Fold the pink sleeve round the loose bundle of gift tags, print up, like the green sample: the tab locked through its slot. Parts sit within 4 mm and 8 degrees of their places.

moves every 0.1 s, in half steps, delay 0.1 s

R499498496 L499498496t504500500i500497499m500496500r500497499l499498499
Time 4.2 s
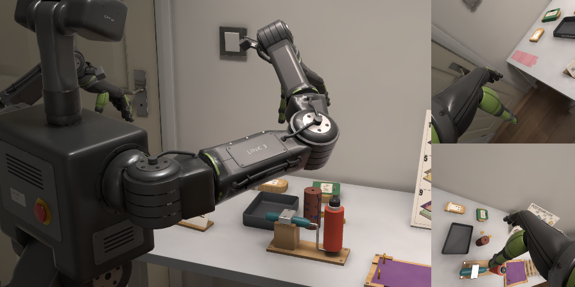C520 R548616617500600499570500572096t515488623i521606624m504606625r487607622l472604602e543601531 L429637665500600499430499428096t515512623i521394624m504394625r487393622l472396602e351628626

Lt516492500i501494497m500486496r498487495l497496497
Lt516483502i502494497m500486496r497487495l496497498
L501496498t512470503i503494497m501486495r497487494l496497498
R501498498 Lt506469501m501487494r498487493l497496498
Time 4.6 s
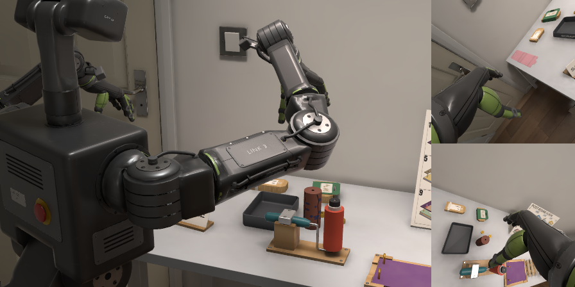C520 R548616617500600499570501572096t515488623i521606624m504606625r487607622l472604602e543601531 L429637664500600499430499428096t530501625i522392623m504381622r485381617l469395602e351628626

Lt505466496m500487494r499488492
Lt506467492i500494498m500487493r499488492l498496497
Lt505469488m500489494r499489491l499496497
Lt503471484i500494497m500491494r499489490l499496497
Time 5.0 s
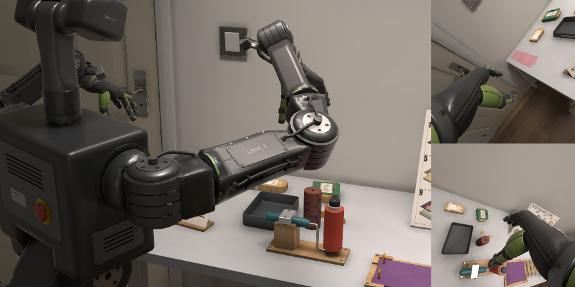C520 R548616617500600499570501572096t515488623i521606624m504606625r487607622l472604602e543601531 L429637665499600499430499428069t537460621i524388622m504365614r483366608l466390599e351628626

Lt500473482i501494497m500493496r499491491l499496497
Lt498476480i501493496m500495497l499497497
Lt499480479m500496497l498497497
Lt505488484i500495497m500496497l498496497
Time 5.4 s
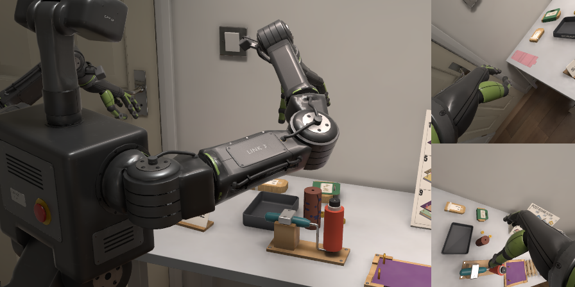C520 R548616617500600499570501572096t515488623i521606624m504606625r487607622l472604602e543601531 L429637665500600499430499428043t539426599i524381618m505355609r482355598l466386596e351628626

Lt506493489m500496497
Lt507496491m500497498l499496496
Lt506496491i501495496m500497498l499496496
L500496494t506496492i501495497m500497498l499496496
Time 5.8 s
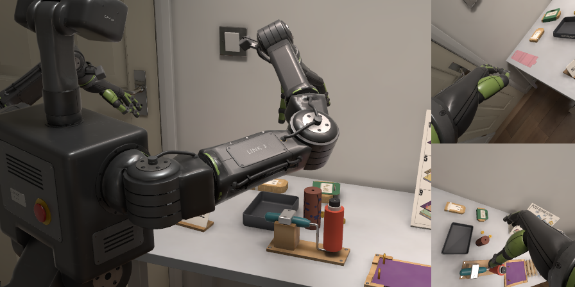C520 R548616617500600499570501572096t515488623i521606624m504606625r487607622l472604602e543601531 L429637665500600499430499428038t546416583i524376615m505351606r482355598l464382591e351628626

Lt506496492i501495497m500497498l499497496
L499496496t505496492i500495497m500497498l498497496
Lt503497493i500495496l498497496
Lt501498495i500495496l499497496
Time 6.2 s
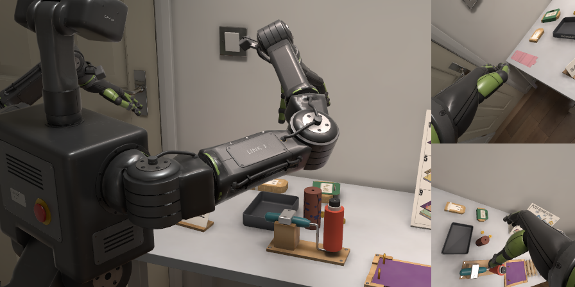C520 R548616617500600499570501572096t515488623i521606624m504606625r487607622l472604602e543601531 L429637664500600499430499428037t553411573i525371612m504347602r482355598l462379588e351628626

Lt500499497i501496496m500499499l499497496
R497498497501500503500 Lt500499497i501496495m500499498l499497496
R493500502504500506500 Li501496496
R487504506507500511500 Li500495496m500498497l499497496
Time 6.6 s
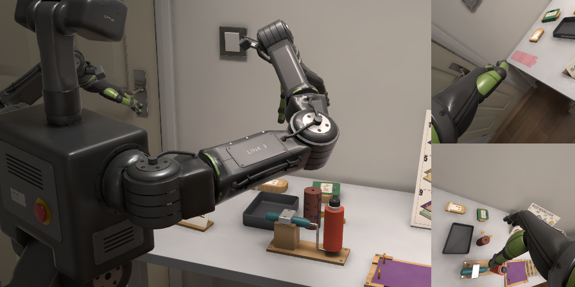C520 R547616617499600500570501572096t515488623i521606624m504606625r487607622l472604602e543601531 L429637664500600499430499428038t554409568i526368609m504346602r482355598l461378586e351628626

R480510510509498516500e503504499 Lt499500500i500495496m500496495l499497496
R472512514511498523500e502508494 Li500496496
R465510516516500529500e503512497 Lt499501500i500496496
R458510518518500535500e504520495 Li501496495m500500499l500500499
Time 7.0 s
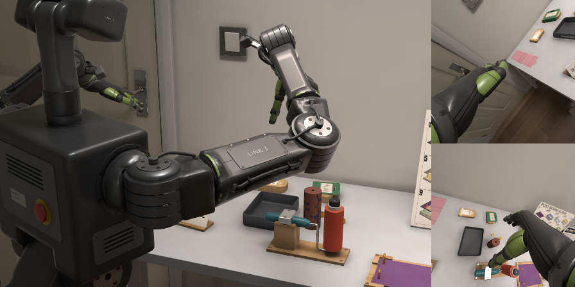C520 R542619621485599507569506572096t515488623i521606624m504606625r487607622l472604602e544602530 L429637664499600499430499428041t553409568i526363605m504344599r482355598l461375583e351627626

R451500521519500542500e503514497 Lt499501499
R447506520519504551500e504524493 Li501496495m500502502
R442494521521506558500e504524493 Lt499500499i500496495m500502502l500498497
R440486520523506565500e505528491 Lt499500500m500502503
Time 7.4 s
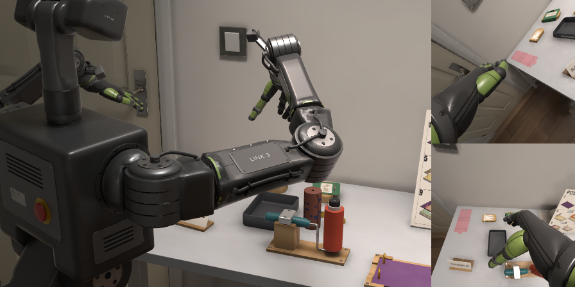C520 R529620626453586521566518573096t515488623i521606624m504606625r487607622l472604602e544606529 L429637664500600499430499428043t552410567i526361602m504345600r482355597l461377585e351627626

R441474518522510573500e505528491 Lt499501500i500496496
R444464515519512580500e505532485 Lt499501500i501496495
R452452511517514586500e504534487 Lt501500500i501496495
R466440507513516593500e504536482 Lt504499501i501496495
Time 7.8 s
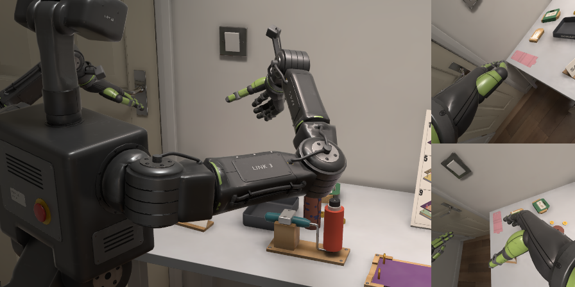C520 R515612631418544536555542572096t515488623i521606624m504606625r487607622l472604602e546613526 L429637664500600499430499428043t551411567i527359600m504347602r482355597l461376584e351627626

R484434505508516600500e503534484 Li500496495
R503426503506518608500e502536482 Li500496495
R528426499503518615500e502538482 Li500497495
R554430495500518620500e501540477 Lt501499500
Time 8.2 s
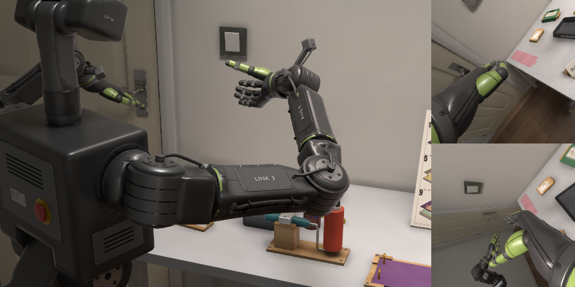C520 R513595634417474549520569570096t515488623i521606624m504606625r487607622l472604602e547620523 L429637664500600499430499428043t555409568i527356597m504347602r482355597l461376584e351627626

R578442493494516625500e499540478 Lt502499501
R591452493493514626500e498534480
R579456497493508622500e499520491 Lt499500500i500497496
R552454507493500616500e498502506
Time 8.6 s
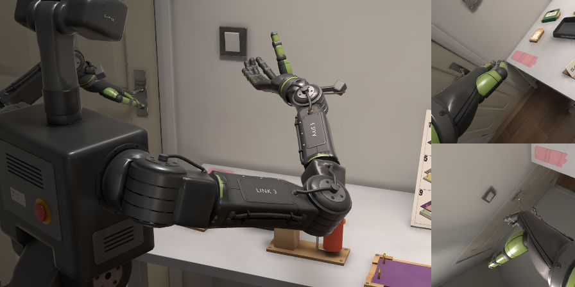C520 R532581634476423559462564567096t515488623i521606624m504606625r487607622l472604602e547628518 L429637664500600499430499428042t557408569i527356597m504347602r482355597l461376584e351627626

R528456518490494611500e496488518
R515470524486490609500e496478524 Lt501500500
R508492526481490606500e497476522 Li500499499
R503516528475490606500e495480520 Lt503500501
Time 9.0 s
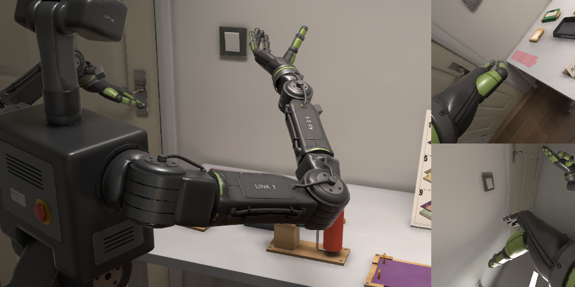C520 R540575639536435567423520560096t515488623i521606624m504606625r487607622l472604602e547626520 L429637664500600499430499428043t556408568i527354595m504347602r482355597l461376584e351627626

R496526524472492600500e497472520 Lt502500500
R499528516467500586500e501460515 Lt499500500
R515510499467514561500e506442508
R534488480465526535500e509428499
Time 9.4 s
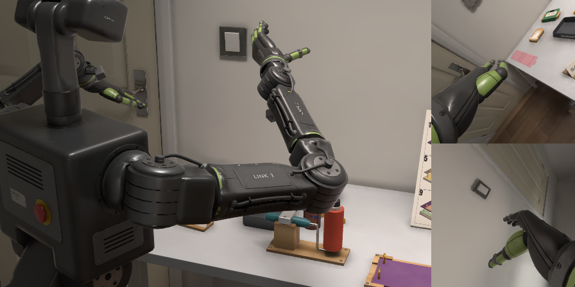C520 R542582644563487576423478560096t515488623i521606624m504606625r487607622l472604602e546619524 L429637664499600499430499428044t557408569i527354594m504347602r482355597l461376584e351628626

R547474461461532514500e511418493
R553474444458532507500e509416480 Lt501500500
R563498426459532520500 Lt502500501
R576558412468534557500 Lt502500501
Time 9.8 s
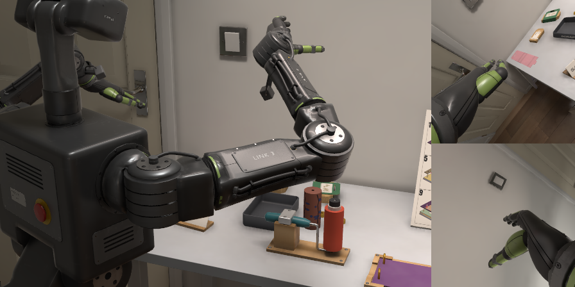C520 R553579635579516559442490581096t515488623i521606624m504606625r487607622l472604602e548603522 L429637664500600499430499428044t556408569i527354594m504347602r482355597l461375584e351627626

R574600407481538582500 Lt499500500
R565622408489540589500 Lt498501499
R548612413493540582500
R533596416494540574500
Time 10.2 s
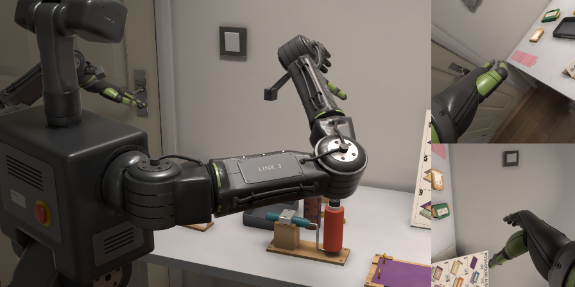C520 R568603615567567532476478595096t515488623i521606624m504606625r487607622l472604602e552606511 L429637664499600499430499428044t556409569i527354594m504347602r482355597l461375583e351627626

R521584418492540567500 Lt501500500
R515574423493538559500 Lt502499501
R512566428493536551500
R507554435493534544500 Lt499500500
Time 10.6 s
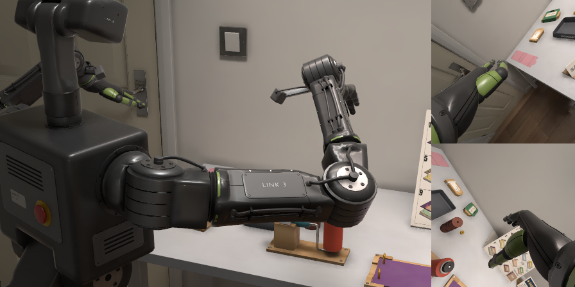C520 R571622597535593513515481597096t515488623i521606624m504606625r487607622l472604602e554614501 L429637664500600499430499428044t557409569i527354594m504347602r482355597l461375583e351628626

R503546440493530540500 Lt498500499
R501536448494526532500
R500528458494522525500 Lt500500499l500499499
R499520466494518519500 Lt501500500
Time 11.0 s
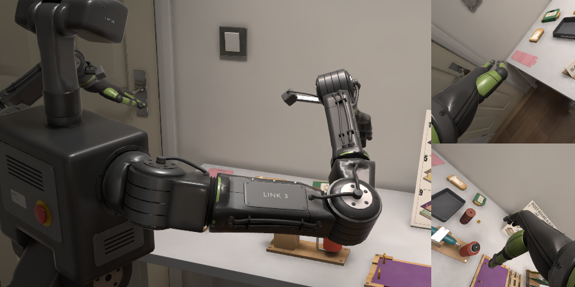C520 R571632585510599503540493592096t515488623i521606624m504606625r487607622l472604602e555618493 L429637664500600499430499428044t555409568i527354594m504347602r482355597l461375583e351628626

R498516474495512515500 Lt503500501
R500510481497508509500 Lt502500501
R499504489499504504500 Lt499500500l500500501
R497500495499502502500
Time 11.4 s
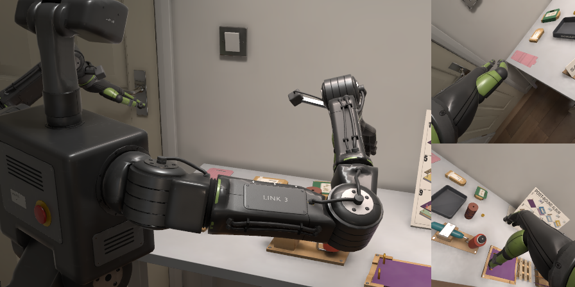C520 R570635580500600500548500588096t515488623i521606624m504606625r487607622l472604602e555619490 L429637664500600499430499428044t558409569i527354594m504347602r482355597l461374582e351628626

R499498497 Ll500501501
Ll501502502
Lt501500500
Lt502500501
hold
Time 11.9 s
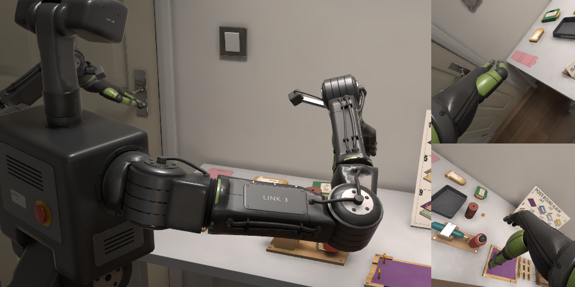C520 R570635580500600500548501588096t515488623i521606624m504606625r487607622l472604602e555619490 L429637664500600499430499428044t556409568i527354594m504347602r482355597l462377585e351628626

R499496496 Lt499500500
Lt498500499
hold
Lt500500499
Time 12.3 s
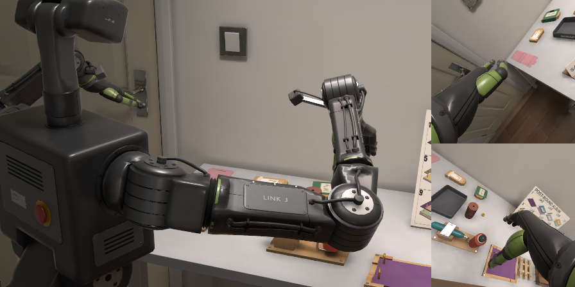C520 R570635580500600500548500588096t515488623i521606624m504606625r487607622l472604602e555619490 L429637664499600499430499428044t556408569i527354594m504347602r482355597l462377585e351628626

Lt501500500
Lt503500501
L513498487500506500500t502500501
L527500475501514498500t499500500
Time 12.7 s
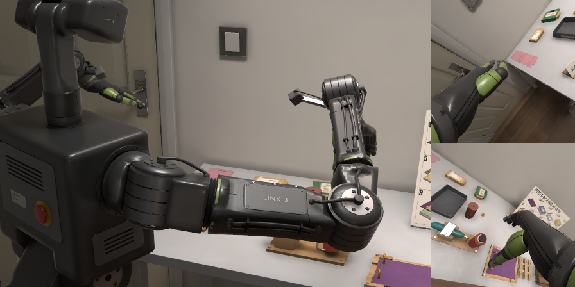C520 R570635580500600500548500588096t515488623i521606624m504606625r487607622l472604602e555619490 L429637664499600499430499429044t557408569i527354594m504347602r482355597l462377585e351628626

L543502466501522498500
L554504459501526498500
L562502453501530498500
L568504449501534498500t501500500
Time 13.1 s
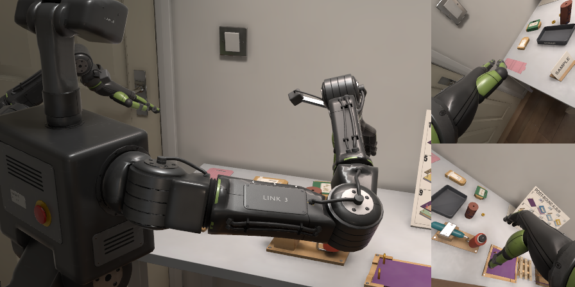C520 R570635579500600500548500588096t515488623i521606624m504606625r487607622l472604602e555619490 L439638657500600500419500442044t556408568i527354594m504347602r482355597l462377585e354627628

L570504448501536496500t502500501
L570504448499536496500
L569504447499534497500t499500500
L569504447501534498500t498501499
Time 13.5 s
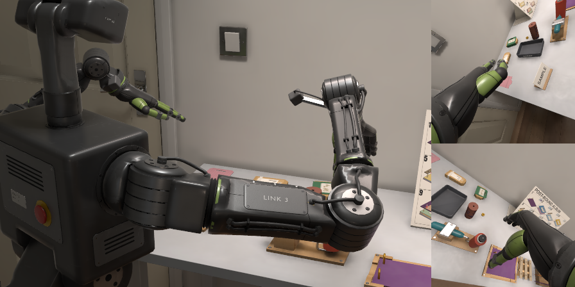C520 R570635580500600500548501588096t515488623i521606624m504606625r487607622l472604602e555619490 L455639646502600499406502466044t557408569i527354594m504347602r482355597l462377585e367633634

L570504448501534496500
L569506447499534496500
L569506447499536496500t501500500
L569504447499536496500t502499501
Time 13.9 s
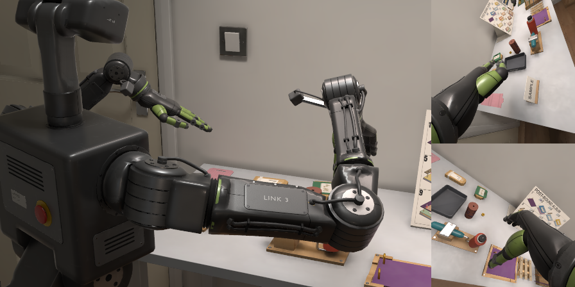C520 R570635579500600500548500588096t515488623i521606624m504606625r487607622l472604602e555619490 L470641635504600499400503491044t555409568i527354594m504347602r482355597l462377585e383638637

L570504448501534496500
L570504448501534498500t499500500e583514492
L570504450499534497500
L569504447499534496500
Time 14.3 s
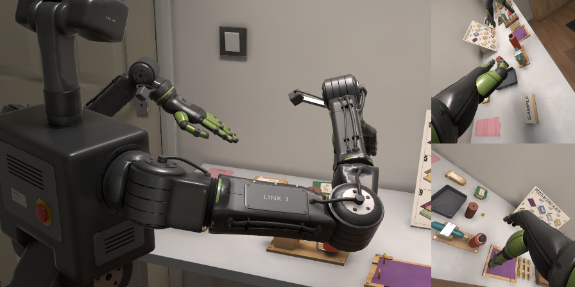C520 R570635579500600500548500588096t515488623i521606624m504606625r487607622l472604602e555619490 L486642624505600497402505518044t556409569i527354594m504347602r482355597l462377585e400641637

L566506448501534496500
L565504450501534496500t501500500
L562502455499532496500t503499501
L556502458499528497500t502499501
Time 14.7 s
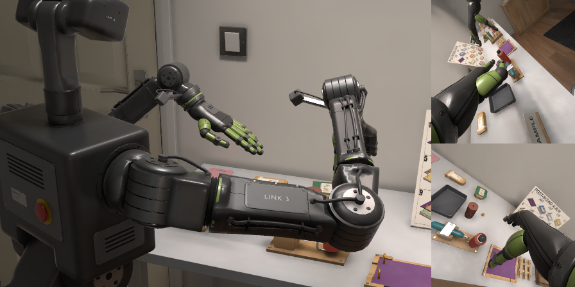C520 R570635579500600500548500588096t515488623i521606624m504606625r487607622l472604602e555619489 L501643613506600496410507542044t556409568i527354594m504347602r482355597l462377585e416641634

L546504463501524498500t499500500
L540502469501520496500t498501499
L531500477499516497500
L523500482499512497500
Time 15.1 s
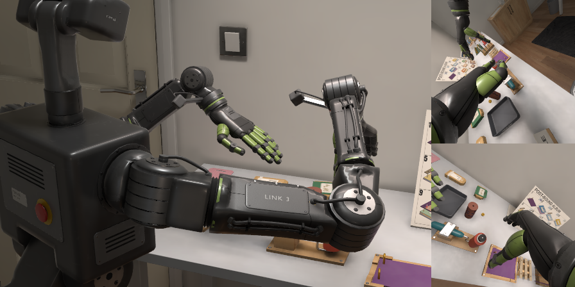C520 R570635579500600500548500588096t515488623i521606624m504606625r487607622l472604602e555619489 L512644605507600495419508557044t556409569i527354594m504347602r482355597l462377585e428640630

L512500489501508498500t501500500
Lt502499501
hold
Lt499500500
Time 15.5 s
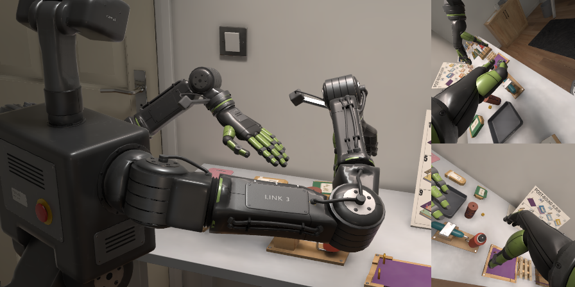C520 R570635579500600500548500588096t515488623i521606624m504606625r487607622l472604602e555619489 L515645604507600495422509562044t557409569i527354594m504347602r482355597l462377585e432639629

hold
hold
hold
L495498503t501500500
Lt502500500
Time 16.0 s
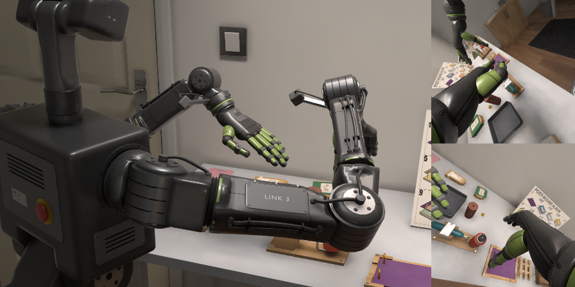C520 R570635579500600500548500588096t515488623i521606624m504606625r487607622l472604602e555619489 L515645604507600495422509561044t555409569i527354594m504347602r482355597l462377585e432639629

hold
Lt499500500
Lt498500500
B500501500
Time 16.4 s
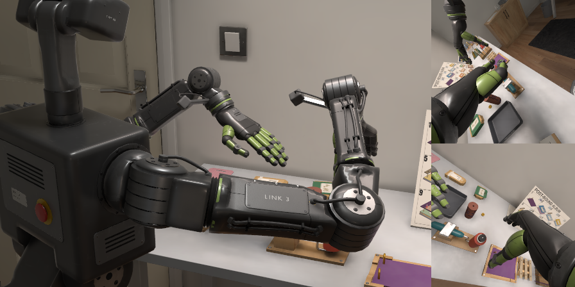C520 R570635579500600500548500588096t515488623i521606624m504606625r487607622l472604602e555619489 L514645604507600495422509561044t556409569i527354594m504347602r482355597l462377585e432639629

B498508501
Lt501500500 B494519503
Lt503500500 B490531504
B487542505
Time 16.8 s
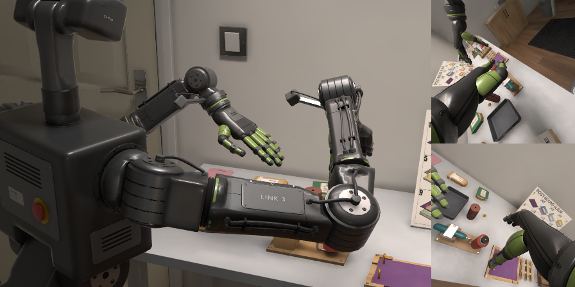C520 R566636582499600500548501588096t515488623i521606624m504606625r487607622l472604602e551619492 L510645606507600495421508561044t556409569i527354594m504347602r482355597l462377585e428639631

Lt499500500 B485551506
B483556508
B482560508
B482561508
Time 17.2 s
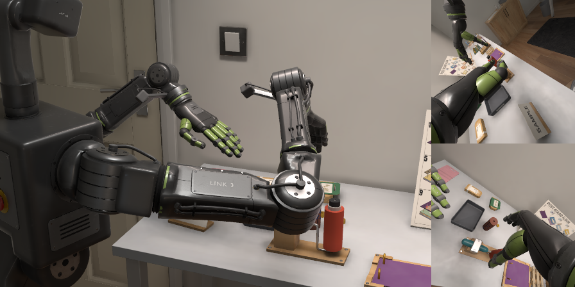C520 R542635596500600500546500589096t515488623i521606624m504606625r487607622l472604602e533619504 L486645620507600495420509559044t556409569i527354594m504347602r482355597l462377585e406639641

Lt501500500 B482560508
Lt503500500 B483556508
Lt502500500 B485551507
Lt499500500 B487543505
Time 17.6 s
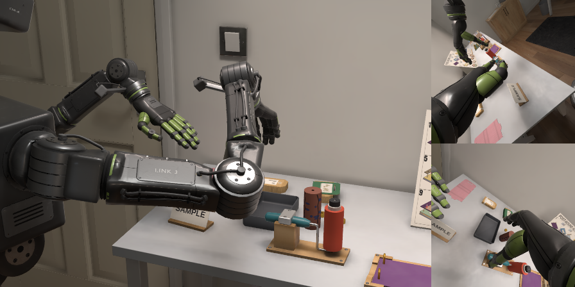C520 R517635611500600500544500590096t515488623i521606624m504606625r487607622l472604602e509619519 L460645633508600495419509557044t557409569i527354594m504347602r482355597l462377585e379639652

Lt497500500 B490533504
B493521503
Lt500500499 B497510502
R506500494502500501500 Lt502500500 B503506501
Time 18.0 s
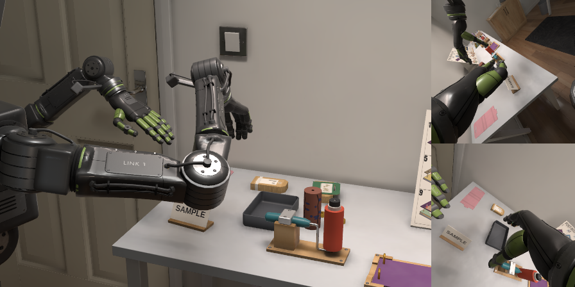C520 R503635619500600499543500590096t515488623i521606624m504606625r487607622l472604602e495619527 L446645640508600495418509556044t555409569i527354594m504347602r482355597l462377585e364639659

Lt503500501 B510511501
Lt502500501 B518520503
Lt499500500 B525530505
Lt497500499 B531539507
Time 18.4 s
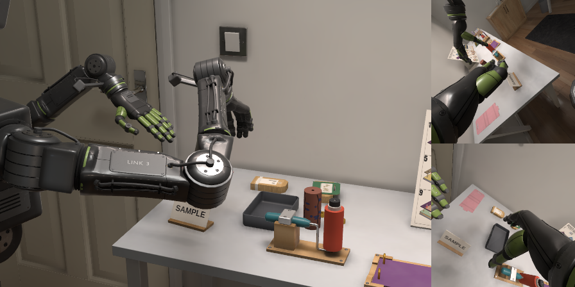C520 R504635625500600501542500591096t515488623i521606624m504606625r487607622l472604602e494619534 L446644646507600496418508556044t558409569i527354594m504347602r482355597l462377585e362639665

Lt498500499 B535546507
B538549508
Lt502500500 B540550508
Lt503500501 B540549508
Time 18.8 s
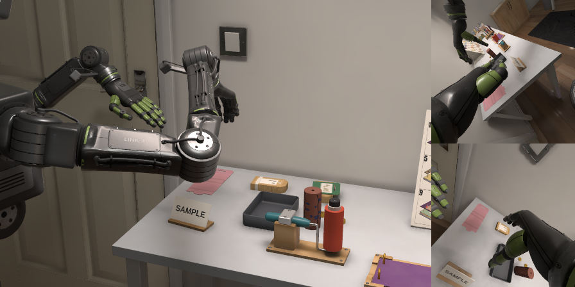C520 R496635655500600500540500592096t515488623i521606624m504606625r487607622l472604602e489619560 L438645675508600495416509554044t555409568i527354594m504347602r482355597l462377585e354639688

B538547507
Lt499500500 B534542507
Lt497500499 B529537506
Lt498500499 B523529505
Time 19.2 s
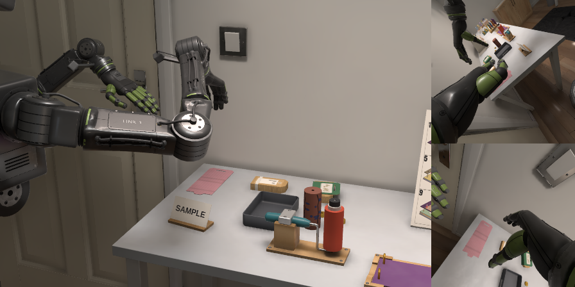C520 R489635683500600500538500592096t515488623i521606624m504606625r487607622l472604602e484619588 L431645701508600495415509552044t557409569i527354594m504347602r482355597l462377585e347639714

B517520503
Lt501500501 B509511502
Lt502500501
hold
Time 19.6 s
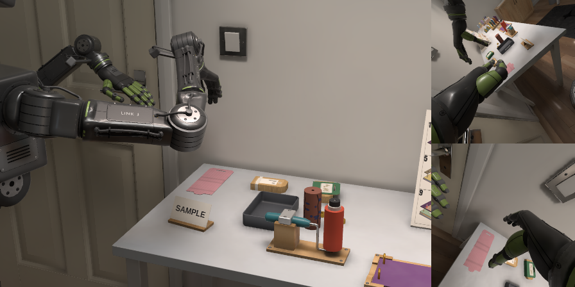C520 R486635694500600500537500593096t515488623i521606624m504606625r487607622l472604602e482619601 L427645712508600495415509551044t556409569i527354594m504347602r482355597l462377585e342639726

Lt499500500
Lt498500499
hold
Lt500500499
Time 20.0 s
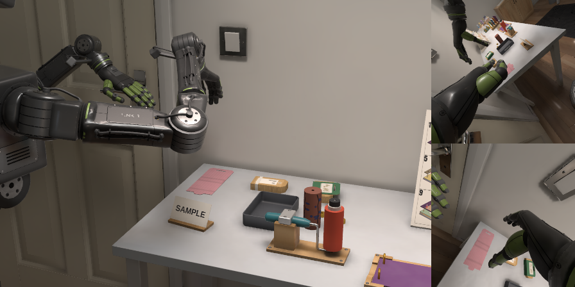C520 R486635692500600500537500593096t515488623i521606624m504606625r487607622l472604602e481619601 L428645710508600496415509551044t555408568i527354594m504347602r482355597l462377585e342639725

Lt502500500
Lt503500501
Lt502500501
Lt498500500
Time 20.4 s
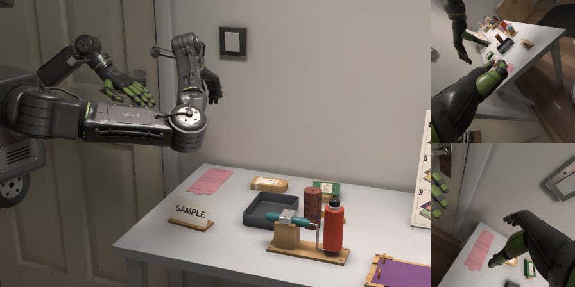C520 R486635693500600500537500593096t515488623i521606624m504606625r487607622l472604602e481619602 L428645711508600496415509551044t558408569i527354594m504347602r482355597l462377585e342639725

R498510499t500511501i500489501m500488500r500488500l500491504 L498506499
R500534500 L499522497
R503558499t500512501i500488501m500488500r500489500l500493504 L501536496t500501500
R505576497t500505500i500496500m500495500l500496502 L501546496t502500500
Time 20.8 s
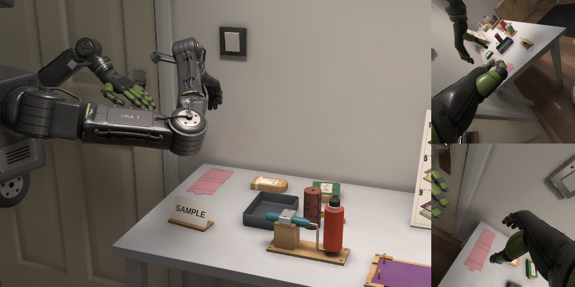C520 R487640693500600500537500593082t515498624i521595625m504596625r488596622l472596606e481620601 L428648710508600496415509551044t555408568i527354594m504347602r482355597l462377585e342640725

R505590497t500504500m500499500r500497500 L502554494
R505600497t500513500i500494500m500497500 L502560494
R507602498t500504500i500499500m500499500 L502562494t499500500
R507598498t500498500l501499501 L502558494500498500500t498501500
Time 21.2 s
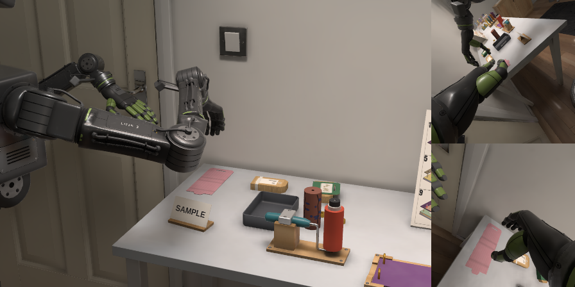C520 R488661692500600500537500593068t515507625i521589626m504592625r488592622l472594607e480629596 L429660709508600496415509551044t557409568i527354594m504347602r482355597l462377585e340646722

R505588497 L502552494
R503578497l501500500e492524493 L502546494t500500499
R501566498 L501538496t501499500
R500554500 L501532496t502499501
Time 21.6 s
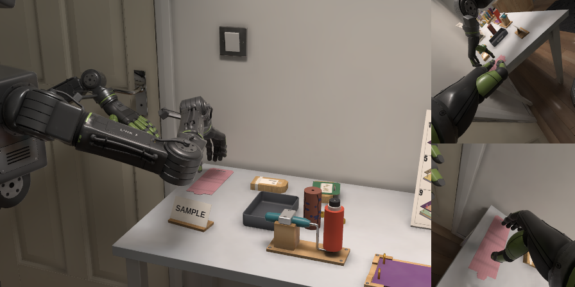C520 R490680692500600500537500593073t515503625i521591626m504591625r488592622l473592608e477636593 L430672708508600496414509551044t555409568i527354594m504347602r482355597l462377585e338652719

R496542499l499501500 L499528497t502500501
R496528499 L499522497t499501500
R497516501 L499514497
hold
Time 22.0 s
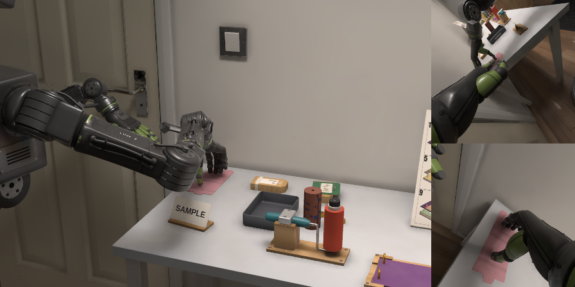C520 R490689692500600500537500593074t515503625i521591626m504592625r488592622l472593608e476639593 L430678708508600496414509551044t556409569i527354594m504347602r482355597l462377585e337655718

R498500499
Lt501499500
Lt502499501
hold
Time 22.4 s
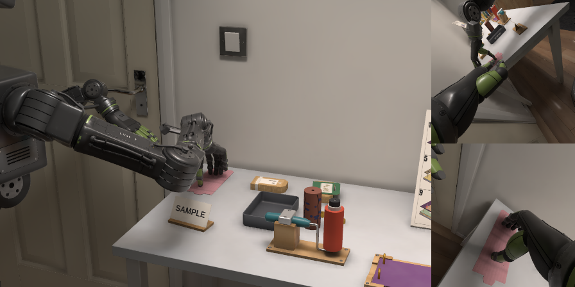C520 R490689692500600500537500593074t515503625i521591626m504592625r488592622l472593608e476640593 L430678707508600496414509551044t556409568i527354594m504347602r482355597l462377585e337655717

Lt499500500
R496496501 Lt498501499
hold
Lt500500499
R497496501 Lt501500500
Lt502499501
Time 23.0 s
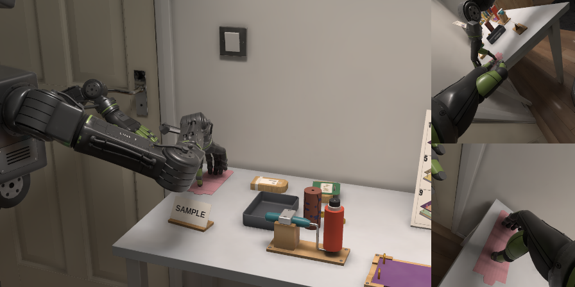C520 R490689692500600500537500593074t515503625i521591626m504592625r488592622l472593608e476640593 L430678707508600496414509551044t555409568i527354594m504347602r482355597l462377585e337655717

hold
R498500499 Lt499500500
R498502499
R496504499
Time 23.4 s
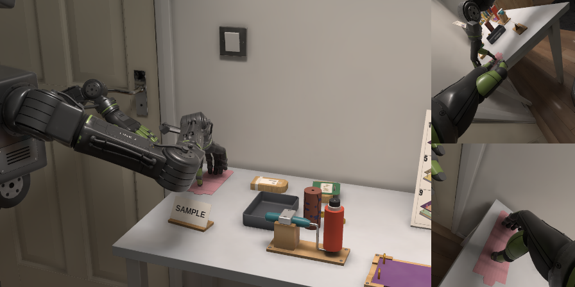C520 R490689692500600500537500593074t515503625i521591626m504592625r488592622l472593608e476640593 L430678707508600496414509551043t557408569i527354594m504347602r482355597l462377585e337655717

R496504499
R496506499 Lt501500500
Lt503500501
hold
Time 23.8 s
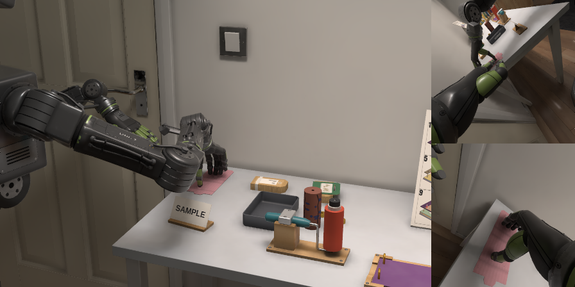C520 R490690692500600501537499593074t515502624i521591626m504591625r488592622l472593608e476640593 L430678707508600496414509551044t555409568i527354594m504347602r482355597l462377585e337655717

Lt499500500
Lt497500499
Lt498500499
R497506497
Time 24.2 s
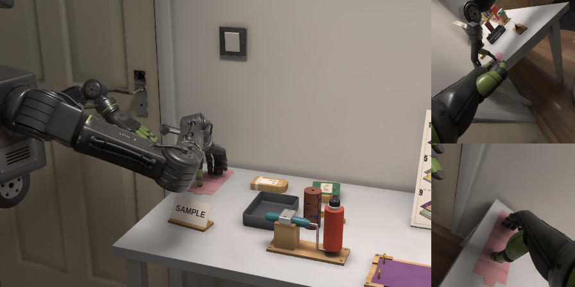C520 R490690692500600500537500593074t515502624i521591626m504591625r488592622l472593608e476640594 L430678707508600496414509551044t556409569i527354594m504347602r482355597l462377585e337655717

R496506492500506500500 Lt502500500
R496506486500514500500 Lt502500501
R497506478498524499500
R497506472498528499500 Lt498500500
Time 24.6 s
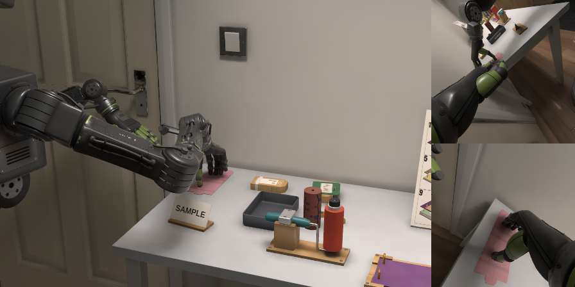C520 R490690691500600501542499591072t514504624i521591626m504592625r488592622l472593608e475640593 L430678708508600496414509551044t557409568i527354594m504347602r482355597l462377585e337655717

R498506470500530500500
R498506470499532502500m500498501 Lt498500499
R497506472499532502500 Lt501500500
R497506472498532499500
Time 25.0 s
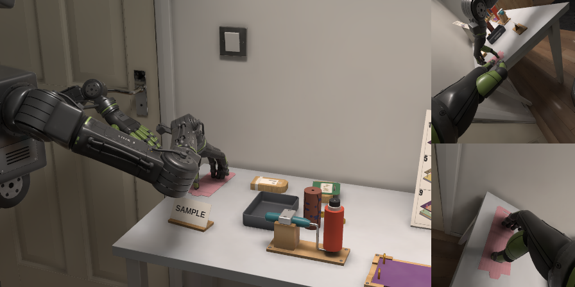C520 R490690686500600501560499580074t515502624i521591626m504592625r488592622l472593608e475642589 L430678707508600496414509551044t555409568i527354594m504347602r482355597l462377585e337655717

R498506470497532501500 Lt503500501
R498506470497532501500m499498500
R498508470497532501500 Lt499500500
R497506472499532502500 Lt497500499
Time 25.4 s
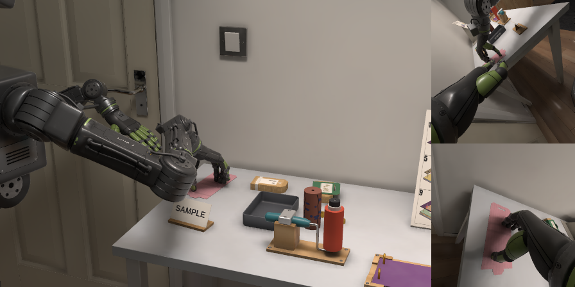C520 R490690680501600501577499564074t515503624i521591626m505592626r488592622l472593608e474643587 L430678708508600496414509551044t558409569i527354594m504347602r482355597l462377585e337655717

R496506473499528502500 Lt498500499
R497506478497524501500m499498500
R496506480497520501500 Lt502500500
R497506484497514501500 Lt502500501
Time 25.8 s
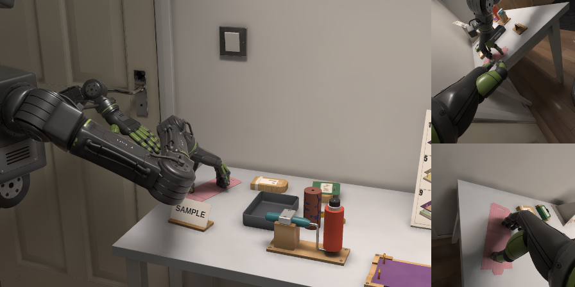C520 R490690676501600501588499547074t515502624i521591626m504591625r488592622l472593608e473645587 L430678708508600496414509551044t555408568i527354594m504347602r482355597l462377585e337655717

Rt499500500
Lt498500500
hold
hold
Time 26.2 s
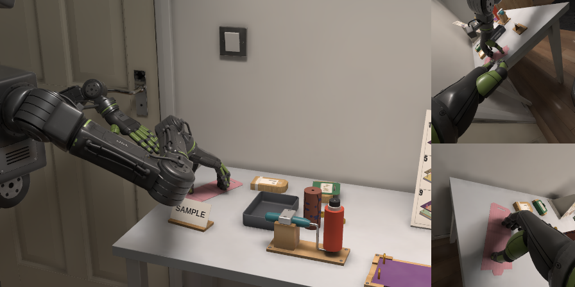C520 R490690674501600500591499542074t515502624i521591626m504591625r488592622l472593608e473645587 L430678707508600496414509551044t557408569i527354594m504347602r482355597l462377585e337655717

R495506496499506502500m500499501 Lt501500500
R493506496499512502500t499501500
R493506496497518501500 Lt503500501
R491506495497524501500t500501500 Lt502500500
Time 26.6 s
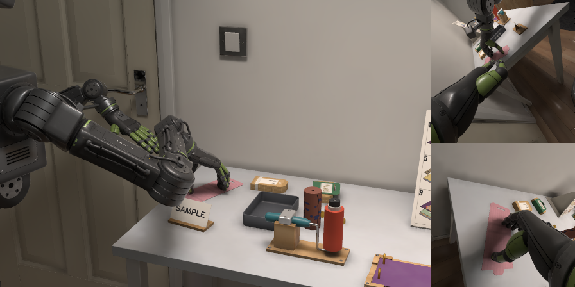C520 R490690674501600501592499538074t514502624i521591626m504591625r488592622l472593608e472646587 L430678708508600496414509551043t556408569i527354594m504347602r482355597l462377585e337655717

R491506495499528502500 Lt499500500
R491506495499528502500t501501500 Lt497501499
R491506497499526502500t501501500 Lt498501499
R491506497499524502500t501501500
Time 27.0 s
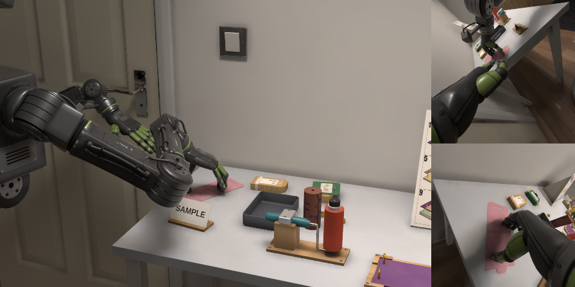C520 R489690673501600500598499520074t514502624i521591626m504591625r488592622l472593608e471648592 L430678707508600496414509551044t556408569i527354594m504347602r482355597l462377585e337655717

R493506496499520502500t501501500 Lt501500500
R493504496499514504500t501501500 Lt502499501
R495504496499510504500 L498498499
Lt499500500
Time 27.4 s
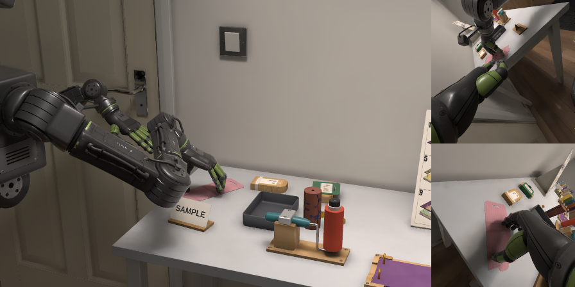C520 R488689673501600500600499506074t515503624i521591626m504592625r488592622l472593608e470650595 L430678708508600496414509551044t556409568i527354594m504347602r482355597l462377585e337655717

hold
hold
R497488497t500499500
R499470497499498502500m499498501 Lt501500500
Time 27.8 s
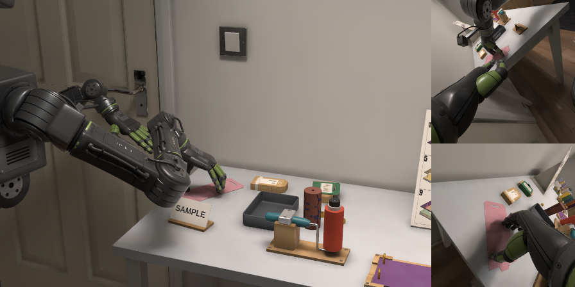C520 R488689673501600500600499504073t515503624i521591626m504592625r488592622l472593608e469651596 L430678708508600496414509551044t555409568i527354594m504347602r482355597l462377585e337655717

R514458503500488500500m499500500 Lt503500501
R528458503500478500500m500501499
R540460505500470500500 Lt499500500
R547466505500466500500 Lt497500499
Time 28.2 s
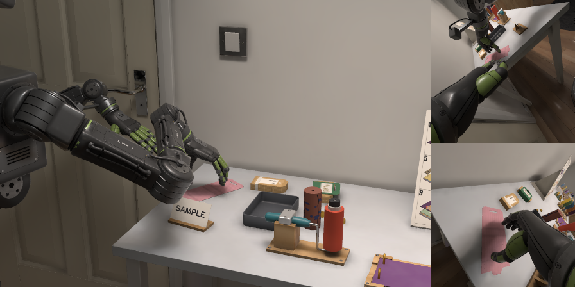C520 R491683673500600500599500513073t515502624i521591626m503590626r488592622l472593608e472647595 L430678708508600496414509551044t558409569i527354594m504347602r482355597l462377585e337655717

R551466507500462500500 Lt498500499
R549468506500462500500
R549474506501462498500 Lt502500500
R549486506501462498500e510474482
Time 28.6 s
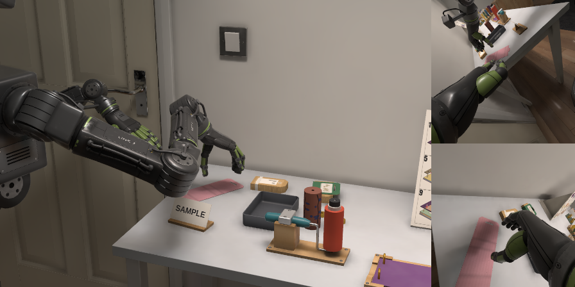C520 R502676675500600499592501539074t515502624i521591626m504591625r488592622l472593608e475640590 L430678707508600496414509551044t555409568i527354594m504347602r482355597l462377585e337655717

R549492506502462501500
R551494507502464501500 Lt499500500
R549498506501464498500 Lt498500500
R549496506501462498500
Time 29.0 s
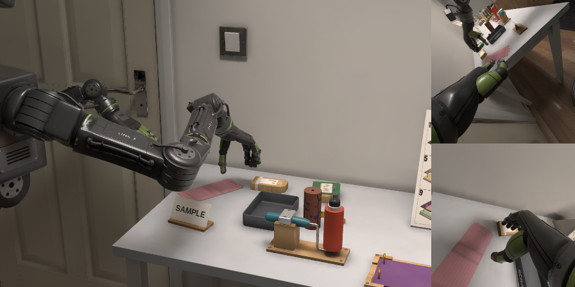C520 R513674677499600499577501563074t515502624i521591626m504591625r488592622l472593608e477636587 L430678707508600496414509551044t557409568i527354594m504347602r482355597l462377585e337655717

R549496506501462498500 Lt500500499
R548496508501462498500 Lt501500500
R544498507501464498500 Lt502500501
R539496505501468498500 Lt502500501
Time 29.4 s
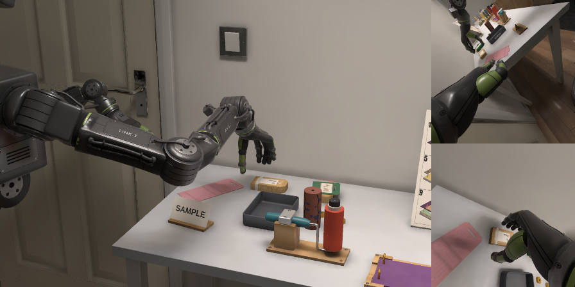C520 R524674678500600499557501582074t515502624i521591626m504591625r488592622l472593608e478634590 L430678707508600496414509551044t556409568i527354594m504347602r482355597l462377585e337655717

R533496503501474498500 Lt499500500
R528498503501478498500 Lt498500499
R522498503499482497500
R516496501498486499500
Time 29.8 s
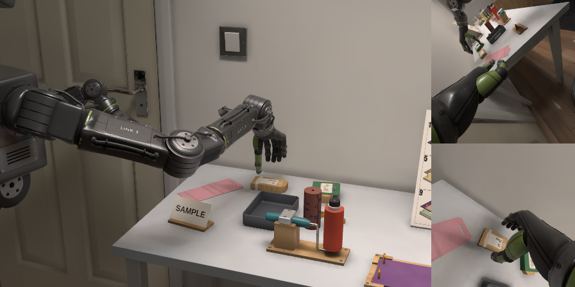C520 R533674679500600500539500592074t515502624i521591626m504591625r488592622l472593608e479632598 L430678708508600496414509551044t556409568i527354594m504347602r482355597l462377585e337655717

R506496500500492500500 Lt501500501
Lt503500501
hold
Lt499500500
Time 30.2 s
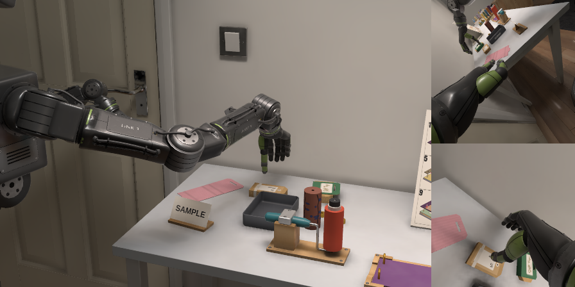C520 R535674680500600500532500595074t515502624i521591626m504591625r488592622l472593608e479631601 L430678708508600496414509551044t556409569i527354594m504347602r482355597l462377585e337655717

R497500497 Lt497500499
R495506484 Lt498500500
R493514466500502500500
R489520450500504500500 Lt502500500
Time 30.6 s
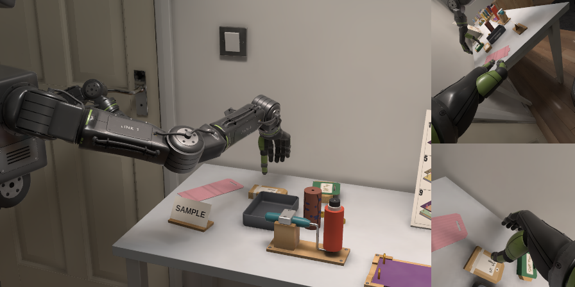C520 R535675678500600499532500595074t515502624i521591626m504591625r488592622l472593608e479631600 L430678708508600496414509551044t555409568i527354594m504347602r482355597l462377585e337655717

R489524446500504500500 Lt503500500
R491530453500504500500 Lt502500500
R491534465 Lt499500500
R494536481500502500500 Lt497500500
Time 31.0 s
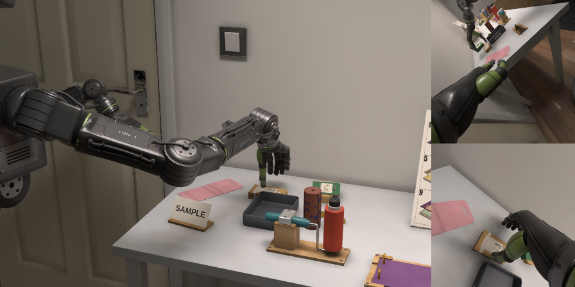C520 R534681667500600499535500594074t515502624i521591626m504591625r488592622l472593608e478634588 L430678707508600496414509551044t558409569i527354594m504347602r482355597l462377585e337655717

R496534492
R496528499 Lt500500499
R496520499 Lt502500500
R496510499 Lt503500501
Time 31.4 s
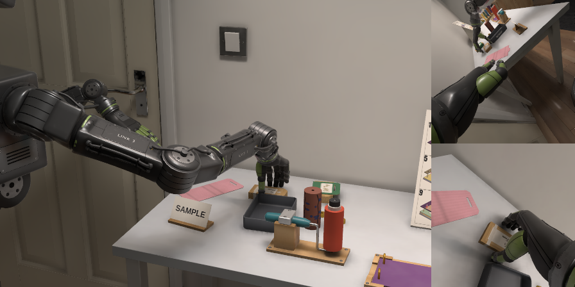C520 R533689665500600499536501593074t515502624i521591626m504591625r488592622l472593608e477637586 L430678708508600496414509551044t555409568i527354594m504347602r482355597l462377585e337655717

Lt502500501
Lt498500500
R498500499m501500501
Lt498500499
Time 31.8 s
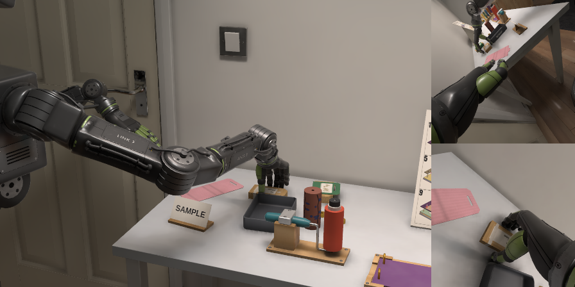C520 R533690665500600500536500593074t515502624i521591626m504591625r488592622l472593608e476638586 L430678707508600496414509551044t557408569i527354594m504347602r482355597l462377585e337655717

Rt500506500i500496500m500495501r500495500l500497501
Lt502500500
Rm500495500r500495500l501494501 Lt503500501
Rt500505500i500496500m500495500r500495500l501493501
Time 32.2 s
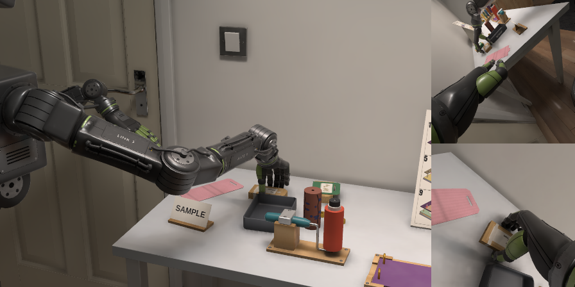C520 R533690665500600500536500593068t515506624i521588626m504589625r488589622l472591609e476638586 L430678708508600496414509551044t556408568i527354594m504347602r482355597l462377585e337655717

Rt500505500m500495500r500495500l500494500 Lt499500500
Ri500496500m500495500r500495500l500495500 Lt497501499
Rt500505500i500496500m500495500r500495500l500496500 Lt498500499
Rt500505500i500496500m500495500r500495500l500495500
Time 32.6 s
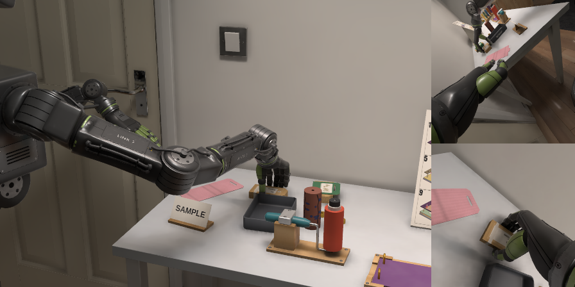C520 R533690665500600500536500593060t515510624i521584626m504585625r488583622l473583609e476638586 L430678707508600496414509551044t556409569i527354594m504347602r482355597l462377585e337655717

Ri500495500m500495500r500495500l500495500 Lt501500501
Rt500505500m500495500r500495500l500496500 Lt502500501
Rt499500500i500495500m500495500r500501500l500495500
Ri500495500m500501500r500501500l500495500 Lt499500500
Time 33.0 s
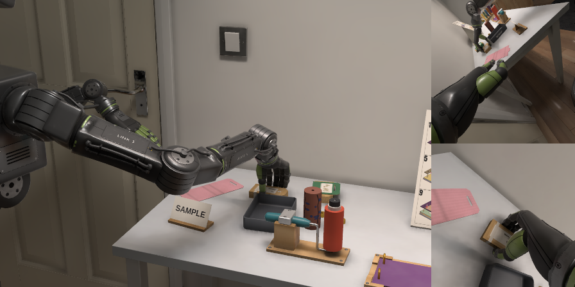C520 R533690665500600500536500593053t515512624i521581626m504579625r488578622l473577609e476638586 L430678708508600496414509551044t556409569i527354594m504347602r482355597l462377585e337655717

Ri500495500m500501500l500495500 Lt498500499
Rt500503500i500499500m500499500l500501500
Rt500508500i500497500m500497500r500499500
Rt501513499i500495499m500496499 Lt501500500
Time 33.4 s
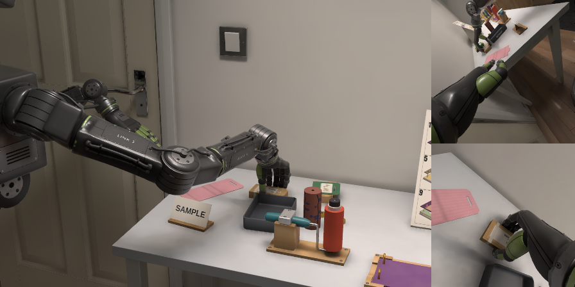C520 R533690665500600500536500593053t515511624i521579626m504579625r487579622l472574609e476638586 L430678708508600496414509551044t555409568i527354594m504347602r482355597l462377585e337655717

Rt501514499i500494499r500498500 Lt503500501
Ri500493499m500495499l500499500
Lt499500500
Rr500498500
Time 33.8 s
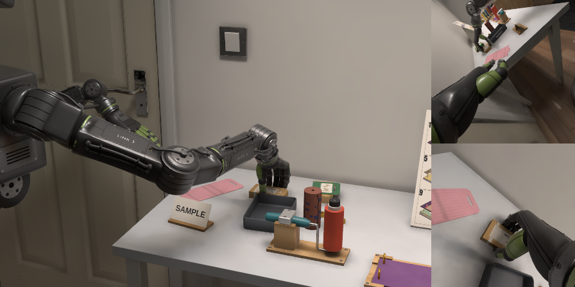C520 R533690665500600500536500593051t515513624i521579625m504578625r487578622l472575609e476638586 L430678707508600496414509551044t558409569i527354594m504347602r482355597l462377585e337655717

hold
R496498499
R496478499 L496498499t501500500
R496452499e509476492 L497498497500498500500t502500501
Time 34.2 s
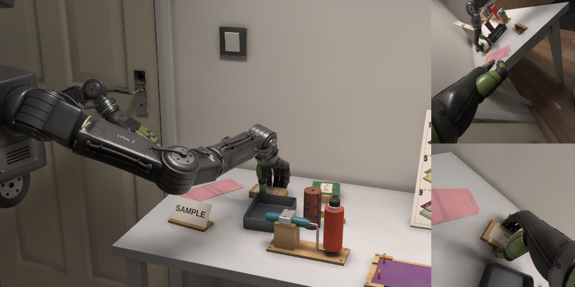C520 R533690665500600499536501593051t516513624i521579625m504578625r487577622l472575609e476638586 L430678708508600496414509551044t555409568i527354594m504347602r482355597l462377585e337655717

R489428501501494498500 L495498496
R480422502500486500500 L493496496500498500500t499500500
R468448502500476500500 L495498496500498500500t498500499
R458478505500468500500t499513498 L495498496500496500500
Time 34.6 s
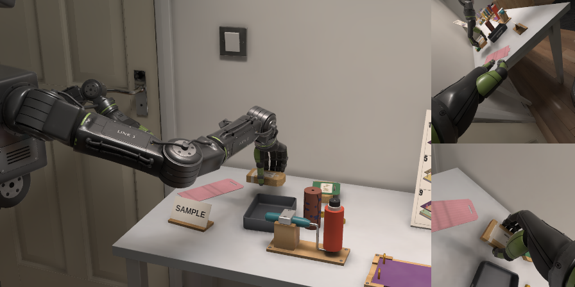C520 R531676665500600500529500596051t516513625i521579625m504578625r487577622l472575609e478632584 L430678707507600496414509550044t556409569i527354594m504347602r482355597l462377585e336655717

R454496504500464500500 L496498494t500500499
R454498504500464500500 L496498494500498500500t502500500
R453500503500462500500 L496498494501498498500
R452498505500462500500 L495498496501496498500
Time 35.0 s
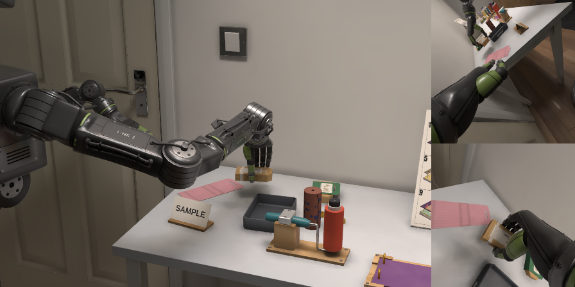C520 R521676666501600499503501600050t516513624i521579625m504578625r487577622l472575609e478632583 L430678706507600496413508548044t556409568i527354594m504347602r482355597l462377585e335656717

R452498505500464500500 L495498496500496500500t498500500
R454498506500464500500 L496496494
R454500506500464500500 L494498494500498500500
R454498506500464500500 L494498494500496500500t501500500
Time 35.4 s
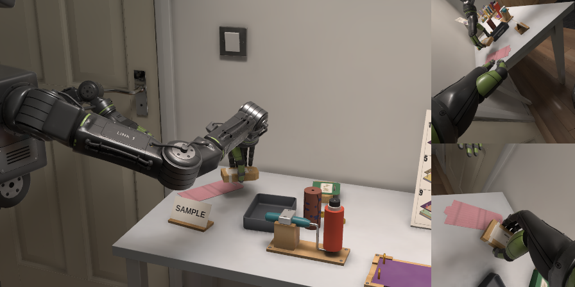C520 R512676667501600500475501597050t515513624i521579625m504578625r487577622l472575609e478634584 L429678705508600496412509546044t555408568i527354594m504347602r482355597l462377585e335656717

R454498504500464500500 L495498496500496500500
R456498504500464500500 L495498496t503500501
R461500504500464500500 L496498494500498500500
R467500504500464500500 L496498494500496500500t499500500
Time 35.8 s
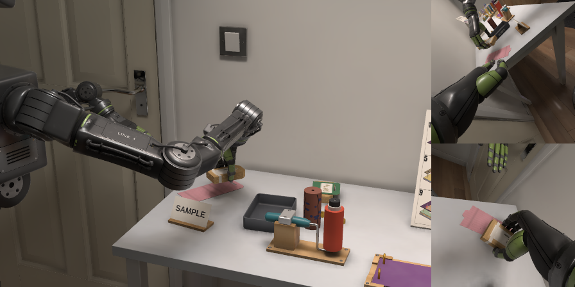C520 R502676668501600500450501586050t515513624i521579625m504578625r487577622l472575609e477635586 L428678704508600496410509544044t557408569i527354594m504347602r482355597l462377585e334657717

R474500502500464500500 L496498494
R476500502500464500500 L495498496500496500500
R477500501500464500500 L495498496
R476500502500464500500 L493498496t501500500
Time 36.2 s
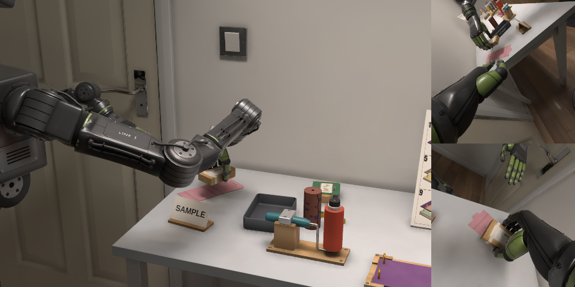C520 R497677669501600500428500569050t515513624i521579625m504578625r487577622l472575609e477636591 L428678703508600497409508541044t556408569i527354594m504347602r482355597l462377585e333657716

R476500502500464500500 L493498496500498500500t502500501
R476498502500464500500 L495496496500496500500t502500500
R477500501498464499500 L497496497t499500500
R477500501498464499500 L497498497501498498500t498501499
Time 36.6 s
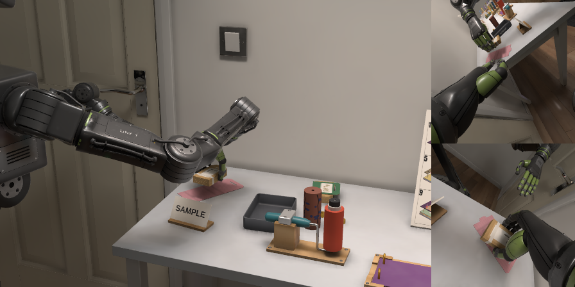C520 R492678669500600501412500547050t515513624i521579625m504578625r487577622l472575609e477636597 L427678702508600497409508539044t557408569i527354594m504347602r482355597l462377585e332658716

R477500501500464500500e501492530 L495498496
R476500502500464500500 L495498496500498500500
R478500503500464500500 L495498496t501500500
R478500503500464500500 L496498494500498500500t502499501
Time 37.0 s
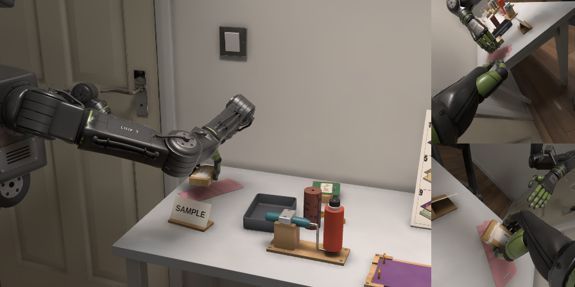C520 R488678669500600500402500521050t515513624i521579625m504578625r487577622l472575609e477635603 L427678702508600497408509538044t555409568i527354594m504347602r482355597l462377585e332658716

R480500502500464500500e499490527
R483502501498464499500e500482525 L497498497500498500500t499500500
R490500499501464498500e502480526 L497498497
R494500500501464498500e501476528 L497498497500498500500
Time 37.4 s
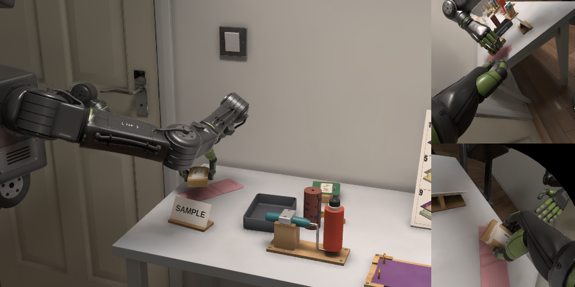C520 R485679670500600500400500494050t515513624i521579625m504578625r487577622l472575609e477633609 L427678701508600497407508537044t556409569i527354594m504347602r482355597l462377585e332659716

R496502499500462500500 L495498496
R498502499500464500500e498478531 L495496496498498499500t501500500
R496504501500466500500e499476527 Lt502499501
R498502499501466498500e500476525
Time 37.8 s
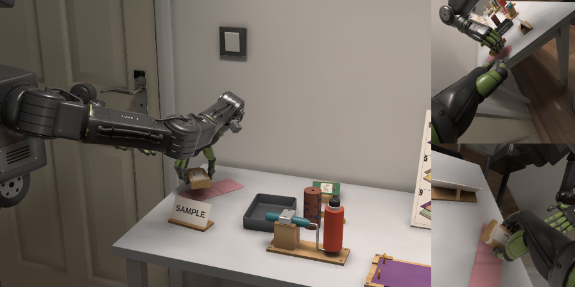C520 R484680670500600501406500467050t515513624i521579625m504578625r487577622l472575609e476628614 L426678700508600497407509536044t556409568i527354594m504347602r482355597l462377585e331659715

R498500499500470500500t498513499r500498499 L497498497t499500500
R498498499500474500500e497482522 L497498497501498498500t498501499
R496502499498478499500
R496500499501482498500e500486513 L496498499t500500499
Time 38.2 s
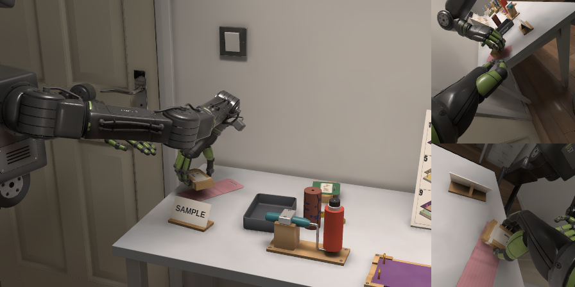C520 R485681670500600501415500447051t514512624i521578625m504578625r487577621l472575609e476624619 L426678700509600497407509535044t555409568i527354594m504347602r482355597l462377585e331659715

R496500499500486500500 Lt501500500
R498496499500490500500 L496496499t502499501
Re499492510 L498496499500498500500
L498498499t499500500
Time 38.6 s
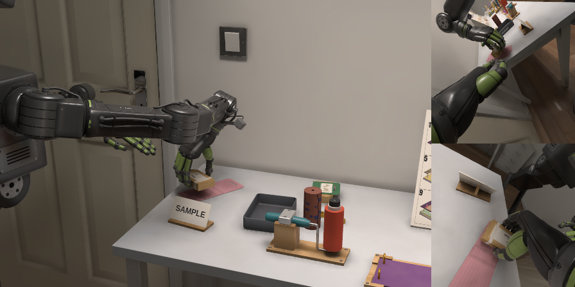C520 R484682670500600501421500439051t514512624i521578625m504578625r487578621l472575609e476622620 L426677700509600497407509535044t557408569i527354594m504347602r482355597l462377585e331660715

Rt501513498
hold
R499500497
R504510495 Lt501500500
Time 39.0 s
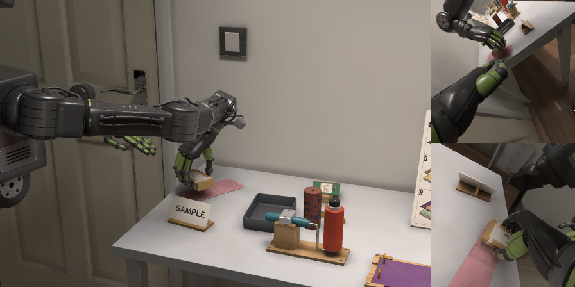C520 R484682670500600501421500439050t515513624i521578625m504578625r487577621l472575609e476621621 L426678700509600497406509534044t555409568i527354594m504347602r482355597l462377585e331660715

R511522493500502500500 Lt503500501
R509528492
R504530495501502498500 Lt499500500
R501524498 Lt497500499
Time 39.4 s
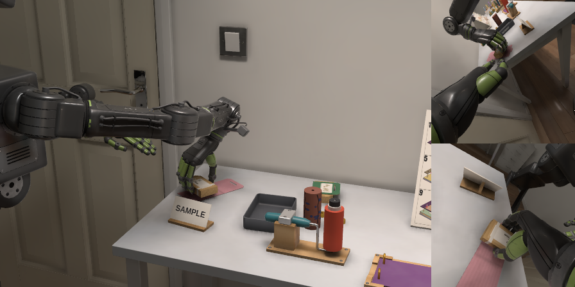C520 R487687669499600501420500440050t515513624i521578625m504578625r487577621l472575609e475623621 L426678700509600497406509534044t558409569i527354594m504347602r482355597l462377585e331660715

R498514499 Lt498500499
R496506499
Lt502500500
Lt502500501
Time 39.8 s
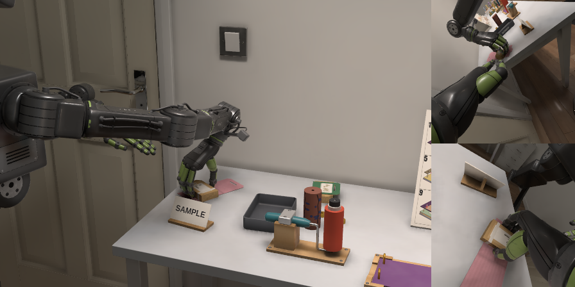C520 R487689669500600501420500441050t515512624i521578625m504578625r487577621l472575609e475625621 L426677700509600497406509534044t556409568i527354594m504347602r482355597l462377585e331660715

hold
R498498499 Lt498500500
hold
Lt498500499
Lt501500500
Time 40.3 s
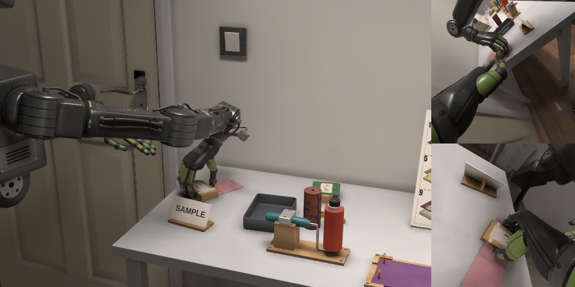C520 R487689669500600501420500440050t515512624i521578625m504578625r487577621l472575609e475625622 L426678700509600497406509534044t555408569i527354594m504347602r482355597l462377585e331660715

R498496499
Lt503500501
hold
Lt499500500
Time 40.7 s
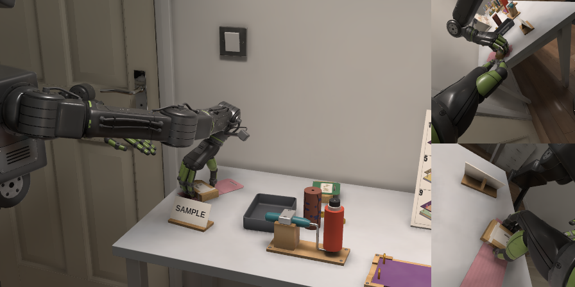C520 R487689669500600501420501441050t515512624i521578625m504578625r487577621l472575609e475625622 L426678700509600497406509534044t557408569i527354594m504347602r482355597l462377585e331660715

R496498499t500512499r500499500 Lt497501499
Rt500506500i500497500m500498500 Lt498500499
Rt500499500i500501500m500501500r500501500
Rt500498500i500503500m500503500r500502500l500503500 Lt501500500
Rt500496500i500505500m500505500r500505500l500505500 Lt502500501
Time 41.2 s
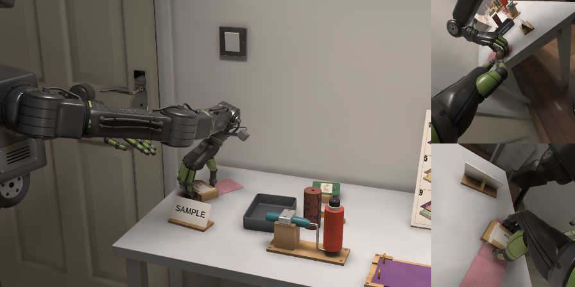C520 R487689669500600501420501441053t515511624i521579625m504579625r487578621l472575609e475625621 L426678700509600497406509534044t556409568i527354594m504347602r482355597l462377585e331660715

Rt500492500i500510500m500509500r500510500l500514500
Rt500494500i500510500m500508500l500513499 Lt499500500
Rt500497500i500509500m500507500r500506500l500509499
Rt500501500i500502500m500505500
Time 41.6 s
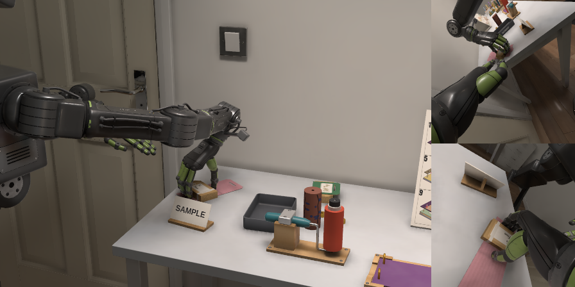C520 R487689669500600501420501440069t515504624i521589625m504587625r487587621l472589609e475625621 L426678700509600497406509534044t556409569i527354594m504347602r482355597l462377585e331660715

Ri500498500
Lt501500500
R498496499 Lt503500501
R498494499 Lt502500501
R496482499m500499500 Lt499500500
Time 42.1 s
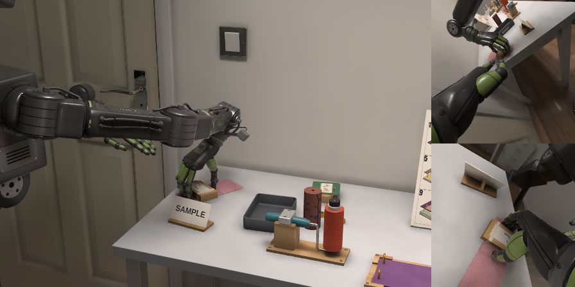C520 R487689669500600501420501441069t515506624i521588625m504590625r487588621l472590609e475625621 L426678700509600497406509534044t556409569i527354594m504347602r482355597l462377585e331660715

R496464499m500498500 Lt497500499
R498448499500500500500 Lt498500499
R498438499e509464499
R496442499e509456499 Lt502500500
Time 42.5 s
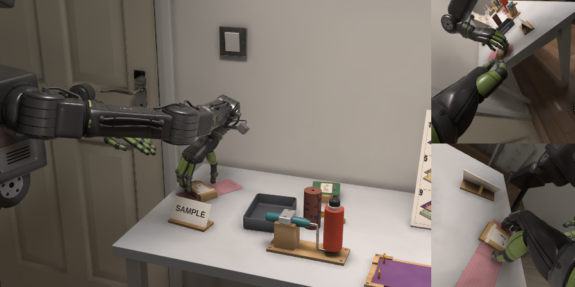C520 R487683669500600501420501440068t515506624i521588625m504589625r487588621l472590609e476622620 L426678700509600497406509534044t555409568i527354594m504347602r482355597l462377585e331660715

R496450499e508460503 Lt503500501
R499468497500510500500e505476497
R498486499500524500500 Lt499500500
R498496499500542500500 Lt497500499
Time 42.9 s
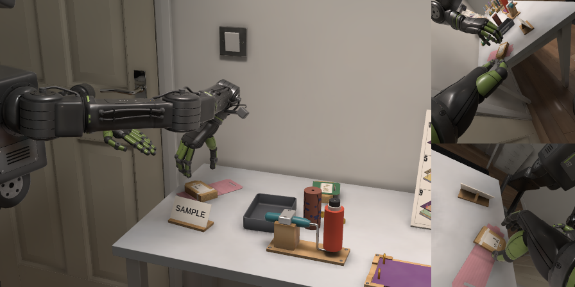C520 R487673669500600501418501443068t515506624i521588625m504589625r487588621l472590609e478614618 L426678700509600497406509534044t558409569i527354594m504347602r482355597l462377585e331660715

R497500497500560500500 Lt498500499
R499498497500574500500
R498496499500584500500e514500433 Lt501500500
R496498499502588501500 Lt502500501
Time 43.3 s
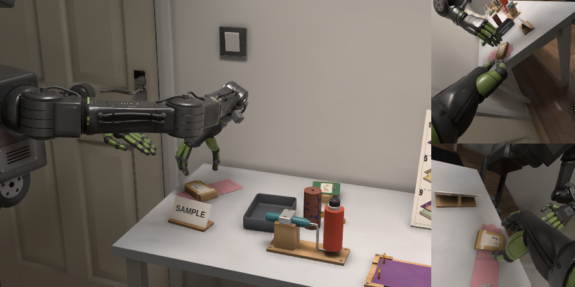C520 R487673668501600500402501481068t515506624i521588625m504589625r487588621l472590609e480616610 L426678700509600497406509534044t555409568i527354594m504347602r482355597l462377585e331660715

R496496499502588501500
R498496499501590503500 Lt499500500
R498496499500590500500
R498498499500590500500
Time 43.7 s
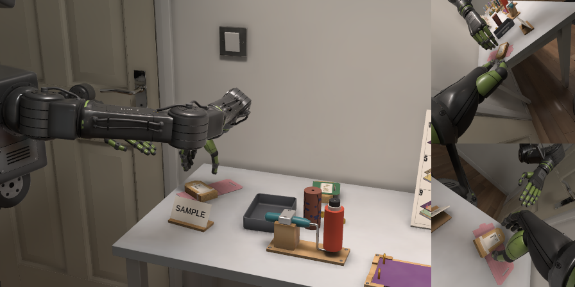C520 R487673668501600500411501546068t515506624i521588625m504589625r487588621l472590609e483616592 L426678699509600497406509534044t557408569i527354594m504347602r482355597l462377585e331660715

R496498501502590501500
R496498499502588501500 Lt501500500
R496498499500582500500 Lt503500501
R497498501500578500500 Lt502500501
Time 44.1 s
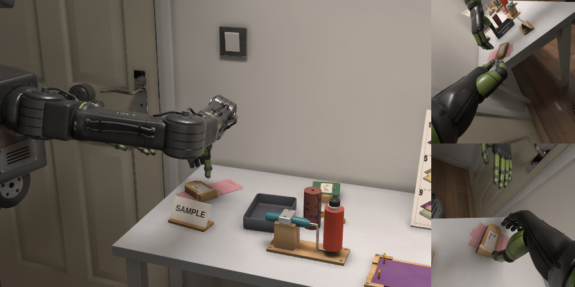C520 R487673668501600499459501591068t515506624i521588625m504589625r487588621l472590609e481614576 L426678700509600497406509534044t555408569i527354594m504347602r482355597l462377585e331660715

R497496501500576500500 Lt499500500
R496498499499574502500 Lt497500499
R496498501502574501500 Lt498500499
R497498501500576500500e500524506 Lt500500499
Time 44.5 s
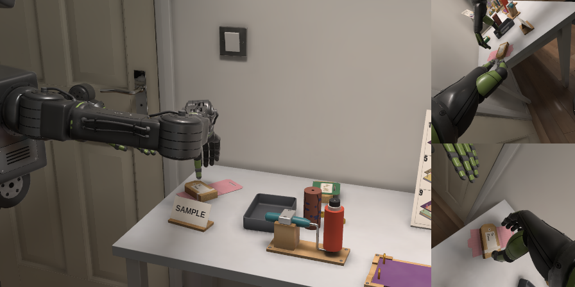C520 R487673668500600499514501599068t515506624i521588625m504589625r487588621l472590609e480612570 L426678700509600497406509534044t556408569i527354594m504347602r482355597l462377585e331660715

R499496502500578500500 Lt502500500
R500498500500576500500 Lt503500501
R499496502501566498500
R497496501501550498500 Lt498500500
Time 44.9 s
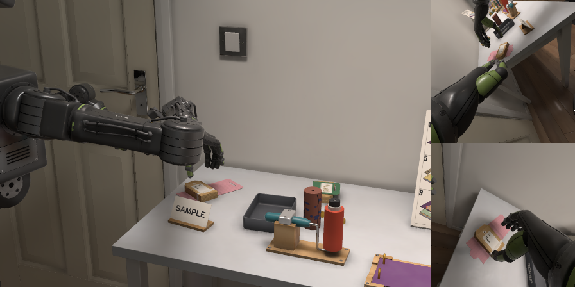C520 R487673668500600499565501576068t515506624i521588625m504589625r487588621l472590609e480616574 L426678700509600497406509534044t557408568i527354594m504347602r482355597l462377585e331660715

R498496499500532500500
R498498499500514500500 Lt498500499
hold
Lt502500500
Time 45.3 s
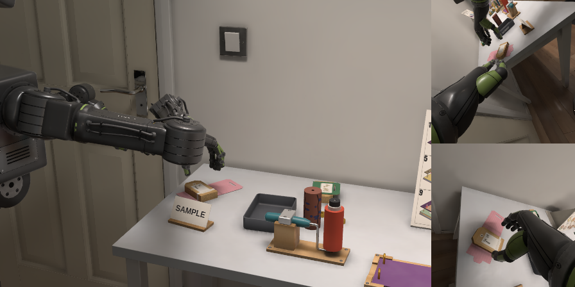C520 R487673669500600499582500557068t515506624i521588625m504589625r487588621l472590609e481618579 L426678700509600497406509534043t555408568i527354594m504347602r482355597l462377585e331660715

Lt503500501
hold
Lt498501500
Rt500498500i499502500m500494499r500499500
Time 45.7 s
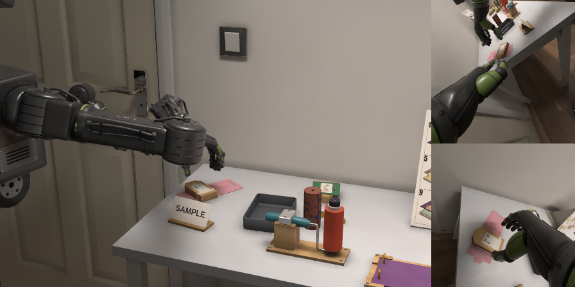C520 R487673669500600499582500557068t515506624i521588625m504589625r487588621l472590609e481618579 L426678700509600497406509534043t558408569i527354594m504347602r482355597l462377585e331660715

Rt500493501i498508501m500478491r500484496l501493502 Lt498500499
Rt500487500i496514499m501459469r501463481l504472499
Rt500485499i495512499m502465458r502455458l508449478 Lt501500500
Rt500489498i496509498m502479461r503471453l506456455 Lt502500501
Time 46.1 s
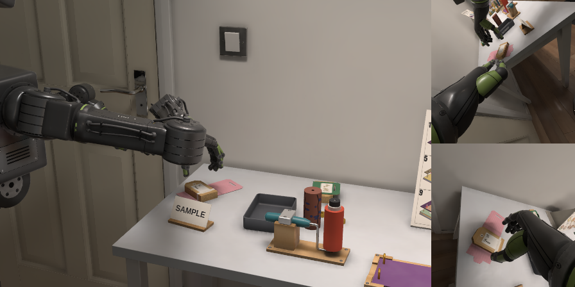C520 R487673669500600499582500557067t515499625i519597626m504564614r487570616l474580611e481618579 L426678700509600497406509534044t556409568i527354594m504347602r482355597l462377585e331660715

Rm501494478r501488468l503480453
Rr501498488l500498474 Lt499500500
Rr500500497l500503491 Lt498500499
Rm500500499r500500498l500501497
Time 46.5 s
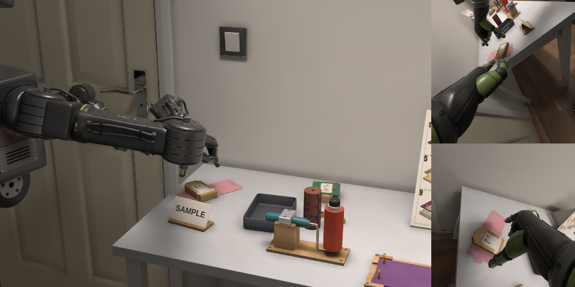C520 R487673669500600499582500557071t515488623i515604624m506544575r490540570l479538563e481618579 L426678700509600497406509534044t557409569i527354594m504347602r482355597l462377585e331660715

R496498499t500513501i500492501r500500496 L501500498500502500500
R491502495502502494500t500516501i500488501 L515502492500504500500t501500501
R487506494505504491500t500514499i500489501 L530506487500506500500t503500501
R484506492508504490500t500509495i500494499 L542510482500510500500
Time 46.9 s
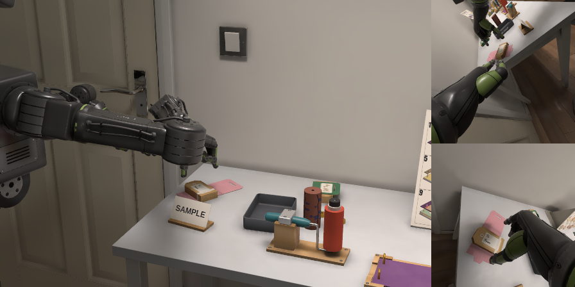C520 R486673668502600500583499556057t515498624i515596627m506544575r490540567l479539560e481619579 L428678699508600497407509535044t555409568i527354594m504347602r482355597l462377585e332659715

R480508491509504486500t500506494i500494492 L549512479500512500500t499500500
R476510490510506484500t500506500i500498500m500500499r500500499 L559512476500512500500t497500499
R473510491510506482500t500500499i500502500 L564514473498514499500t498500499
R473512491510506482500t500501498i500498498 L567516472498516499500
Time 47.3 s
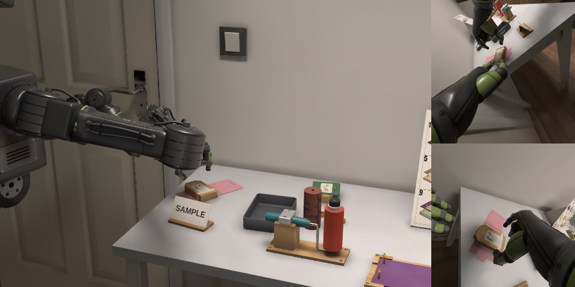C520 R483675667511599506584487553042t515509620i515587622m506544574r490540566l479539560e480621578 L439681695507600496410508543044t556409569i527354594m504347602r482355597l462377585e343658712

R476512490510506484500t501510496i501486497m500500499r500501499l500500499 L567518472500514500500t502500500
R476512490510506484500t501521495i502476495m500500497r500500497l501500497 L562518472500512500500t502500501
R478512490510506484500t500498499i500502497m500500501r500500501l501500500 L551522473499510497500e551478479
R481518494508504488500t500498500i500503500m500499500r500501500l501500500 L535530478501508498500t499500500e533480490
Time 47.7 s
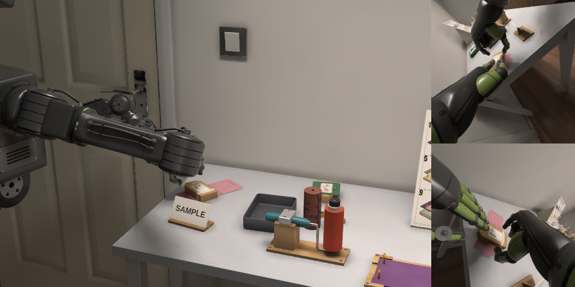C520 R479678665524596513584473548026t516518618i516575621m506544573r490540565l479539558e480626578 L454685689506600494415508552044t557409568i527354594m504347602r482355597l462377585e358654706

R486524497505504491500t500487501i499514500m500500502r500500502l500500502 L519538487501504498500t498500499e521486494
R494528500502502494500t498493500i499506498 L506540496e506492500
R499526502501500496500 L497536501e498496506
R500524500t499497500 L490530505t501500500e496502507
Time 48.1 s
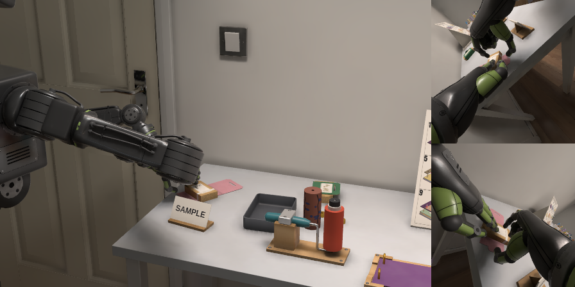C520 R476683664531594516583465544037t515511618i515583620m506544574r490540566l479539559e478630580 L459693685506600494417509555044t555409568i527354594m504346602r482355597l462377585e363650705

R500518500t499499500 L488530504t503500501m499504504r500501501e495504503
R502512501 L491530503m498506507r500504504e501502498
R501508503t501500499 L490528505t499500500i501500499m498510512r500507508
R499504502 Li502499498m498510512r500510511
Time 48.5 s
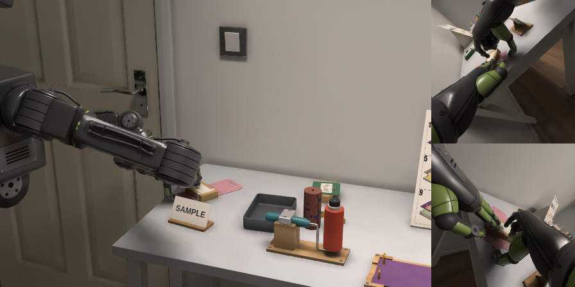C520 R477688664532593517582464544041t513508618i515585618m506544574r490540566l479539560e478632581 L459697686510599492418513555047t558409569i527353592m505341594r482352593l462377585e361651706

L491522503i502498497r499510511
Rt502499500 Li503497495m498510512
Lt501500500i503497495
R501500503t502498501 Lt502500501i500500501
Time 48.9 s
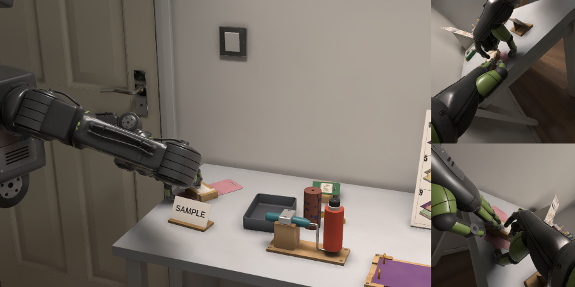C520 R477688664531593517582464544040t514509617i515585618m506544574r490540566l479539560e478632581 L459697686513599492418515555047t555409568i528351590m504341595r482352594l462377585e360652706

R505498504 Li498502503m499510512r500508510
R509498505500498500500 Lt499500500i498503505r501508509
R510500508 Li498504506m500510512r502508510
R508500507 Lm501510512r502510511
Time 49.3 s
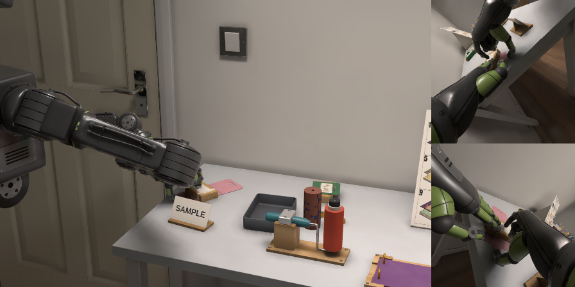C520 R478688665531594517582465545041t516508617i515585618m506544574r490540566l479539560e478632580 L459697686513599492418515555047t557409569i528352592m504341595r481352594l462377585e360652706

R506500506 L490522505i498501502r503510511
R507500504 Lt501500500i498500500m501510512
Lt503500500i497498497m501510512r502510511
Lt502500500i497496495
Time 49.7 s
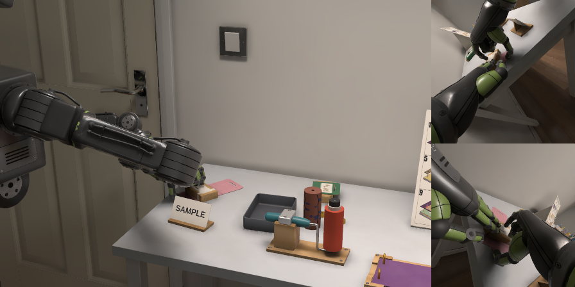C520 R479688666531594517582465545042t516507617i515585618m506544574r490540566l479539560e478632581 L459697686513599491418516555046t556409569i527353593m505342596r482353595l462377585e360652706

Lt499500500
Lt497500499i500499498m499510512r501510511
Rt499501500 Lt498500499i502505506r500510511
R501496503 Li502506508m498510512r499510511
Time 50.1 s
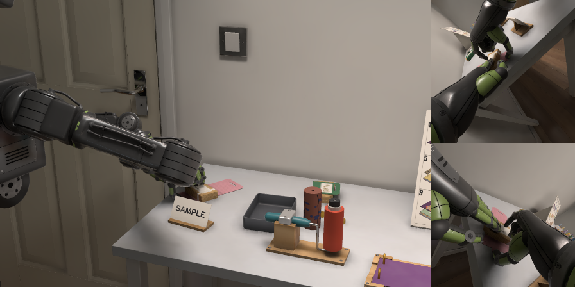C520 R479688666531594517582465545042t516507617i515585618m506544574r490540566l479539560e478632581 L459697686513599492418515555048t556408568i525350589m505342596r483352594l462377585e360652706

R501494503 Lt502500500m497510512r499510511
R503490503 Lt503500501i501505507r499510511
R503488503 Lt502500501i502506508
R503486503t499502499 Lt499500500i503508509m498510512
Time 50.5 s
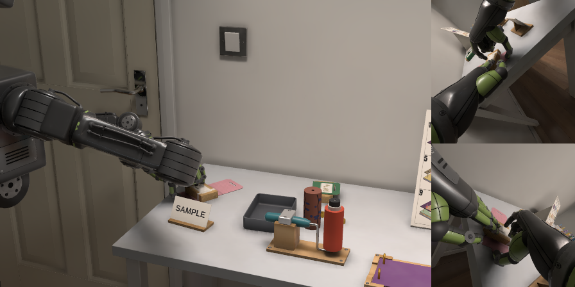C520 R480687666531594517582465545043t515507618i515585618m506544574r490540566l479539560e478631581 L459697686513599491418516555046t557408568i526354594m504342596r482353595l462377585e360652706

R505486504t499503499 Lt497501500i504507508r500509509
R508484507 Lt498500500i505504504m499510512r500508508
R510482508 Li505503503
R512482508t499504499 Lt502500500i505502502m499509511r501509509
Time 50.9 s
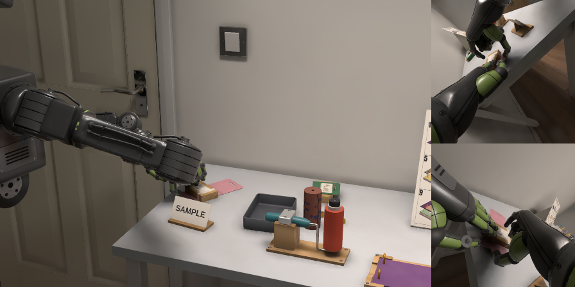C520 R480685666531594517582465545043t515507617i515585618m506544574r490540566l479539560e478630580 L459697686513599491418516555045t555409568i527355595m504343598r482354596l462377585e360652706

R516484510 Lt502500500m500507508r501510510
R517486512 Lt502500500i499503503m500505506r502509510
R517490512t500503500 Lt499500499i494502501m501502503
R515494511 Lt498500499i490501501m501499499r502509509
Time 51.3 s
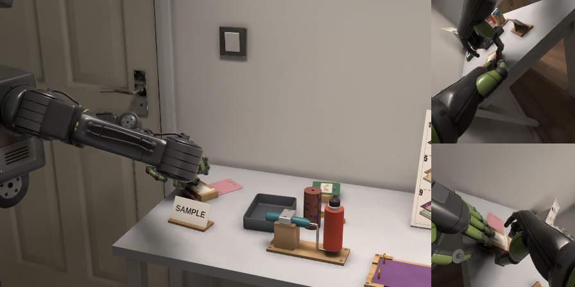C520 R483681668531594517582465545040t514509617i515585618m506544574r490540566l479539560e479629581 L459697686513599491418516555045t557409569i532356596m504343597r482354596l462377585e360652706

R512494508t501499500e503492503 Li490502503m502497496r503510511
Rt501498500e503492503 Li490504505r503510511
Lt501500501i489505506m502500500r503510511
Lt502500501i489506507m502503504r504510511
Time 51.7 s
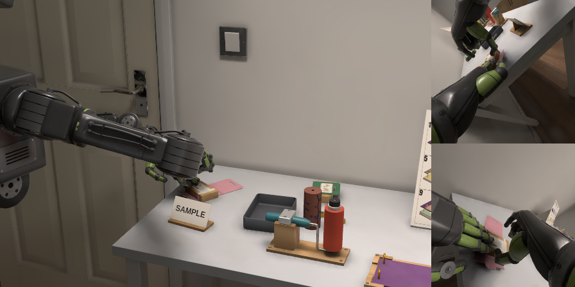C520 R486680670531594517582465545040t515510617i515585618m506544574r490540566l479539560e480628582 L459698686513599491418515556047t555409568i530354594m505340593r481352593l462377585e360652706

Lm501504507r505510511
Lt499500499i489508508m500507509r507510511
R499500502 Lt498500499i489509509m499510512r508510511
L492522506506498515500i489510510m498508510r509510510
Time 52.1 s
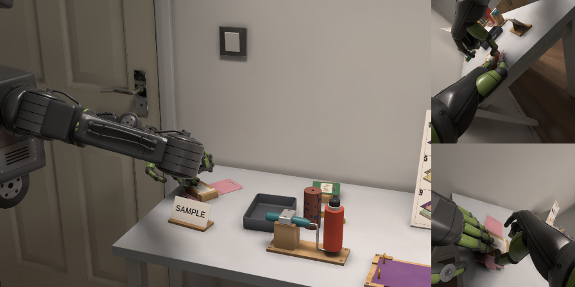C520 R485680670531593517582465545040t515509617i515585618m506544574r490540566l479539560e480628581 L459697686513599491419515556046t557409568i528355595m505341595r481352594l462377585e360652706

R501502503 Lm498504505r508510510
Lt501500501m498500500r506509509
Lt503500501i490507506m499496495r503506507
Lt502500501i490506505m500496494r501505506
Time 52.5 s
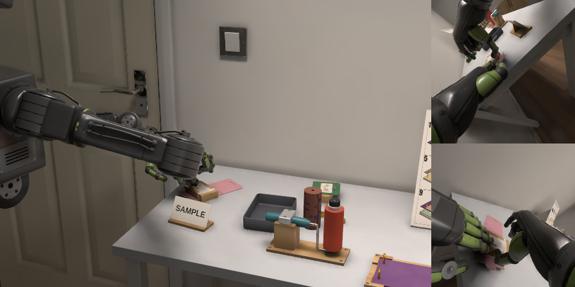C520 R486681670531593517582464545040t515509617i515585618m506544574r490540566l479539560e479628582 L459697685514599491419516556043t555409568i527358598m503343598r485355597l462377585e360652706

R497498501 Lt499500500i490505505m501496494r499505506
R487500494 Lm502497494r498507508
R472504482 Li491506506m503498496r497509510
R462510475 Li492508508m501502503r497510511
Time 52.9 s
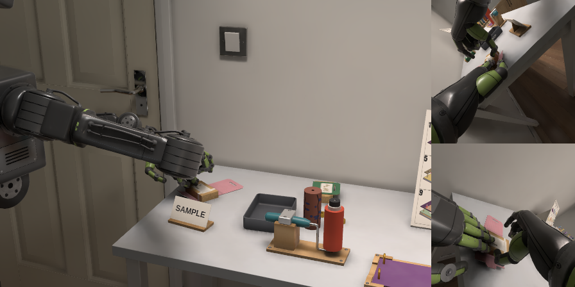C520 R485681669531593517582464545040t515509617i515585618m506544574r490540566l479539560e479628581 L459697685513599491419515557047t556409568i526355595m504339592r482352593l462377585e360652706

R460516474 Lt501500500i494509509m500502503
R472522484 Lt503500501i495508509m499502504r499510511
R487528494 Li497507508m499503504r501510511
R496528499 Lt499500500i499507507m499503505r502510511
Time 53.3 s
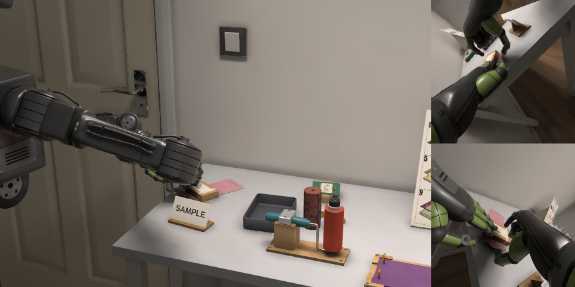C520 R477684664531593517582464545040t515509617i515585618m506544574r490540566l479539560e478631580 L459697685513599492419515557045t556409568i525357597m504340594r480352594l462377585e360652706

R499520502 Li501505505m499507509r503510511
R501512503 Li502502502m499510512r503510511
Li501502501r503510511
Rt500499501 Lt501500500i500501500m497510512r502510511
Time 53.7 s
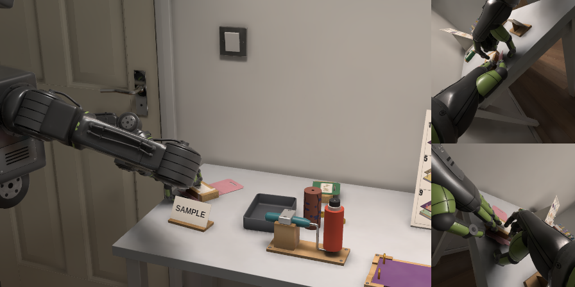C520 R477688664531593517582464545040t515509617i515585618m506544574r490540566l479539560e478633580 L459697686513599492419515556044t556409569i527357598m505341595r483353594l462377585e360652706

Lt503500500i499500499r501510511
Rt500498501 Lt502500500i497498498m495510512r499510511
R505502504 Lt499500499i495499500m494510512r498510511
R510502508 Lt497500499i494501502m493510512r497510511
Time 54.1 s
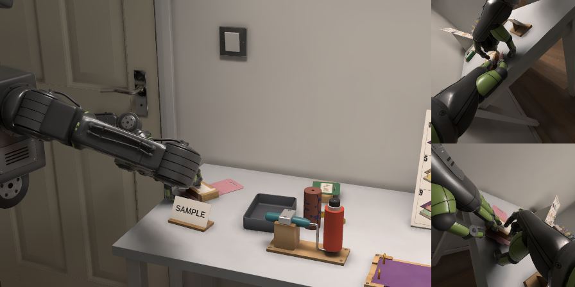C520 R477688664531594517582465545040t515509617i515585618m506544574r490540566l479539560e478633580 L459697686513599492419515556044t558409569i528357597m505342596r483353595l462377585e360652706

R513502511t500498501 Lt498500500i494502503
R511502510 Li496501501m495510512
R508502507 Lt502500500i497499499m497510512r501509510
R507504504e503494505 Lt503500501i499498498m499510512r503509509
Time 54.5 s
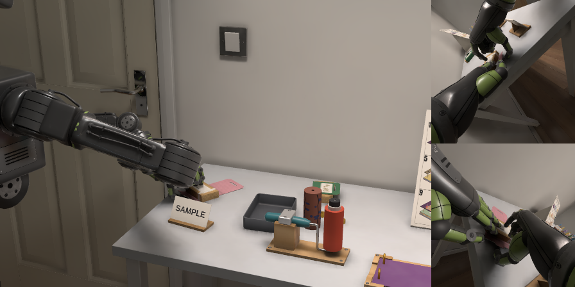C520 R479688665531594517582465545042t515508617i515585618m506544574r490540566l479539560e478632580 L459697685513599492419515557044t555408568i525358598m502342596r480353595l462377585e360652706

R505504504t501499500 Li501498497m501510512r504508509
Lt498500500i502497495m502510512r505509510
R501504503 Li502496495m502510512r505510511
Lt498500499i501496495
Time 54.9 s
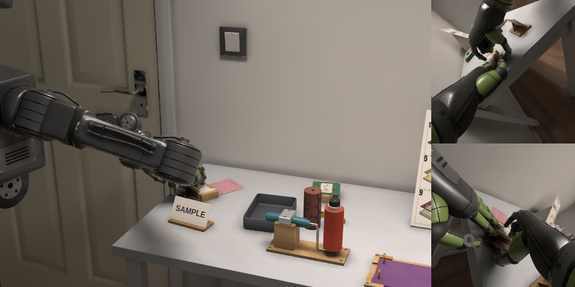C520 R480688666531594517582465545042t515508617i515585618m506544574r490540566l479539560e478631581 L459697686513599492419515556045t558408569i527357598m505341596r483353594l462377585e360652706

Rt501500500 Li499496495m499510512r502510511
R501504503 Lt502500500i496496495m496510512r500510511
R503502503 Lt503500501i495496495m494510512r497510511
R503502503 Li497498497m492510512r495510511
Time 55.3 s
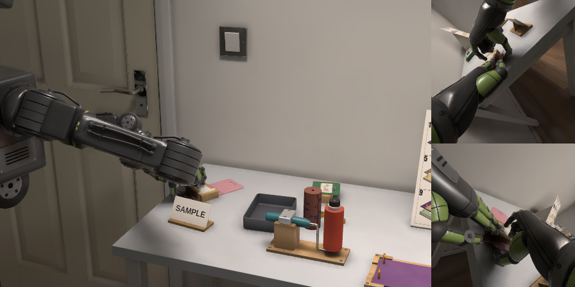C520 R480688666531594517582465545041t515508617i515585618m506544574r490540566l479539560e478631581 L459697686513599492418515556047t556408568i528353592m507342596r485353595l462377585e360652706

R503502503 Lt498500500i501501502m491510512r494511511
Rt501500501 Li502505506m491510512r494510511
Lt498500499i502504505m492510511
Li501500501m495507509r498510510
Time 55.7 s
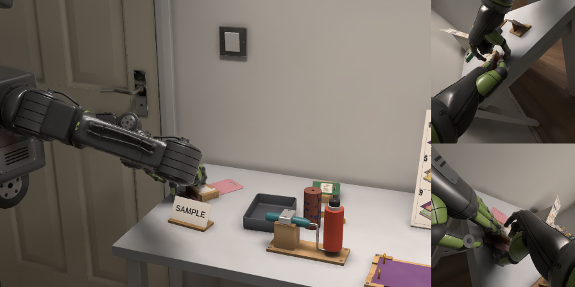C520 R480688666531594517582465545041t515508617i515585618m506544574r490540566l479539560e478631581 L459697685513599492419516557046t556408569i526353593m503342596r480353595l462377585e360652706

R503504503 Lt502500500i501497496m497505506r500505506
R504504506 Lt503500501i501497497m500501502r503501502
Lt502500501i500502502m502499500r505502502
Lt498501499i500502502m503499498r505500499
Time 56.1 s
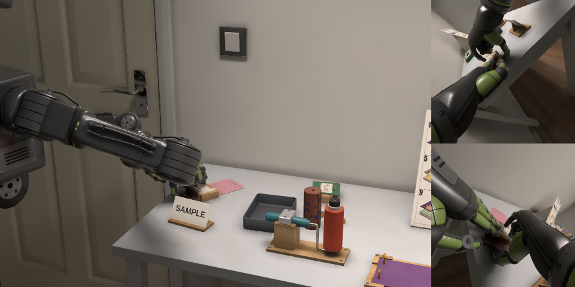C520 R481688667531594517582465545041t515508618i515585618m506544574r490540566l479539560e478631581 L459697685513599492419515557046t557408568i527353593m503341595r481352594l462377585e360652706

Rt501500500 Lt497501499i499498497m502502503r504498497
Li498496495m501509512r501496494
Li496496494m498509512r498497495
R502500501 Lt501499501i494496495m496509513r495499498
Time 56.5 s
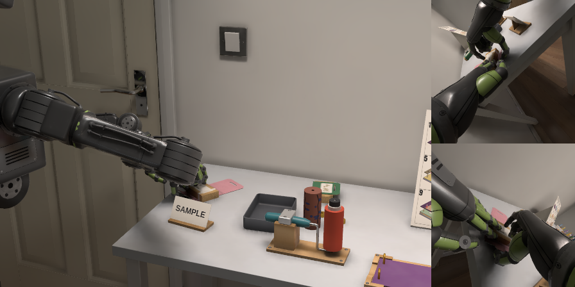C520 R481688667531594517582465545041t515508617i515585618m506544574r490540566l479539560e478631581 L458698686512599492418514556049t555409568i529354594m507338590r485348588l462377585e360652706

R502496501t501499500 Lt503499501i493496495m494509513r493503503
R503492503 Li493496495m494509513r493505507
R501490503 Lt499500500m496509513r495507510
R501488503t499500500 Li498498497m499509513r498508511
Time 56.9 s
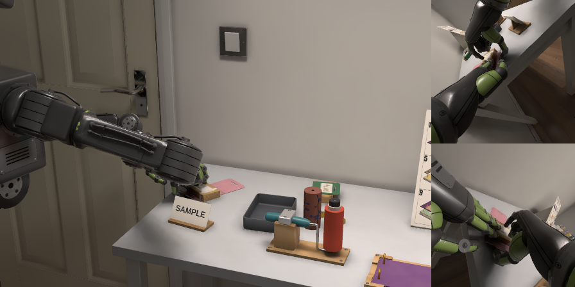C520 R481688667531594517582465545042t516508617i515585618m506544574r490540566l479539560e479631581 L459698686511599492418514556049t557408569i525352591m502337589r479348587l462377585e360652706

R501486503 Li501504505m503509513r502509512
R504484506t499501500 Lt500501500i506509512m506509513r505509512
R506482506 Lt501500500i506509511m508509513r507509512
R506482506 Lt503500500i505510510m508509512r507509511
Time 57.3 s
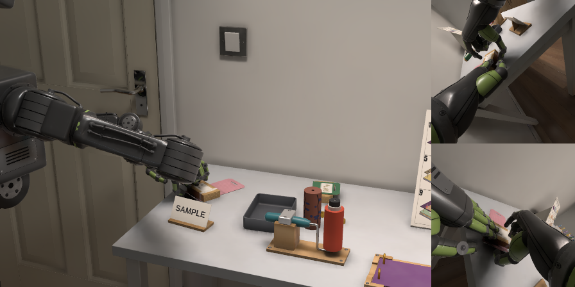C520 R482685668531594517582465545042t515507617i515585618m506544574r490540566l479539560e479630581 L459698686512599492418514556048t555409568i526353593m503339592r481350591l462377585e361652706

R508484507 Lt502500500i501504503m506509512
R510484508 Lt499500499i498499499m503509512r502509511
R512484508 Lt497500499i495498498m499509512r499510511
R513488511t500502499 Li493499499m496509512r495510512
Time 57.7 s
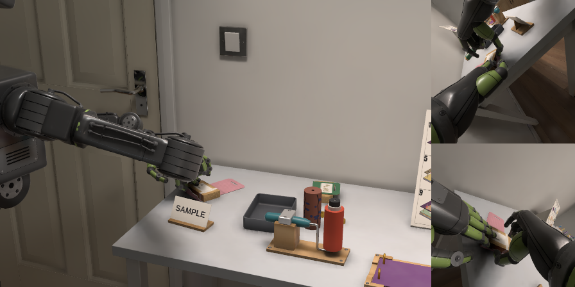C520 R484682669531594517582465545042t515507618i515585618m506544574r490540566l479539560e479629581 L460698686512599492418514555044t557409568i529360600m508340593r485350592l462377585e361652706

R514496509 Lt500500501i491498498m494509512r494510512
R512496508 Lt502500501i492499499m495510512r494510511
Rt500504499 Lt503500501i495499499r497509510
Li500498498m503509512r502507508
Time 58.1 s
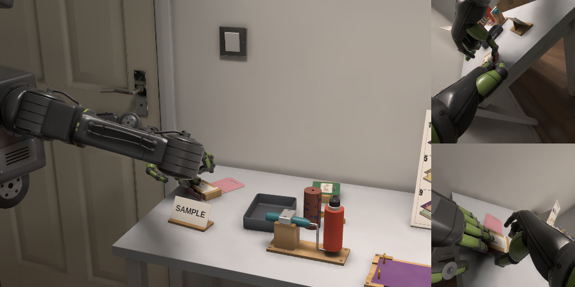C520 R486681671531594517582465545044t515506618i515585618m506544574r490540566l479539560e479628582 L459697686512599492418514555044t556409568i522359599m500340594r478351593l462377585e361652706

Rt500505499 Lt499500499i506497497m509510512r507509511
Rt501505499i500499497 Lt497500499i510496496m511510512r511509511
R501486503t501504500i501492493 Lt498500499i511496495m511510512r511509511
R503470503t501511499i501492500m500500499r500500499l500500499 Li511496494m511510512r511509511
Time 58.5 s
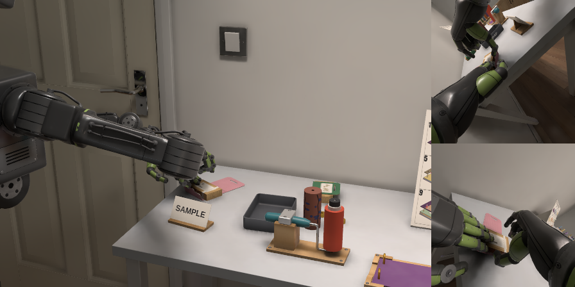C520 R487681671531594517582465545043t514506618i515585617m506544574r490540566l479539560e479628582 L460698686512599492417514555045t556409568i525357598m503340593r481351592l462377585e361652706

R509468510496498505500t501519498i501488501m500500497r500500497l500500497 Lt501500500m508510512r507510511
R518482517491492514500t501516495i501490500 Lt502500501i498497496m504510512r503510511
R528496522487490519500t500493498i500507498m500499500r500500499l501500500 Lt502500501i493498499m497510512r496509511
R535504529484488522500t500492493i500507493m500500503r500500502l500500502e507478517 Lt499500500i493499500m491510512r492510512
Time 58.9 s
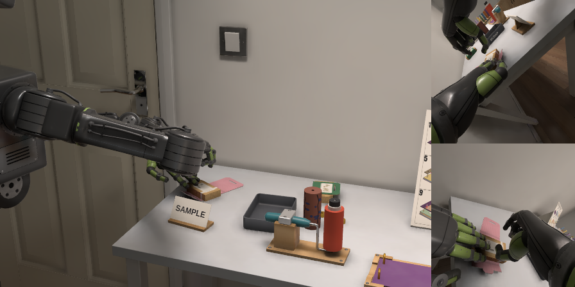C520 R489676673526595514582470548020t516522615i516572616m506544572r490540564l479539557e480625582 L459698687512599492417515554046t556409568i535354594m510340593r488351592l462377585e360652706

R535508533483486524500t500493493i500506493r500500503 Li496501501m489510512r491510511
R537508534483486526500t500501493i500499494 Li497502502m489510511r491510511
R539510534483486526500t500503497i500497498 Li499500500m491510511r492509510
R541510535483486524500t500505499i500495499m500500499r500500499 Lt501500500i500497496m495509511r496510511
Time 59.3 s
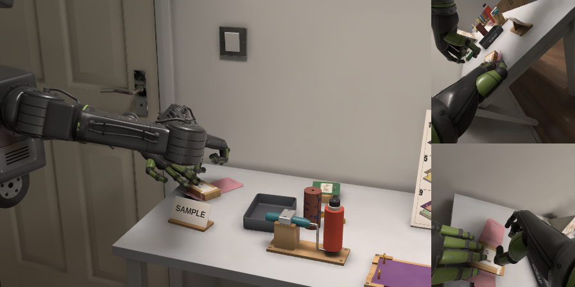C520 R496678679508600503581492558030t516515608i516578608m506544574r490540566l478539559e481622587 L459697686513599492418515556045t555408568i527356596m501341594r479352593l462377585e360652706

R542516537487482519500t500501499i500499500m500499500r500501500 Lt503500500m500508510r501507509
R544524538492478512500i500499500m500499500 Li500498497m505508510r505504506
R540534531496478507500t501500500i500501501m500500501 Lt499500500i500499499m509509511r509503504
R533540520499478502500 Lm510510512r510501501
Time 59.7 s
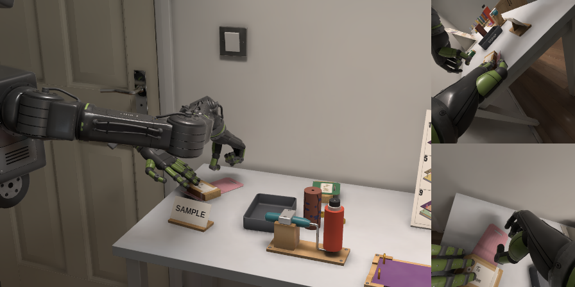C520 R505682687493600493572510569026t516518606i516575607m506543574r490540566l478539559e481622598 L459697686513599492419515556046t558409568i527354595m502341594r479352593l462377585e360652706

R520540509501482498500 Li500498497m509510512r509499499
R508538503501486498500r500499500 Li498496495m505510512r505497495
R501530498501490498500e498508506 Lt501500500i496496494m501510512r501496494
R497522497501492498500m500500499 Lt503500500i493496494m498510512r495497495
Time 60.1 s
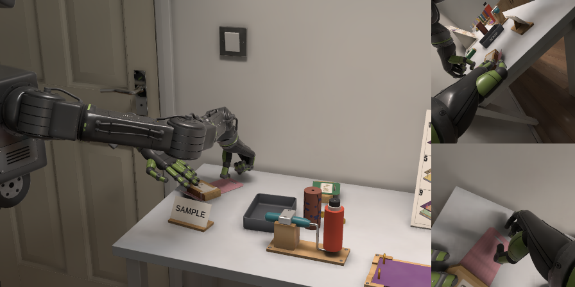C520 R510691690493599492562511578026t517519607i516575608m506544575r490541566l478539559e480625602 L459698687512599492418515555047t555408568i530354593m508340592r487349590l462377585e360652706

R498510499 Lt502500501i491498497m495509513r490499497
Lt499500500i491502503m493509513r490502503
Li495505507m494509512r493504505
Li501507510m495509513r497505507
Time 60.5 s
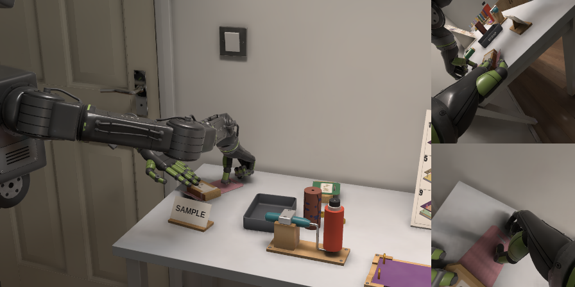C520 R510694690494600492559510580025t517519607i516575607m506544574r490540566l478539559e480626602 L459698686511599492418514555050t557408569i523350588m503338590r479348588l462377585e360652706

Li506508511m498509513r502508511
R492502491 Lt501500500i509509511m501509512r507509511
R485502482497498501500 Lt502500501i509506507m504509513r511509511
R486502480 Li502500499m505509512r511509511
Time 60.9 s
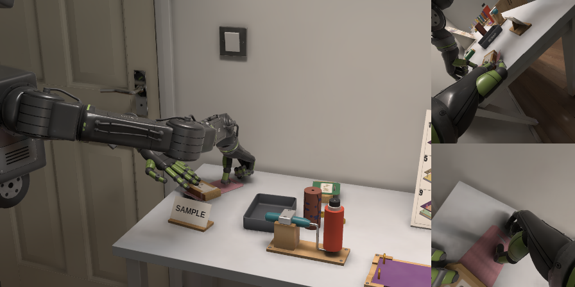C520 R510694689494600492559510580025t517519607i516575607m506544574r490540566l478539559e480626601 L459698686512599492418515556045t556408568i527358599m503340593r479350591l462377585e360652706

R488502485 Lt499500500i497498498m504508511r511510510
R489504490i499501500 Lt498501499i495496495m502510512r508510511
R490504492 Li497496495m498510512r505510511
L487520500i495496495m495510513r500509510
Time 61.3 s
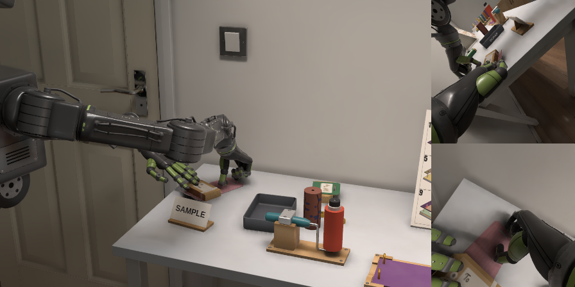C520 R508694687494599492558510581026t517519607i516576607m506544574r490540566l478539559e480625598 L459698686512599492418515555044t556409569i529359600m508340594r486352593l462377585e360652706

Lt501500500i493496495m492510512r497509510
Ri500498501 Lt502499501i492496495m491510512r494509510
Lm492509511r494508509
Ri500496501 Lt499500500i495496495m495506508
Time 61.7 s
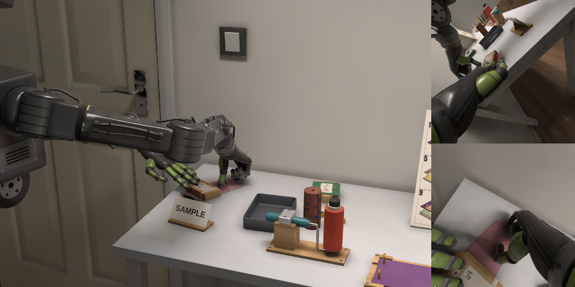C520 R508694686494600492558510581027t517519607i516578607m506544574r490540566l478539559e480625598 L459697686513599492418515556045t556409568i525358599m502341595r481352593l462377585e360652706

R495502496i500496500 Li499496495m499504506r500506508
R495498496 Li503497495m503503505r504506508
R493494496i500495500 Li507497496m507505507r507508510
R493490496i501494499 Lt501500500i509497495m509506509r509509511
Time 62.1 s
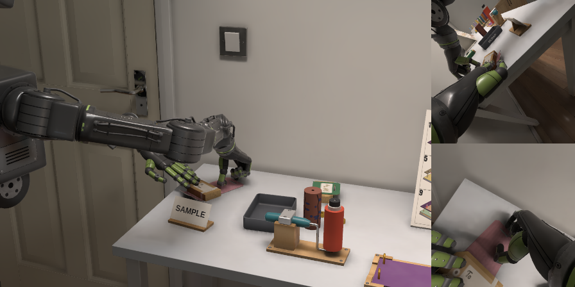C520 R508694686494599492558510581027t517519607i516578608m506544574r490540566l478539559e481625598 L459698686513599492419515556047t555409568i524354595m502340593r480351592l462377585e360652706

R493484496 Lt503499500i508497495m508509512r508509511
R491480495500502500500i501493498 Li502498496m505509512r504509511
R487472494500508500500 Lt499500499i496500500m499509512r499510511
R484466492500518500500i501494498 Li494501502m494509512r493509511
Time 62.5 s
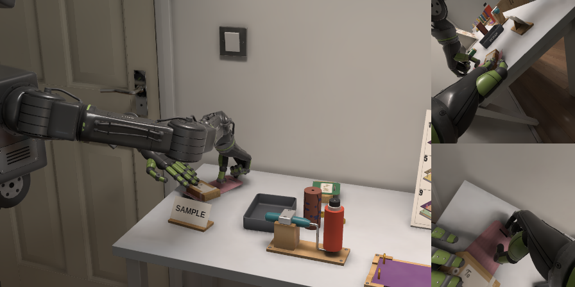C520 R507691686494599492559510580026t517519607i516577608m506544574r490540566l478539559e481624597 L459698687513599492418515555047t558408568i533352591m510340594r488351593l462377585e360652706

R478462490500524500500i501494498 Lt498501500i495499499m489510512r491510511
R475462487497526501500 Li493497495m489510512r491511511
R470464483497524501500i501494498 Lt501500501i493496494m489510512r491508508
R467468480497520501500 Lt502499501i498498497m491510512r492509509
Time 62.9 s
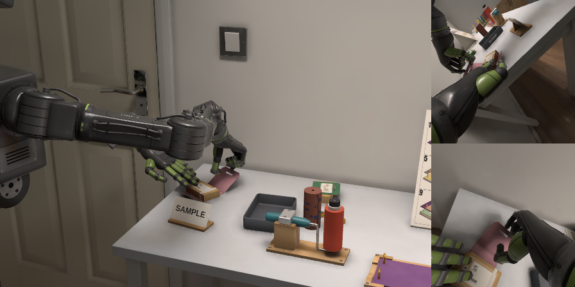C520 R504683684493600493571510570025t517519607i516575607m506544574r490540566l478539559e482622595 L459697686513599492419515556047t555409568i526353593m504341595r482352594l462377585e360652706

R464474475499514502500 Li503500501m494510512r495511511
R463480473i500499501e503484473 Lt499500500i504503505m497509511r498510511
R463486471 Lt498501499m501507510r502510511
R467490474498500499500i499501502 Lm504506508r505510511
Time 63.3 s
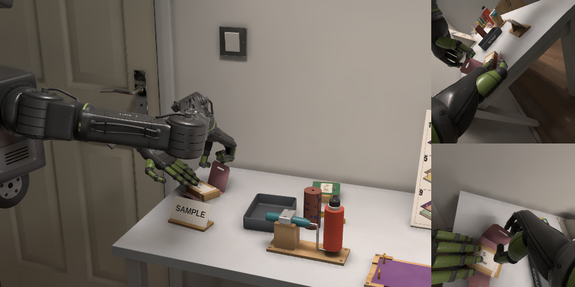C520 R496677679492599494577510562023t517519607i517571606m506544574r490540566l478539559e482619590 L459697685513599492419516557046t557408569i526353592m501342596r479353595l462377585e360652706

R475488481i499502501 Li501501502m506504506r507510511
R483484488 Lt501500500m506505507r506510511
R492478497i500502500 Lt502499501i500500499m503505507r504510511
R501474503 Li498496495m500505507r501510511
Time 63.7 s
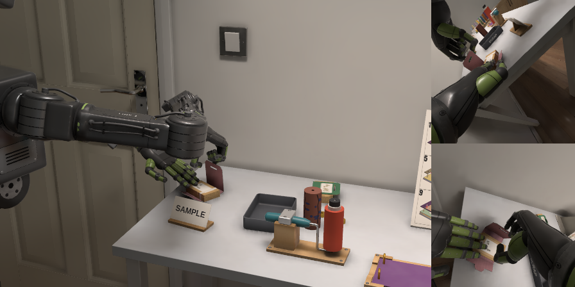C520 R491675675492599494578510562024t517519607i516573608m506544574r490540566l478539559e482618586 L459697686513599492419516556047t555409568i528354594m507341595r485352594l462377585e360652706

R503480505i500502500 Lt499500500i496496495m497505507r498510511
R501490503i500501500 Li494496494m494505506r494510511
Li494497494m491505506r492511511
Li500502503m490505506r491511511
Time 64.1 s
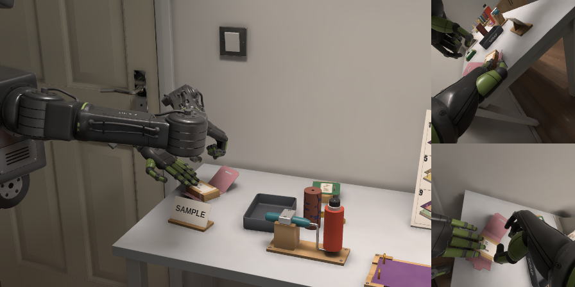C520 R492671675492599493577510562025t517519607i516575608m506544574r490540566l478539559e482616586 L459697686513599492418515556048t556409568i525351590m506341595r484352594l462377585e360652706

Lt501500500i503506507m491503503r492511511
Rt500499502i500502503m500500502 Lt503500500i504506508m493501501r494511511
Rt501493510i500509512m499501515r500499506l501499503 Lt502500500i502504505m497500499r497510511
Rt501483516i501521517m498518538r499503529l502497517 Lt499500500m501499499r501510511
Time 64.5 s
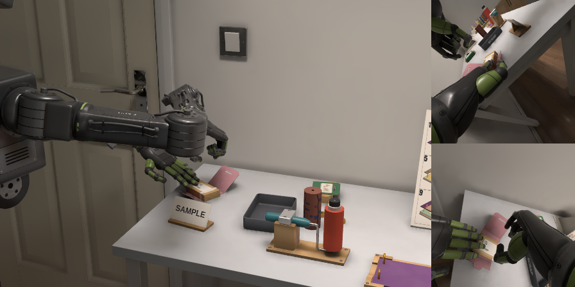C520 R492671675492599494578510562026t517519607i516576608m506543574r490540566l478539559e482616586 L459697685513599492419515557046t556409568i526356595m501341595r479353594l462377585e360652706

Rt499474514i503526512m498549547r496534553l498515542 Lm505500500r504510511
Rt498477507i505516505m499558534r497564547l493550544 Lm508501501r505509511
Rt499485500m500539514r497562525l492563526 Lm509504506r505509511
Rt499494499i502503499m500519500r501537503l494547503 Lt501500500m507510512r503509511
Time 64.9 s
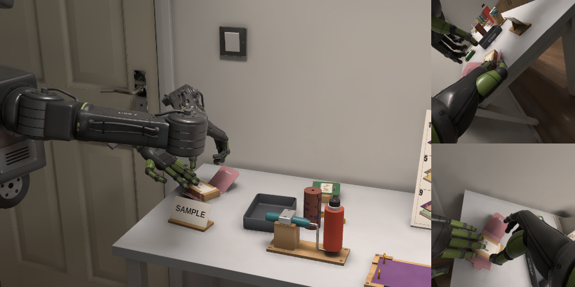C520 R492671675492599493577511562085t516494624i519603625m504584624r487568619l477552602e482616586 L459698686513599492419515556046t555409568i528356596m505339591r483350592l462377585e360652706

Rm500509499r501513498l500520495 Lt502500500i496501501m504509512r500509512
Rl500508496 Li493501502m500509513r497510512
R503496505503500497500t499509501i500492501m500494500r500496499l501495502 Lt499500499i490501501m496510512r494510512
R512490515510498489500t500505501m500494500r500496500l500497502 Lm494510512r492510511
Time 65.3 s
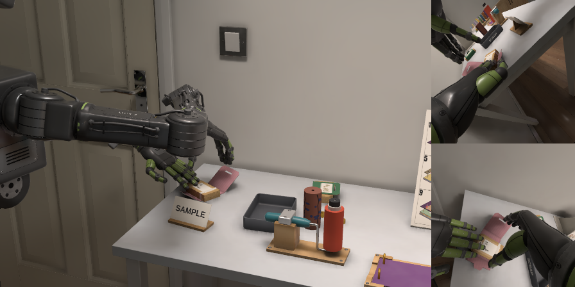C520 R492671675492599493577511562096t515488623i521606624m504605625r488606622l472600605e482616586 L459698686512599492418515555046t557409568i529357597m508340593r484351592l462377585e360652706

R524492523511496485500t500508501i500492501m500494500r500495500l500497501 Lt498500500i490498497m493510512r492510511
R536502531508498490500t500506500i500495500m500494500r500495500l500497501 Lt500500501i492498496m495510512r494508509
R541514535i500495500r500495500l500495502 Lt501500501i495497495m499510512r498508509
R536524531t500505500i500495500m500495500r500495500l500494502 Lt502500501i500497495m504510512r503507509
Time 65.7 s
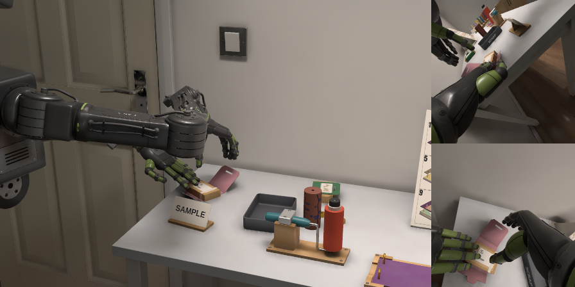C520 R497670680500600500577500564085t515497624i521595625m504598625r488600622l473594607e482617587 L459698685513599492419515557045t555409568i523357598m500341594r477352593l462377585e360652706

R526530524t500506500i500495500m500495500r500495500l499495501 Li504496494m508510512r508506508
R518534515t500506500i500495500m500495500r500495500l500497500 Lt499500499i506497496m510510512r511506508
R512534508t500505500i500495500m500495500r500495500l499500499 Li506501502m510510512r511505506
R506530506t500505500i500495500m500495500r500495500l499502498 Li504504505r508505506
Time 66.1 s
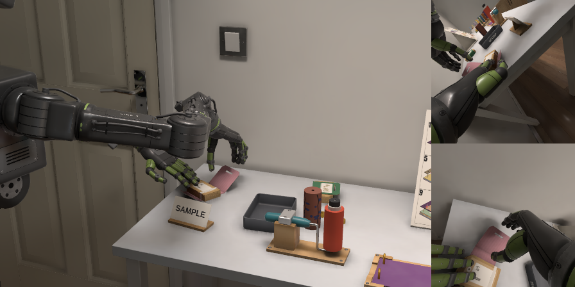C520 R504677685500600500577501564071t515504624i521589625m504591625r488593622l473583611e482620593 L459698686513599492418515556047t557409569i528354593m506340593r483351592l462377585e360652706

R501526504t500505500i500495500m500495500r500495500l499503498e498506506 Li500503505m502510512r502502503
R500522500t500505500i500495500m500495500r500495500e499504504 Lt501500501i494503505m497510512r497499499
R500516500t500505500i500495500m500495500r500495500l500498499e499504504 Lt502500501i490503504m491510512r491498497
R498512499t500505500i500495500m500495500r500495500l500495500 Li490503503m489510512r489499498
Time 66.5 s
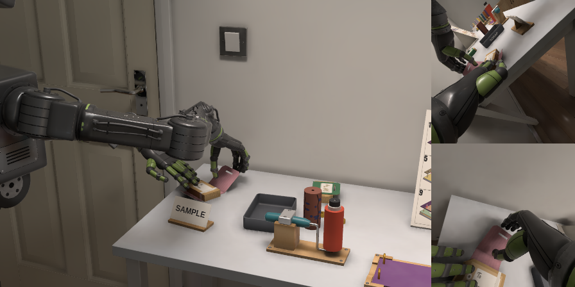C520 R505683686500600500577500564059t515510624i521583625m504585625r488587621l472585609e481622594 L459698686512599492417515554045t555409568i530357597m509340593r486350591l462377585e360652706

R496506499t500504500i500495500m500495500r500495500l500494500 Lt499500500i490500499m489510512r490501501
R496504499t500504500i500495500m500495500r500495500l500494500 Li493498496r493503503
R496502499t500504500i500495500m500495500r500495500l500494500 Li497496494m496510512r499504506
R494498498t500504500i500495500m500495500r500495500l500494500 Li503495494m502509513r507508511
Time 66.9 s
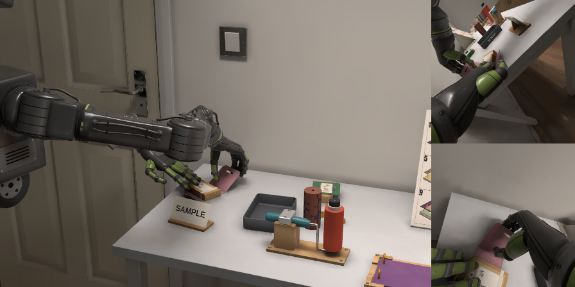C520 R504685686500600500577500564048t515515624i521577625m504578625r488581622l472579609e481623594 L459698686511599492419514556045t556409568i521359599m499339590r475349588l462377585e360652706

R495496496t500504500i500495500m500495500r500495500l500494500 Lt501500500i509493492m507509512r511508512
R495492496t500504500i500495500m500495500r500495500l500495500 Lt503500500i510497496m511509512r511508511
R493490496t500504500i500495500m500495500r500495500l500495500 Lt502500500i510500499m511510512r511509511
R491488495t500504500i500495500m500495500r500495500l500495500 Lt499500500i501503504m509510512r511509511
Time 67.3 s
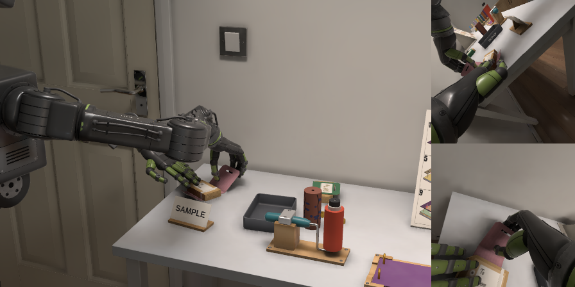C520 R504685685500600500577500564037t515519624i521570625m504572625r488575622l472571609e481623594 L459698686512599492418514556048t556409568i529352591m505339591r481349590l462377585e360652706

R490488492t500504500i500495500m500495500r500495500l500495500 Li496503504m505509511r508509511
R488486492t500504500i500495500m500495500r500495500l500495500 Li494502504m500508511r504509511
R488486492t500504500i500495500m500495500r500495500l500495500 Li492503504m494508510r498510512
R490486492t500505500i500495500m500495500r500495500l500495500 Lt501500500i490505506m490507510r495510512
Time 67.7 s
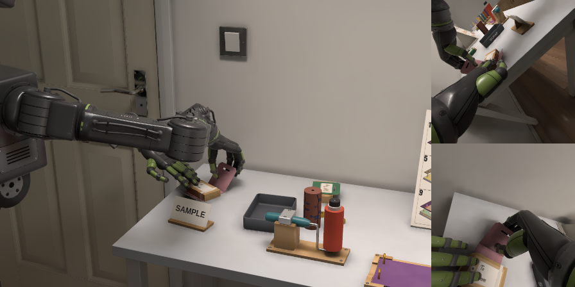C520 R502683684500600500577500564026t515524624i521564625m504566625r488569622l472566609e482622592 L459698687512599492417514554046t555408568i531355595m509340592r486350591l462377585e360652706

R489488494t500505500i500495500m500495500r500495500l500495500 Lt502500500i490504504m489508510r493510512
R489488494t500505500i500494500m500495500r500495500l501495500 Li490504503m489508509r494510511
R489488494t500505500i500494500m500495500r500495500l501495500 Lt499500500m493510512r497509511
R491488495t499505500i500494500m500495500r500495500l500495500 Li497503503m498510511r502506508
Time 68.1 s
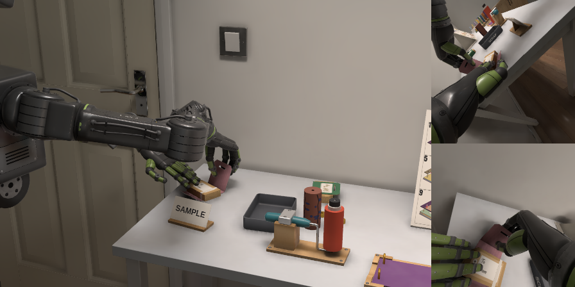C520 R500680682500600500577500564015t516529624i521558626m504560625r488562622l472560609e482621590 L459697685512599492419515556045t557409568i523357597m500341594r478352593l462377585e360652706

R491488495t499505500i500494500m500495500r500495500l500495500 Li502503503m503509511r507506508
R491490495t500505500m500495500r500495500l500496500 Li507502504m508510512r511503505
R491492495t500505500i500497499m500495500r500495500 Lt501500500i509503503m510508510r511501502
R491494495t500505500r500495500 Lt503500501i508503504m510508510r510500500
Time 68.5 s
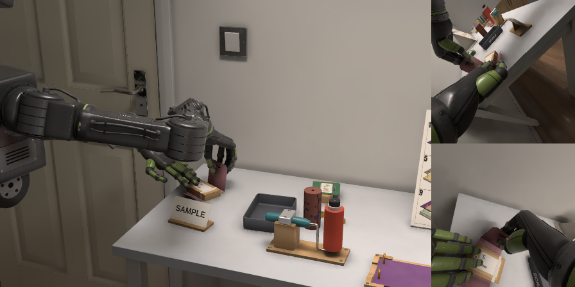C520 R498678681500600500577500564003t515535624i521552626m504554625r488556622l472554609e482620589 L459697686513599492419515556045t555408568i526357597m503341595r481352593l462377585e360652706

R493494496 Lt502500500i503501500r507499498
R493496496t501505498i500496499m500500499r500494500l500496500 Lt499500499i497498497m501510512r503499498
Rt501510496i500494498m500499499 Li495496495m496509512r497500500
Rt501513495i500493497m500498498 Li496496495m491509512r491500500
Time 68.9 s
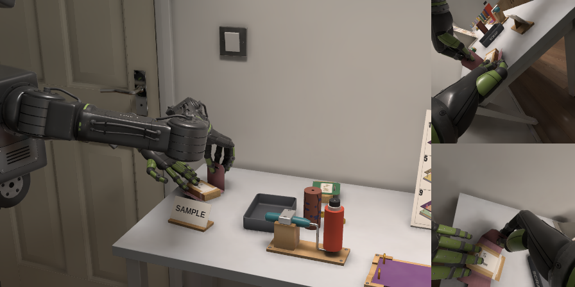C520 R497678680500600500577500564000t515537625i521550625m504551625r488551622l472552609e482620588 L459698687512599492417514554044t557408568i531360601m510339591r487349589l462377585e360652706

Rm500498499r500498499 Li495496495m489510512r490501501
R498498499i499492497r500497499 Lt501500501i495496495m489510512r490503503
Lt502500501i499496495m491510512r492505506
Li502496495m494510512r497507510
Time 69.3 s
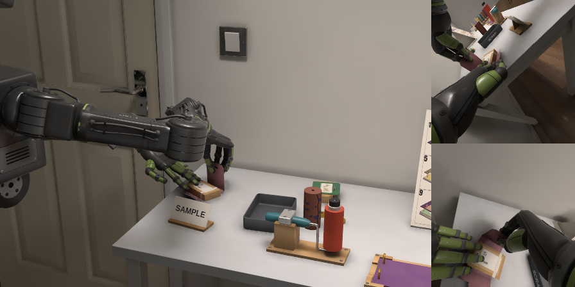C520 R497678680500600500577500564000t515538624i522550625m504551624r487549622l472549609e482620587 L459698686511599492418514556045t556408568i525358599m502339590r478348588l462377585e360652706

Lt499500500i503496495m499509512r503509512
R498496499 Lt498501499m503509512r509508512
R493492496r501496498 Lm507507510r511507509
R489488490501500498500 Li500501500m508507509r511504505
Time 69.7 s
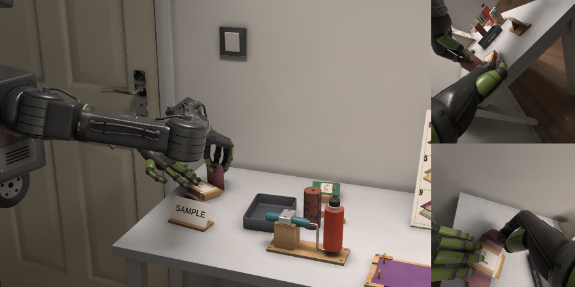C520 R497678680500600500577500564000t515538624i521550625m504550624r487549622l472549609e482620587 L459698686512599492419515556047t556409568i527354594m502340593r478351592l462377585e360652706

R487482489503500497500 Lt501500501i499500500m507506509r511502503
R485482489504500495500 Lt502499501m504506509r509500500
R485482489504500495500 Li495504504m500507510r506499498
R484484486504500495500 Lt499500499i493503504m497509512r500501501
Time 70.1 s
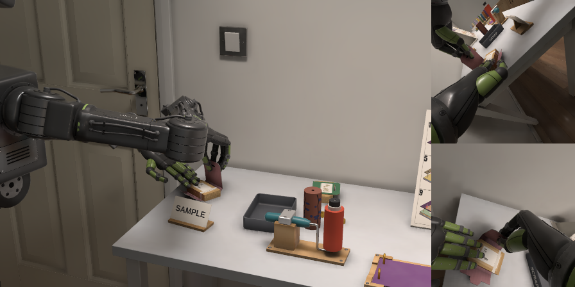C520 R495675678502600502577497564000t515538624i521550625m504550624r487548622l472549609e482619585 L459698687512599492418514555048t556409568i529353592m508339591r487349590l462377585e360652706

R484488486504500495500 Li491504505m494509513r493502503
R483490488506500496500 Li490507507m492509512r490501502
R484490490504500495500 Lm493510512r490501501
R487494494 Lt501500501i498506507m498509513r491503503
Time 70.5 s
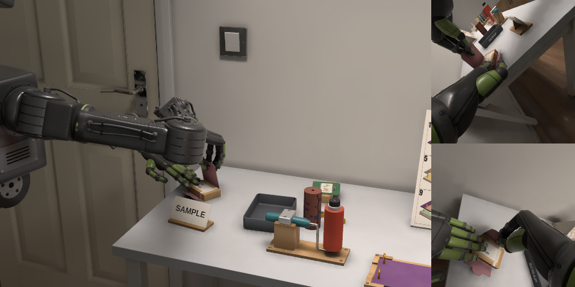C520 R492673675506600505576492564000t515537624i521550626m504550624r487547622l472549609e481619581 L459698686512599492418514555047t555409568i523355595m501339592r482349589l462377585e360652706

Lt502499501i504508508m504509512r496506507
R496496501 Li509509510m509509513r502506509
Lt499500499i509509509m511509512r509508511
Lt498501499i509510509m511510512r511509511
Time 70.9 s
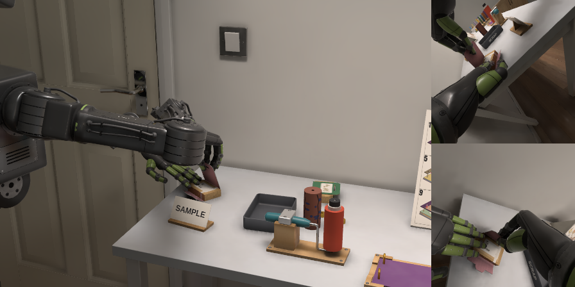C520 R491673674507600506576491564000t515537624i521550626m504550624r487547622l472549609e481619580 L459698686512599492418515555046t557408568i523356596m502340593r476351591l462377585e360652706

Rt500509497i499494498r500499500 L490516499t499501500i502499499m510510512r511509511
Rt500502499i500498499m500499500 L491510497i498494494m506508510r510509511
Rt500499500i500501500m500501500r500501500l500501500 L496502494i496493493m500505507r506510511e520478503
R496488501500504500500t500497500i500505501m500504500r500503499l500504500 L501492492t502499501i494492492m493502504r500508509e525466508
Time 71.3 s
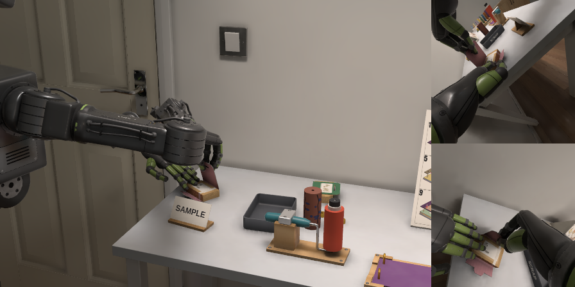C520 R490673674507600506576491564000t515537624i521550625m504550624r487547622l472549609e481619580 L459697686512599491417515554042t556409568i531362602m511343597r487353595l462377585e360652706

R495476503497504503500t501496499i500508501m500508500r500507500l499506500 L503482491i491491490m489500500r495503503e526460511
R507468511492502512500t501483499i500526499m500517500r500520501l499523501 L503470491t499500500i491492490m489497496r491500499e523458512
R520468517486502516500m500514501r500517501l500520500 L500462494502498507500i498499499m490496494r489497495e513466513
R526476522487500514500t500492500i500516498m500513501r501512500 L487468496501490503500i503501501m500498497r496498497
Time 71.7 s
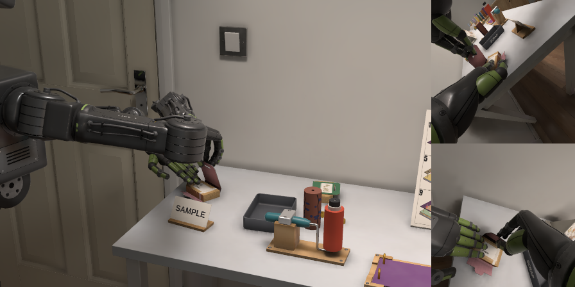C520 R491669675503600503578496563012t515530624i521556627m504558624r487555622l471557610e482618582 L460693685508599493417510555045t557408569i523352592m501344599r482357600l462377585e363645709

R528486524492500512500i500504499r500508499l501506499e504486537 L472482497503482499500i505502503m505501502r502499499
R529490527493500508500 L466486495501480496500t501500500i503503503m507501502r505500501
R535492529493500508500r500504500 L461488489501478496500t503500500i501503503r504500501
R549502538492500512500 L449494470499472497500i500503503m502501501
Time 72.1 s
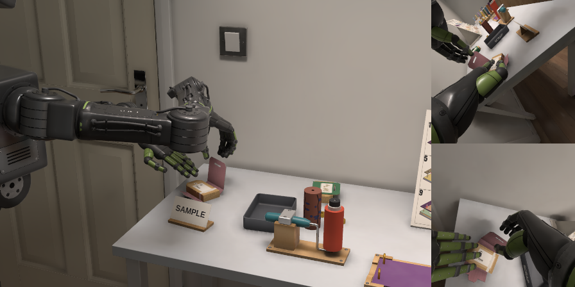C520 R497666680494600495578508562035t515521624i521572625m504571625r487570621l472573609e483615590 L456688684509599495412510546045t555409568i526354594m502343598r480355597l462377585e358644714

R557512543489500513500 L437502449497468495500t499500500
R547526537489500513500 L436512434498466493500m501500500
R530538525490500511500 L445522425498466493500m500497496
R512546508490500511500 L461530421498466493500m500497496
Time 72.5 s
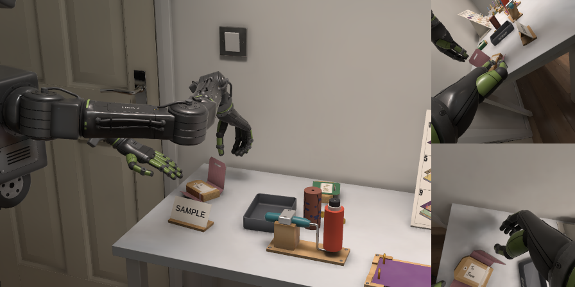C520 R508669688483598487576521561034t515522624i521572625m504571625r488572622l472574609e482616604 L445689675514599497404514525043t556409568i526357597m504346602r482355598l462377585e346652715

R495546496489500513500 L477538425499464491500t501500500
R482538485490500511500 L493540432501464492500t502500500m500499499
R469530479490500509500 L507538443501466492500
R466522476492500510500 L519528456501466492500t499500500
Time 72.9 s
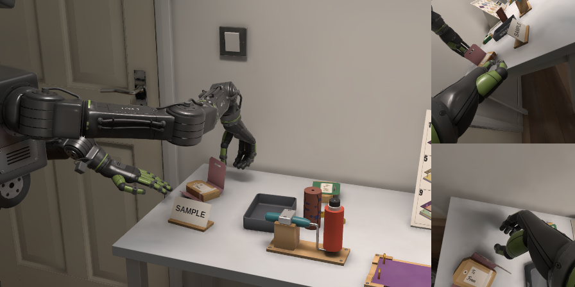C520 R508678688474594479573533559034t515522624i521572625m504571625r488572622l472574609e480619610 L440697659520598500402520498043t556409568i526357597m504344600r482355598l462377585e343668701

R466516476492500510500 L527520465503466492500t498500499
R470512477493500508500 L530512474503466492500m500501500e535510440
R472508482494500506500 L532506481503470492500t500500499m500501501e543494460
R476504483494500506500 L531502489504476495500t501500500m500502502e543488472
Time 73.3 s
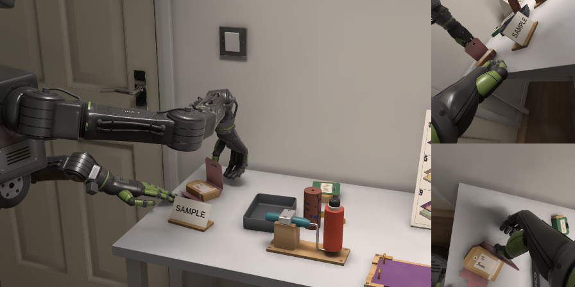C520 R501683683468591474571542557034t515522624i521572625m504571625r488572622l472574609e480621607 L446702650524597507407525473044t555409568i526357597m504344599r482355598l462377585e348674684

R477502486496500505500 L525498496503482499500t502500501m500502502e538486481
R480502485 L516496501m500502502e527486496
R479502487t499501500 L513496506t499500500m500501502e518484508
R481502487 L509496510m499501502e514484515
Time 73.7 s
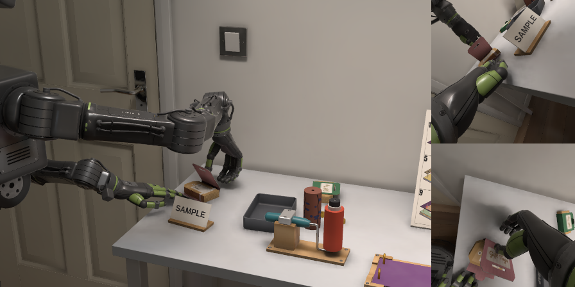C520 R496684679464589472569546556034t515522624i521572625m504571625r488572622l472574609e480622605 L452702649525596512412528461042t557409568i526357597m505346601r482355598l462377585e356672681

R485502489 L508496509m499502502e514486515
R484502490t500499501 L506498506m499501500e514486513
R484500490 L505498504t501500500m499499497e513488511
R487498489 L505496504t503500501m499499498e508490507
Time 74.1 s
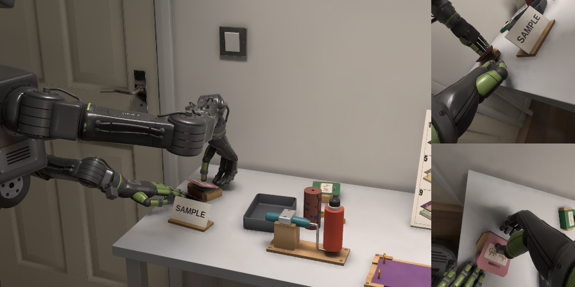C520 R493685677464589472569546556033t515523624i521572625m504571625r488572622l472574609e481622602 L454702651525596512412528462042t555409568i526357597m504348603r482355598l462377585e359668684

R486498491 L503496505t502500501m500498497e505494504
R487496494 L503496505t499500500m500500501
R489496494 L501498504m501503504
R491496495 L501498503
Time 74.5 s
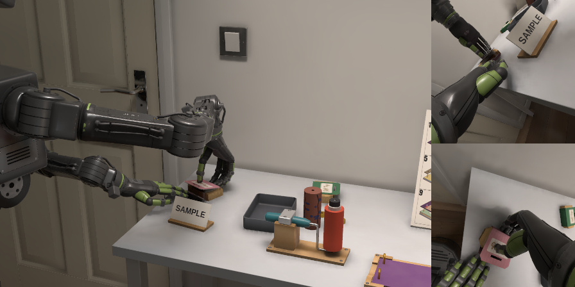C520 R491685675465589472569545556035t515522625i521572625m504572625r488572622l472574609e481622599 L455701652525596512412528462043t557409569i526357597m504346600r482355598l462377585e360667685

R491496495 Lm502504505
Rt500500499 Lt501500500m501504505
Rm500497499 Lt503500500m500504505
R498498499m500499500 Lm499499499r500500499
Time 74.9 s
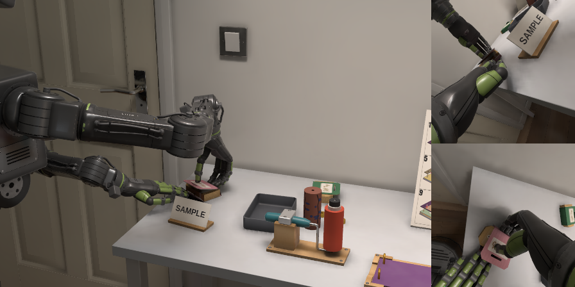C520 R490684674464589472569546556035t515522625i521572625m504572625r488572622l472574609e481622598 L455701652525596512412528462041t555409568i526357597m506350605r482355598l462377585e360667685

Ri500499501 Lt499500500m499497497r500497496
Rt500501500i500501500r500496500l500496500 Lm499496496r500497495
Rt501506500i500499500m500499500 Lr501498496
R496498499t501507499i500498499 Lm499496495r501501500
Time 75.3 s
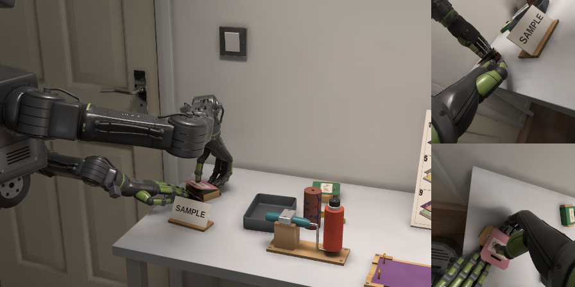C520 R490684674464589472569546556034t515522624i521572625m504571625r488571622l472573609e481622598 L455702652525596512412528462041t556409568i526357597m505348604r482353595l462377585e360667685

R496496499t501507499i500497499m500498499r500498500l500498500 Lt501500500r500502503
Ri500496499m500497499r500498500l500498500 Lt502500500m499496494r500502504
R496496499t500501500i500498500r500498500 Lr499504505
Rt499498500l500498500 Lt499500500m500496495r499504505
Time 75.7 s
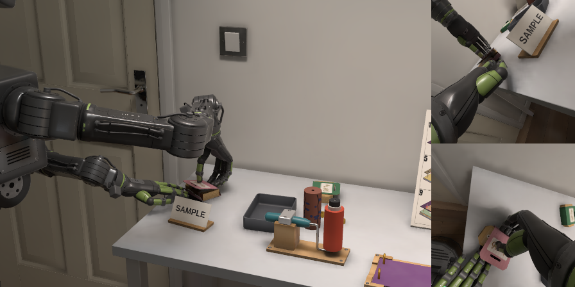C520 R490684674464589471569546556026t516529623i521570624m504570625r488567622l472569609e481622598 L455702652525596512412527462042t556409568i526357597m504347603r483354595l462377585e360667685

Rt499497501i500500501r500499500 Lm501496494r500501502
Rm500499500r500499500 Lt499500500m501497497r500499499
Lt498498501m501499499
Rt500501500i500499500r500498500l500499500 Lt501493503m500500499r500498498
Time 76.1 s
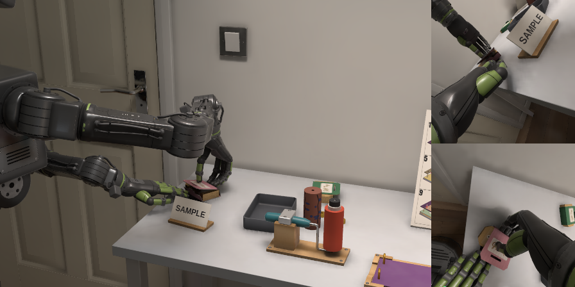C520 R490684674464589472569546556028t515527624i521570625m504569625r488566622l472567609e481622598 L455702652525596512412527462043t555409568i526357597m505346602r482355598l462377585e360667685

Ri500498500 Lt501489505m500501500r500497497l499500500
Rm500498501l500499500 Lt501490505m499501500r500497496
Rl500499500 Lt498494503m499499499r500498497l498500500
Rt500501500m500498500r500499500l500499500 Lt499498501r500499499
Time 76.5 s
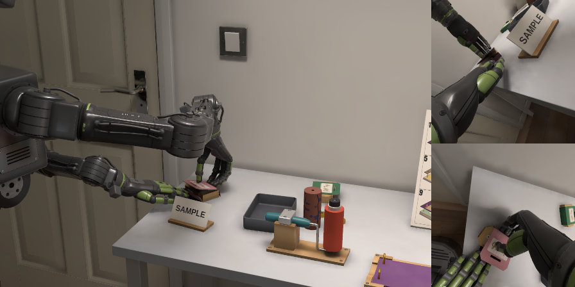C520 R490684674464589472569546556026t515527624i521569626m504569625r488564622l472566609e481622598 L455702652525596512412528462031t559399573i526357597m505348603r482355598l461377585e360667685

Rt500502500i500498500r500498500l500498500 Lt498499500r500501500
Lm500498498r500501501
Rt500501500r500499500 L499498502
L503496503m500498497
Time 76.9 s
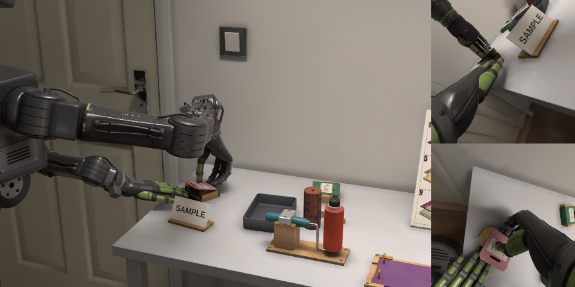C520 R490684674464589472569546556024t515529624i521568626m504568625r488562622l472564609e481622598 L455702652525596512412527462029t556396574i526357597m504348604r482356598l460377585e360667685

Rt500499500i500500499 L506496506m500498497
L506496506m500497496
L506496506m499497497
Rt500499500i500499500 L504496506
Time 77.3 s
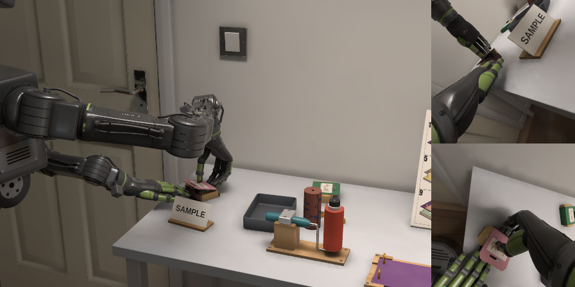C520 R490684674464589472569545556025t515529624i521569625m504568625r488562622l472564609e481622598 L457701653525596512412528462029t556396574i526357597m505349604r482355597l460377585e360666685

L503496505m499497496
Rt500499500 Lm500495494
L501498503
R494500498 Lm499494493
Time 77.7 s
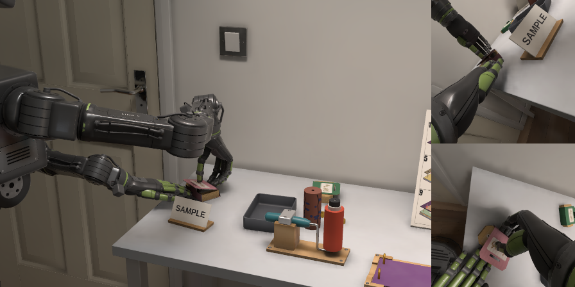C520 R490684674465589472569545556026t515528624i521569625m504569626r488563622l472564609e481622598 L457701654525596512412528462028t556396574i526357597m505349604r482355597l460377585e361666685

hold
L499496502m499494493
R494502498 L492496497
L486494491m500493493
R494504498 L485496489
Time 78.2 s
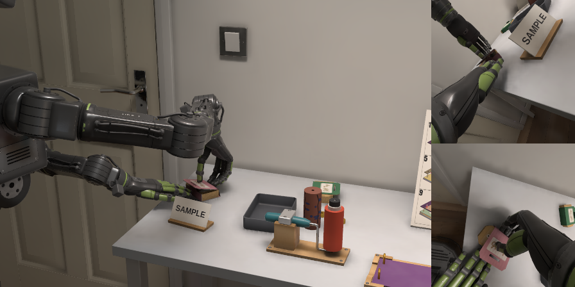C520 R490684674465589472569545556026t515527624i521569625m504568625r488563622l472564609e481622598 L457701653525596512412528462030t556396574i526357597m504346601r482355597l460377585e361666685

L484496490
L489498494m500499499
Lm500500499
L498498499
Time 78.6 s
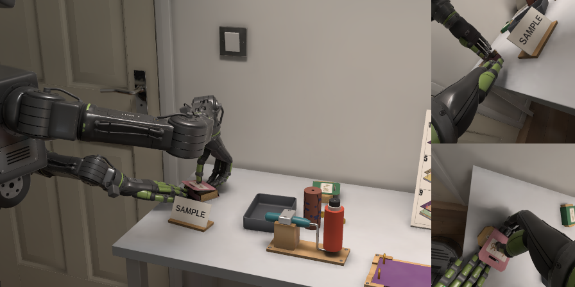C520 R490685674464589471569546556025t515527624i521568625m504567625r488562622l472564609e481622598 L454701652525596512412528462031t556396574i526357597m504343598r482355597l460377585e359667685

hold
hold
R496500499 Lm500499499
Lm500501501
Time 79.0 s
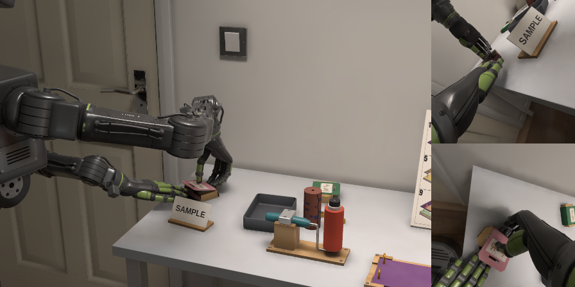C520 R490685674464589471569546556025t515527624i521568625m504567625r488562622l472564609e481622598 L455701652525596512412528462031t556396574i526357597m504344598r482355597l460377585e359667685

R498502499 Lm500499500
Lm500500501
Lm500500501
Lm500502502
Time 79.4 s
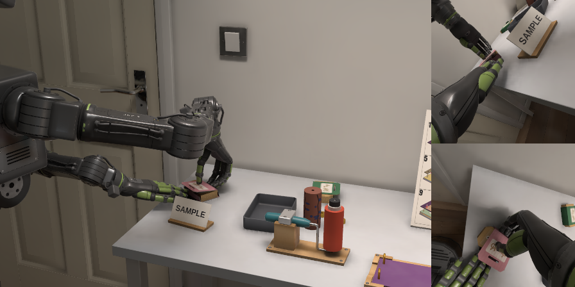C520 R490686674464589471569546556025t515527624i521568625m504567625r488562622l472564609e481622598 L455701652525596512412527462031t556396574i526357597m504344599r482355597l460377585e359667685

R496500499 Lm500502502
hold
hold
hold
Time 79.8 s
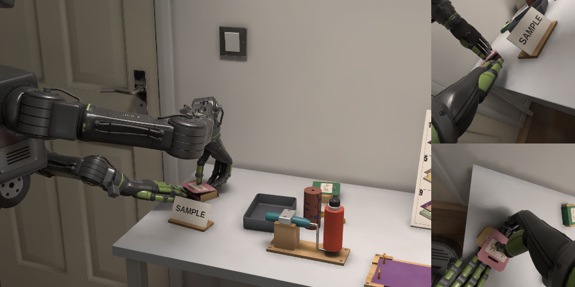C520 R489686674464589471569546556025t515527624i521568625m504567625r488562622l472564609e481622598 L455701652525596512412528462030t556396574i526357597m504347602r482355597l460377585e359667685

hold
R498500499
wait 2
Lm501500500
hold
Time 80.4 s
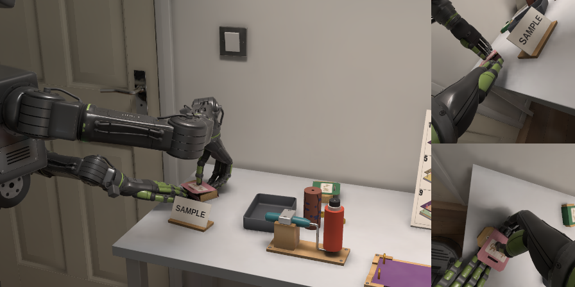C520 R490686674464589471569546556025t515527624i521568625m504567625r488562622l472564609e481623598 L455701652525596512412528462030t556396574i526357597m504347602r482355597l460377585e359667685

hold
hold
R496500499
R496502499 Lm500499499
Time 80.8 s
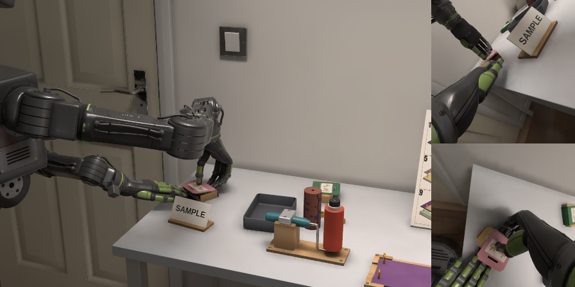C520 R490686674464589471569546556026t515527624i521568625m504567625r488562622l472564609e481623598 L455701652525596512412528462029t556396574i526357597m505347602r482355597l460377585e359667685

R498500499
Lm499499499
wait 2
L501496503
L504494506m499499498
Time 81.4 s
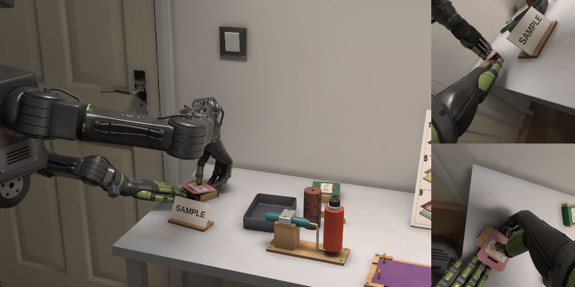C520 R490686674464589471569546556026t515526624i521568625m504567625r488562622l472564609e481623598 L455701652525596512412527462030t556396574i526357597m505347602r482355597l460377585e359667685

L506494506
L506494506
L504494506m500497496
R494500498 L504494506m500497496
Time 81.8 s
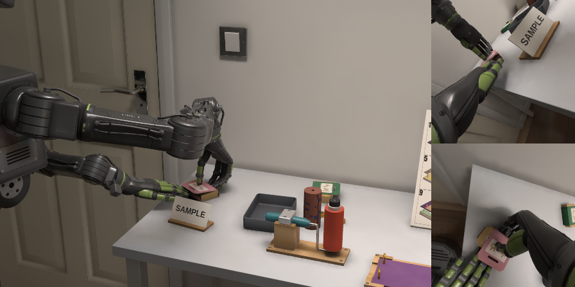C520 R490686674464589472569546556026t515527624i521568625m504568625r488562622l472564609e481623599 L456700653525596511412527462028t556396574i526357597m504350605r482355597l460377585e360667685

hold
Lm499495495
L501498503
Lm499494494
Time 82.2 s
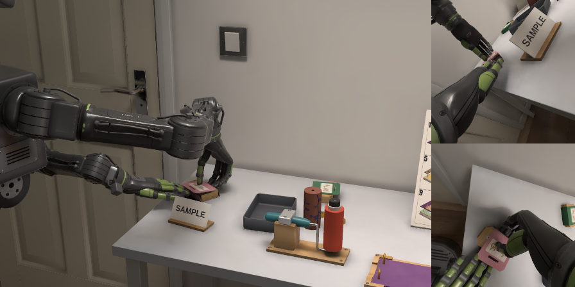C520 R490686674464589472569545556026t515527624i521569625m504568625r488563622l472564609e481623599 L456700653525596512412528462027t556396574i526357597m505351606r482355597l460377585e360667685

Lm499494493
Lm499493493
Lm499493492
L503496505m499493492
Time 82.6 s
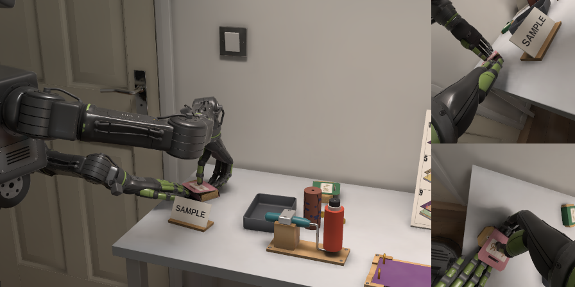C520 R490686674464589472569545556026t515527624i521569625m504569626r488563622l472564609e481623599 L456700653525596512412528462028t556396574i526357597m505351605r482355597l460377585e360667685

L504494506m499492491
L504494506
R492500497 L505494504m499493492
Lm499492490
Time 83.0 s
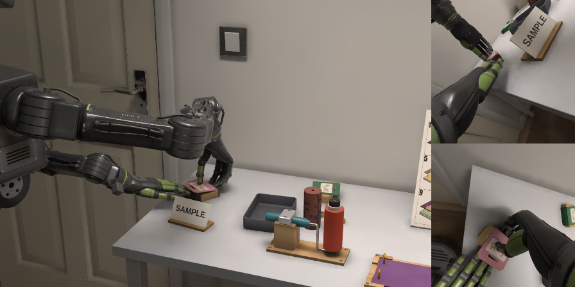C520 R490686675465589472569545556027t515527624i521570625m504569626r488563622l472564609e481623599 L457700654525596511412527462029t556396574i526357597m504348604r482355597l460377585e361666685

R492502497 Lm499492489
L503496505m499491489
hold
hold
R492506497494500504500 L503496505m499492489
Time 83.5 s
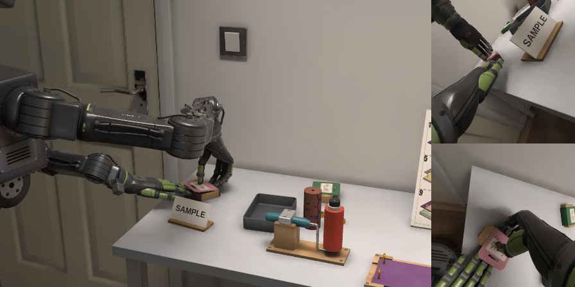C520 R490686675465589472570545556028t515528624i521571626m504570626r487564622l472564609e481622599 L457700654525596511412528462029t556396574i526357597m504347603r482355597l460377585e361666685

R492508497492500510500 L503498505
R492508497492500512500 Lm499492489
R492508497492500510500 L503498505
R491508497494500506500
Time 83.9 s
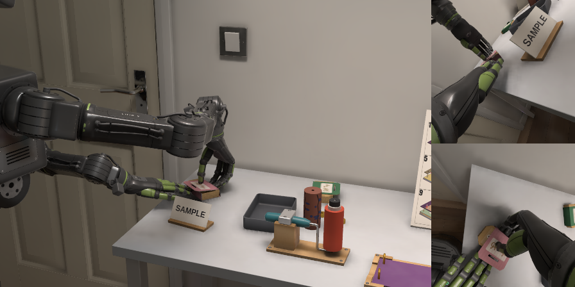C520 R491686675461587469567550554028t515527624i521570625m504570625r488564622l472564609e481623601 L457700654525596512412528462030t556396574i526357597m504346601r482355597l460377585e361666685

L503498505m499494492
hold
hold
R491508495 L501498503m499495493
R492508497 L497498501m499495494
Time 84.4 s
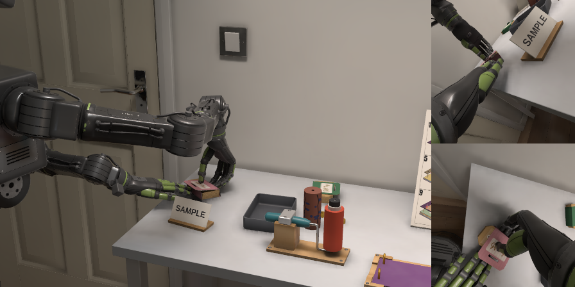C520 R491686675459585467567552553028t515527624i521570625m504569625r488564622l472564609e481623603 L457700654526596512412529462030t556396574i526357597m504345600r482355597l460377585e361666685

L494498498
R494506498 L494496498
R494506498500500500500 L494500498m500498497
R494506498503500497500 L496502499m500499499
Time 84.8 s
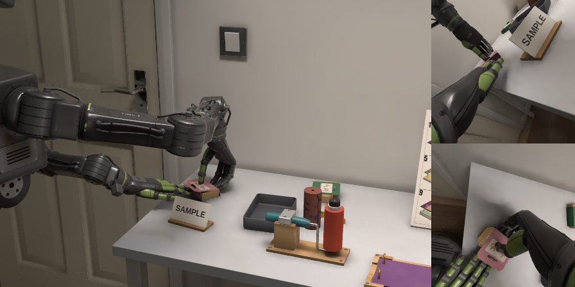C520 R491686675459585467566553553028t515526624i521569625m504568625r488562622l472564609e480623603 L457701653525596512412528462032t556396574i526357597m504343597r482355597l460377585e360667685

R494506498504500493500 L496504499
R494506498504500493500 L494504498m500500499
R496506499504500493500 L494504498m500500499
R496506499504500495500 L493502496m500500499e501498503
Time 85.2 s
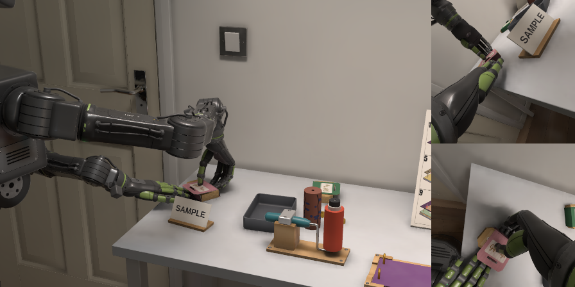C520 R491687675462587470568548555029t515524624i521568625m504567625r488562622l472564609e481623602 L456702653525596512412527462031t556396574i526357597m504344599r482355597l460377585e360667684

R497506497503500497500 L490500492m500499499
L484498490
Rt500501500i500503500m500503500r500503500l500503500 L481500487m500499499
R496504499t500500499m500504500r500509500l500510500 L479500487m500502503
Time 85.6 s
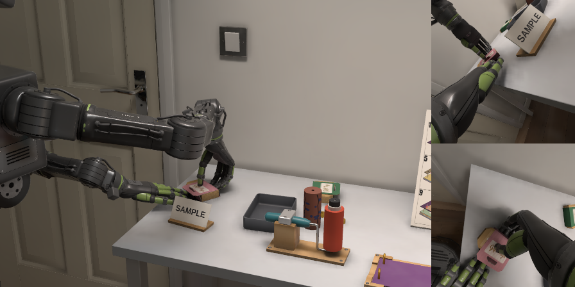C520 R491688675464589471569546555029t515523625i521568625m504567625r488562622l472564609e481624600 L454702651525596511412527462031t556396574i526357597m504344599r482355597l460377585e359668685

L481498487
Rt501500500m500502500r500506500 L485498489m500502503
Ri500503501 L490498492
Rm500502501
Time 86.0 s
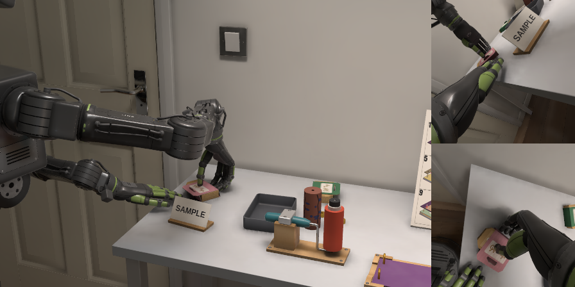C520 R491688675464589471569546556033t515522624i521569625m504570625r488571622l472574609e481624600 L451703649525596511412528462030t556396574i526357597m504346601r482355597l460377585e357669684

hold
Ri500504501
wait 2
Ri500505500 L500498500
Rm500502500
Ri500506500
Ri500505501
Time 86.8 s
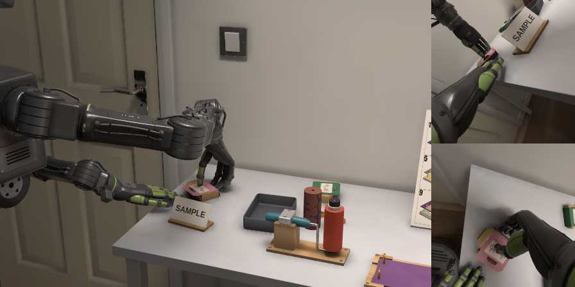C520 R491688675464589471569546556033t515522624i521570625m504571625r488571622l472574609e481624600 L450703649525596512412527462030t556396574i526357597m504346602r482355597l460377585e357669684

hold
Ri500505502
R498496499t501487500i501520500m499514500r500512500l500512500 L489496494
R500482500t501471499i501533498m499525500r500519501l500520498 L474496483
R503464497501500498500t500473499i500537496m500533498r500518501l501518497 L461482485
R506450489504500495500t499486499i500531494m500518499r500515499 L453458495e485502518
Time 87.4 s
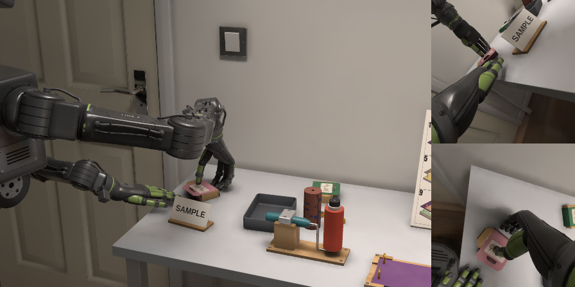C520 R491686675464589471569546556057t516511625i521582626m503583625r488582622l472585610e481623600 L448702647525596512412528462030t556396574i526357597m504346602r482355597l460377585e356670683

R508438477508500488500t499498500i500508499m501503500 L450438511499502502500e487494532
R511432461512502483500i500492503m500494501l500501500 L446428524498504506500e486490542
R512432453515502480500i500486504 L445428532497506509500e487486544
R512438453515502480500t500501500l500501500 L448434535496508511500e487482544
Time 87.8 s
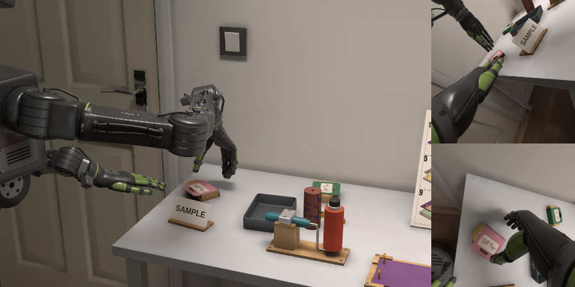C520 R494674671471593477573537558091t515497624i521607623m504599625r487596622l473595607e482618591 L438691649524597510411526463030t556396574i526357597m504346602r482355597l460377585e352670689

R512444460515500482500l499502499 L453442533496510511500e491482539
R510452465511500485500 L459450528496508511500
R506462470508502488500 L467460523497506509500
R504468476507502492500l500502499 L475468519497506508500
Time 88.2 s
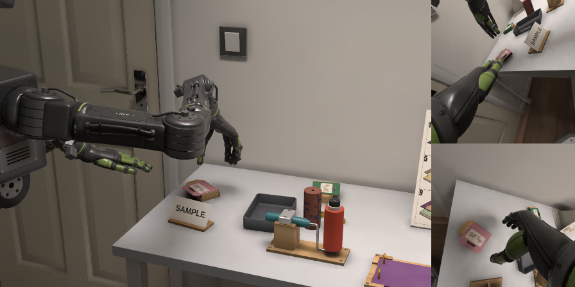C520 R497663662484598487577520560084t515498624i521596625m504596625r487597622l473595607e481614577 L428679655517598506407518468030t556396574i526357597m504346602r482355597l460377585e350666698

R503478484504500493500 L481478513
R501488492
hold
hold
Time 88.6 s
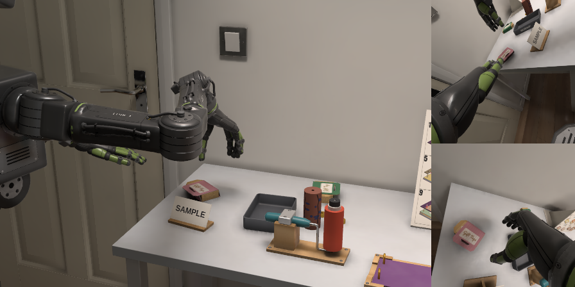C520 R499658659489599491578514560084t515498624i521596625m504596625r487597622l473594607e480612572 L424674658513599504406514470030t556396574i526357597m504346602r482355597l460377585e349665700

R497498501
hold
R497498501t500507500i500492500m500494500r500494500l499494502 L498500499
R496504507499500504500t500513500i500486500m500488500r500488500l499487502 L506506496
R496512513496502507500t500513500i500487500m500488500r500488500l499487501 L513514492501500498500
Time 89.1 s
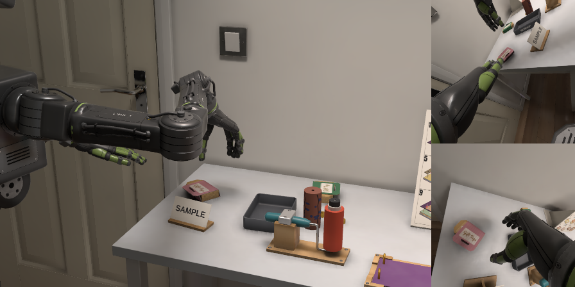C520 R499659659489599491578514560081t515499624i521595625m504595625r488595621l473593608e480612572 L424674658513599504406514470030t556396574i526357597m504346602r482355597l460377585e349665700

R496520518493502508500t500512500i500487500m500488500r500488500l500491499 L518522489501500496500
R497522520493502508500t500511500i500487500m500488500r500488500l500492499 L520526490502500494500
R494526523492502510500t500510500m500488500r500488500l500495500 L525530487502500494500
R493528527492504512500t500508500i500495500m500495500r500495500l500496500 L529532484502498494500
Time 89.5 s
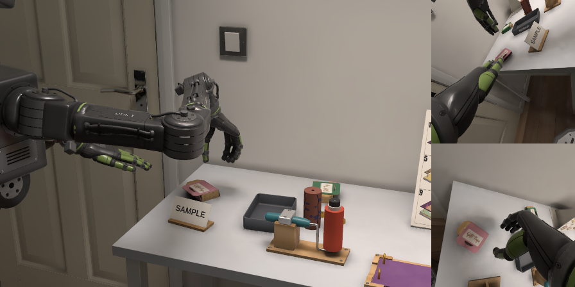C520 R498663662483598487578521559048t515515624i521577625m504579625r488579622l472578609e482614578 L428679656515599505406516470030t556396574i526357597m504346602r482355597l460377585e349666698

R494532530491504514500t500502500i500498500m500496500r500496500 L533536484501498492500
R495534532491504514500t500498500i500501500m500499500e504508552 L534540482501500492500e508504484
R494534532489504513500t501503500i500497500m500498500 L534540482503500492500
R494532530489504513500t501500500i500501500m501500500 L533538484503500492500
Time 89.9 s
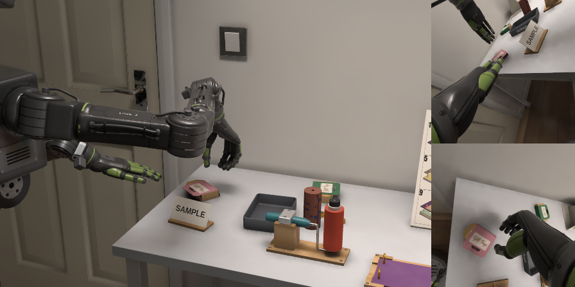C520 R497670669473594481577533555036t515520624i521572625m504572625r488572622l472574609e482616588 L436687653520598507407521470030t556396574i526357597m504346602r482355597l460377585e351668694

R494532523492502512500t500505500i500498500m500499500 L530536485502498494500
R494528519492502510500t500501500i500501500 L529532484502498494500
R496526513492502510500 L527530488502500494500
R496526507494502511500t500499500 L525526496
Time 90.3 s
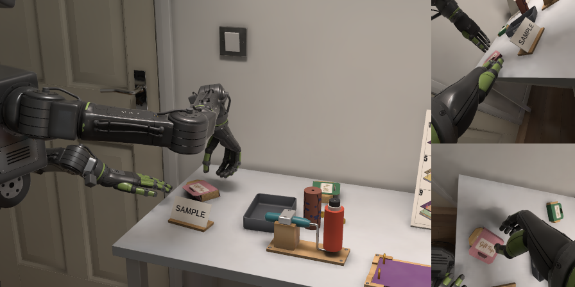C520 R496677674463590475574544550033t515523624i521571625m504571625r488571622l472574609e482619598 L443695649524597509408525469030t556396574i526357597m504346602r482355597l460377585e353669689

R495524503495500509500 L523522506499500496500
R493520502496500507500 L522518510
R496518501494500506500 L520512511
R496516499496500507500 L517504512
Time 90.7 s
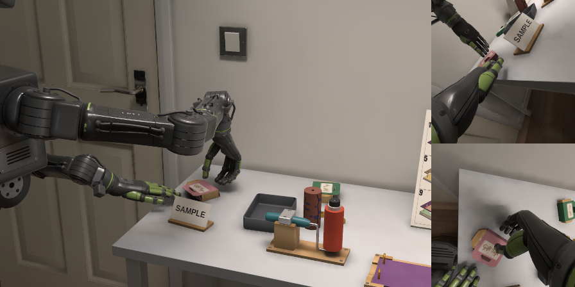C520 R495683675457585471571552548034t515522624i521571625m504571625r488571622l472574609e481622602 L449701650526596509409528470030t556396574i526357597m504346602r482355597l460377585e354670687

R496512499496500505500 L515500511
R496510499497500503500 L511500510e513490504
R496508499 L508498507
R496504499499500502500 L505498504
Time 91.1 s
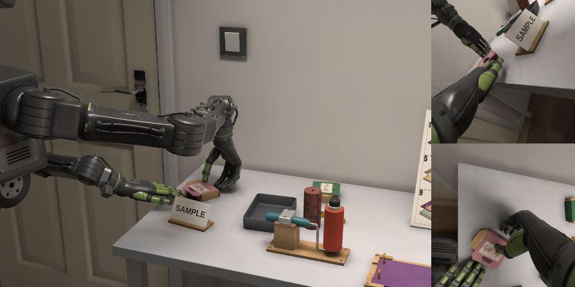C520 R495686675453583468569556546034t515522624i521571625m504571625r488571622l472574609e480623605 L453702652526596509409528470030t556396574i526357597m504346602r482355597l460377585e356668688

R496500499 L501498503
hold
Rm500501500
L498498499
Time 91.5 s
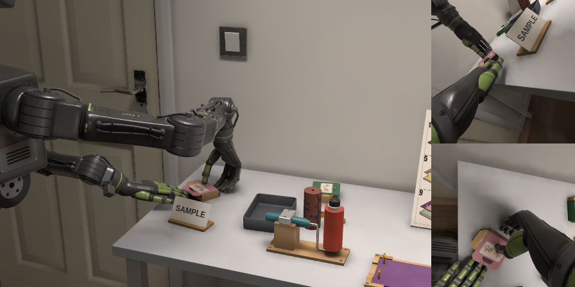C520 R494687674453582468568557546034t515522624i521571625m504571625r488571622l472574609e480624605 L454702653526596509409528470030t556396574i526357597m504346602r482355597l460377585e357668688

Rr500498500l500498500
R495498496t500505499i500498500m500499500 L500498500
R491498495t500509499i500496500m500498500 L503498503
R489498494t501511497i500495499m500497499 L505496504
R491498495t501509498i500495499m500497499 L507496504
R493496496t500494501i500501500m500500501 L507496504
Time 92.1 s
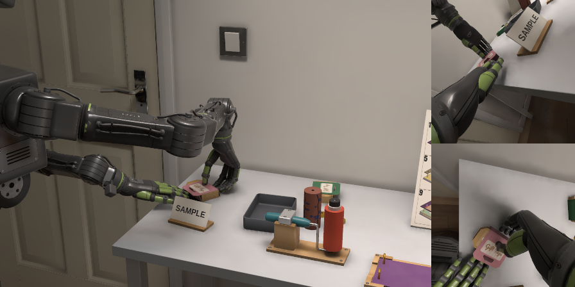C520 R493687674453582468568557546023t515530623i521568625m504569625r488570622l472572609e480624604 L455702653526596509409528470030t556396574i526357597m504346602r482355597l460377585e357667688

R494496498i500503501m500501501 L505496504
R494498498t499491502 L506496506m500501501
Rt499497501i500502501 L506498506
L506498506e511490504
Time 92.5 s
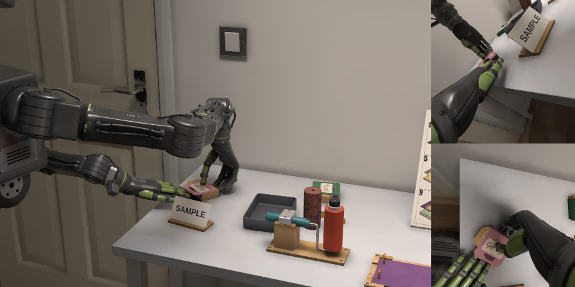C520 R493687673453582468568557546029t515525624i521569625m504570625r488570622l472572609e480624603 L457702654527596509409528470029t556396574i526357597m505348604r482355598l460377585e358667688

L506496506e516484510
L506496506m499497495e515484511
Ri499499500 L504498506m499495494e514486509
Ri499498500m501497500 Lm499496495
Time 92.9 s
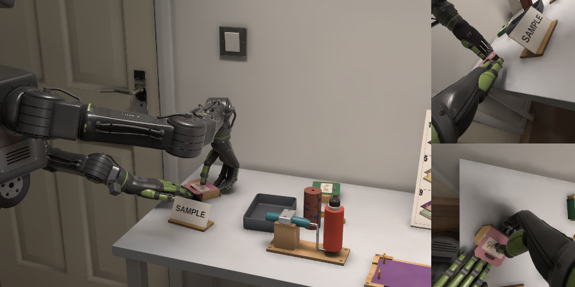C520 R493687673453582469569557546032t515524625i521571626m504571625r488570622l472572609e480624603 L458702655527596509409528470028t556396574i526357597m505351607r482355598l460377585e360665690

Lm499496495
Rm501496500 Lm499495494
R492500497i500497499 Lm498495494
Rm500496499
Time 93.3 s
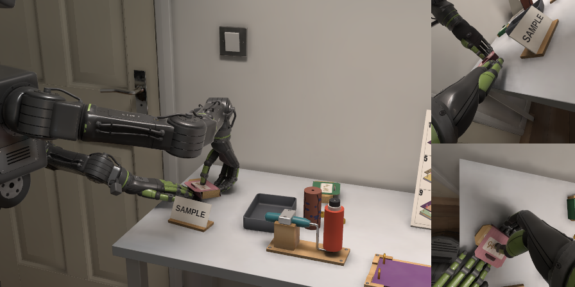C520 R493687673453582469569557546032t515524625i520571626m504571626r488570622l472572609e480624603 L458702655527596509409528470028t556396574i526357597m505350605r482355598l460377585e361664690

Rt501501500m500495499 Lm498495494
Rt501496500i501501499m500500499r500505500l500504500 Lm498494494
R491498497t501495499i501502499 L494498500
Rt500494499m500501498 L489498496
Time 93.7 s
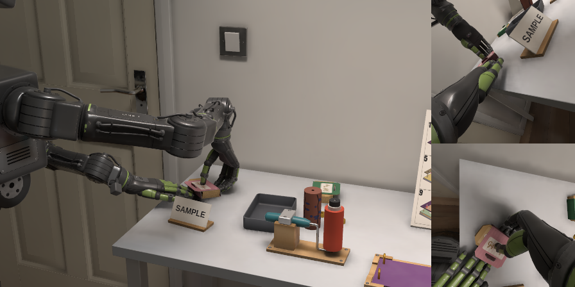C520 R493687673453582469569557546032t515524625i521571625m504571626r488570622l472573609e480624603 L458702655527596509409528470028t556396574i526357597m505350604r482355598l460377585e361664690

R491496495501500496500i500501500m500500499 L484498492m499495494
R489496494506500489500 L479496489m500495494
R489496494510500484500m500502501 L477496486
R491498495512500483500t500501501 L479496487m501500500
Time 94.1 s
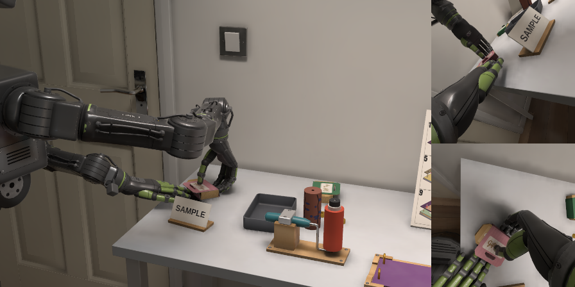C520 R492687673456584470570554547040t515518624i521574625m504572624r488574622l472576609e481623601 L455702654527596509409528470031t556396574i526357597m503344598r482355598l460377585e359665690

R492500497512500483500t500502501 L482492490m501503504
R492502497510500482500 L485486493m501504505
R495502496510500484500e501496477 L492484497
R494500498508500488500 L498486499
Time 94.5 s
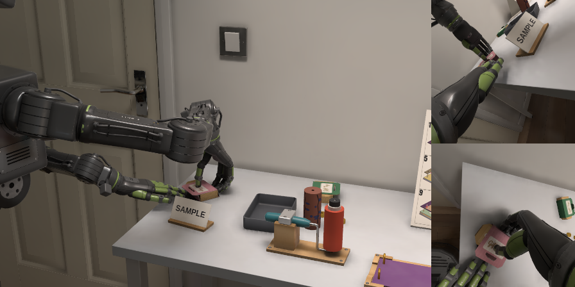C520 R491687672467592477576540551039t515519625i521574625m504574625r488574622l472576609e481624594 L452700651527596509409528470030t556396574i526357597m504345600r482355598l460377585e358666690

R495502496505500491500 L501490503
L503492503
R497506497501500498500
hold
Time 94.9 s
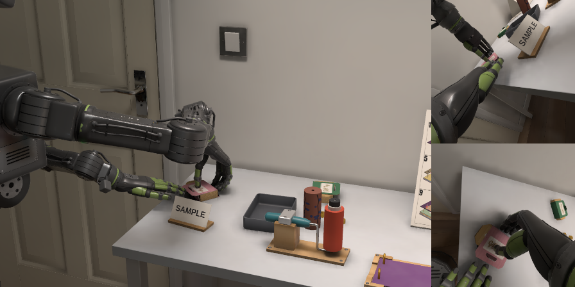C520 R491687672473595482579532553039t515519625i521574625m504574625r488574622l472576609e481623592 L452698652526596509409528470030t556396574i526357597m504346602r482355598l460377585e358665691

Rt500502500
hold
Rt500507500i500496501m500495500r500495500l500496500
R498506499497500503500t500506500 L501500503
R500506500494500506500t500503500i500499500m500499500 L503502503
R502508501493500508500t501508499i500498499m500499500r500495500l500495500 L507502504
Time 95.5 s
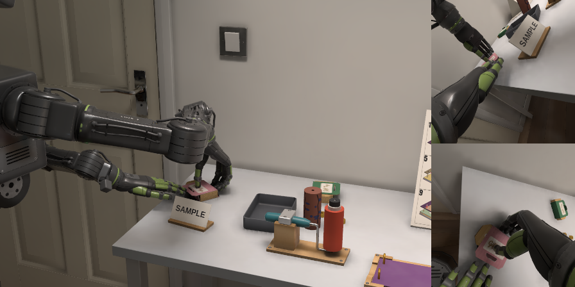C520 R491687672472594481578534552036t515519625i521571626m504570625r488571622l472573609e481623592 L453698652526596509409528470030t556396574i526357597m504346602r482355598l460377585e358665690

R502506501492500510500t501511498i500497499m500499499 L508500507
R500506500492500510500 L508498507
R498506499492500510500 L510498508m499501501e511490504
R496506499496500507500l500499500 L509498510
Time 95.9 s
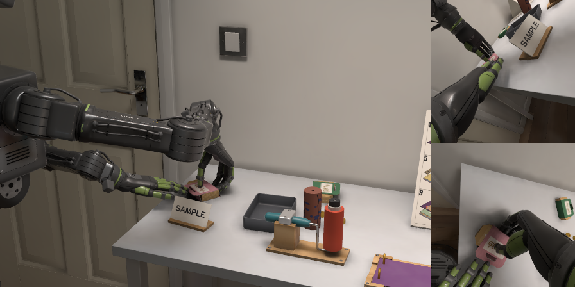C520 R492687673466591476576541550033t515523624i521571625m504571625r488567622l472568609e481623596 L454699653527596509409529470030t556396574i526357597m505346601r482355598l460377585e359665690

Rm500498500 L506500506
L504500506m498501501
L506500506
Lm498501501
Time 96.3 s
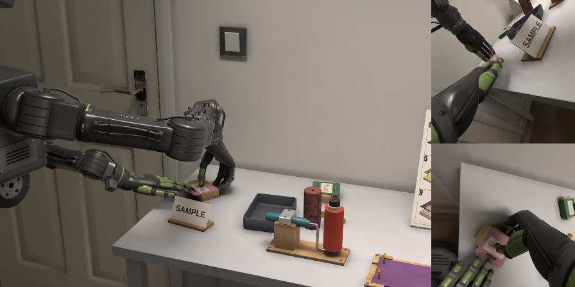C520 R492687673464590475575544550031t515525624i521570625m504571625r488567622l472568609e481623597 L456698654528596509409529470030t556396574i526357597m505346601r482355598l460377585e360664691

hold
Lm498501502
hold
hold
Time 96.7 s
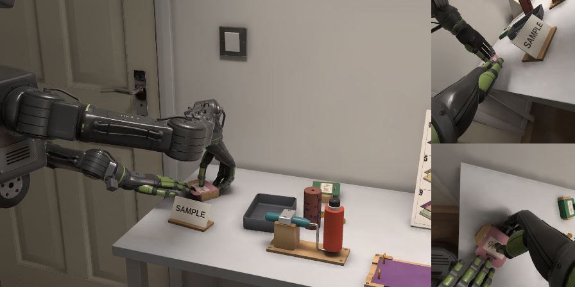C520 R492687673464590475575544550031t515525624i521570625m504571625r488567622l472568609e481623597 L457698654528596509409530470030t556396574i526357597m505346602r482355598l460377585e360663691

L501502504m498502501
L503502505m497503502
L504502506m497501501
L506502508
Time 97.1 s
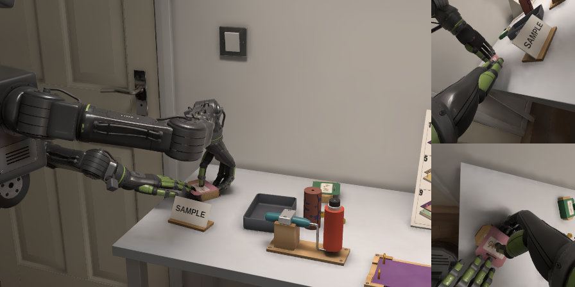C520 R492687673464590475575544550031t515525624i521571625m504571625r488567622l472568609e481623597 L457698654528595509409530470029t556396574i526357597m505347602r482355598l460377585e360663691

L504502508m498501501
hold
Lm498500500
Lm498500501
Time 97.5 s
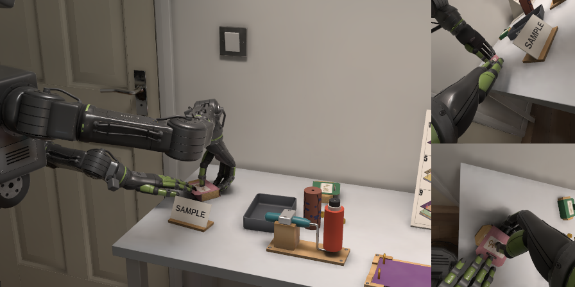C520 R492687673463590475575544550029t515526624i521571625m504571625r487567622l472568609e481623597 L458698655528595509409530470029t556396574i526357597m504347602r482355598l460377585e361663691

hold
Lm498500500
Lm498503502
hold
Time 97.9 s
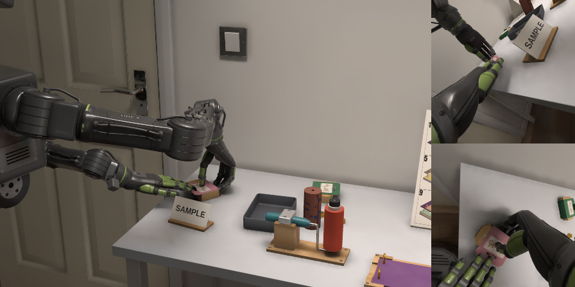C520 R492687673463590475575544550029t515526623i521571625m504571625r487567622l472568609e481623597 L458698655528595509409530470030t556396574i526357597m504347603r482355598l460377585e361663691

L503502505498498506500m498500499
L504502506m498500500
hold
L502502507
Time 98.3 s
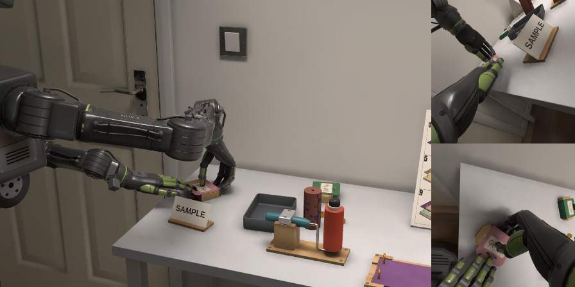C520 R492687673463590475575544550029t515527623i521571625m504571625r487568622l472568609e481623597 L458698655528595510409530470029t556396574i526357597m504347602r482355598l460377585e361663691

hold
hold
L499502504
L489498501
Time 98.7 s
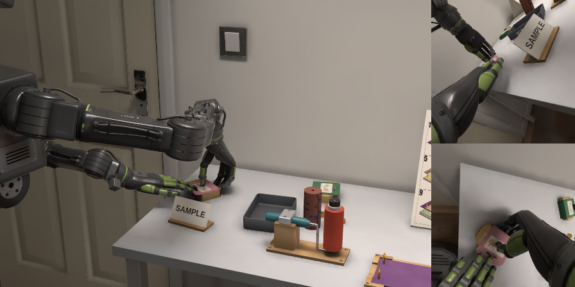C520 R492687673463590475575544550028t515528623i521571625m504571625r487568622l472568609e481623597 L458698655528595510409530470029t556396574i526357597m504347602r482355598l460377585e361663691

L479494499498500506500
Rt500504500i500496500m500498500l500499500 L468488513498506506500
Rm500498500 L460482531499514504500
L453478552499520504500m501500500e456478574
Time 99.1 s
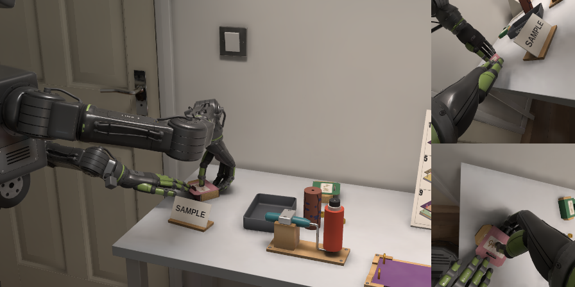C520 R492687673463589475575545550029t515526624i521570625m504570625r487567622l472567609e481623597 L455697656526596509408528472029t556396574i526357597m503347602r482355598l460377585e359663693

Rt500506499i499496499m500497499l500498500 L454478567498524506500e450466586
Rr500499500 L474486582498528506500m502500500e455454584
Rt500505499 L497496590498530506500e466444575
Rt501503500i500498500m500498500 L512502590499528504500e481438561
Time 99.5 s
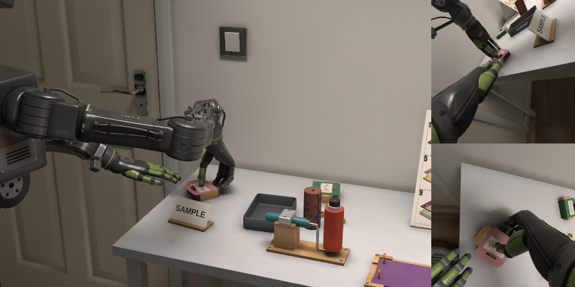C520 R492687673463589475575545549028t515526624i521569625m504569625r488566622l472566609e481623597 L446694670524597504404524488029t556396574i526357597m504347602r482355598l460377585e348657710

Rt501502500 L516506584499526504500
Rm500499500 L518506572499522502500
Rt500502500 L518508559499518502500
Rt500501500i500499500 L521514539500512500500
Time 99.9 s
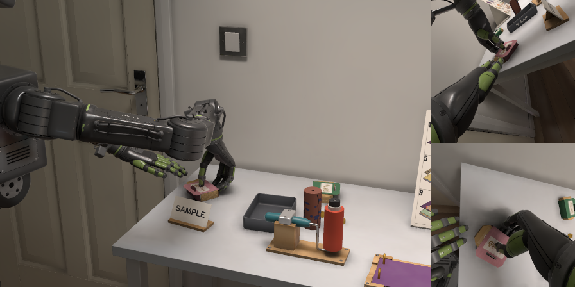C520 R492687673463589475575545549028t515525624i521569626m504568625r488566622l472565609e481623597 L450695688521598499403521507029t556396574i526357597m505347602r482355598l460377585e346644721

L523520520
L517520506500502500500
L512514502
Rt500501500
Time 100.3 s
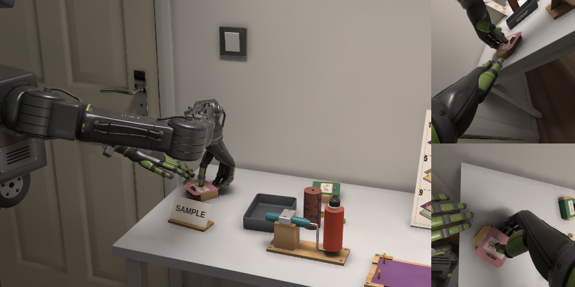C520 R492687673463589475575545550028t515525624i521569626m504568625r488566622l472565609e481623597 L454699694521598498403521513029t556396574i526357597m505347602r482355598l460377585e350641721

hold
L498498499
hold
hold
L500498494
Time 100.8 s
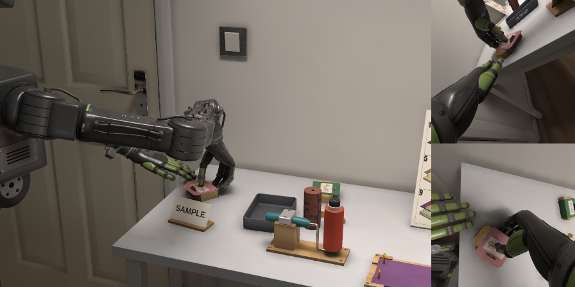C520 R492687673463589475575545550028t515525624i521569626m504568625r488566622l472565609e481623597 L455700694521598498403521513029t556396574i526357597m505347602r482355598l460377585e351641721

L504498487
L507498485
L506498487
L504498489
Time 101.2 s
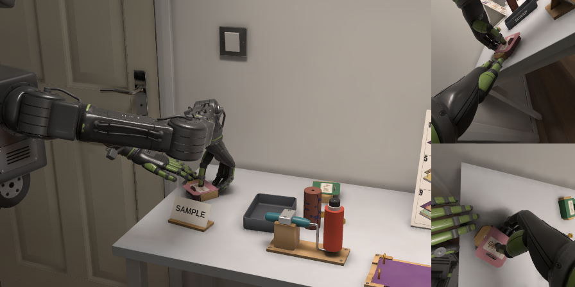C520 R492687673463589475575545550028t515525624i521569626m504568625r488566622l472565609e481623597 L457700691521598498403521513029t556396574i526357597m505347602r482355598l460377585e352642719

L503498491
L503498492
L502498494
Li500500501
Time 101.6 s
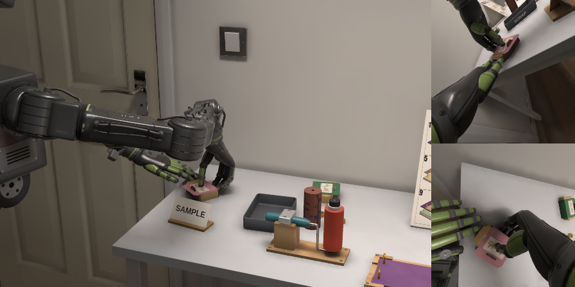C520 R492687673463589475575545549029t515525624i521569626m504568625r488566622l472565609e481623597 L458701690521598498403521513029t556396574i526357597m505347602r482355598l460377585e354642718

L499498497
Li501500500
Li501501501
hold
Li501500499
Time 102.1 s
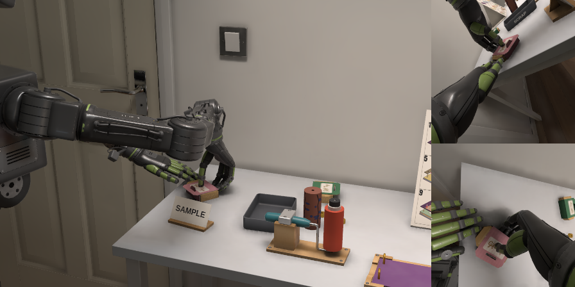C520 R492687673463589475575545549029t515525624i521569626m504568625r488566622l472565609e481623597 L458701689521598498403521513029t556396574i527357598m505347602r482355598l460377585e354643718

Li501499498
L499498496
L502498494i500499499
L502498494
L502496494
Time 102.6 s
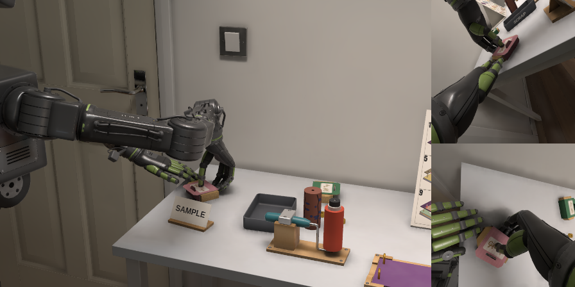C520 R492687673463589475575545549029t515525624i521569626m504568625r488566622l472565609e481623597 L459701689521598498403521513030t556396574i527356596m505347602r482355598l460377585e354643718

Li500500501
L499498497
hold
hold
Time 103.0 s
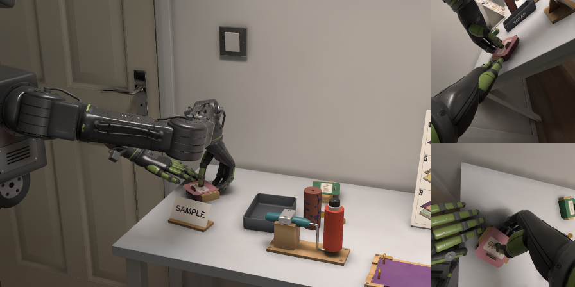C520 R492687673463589475575545549029t515525624i521569626m504568625r488566622l472565609e481623597 L459700688521598498403521513030t556396574i527356597m505347602r482355598l460377585e355643717

hold
R495502496t500498500i500502500m500502500r500502500l500503501 L488496511
R495498496t500488501i500512501m500513501r500513501l499514502 L478490522
R498486499t500477500i500522500m500521501r500524501l499525499 L466474526
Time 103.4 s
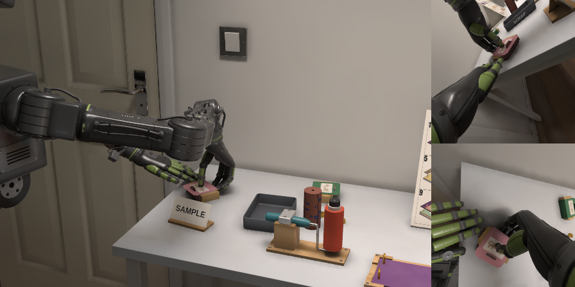C520 R492687673463589475574545549030t515524624i521570626m504569625r487567622l472567610e481623597 L458700689521598498403521513030t556396574i527356597m505347602r482355598l460377585e354643718

R502468501t500476500i500523500m500524500r500527500l498526497 L459458522
R506454496503500497500i500522498m500517499l501517496 L452448518e461468535
R509444486505500491500i500509499 L451444515
R511438468509500486500r500503499l502503499 L456448512
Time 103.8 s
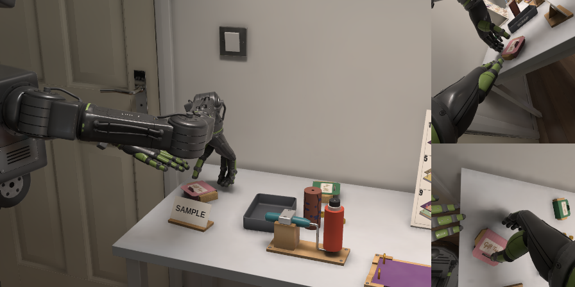C520 R493680672465590476575543550081t515499625i521596625m504594625r487595622l471595607e482621596 L449691694521598498403521513030t556396574i527356597m505347602r482355598l460377585e346639724

R511434455513502481500i500499500 L461456508
R512436453513502479500 L468464506
R510444457513500481500i500499500 L477470507
R508452463510500484500 L485484506
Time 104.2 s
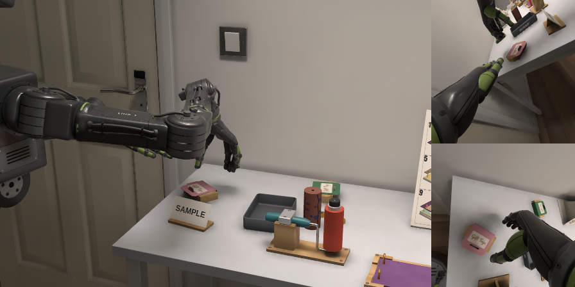C520 R496668663477596485581527553083t515498625i521596625m504596625r487597622l473596607e482616583 L442683696521598498403521513030t556396574i527356597m505347602r482355598l460377585e338633729

R508458469509502486500
R506466475508502488500
R503472480505500491500
R500484487
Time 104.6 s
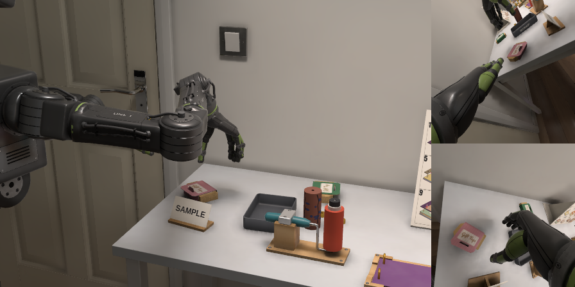C520 R499660657487599492583515553083t515498625i521596625m504596625r487597622l473596607e480613572 L441682697521598498403521513030t556396574i527356597m505347602r482355598l460377585e337632730

R499494496501500498500
hold
hold
L498496499
hold
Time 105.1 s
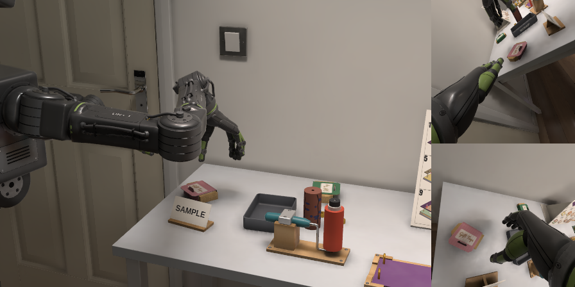C520 R499659656489599492583514554083t515498625i521596625m504596625r487597622l473596607e480612570 L441682697521598498403521513030t556396574i527356597m505347602r482355598l460377585e337632730

hold
hold
hold
hold
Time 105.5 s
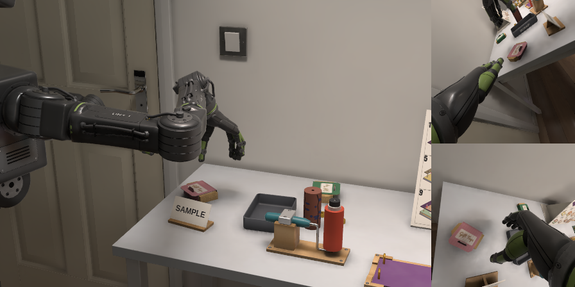C520 R499659656488599492583514554083t515498625i521596625m504596625r487597622l473596607e480612570 L441681697521598498403521513030t556396574i527356597m505347602r482355598l460377585e337632730

hold
hold
hold
hold
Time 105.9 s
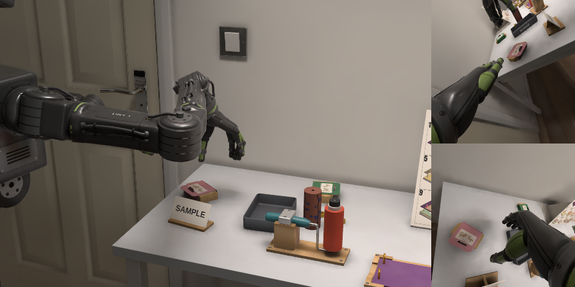C520 R499659656488599492583514554083t515498625i521596625m504596625r487597622l473596607e480612570 L441681697521598498403521513030t556396574i527356597m505347602r482355598l460377585e337632730

done
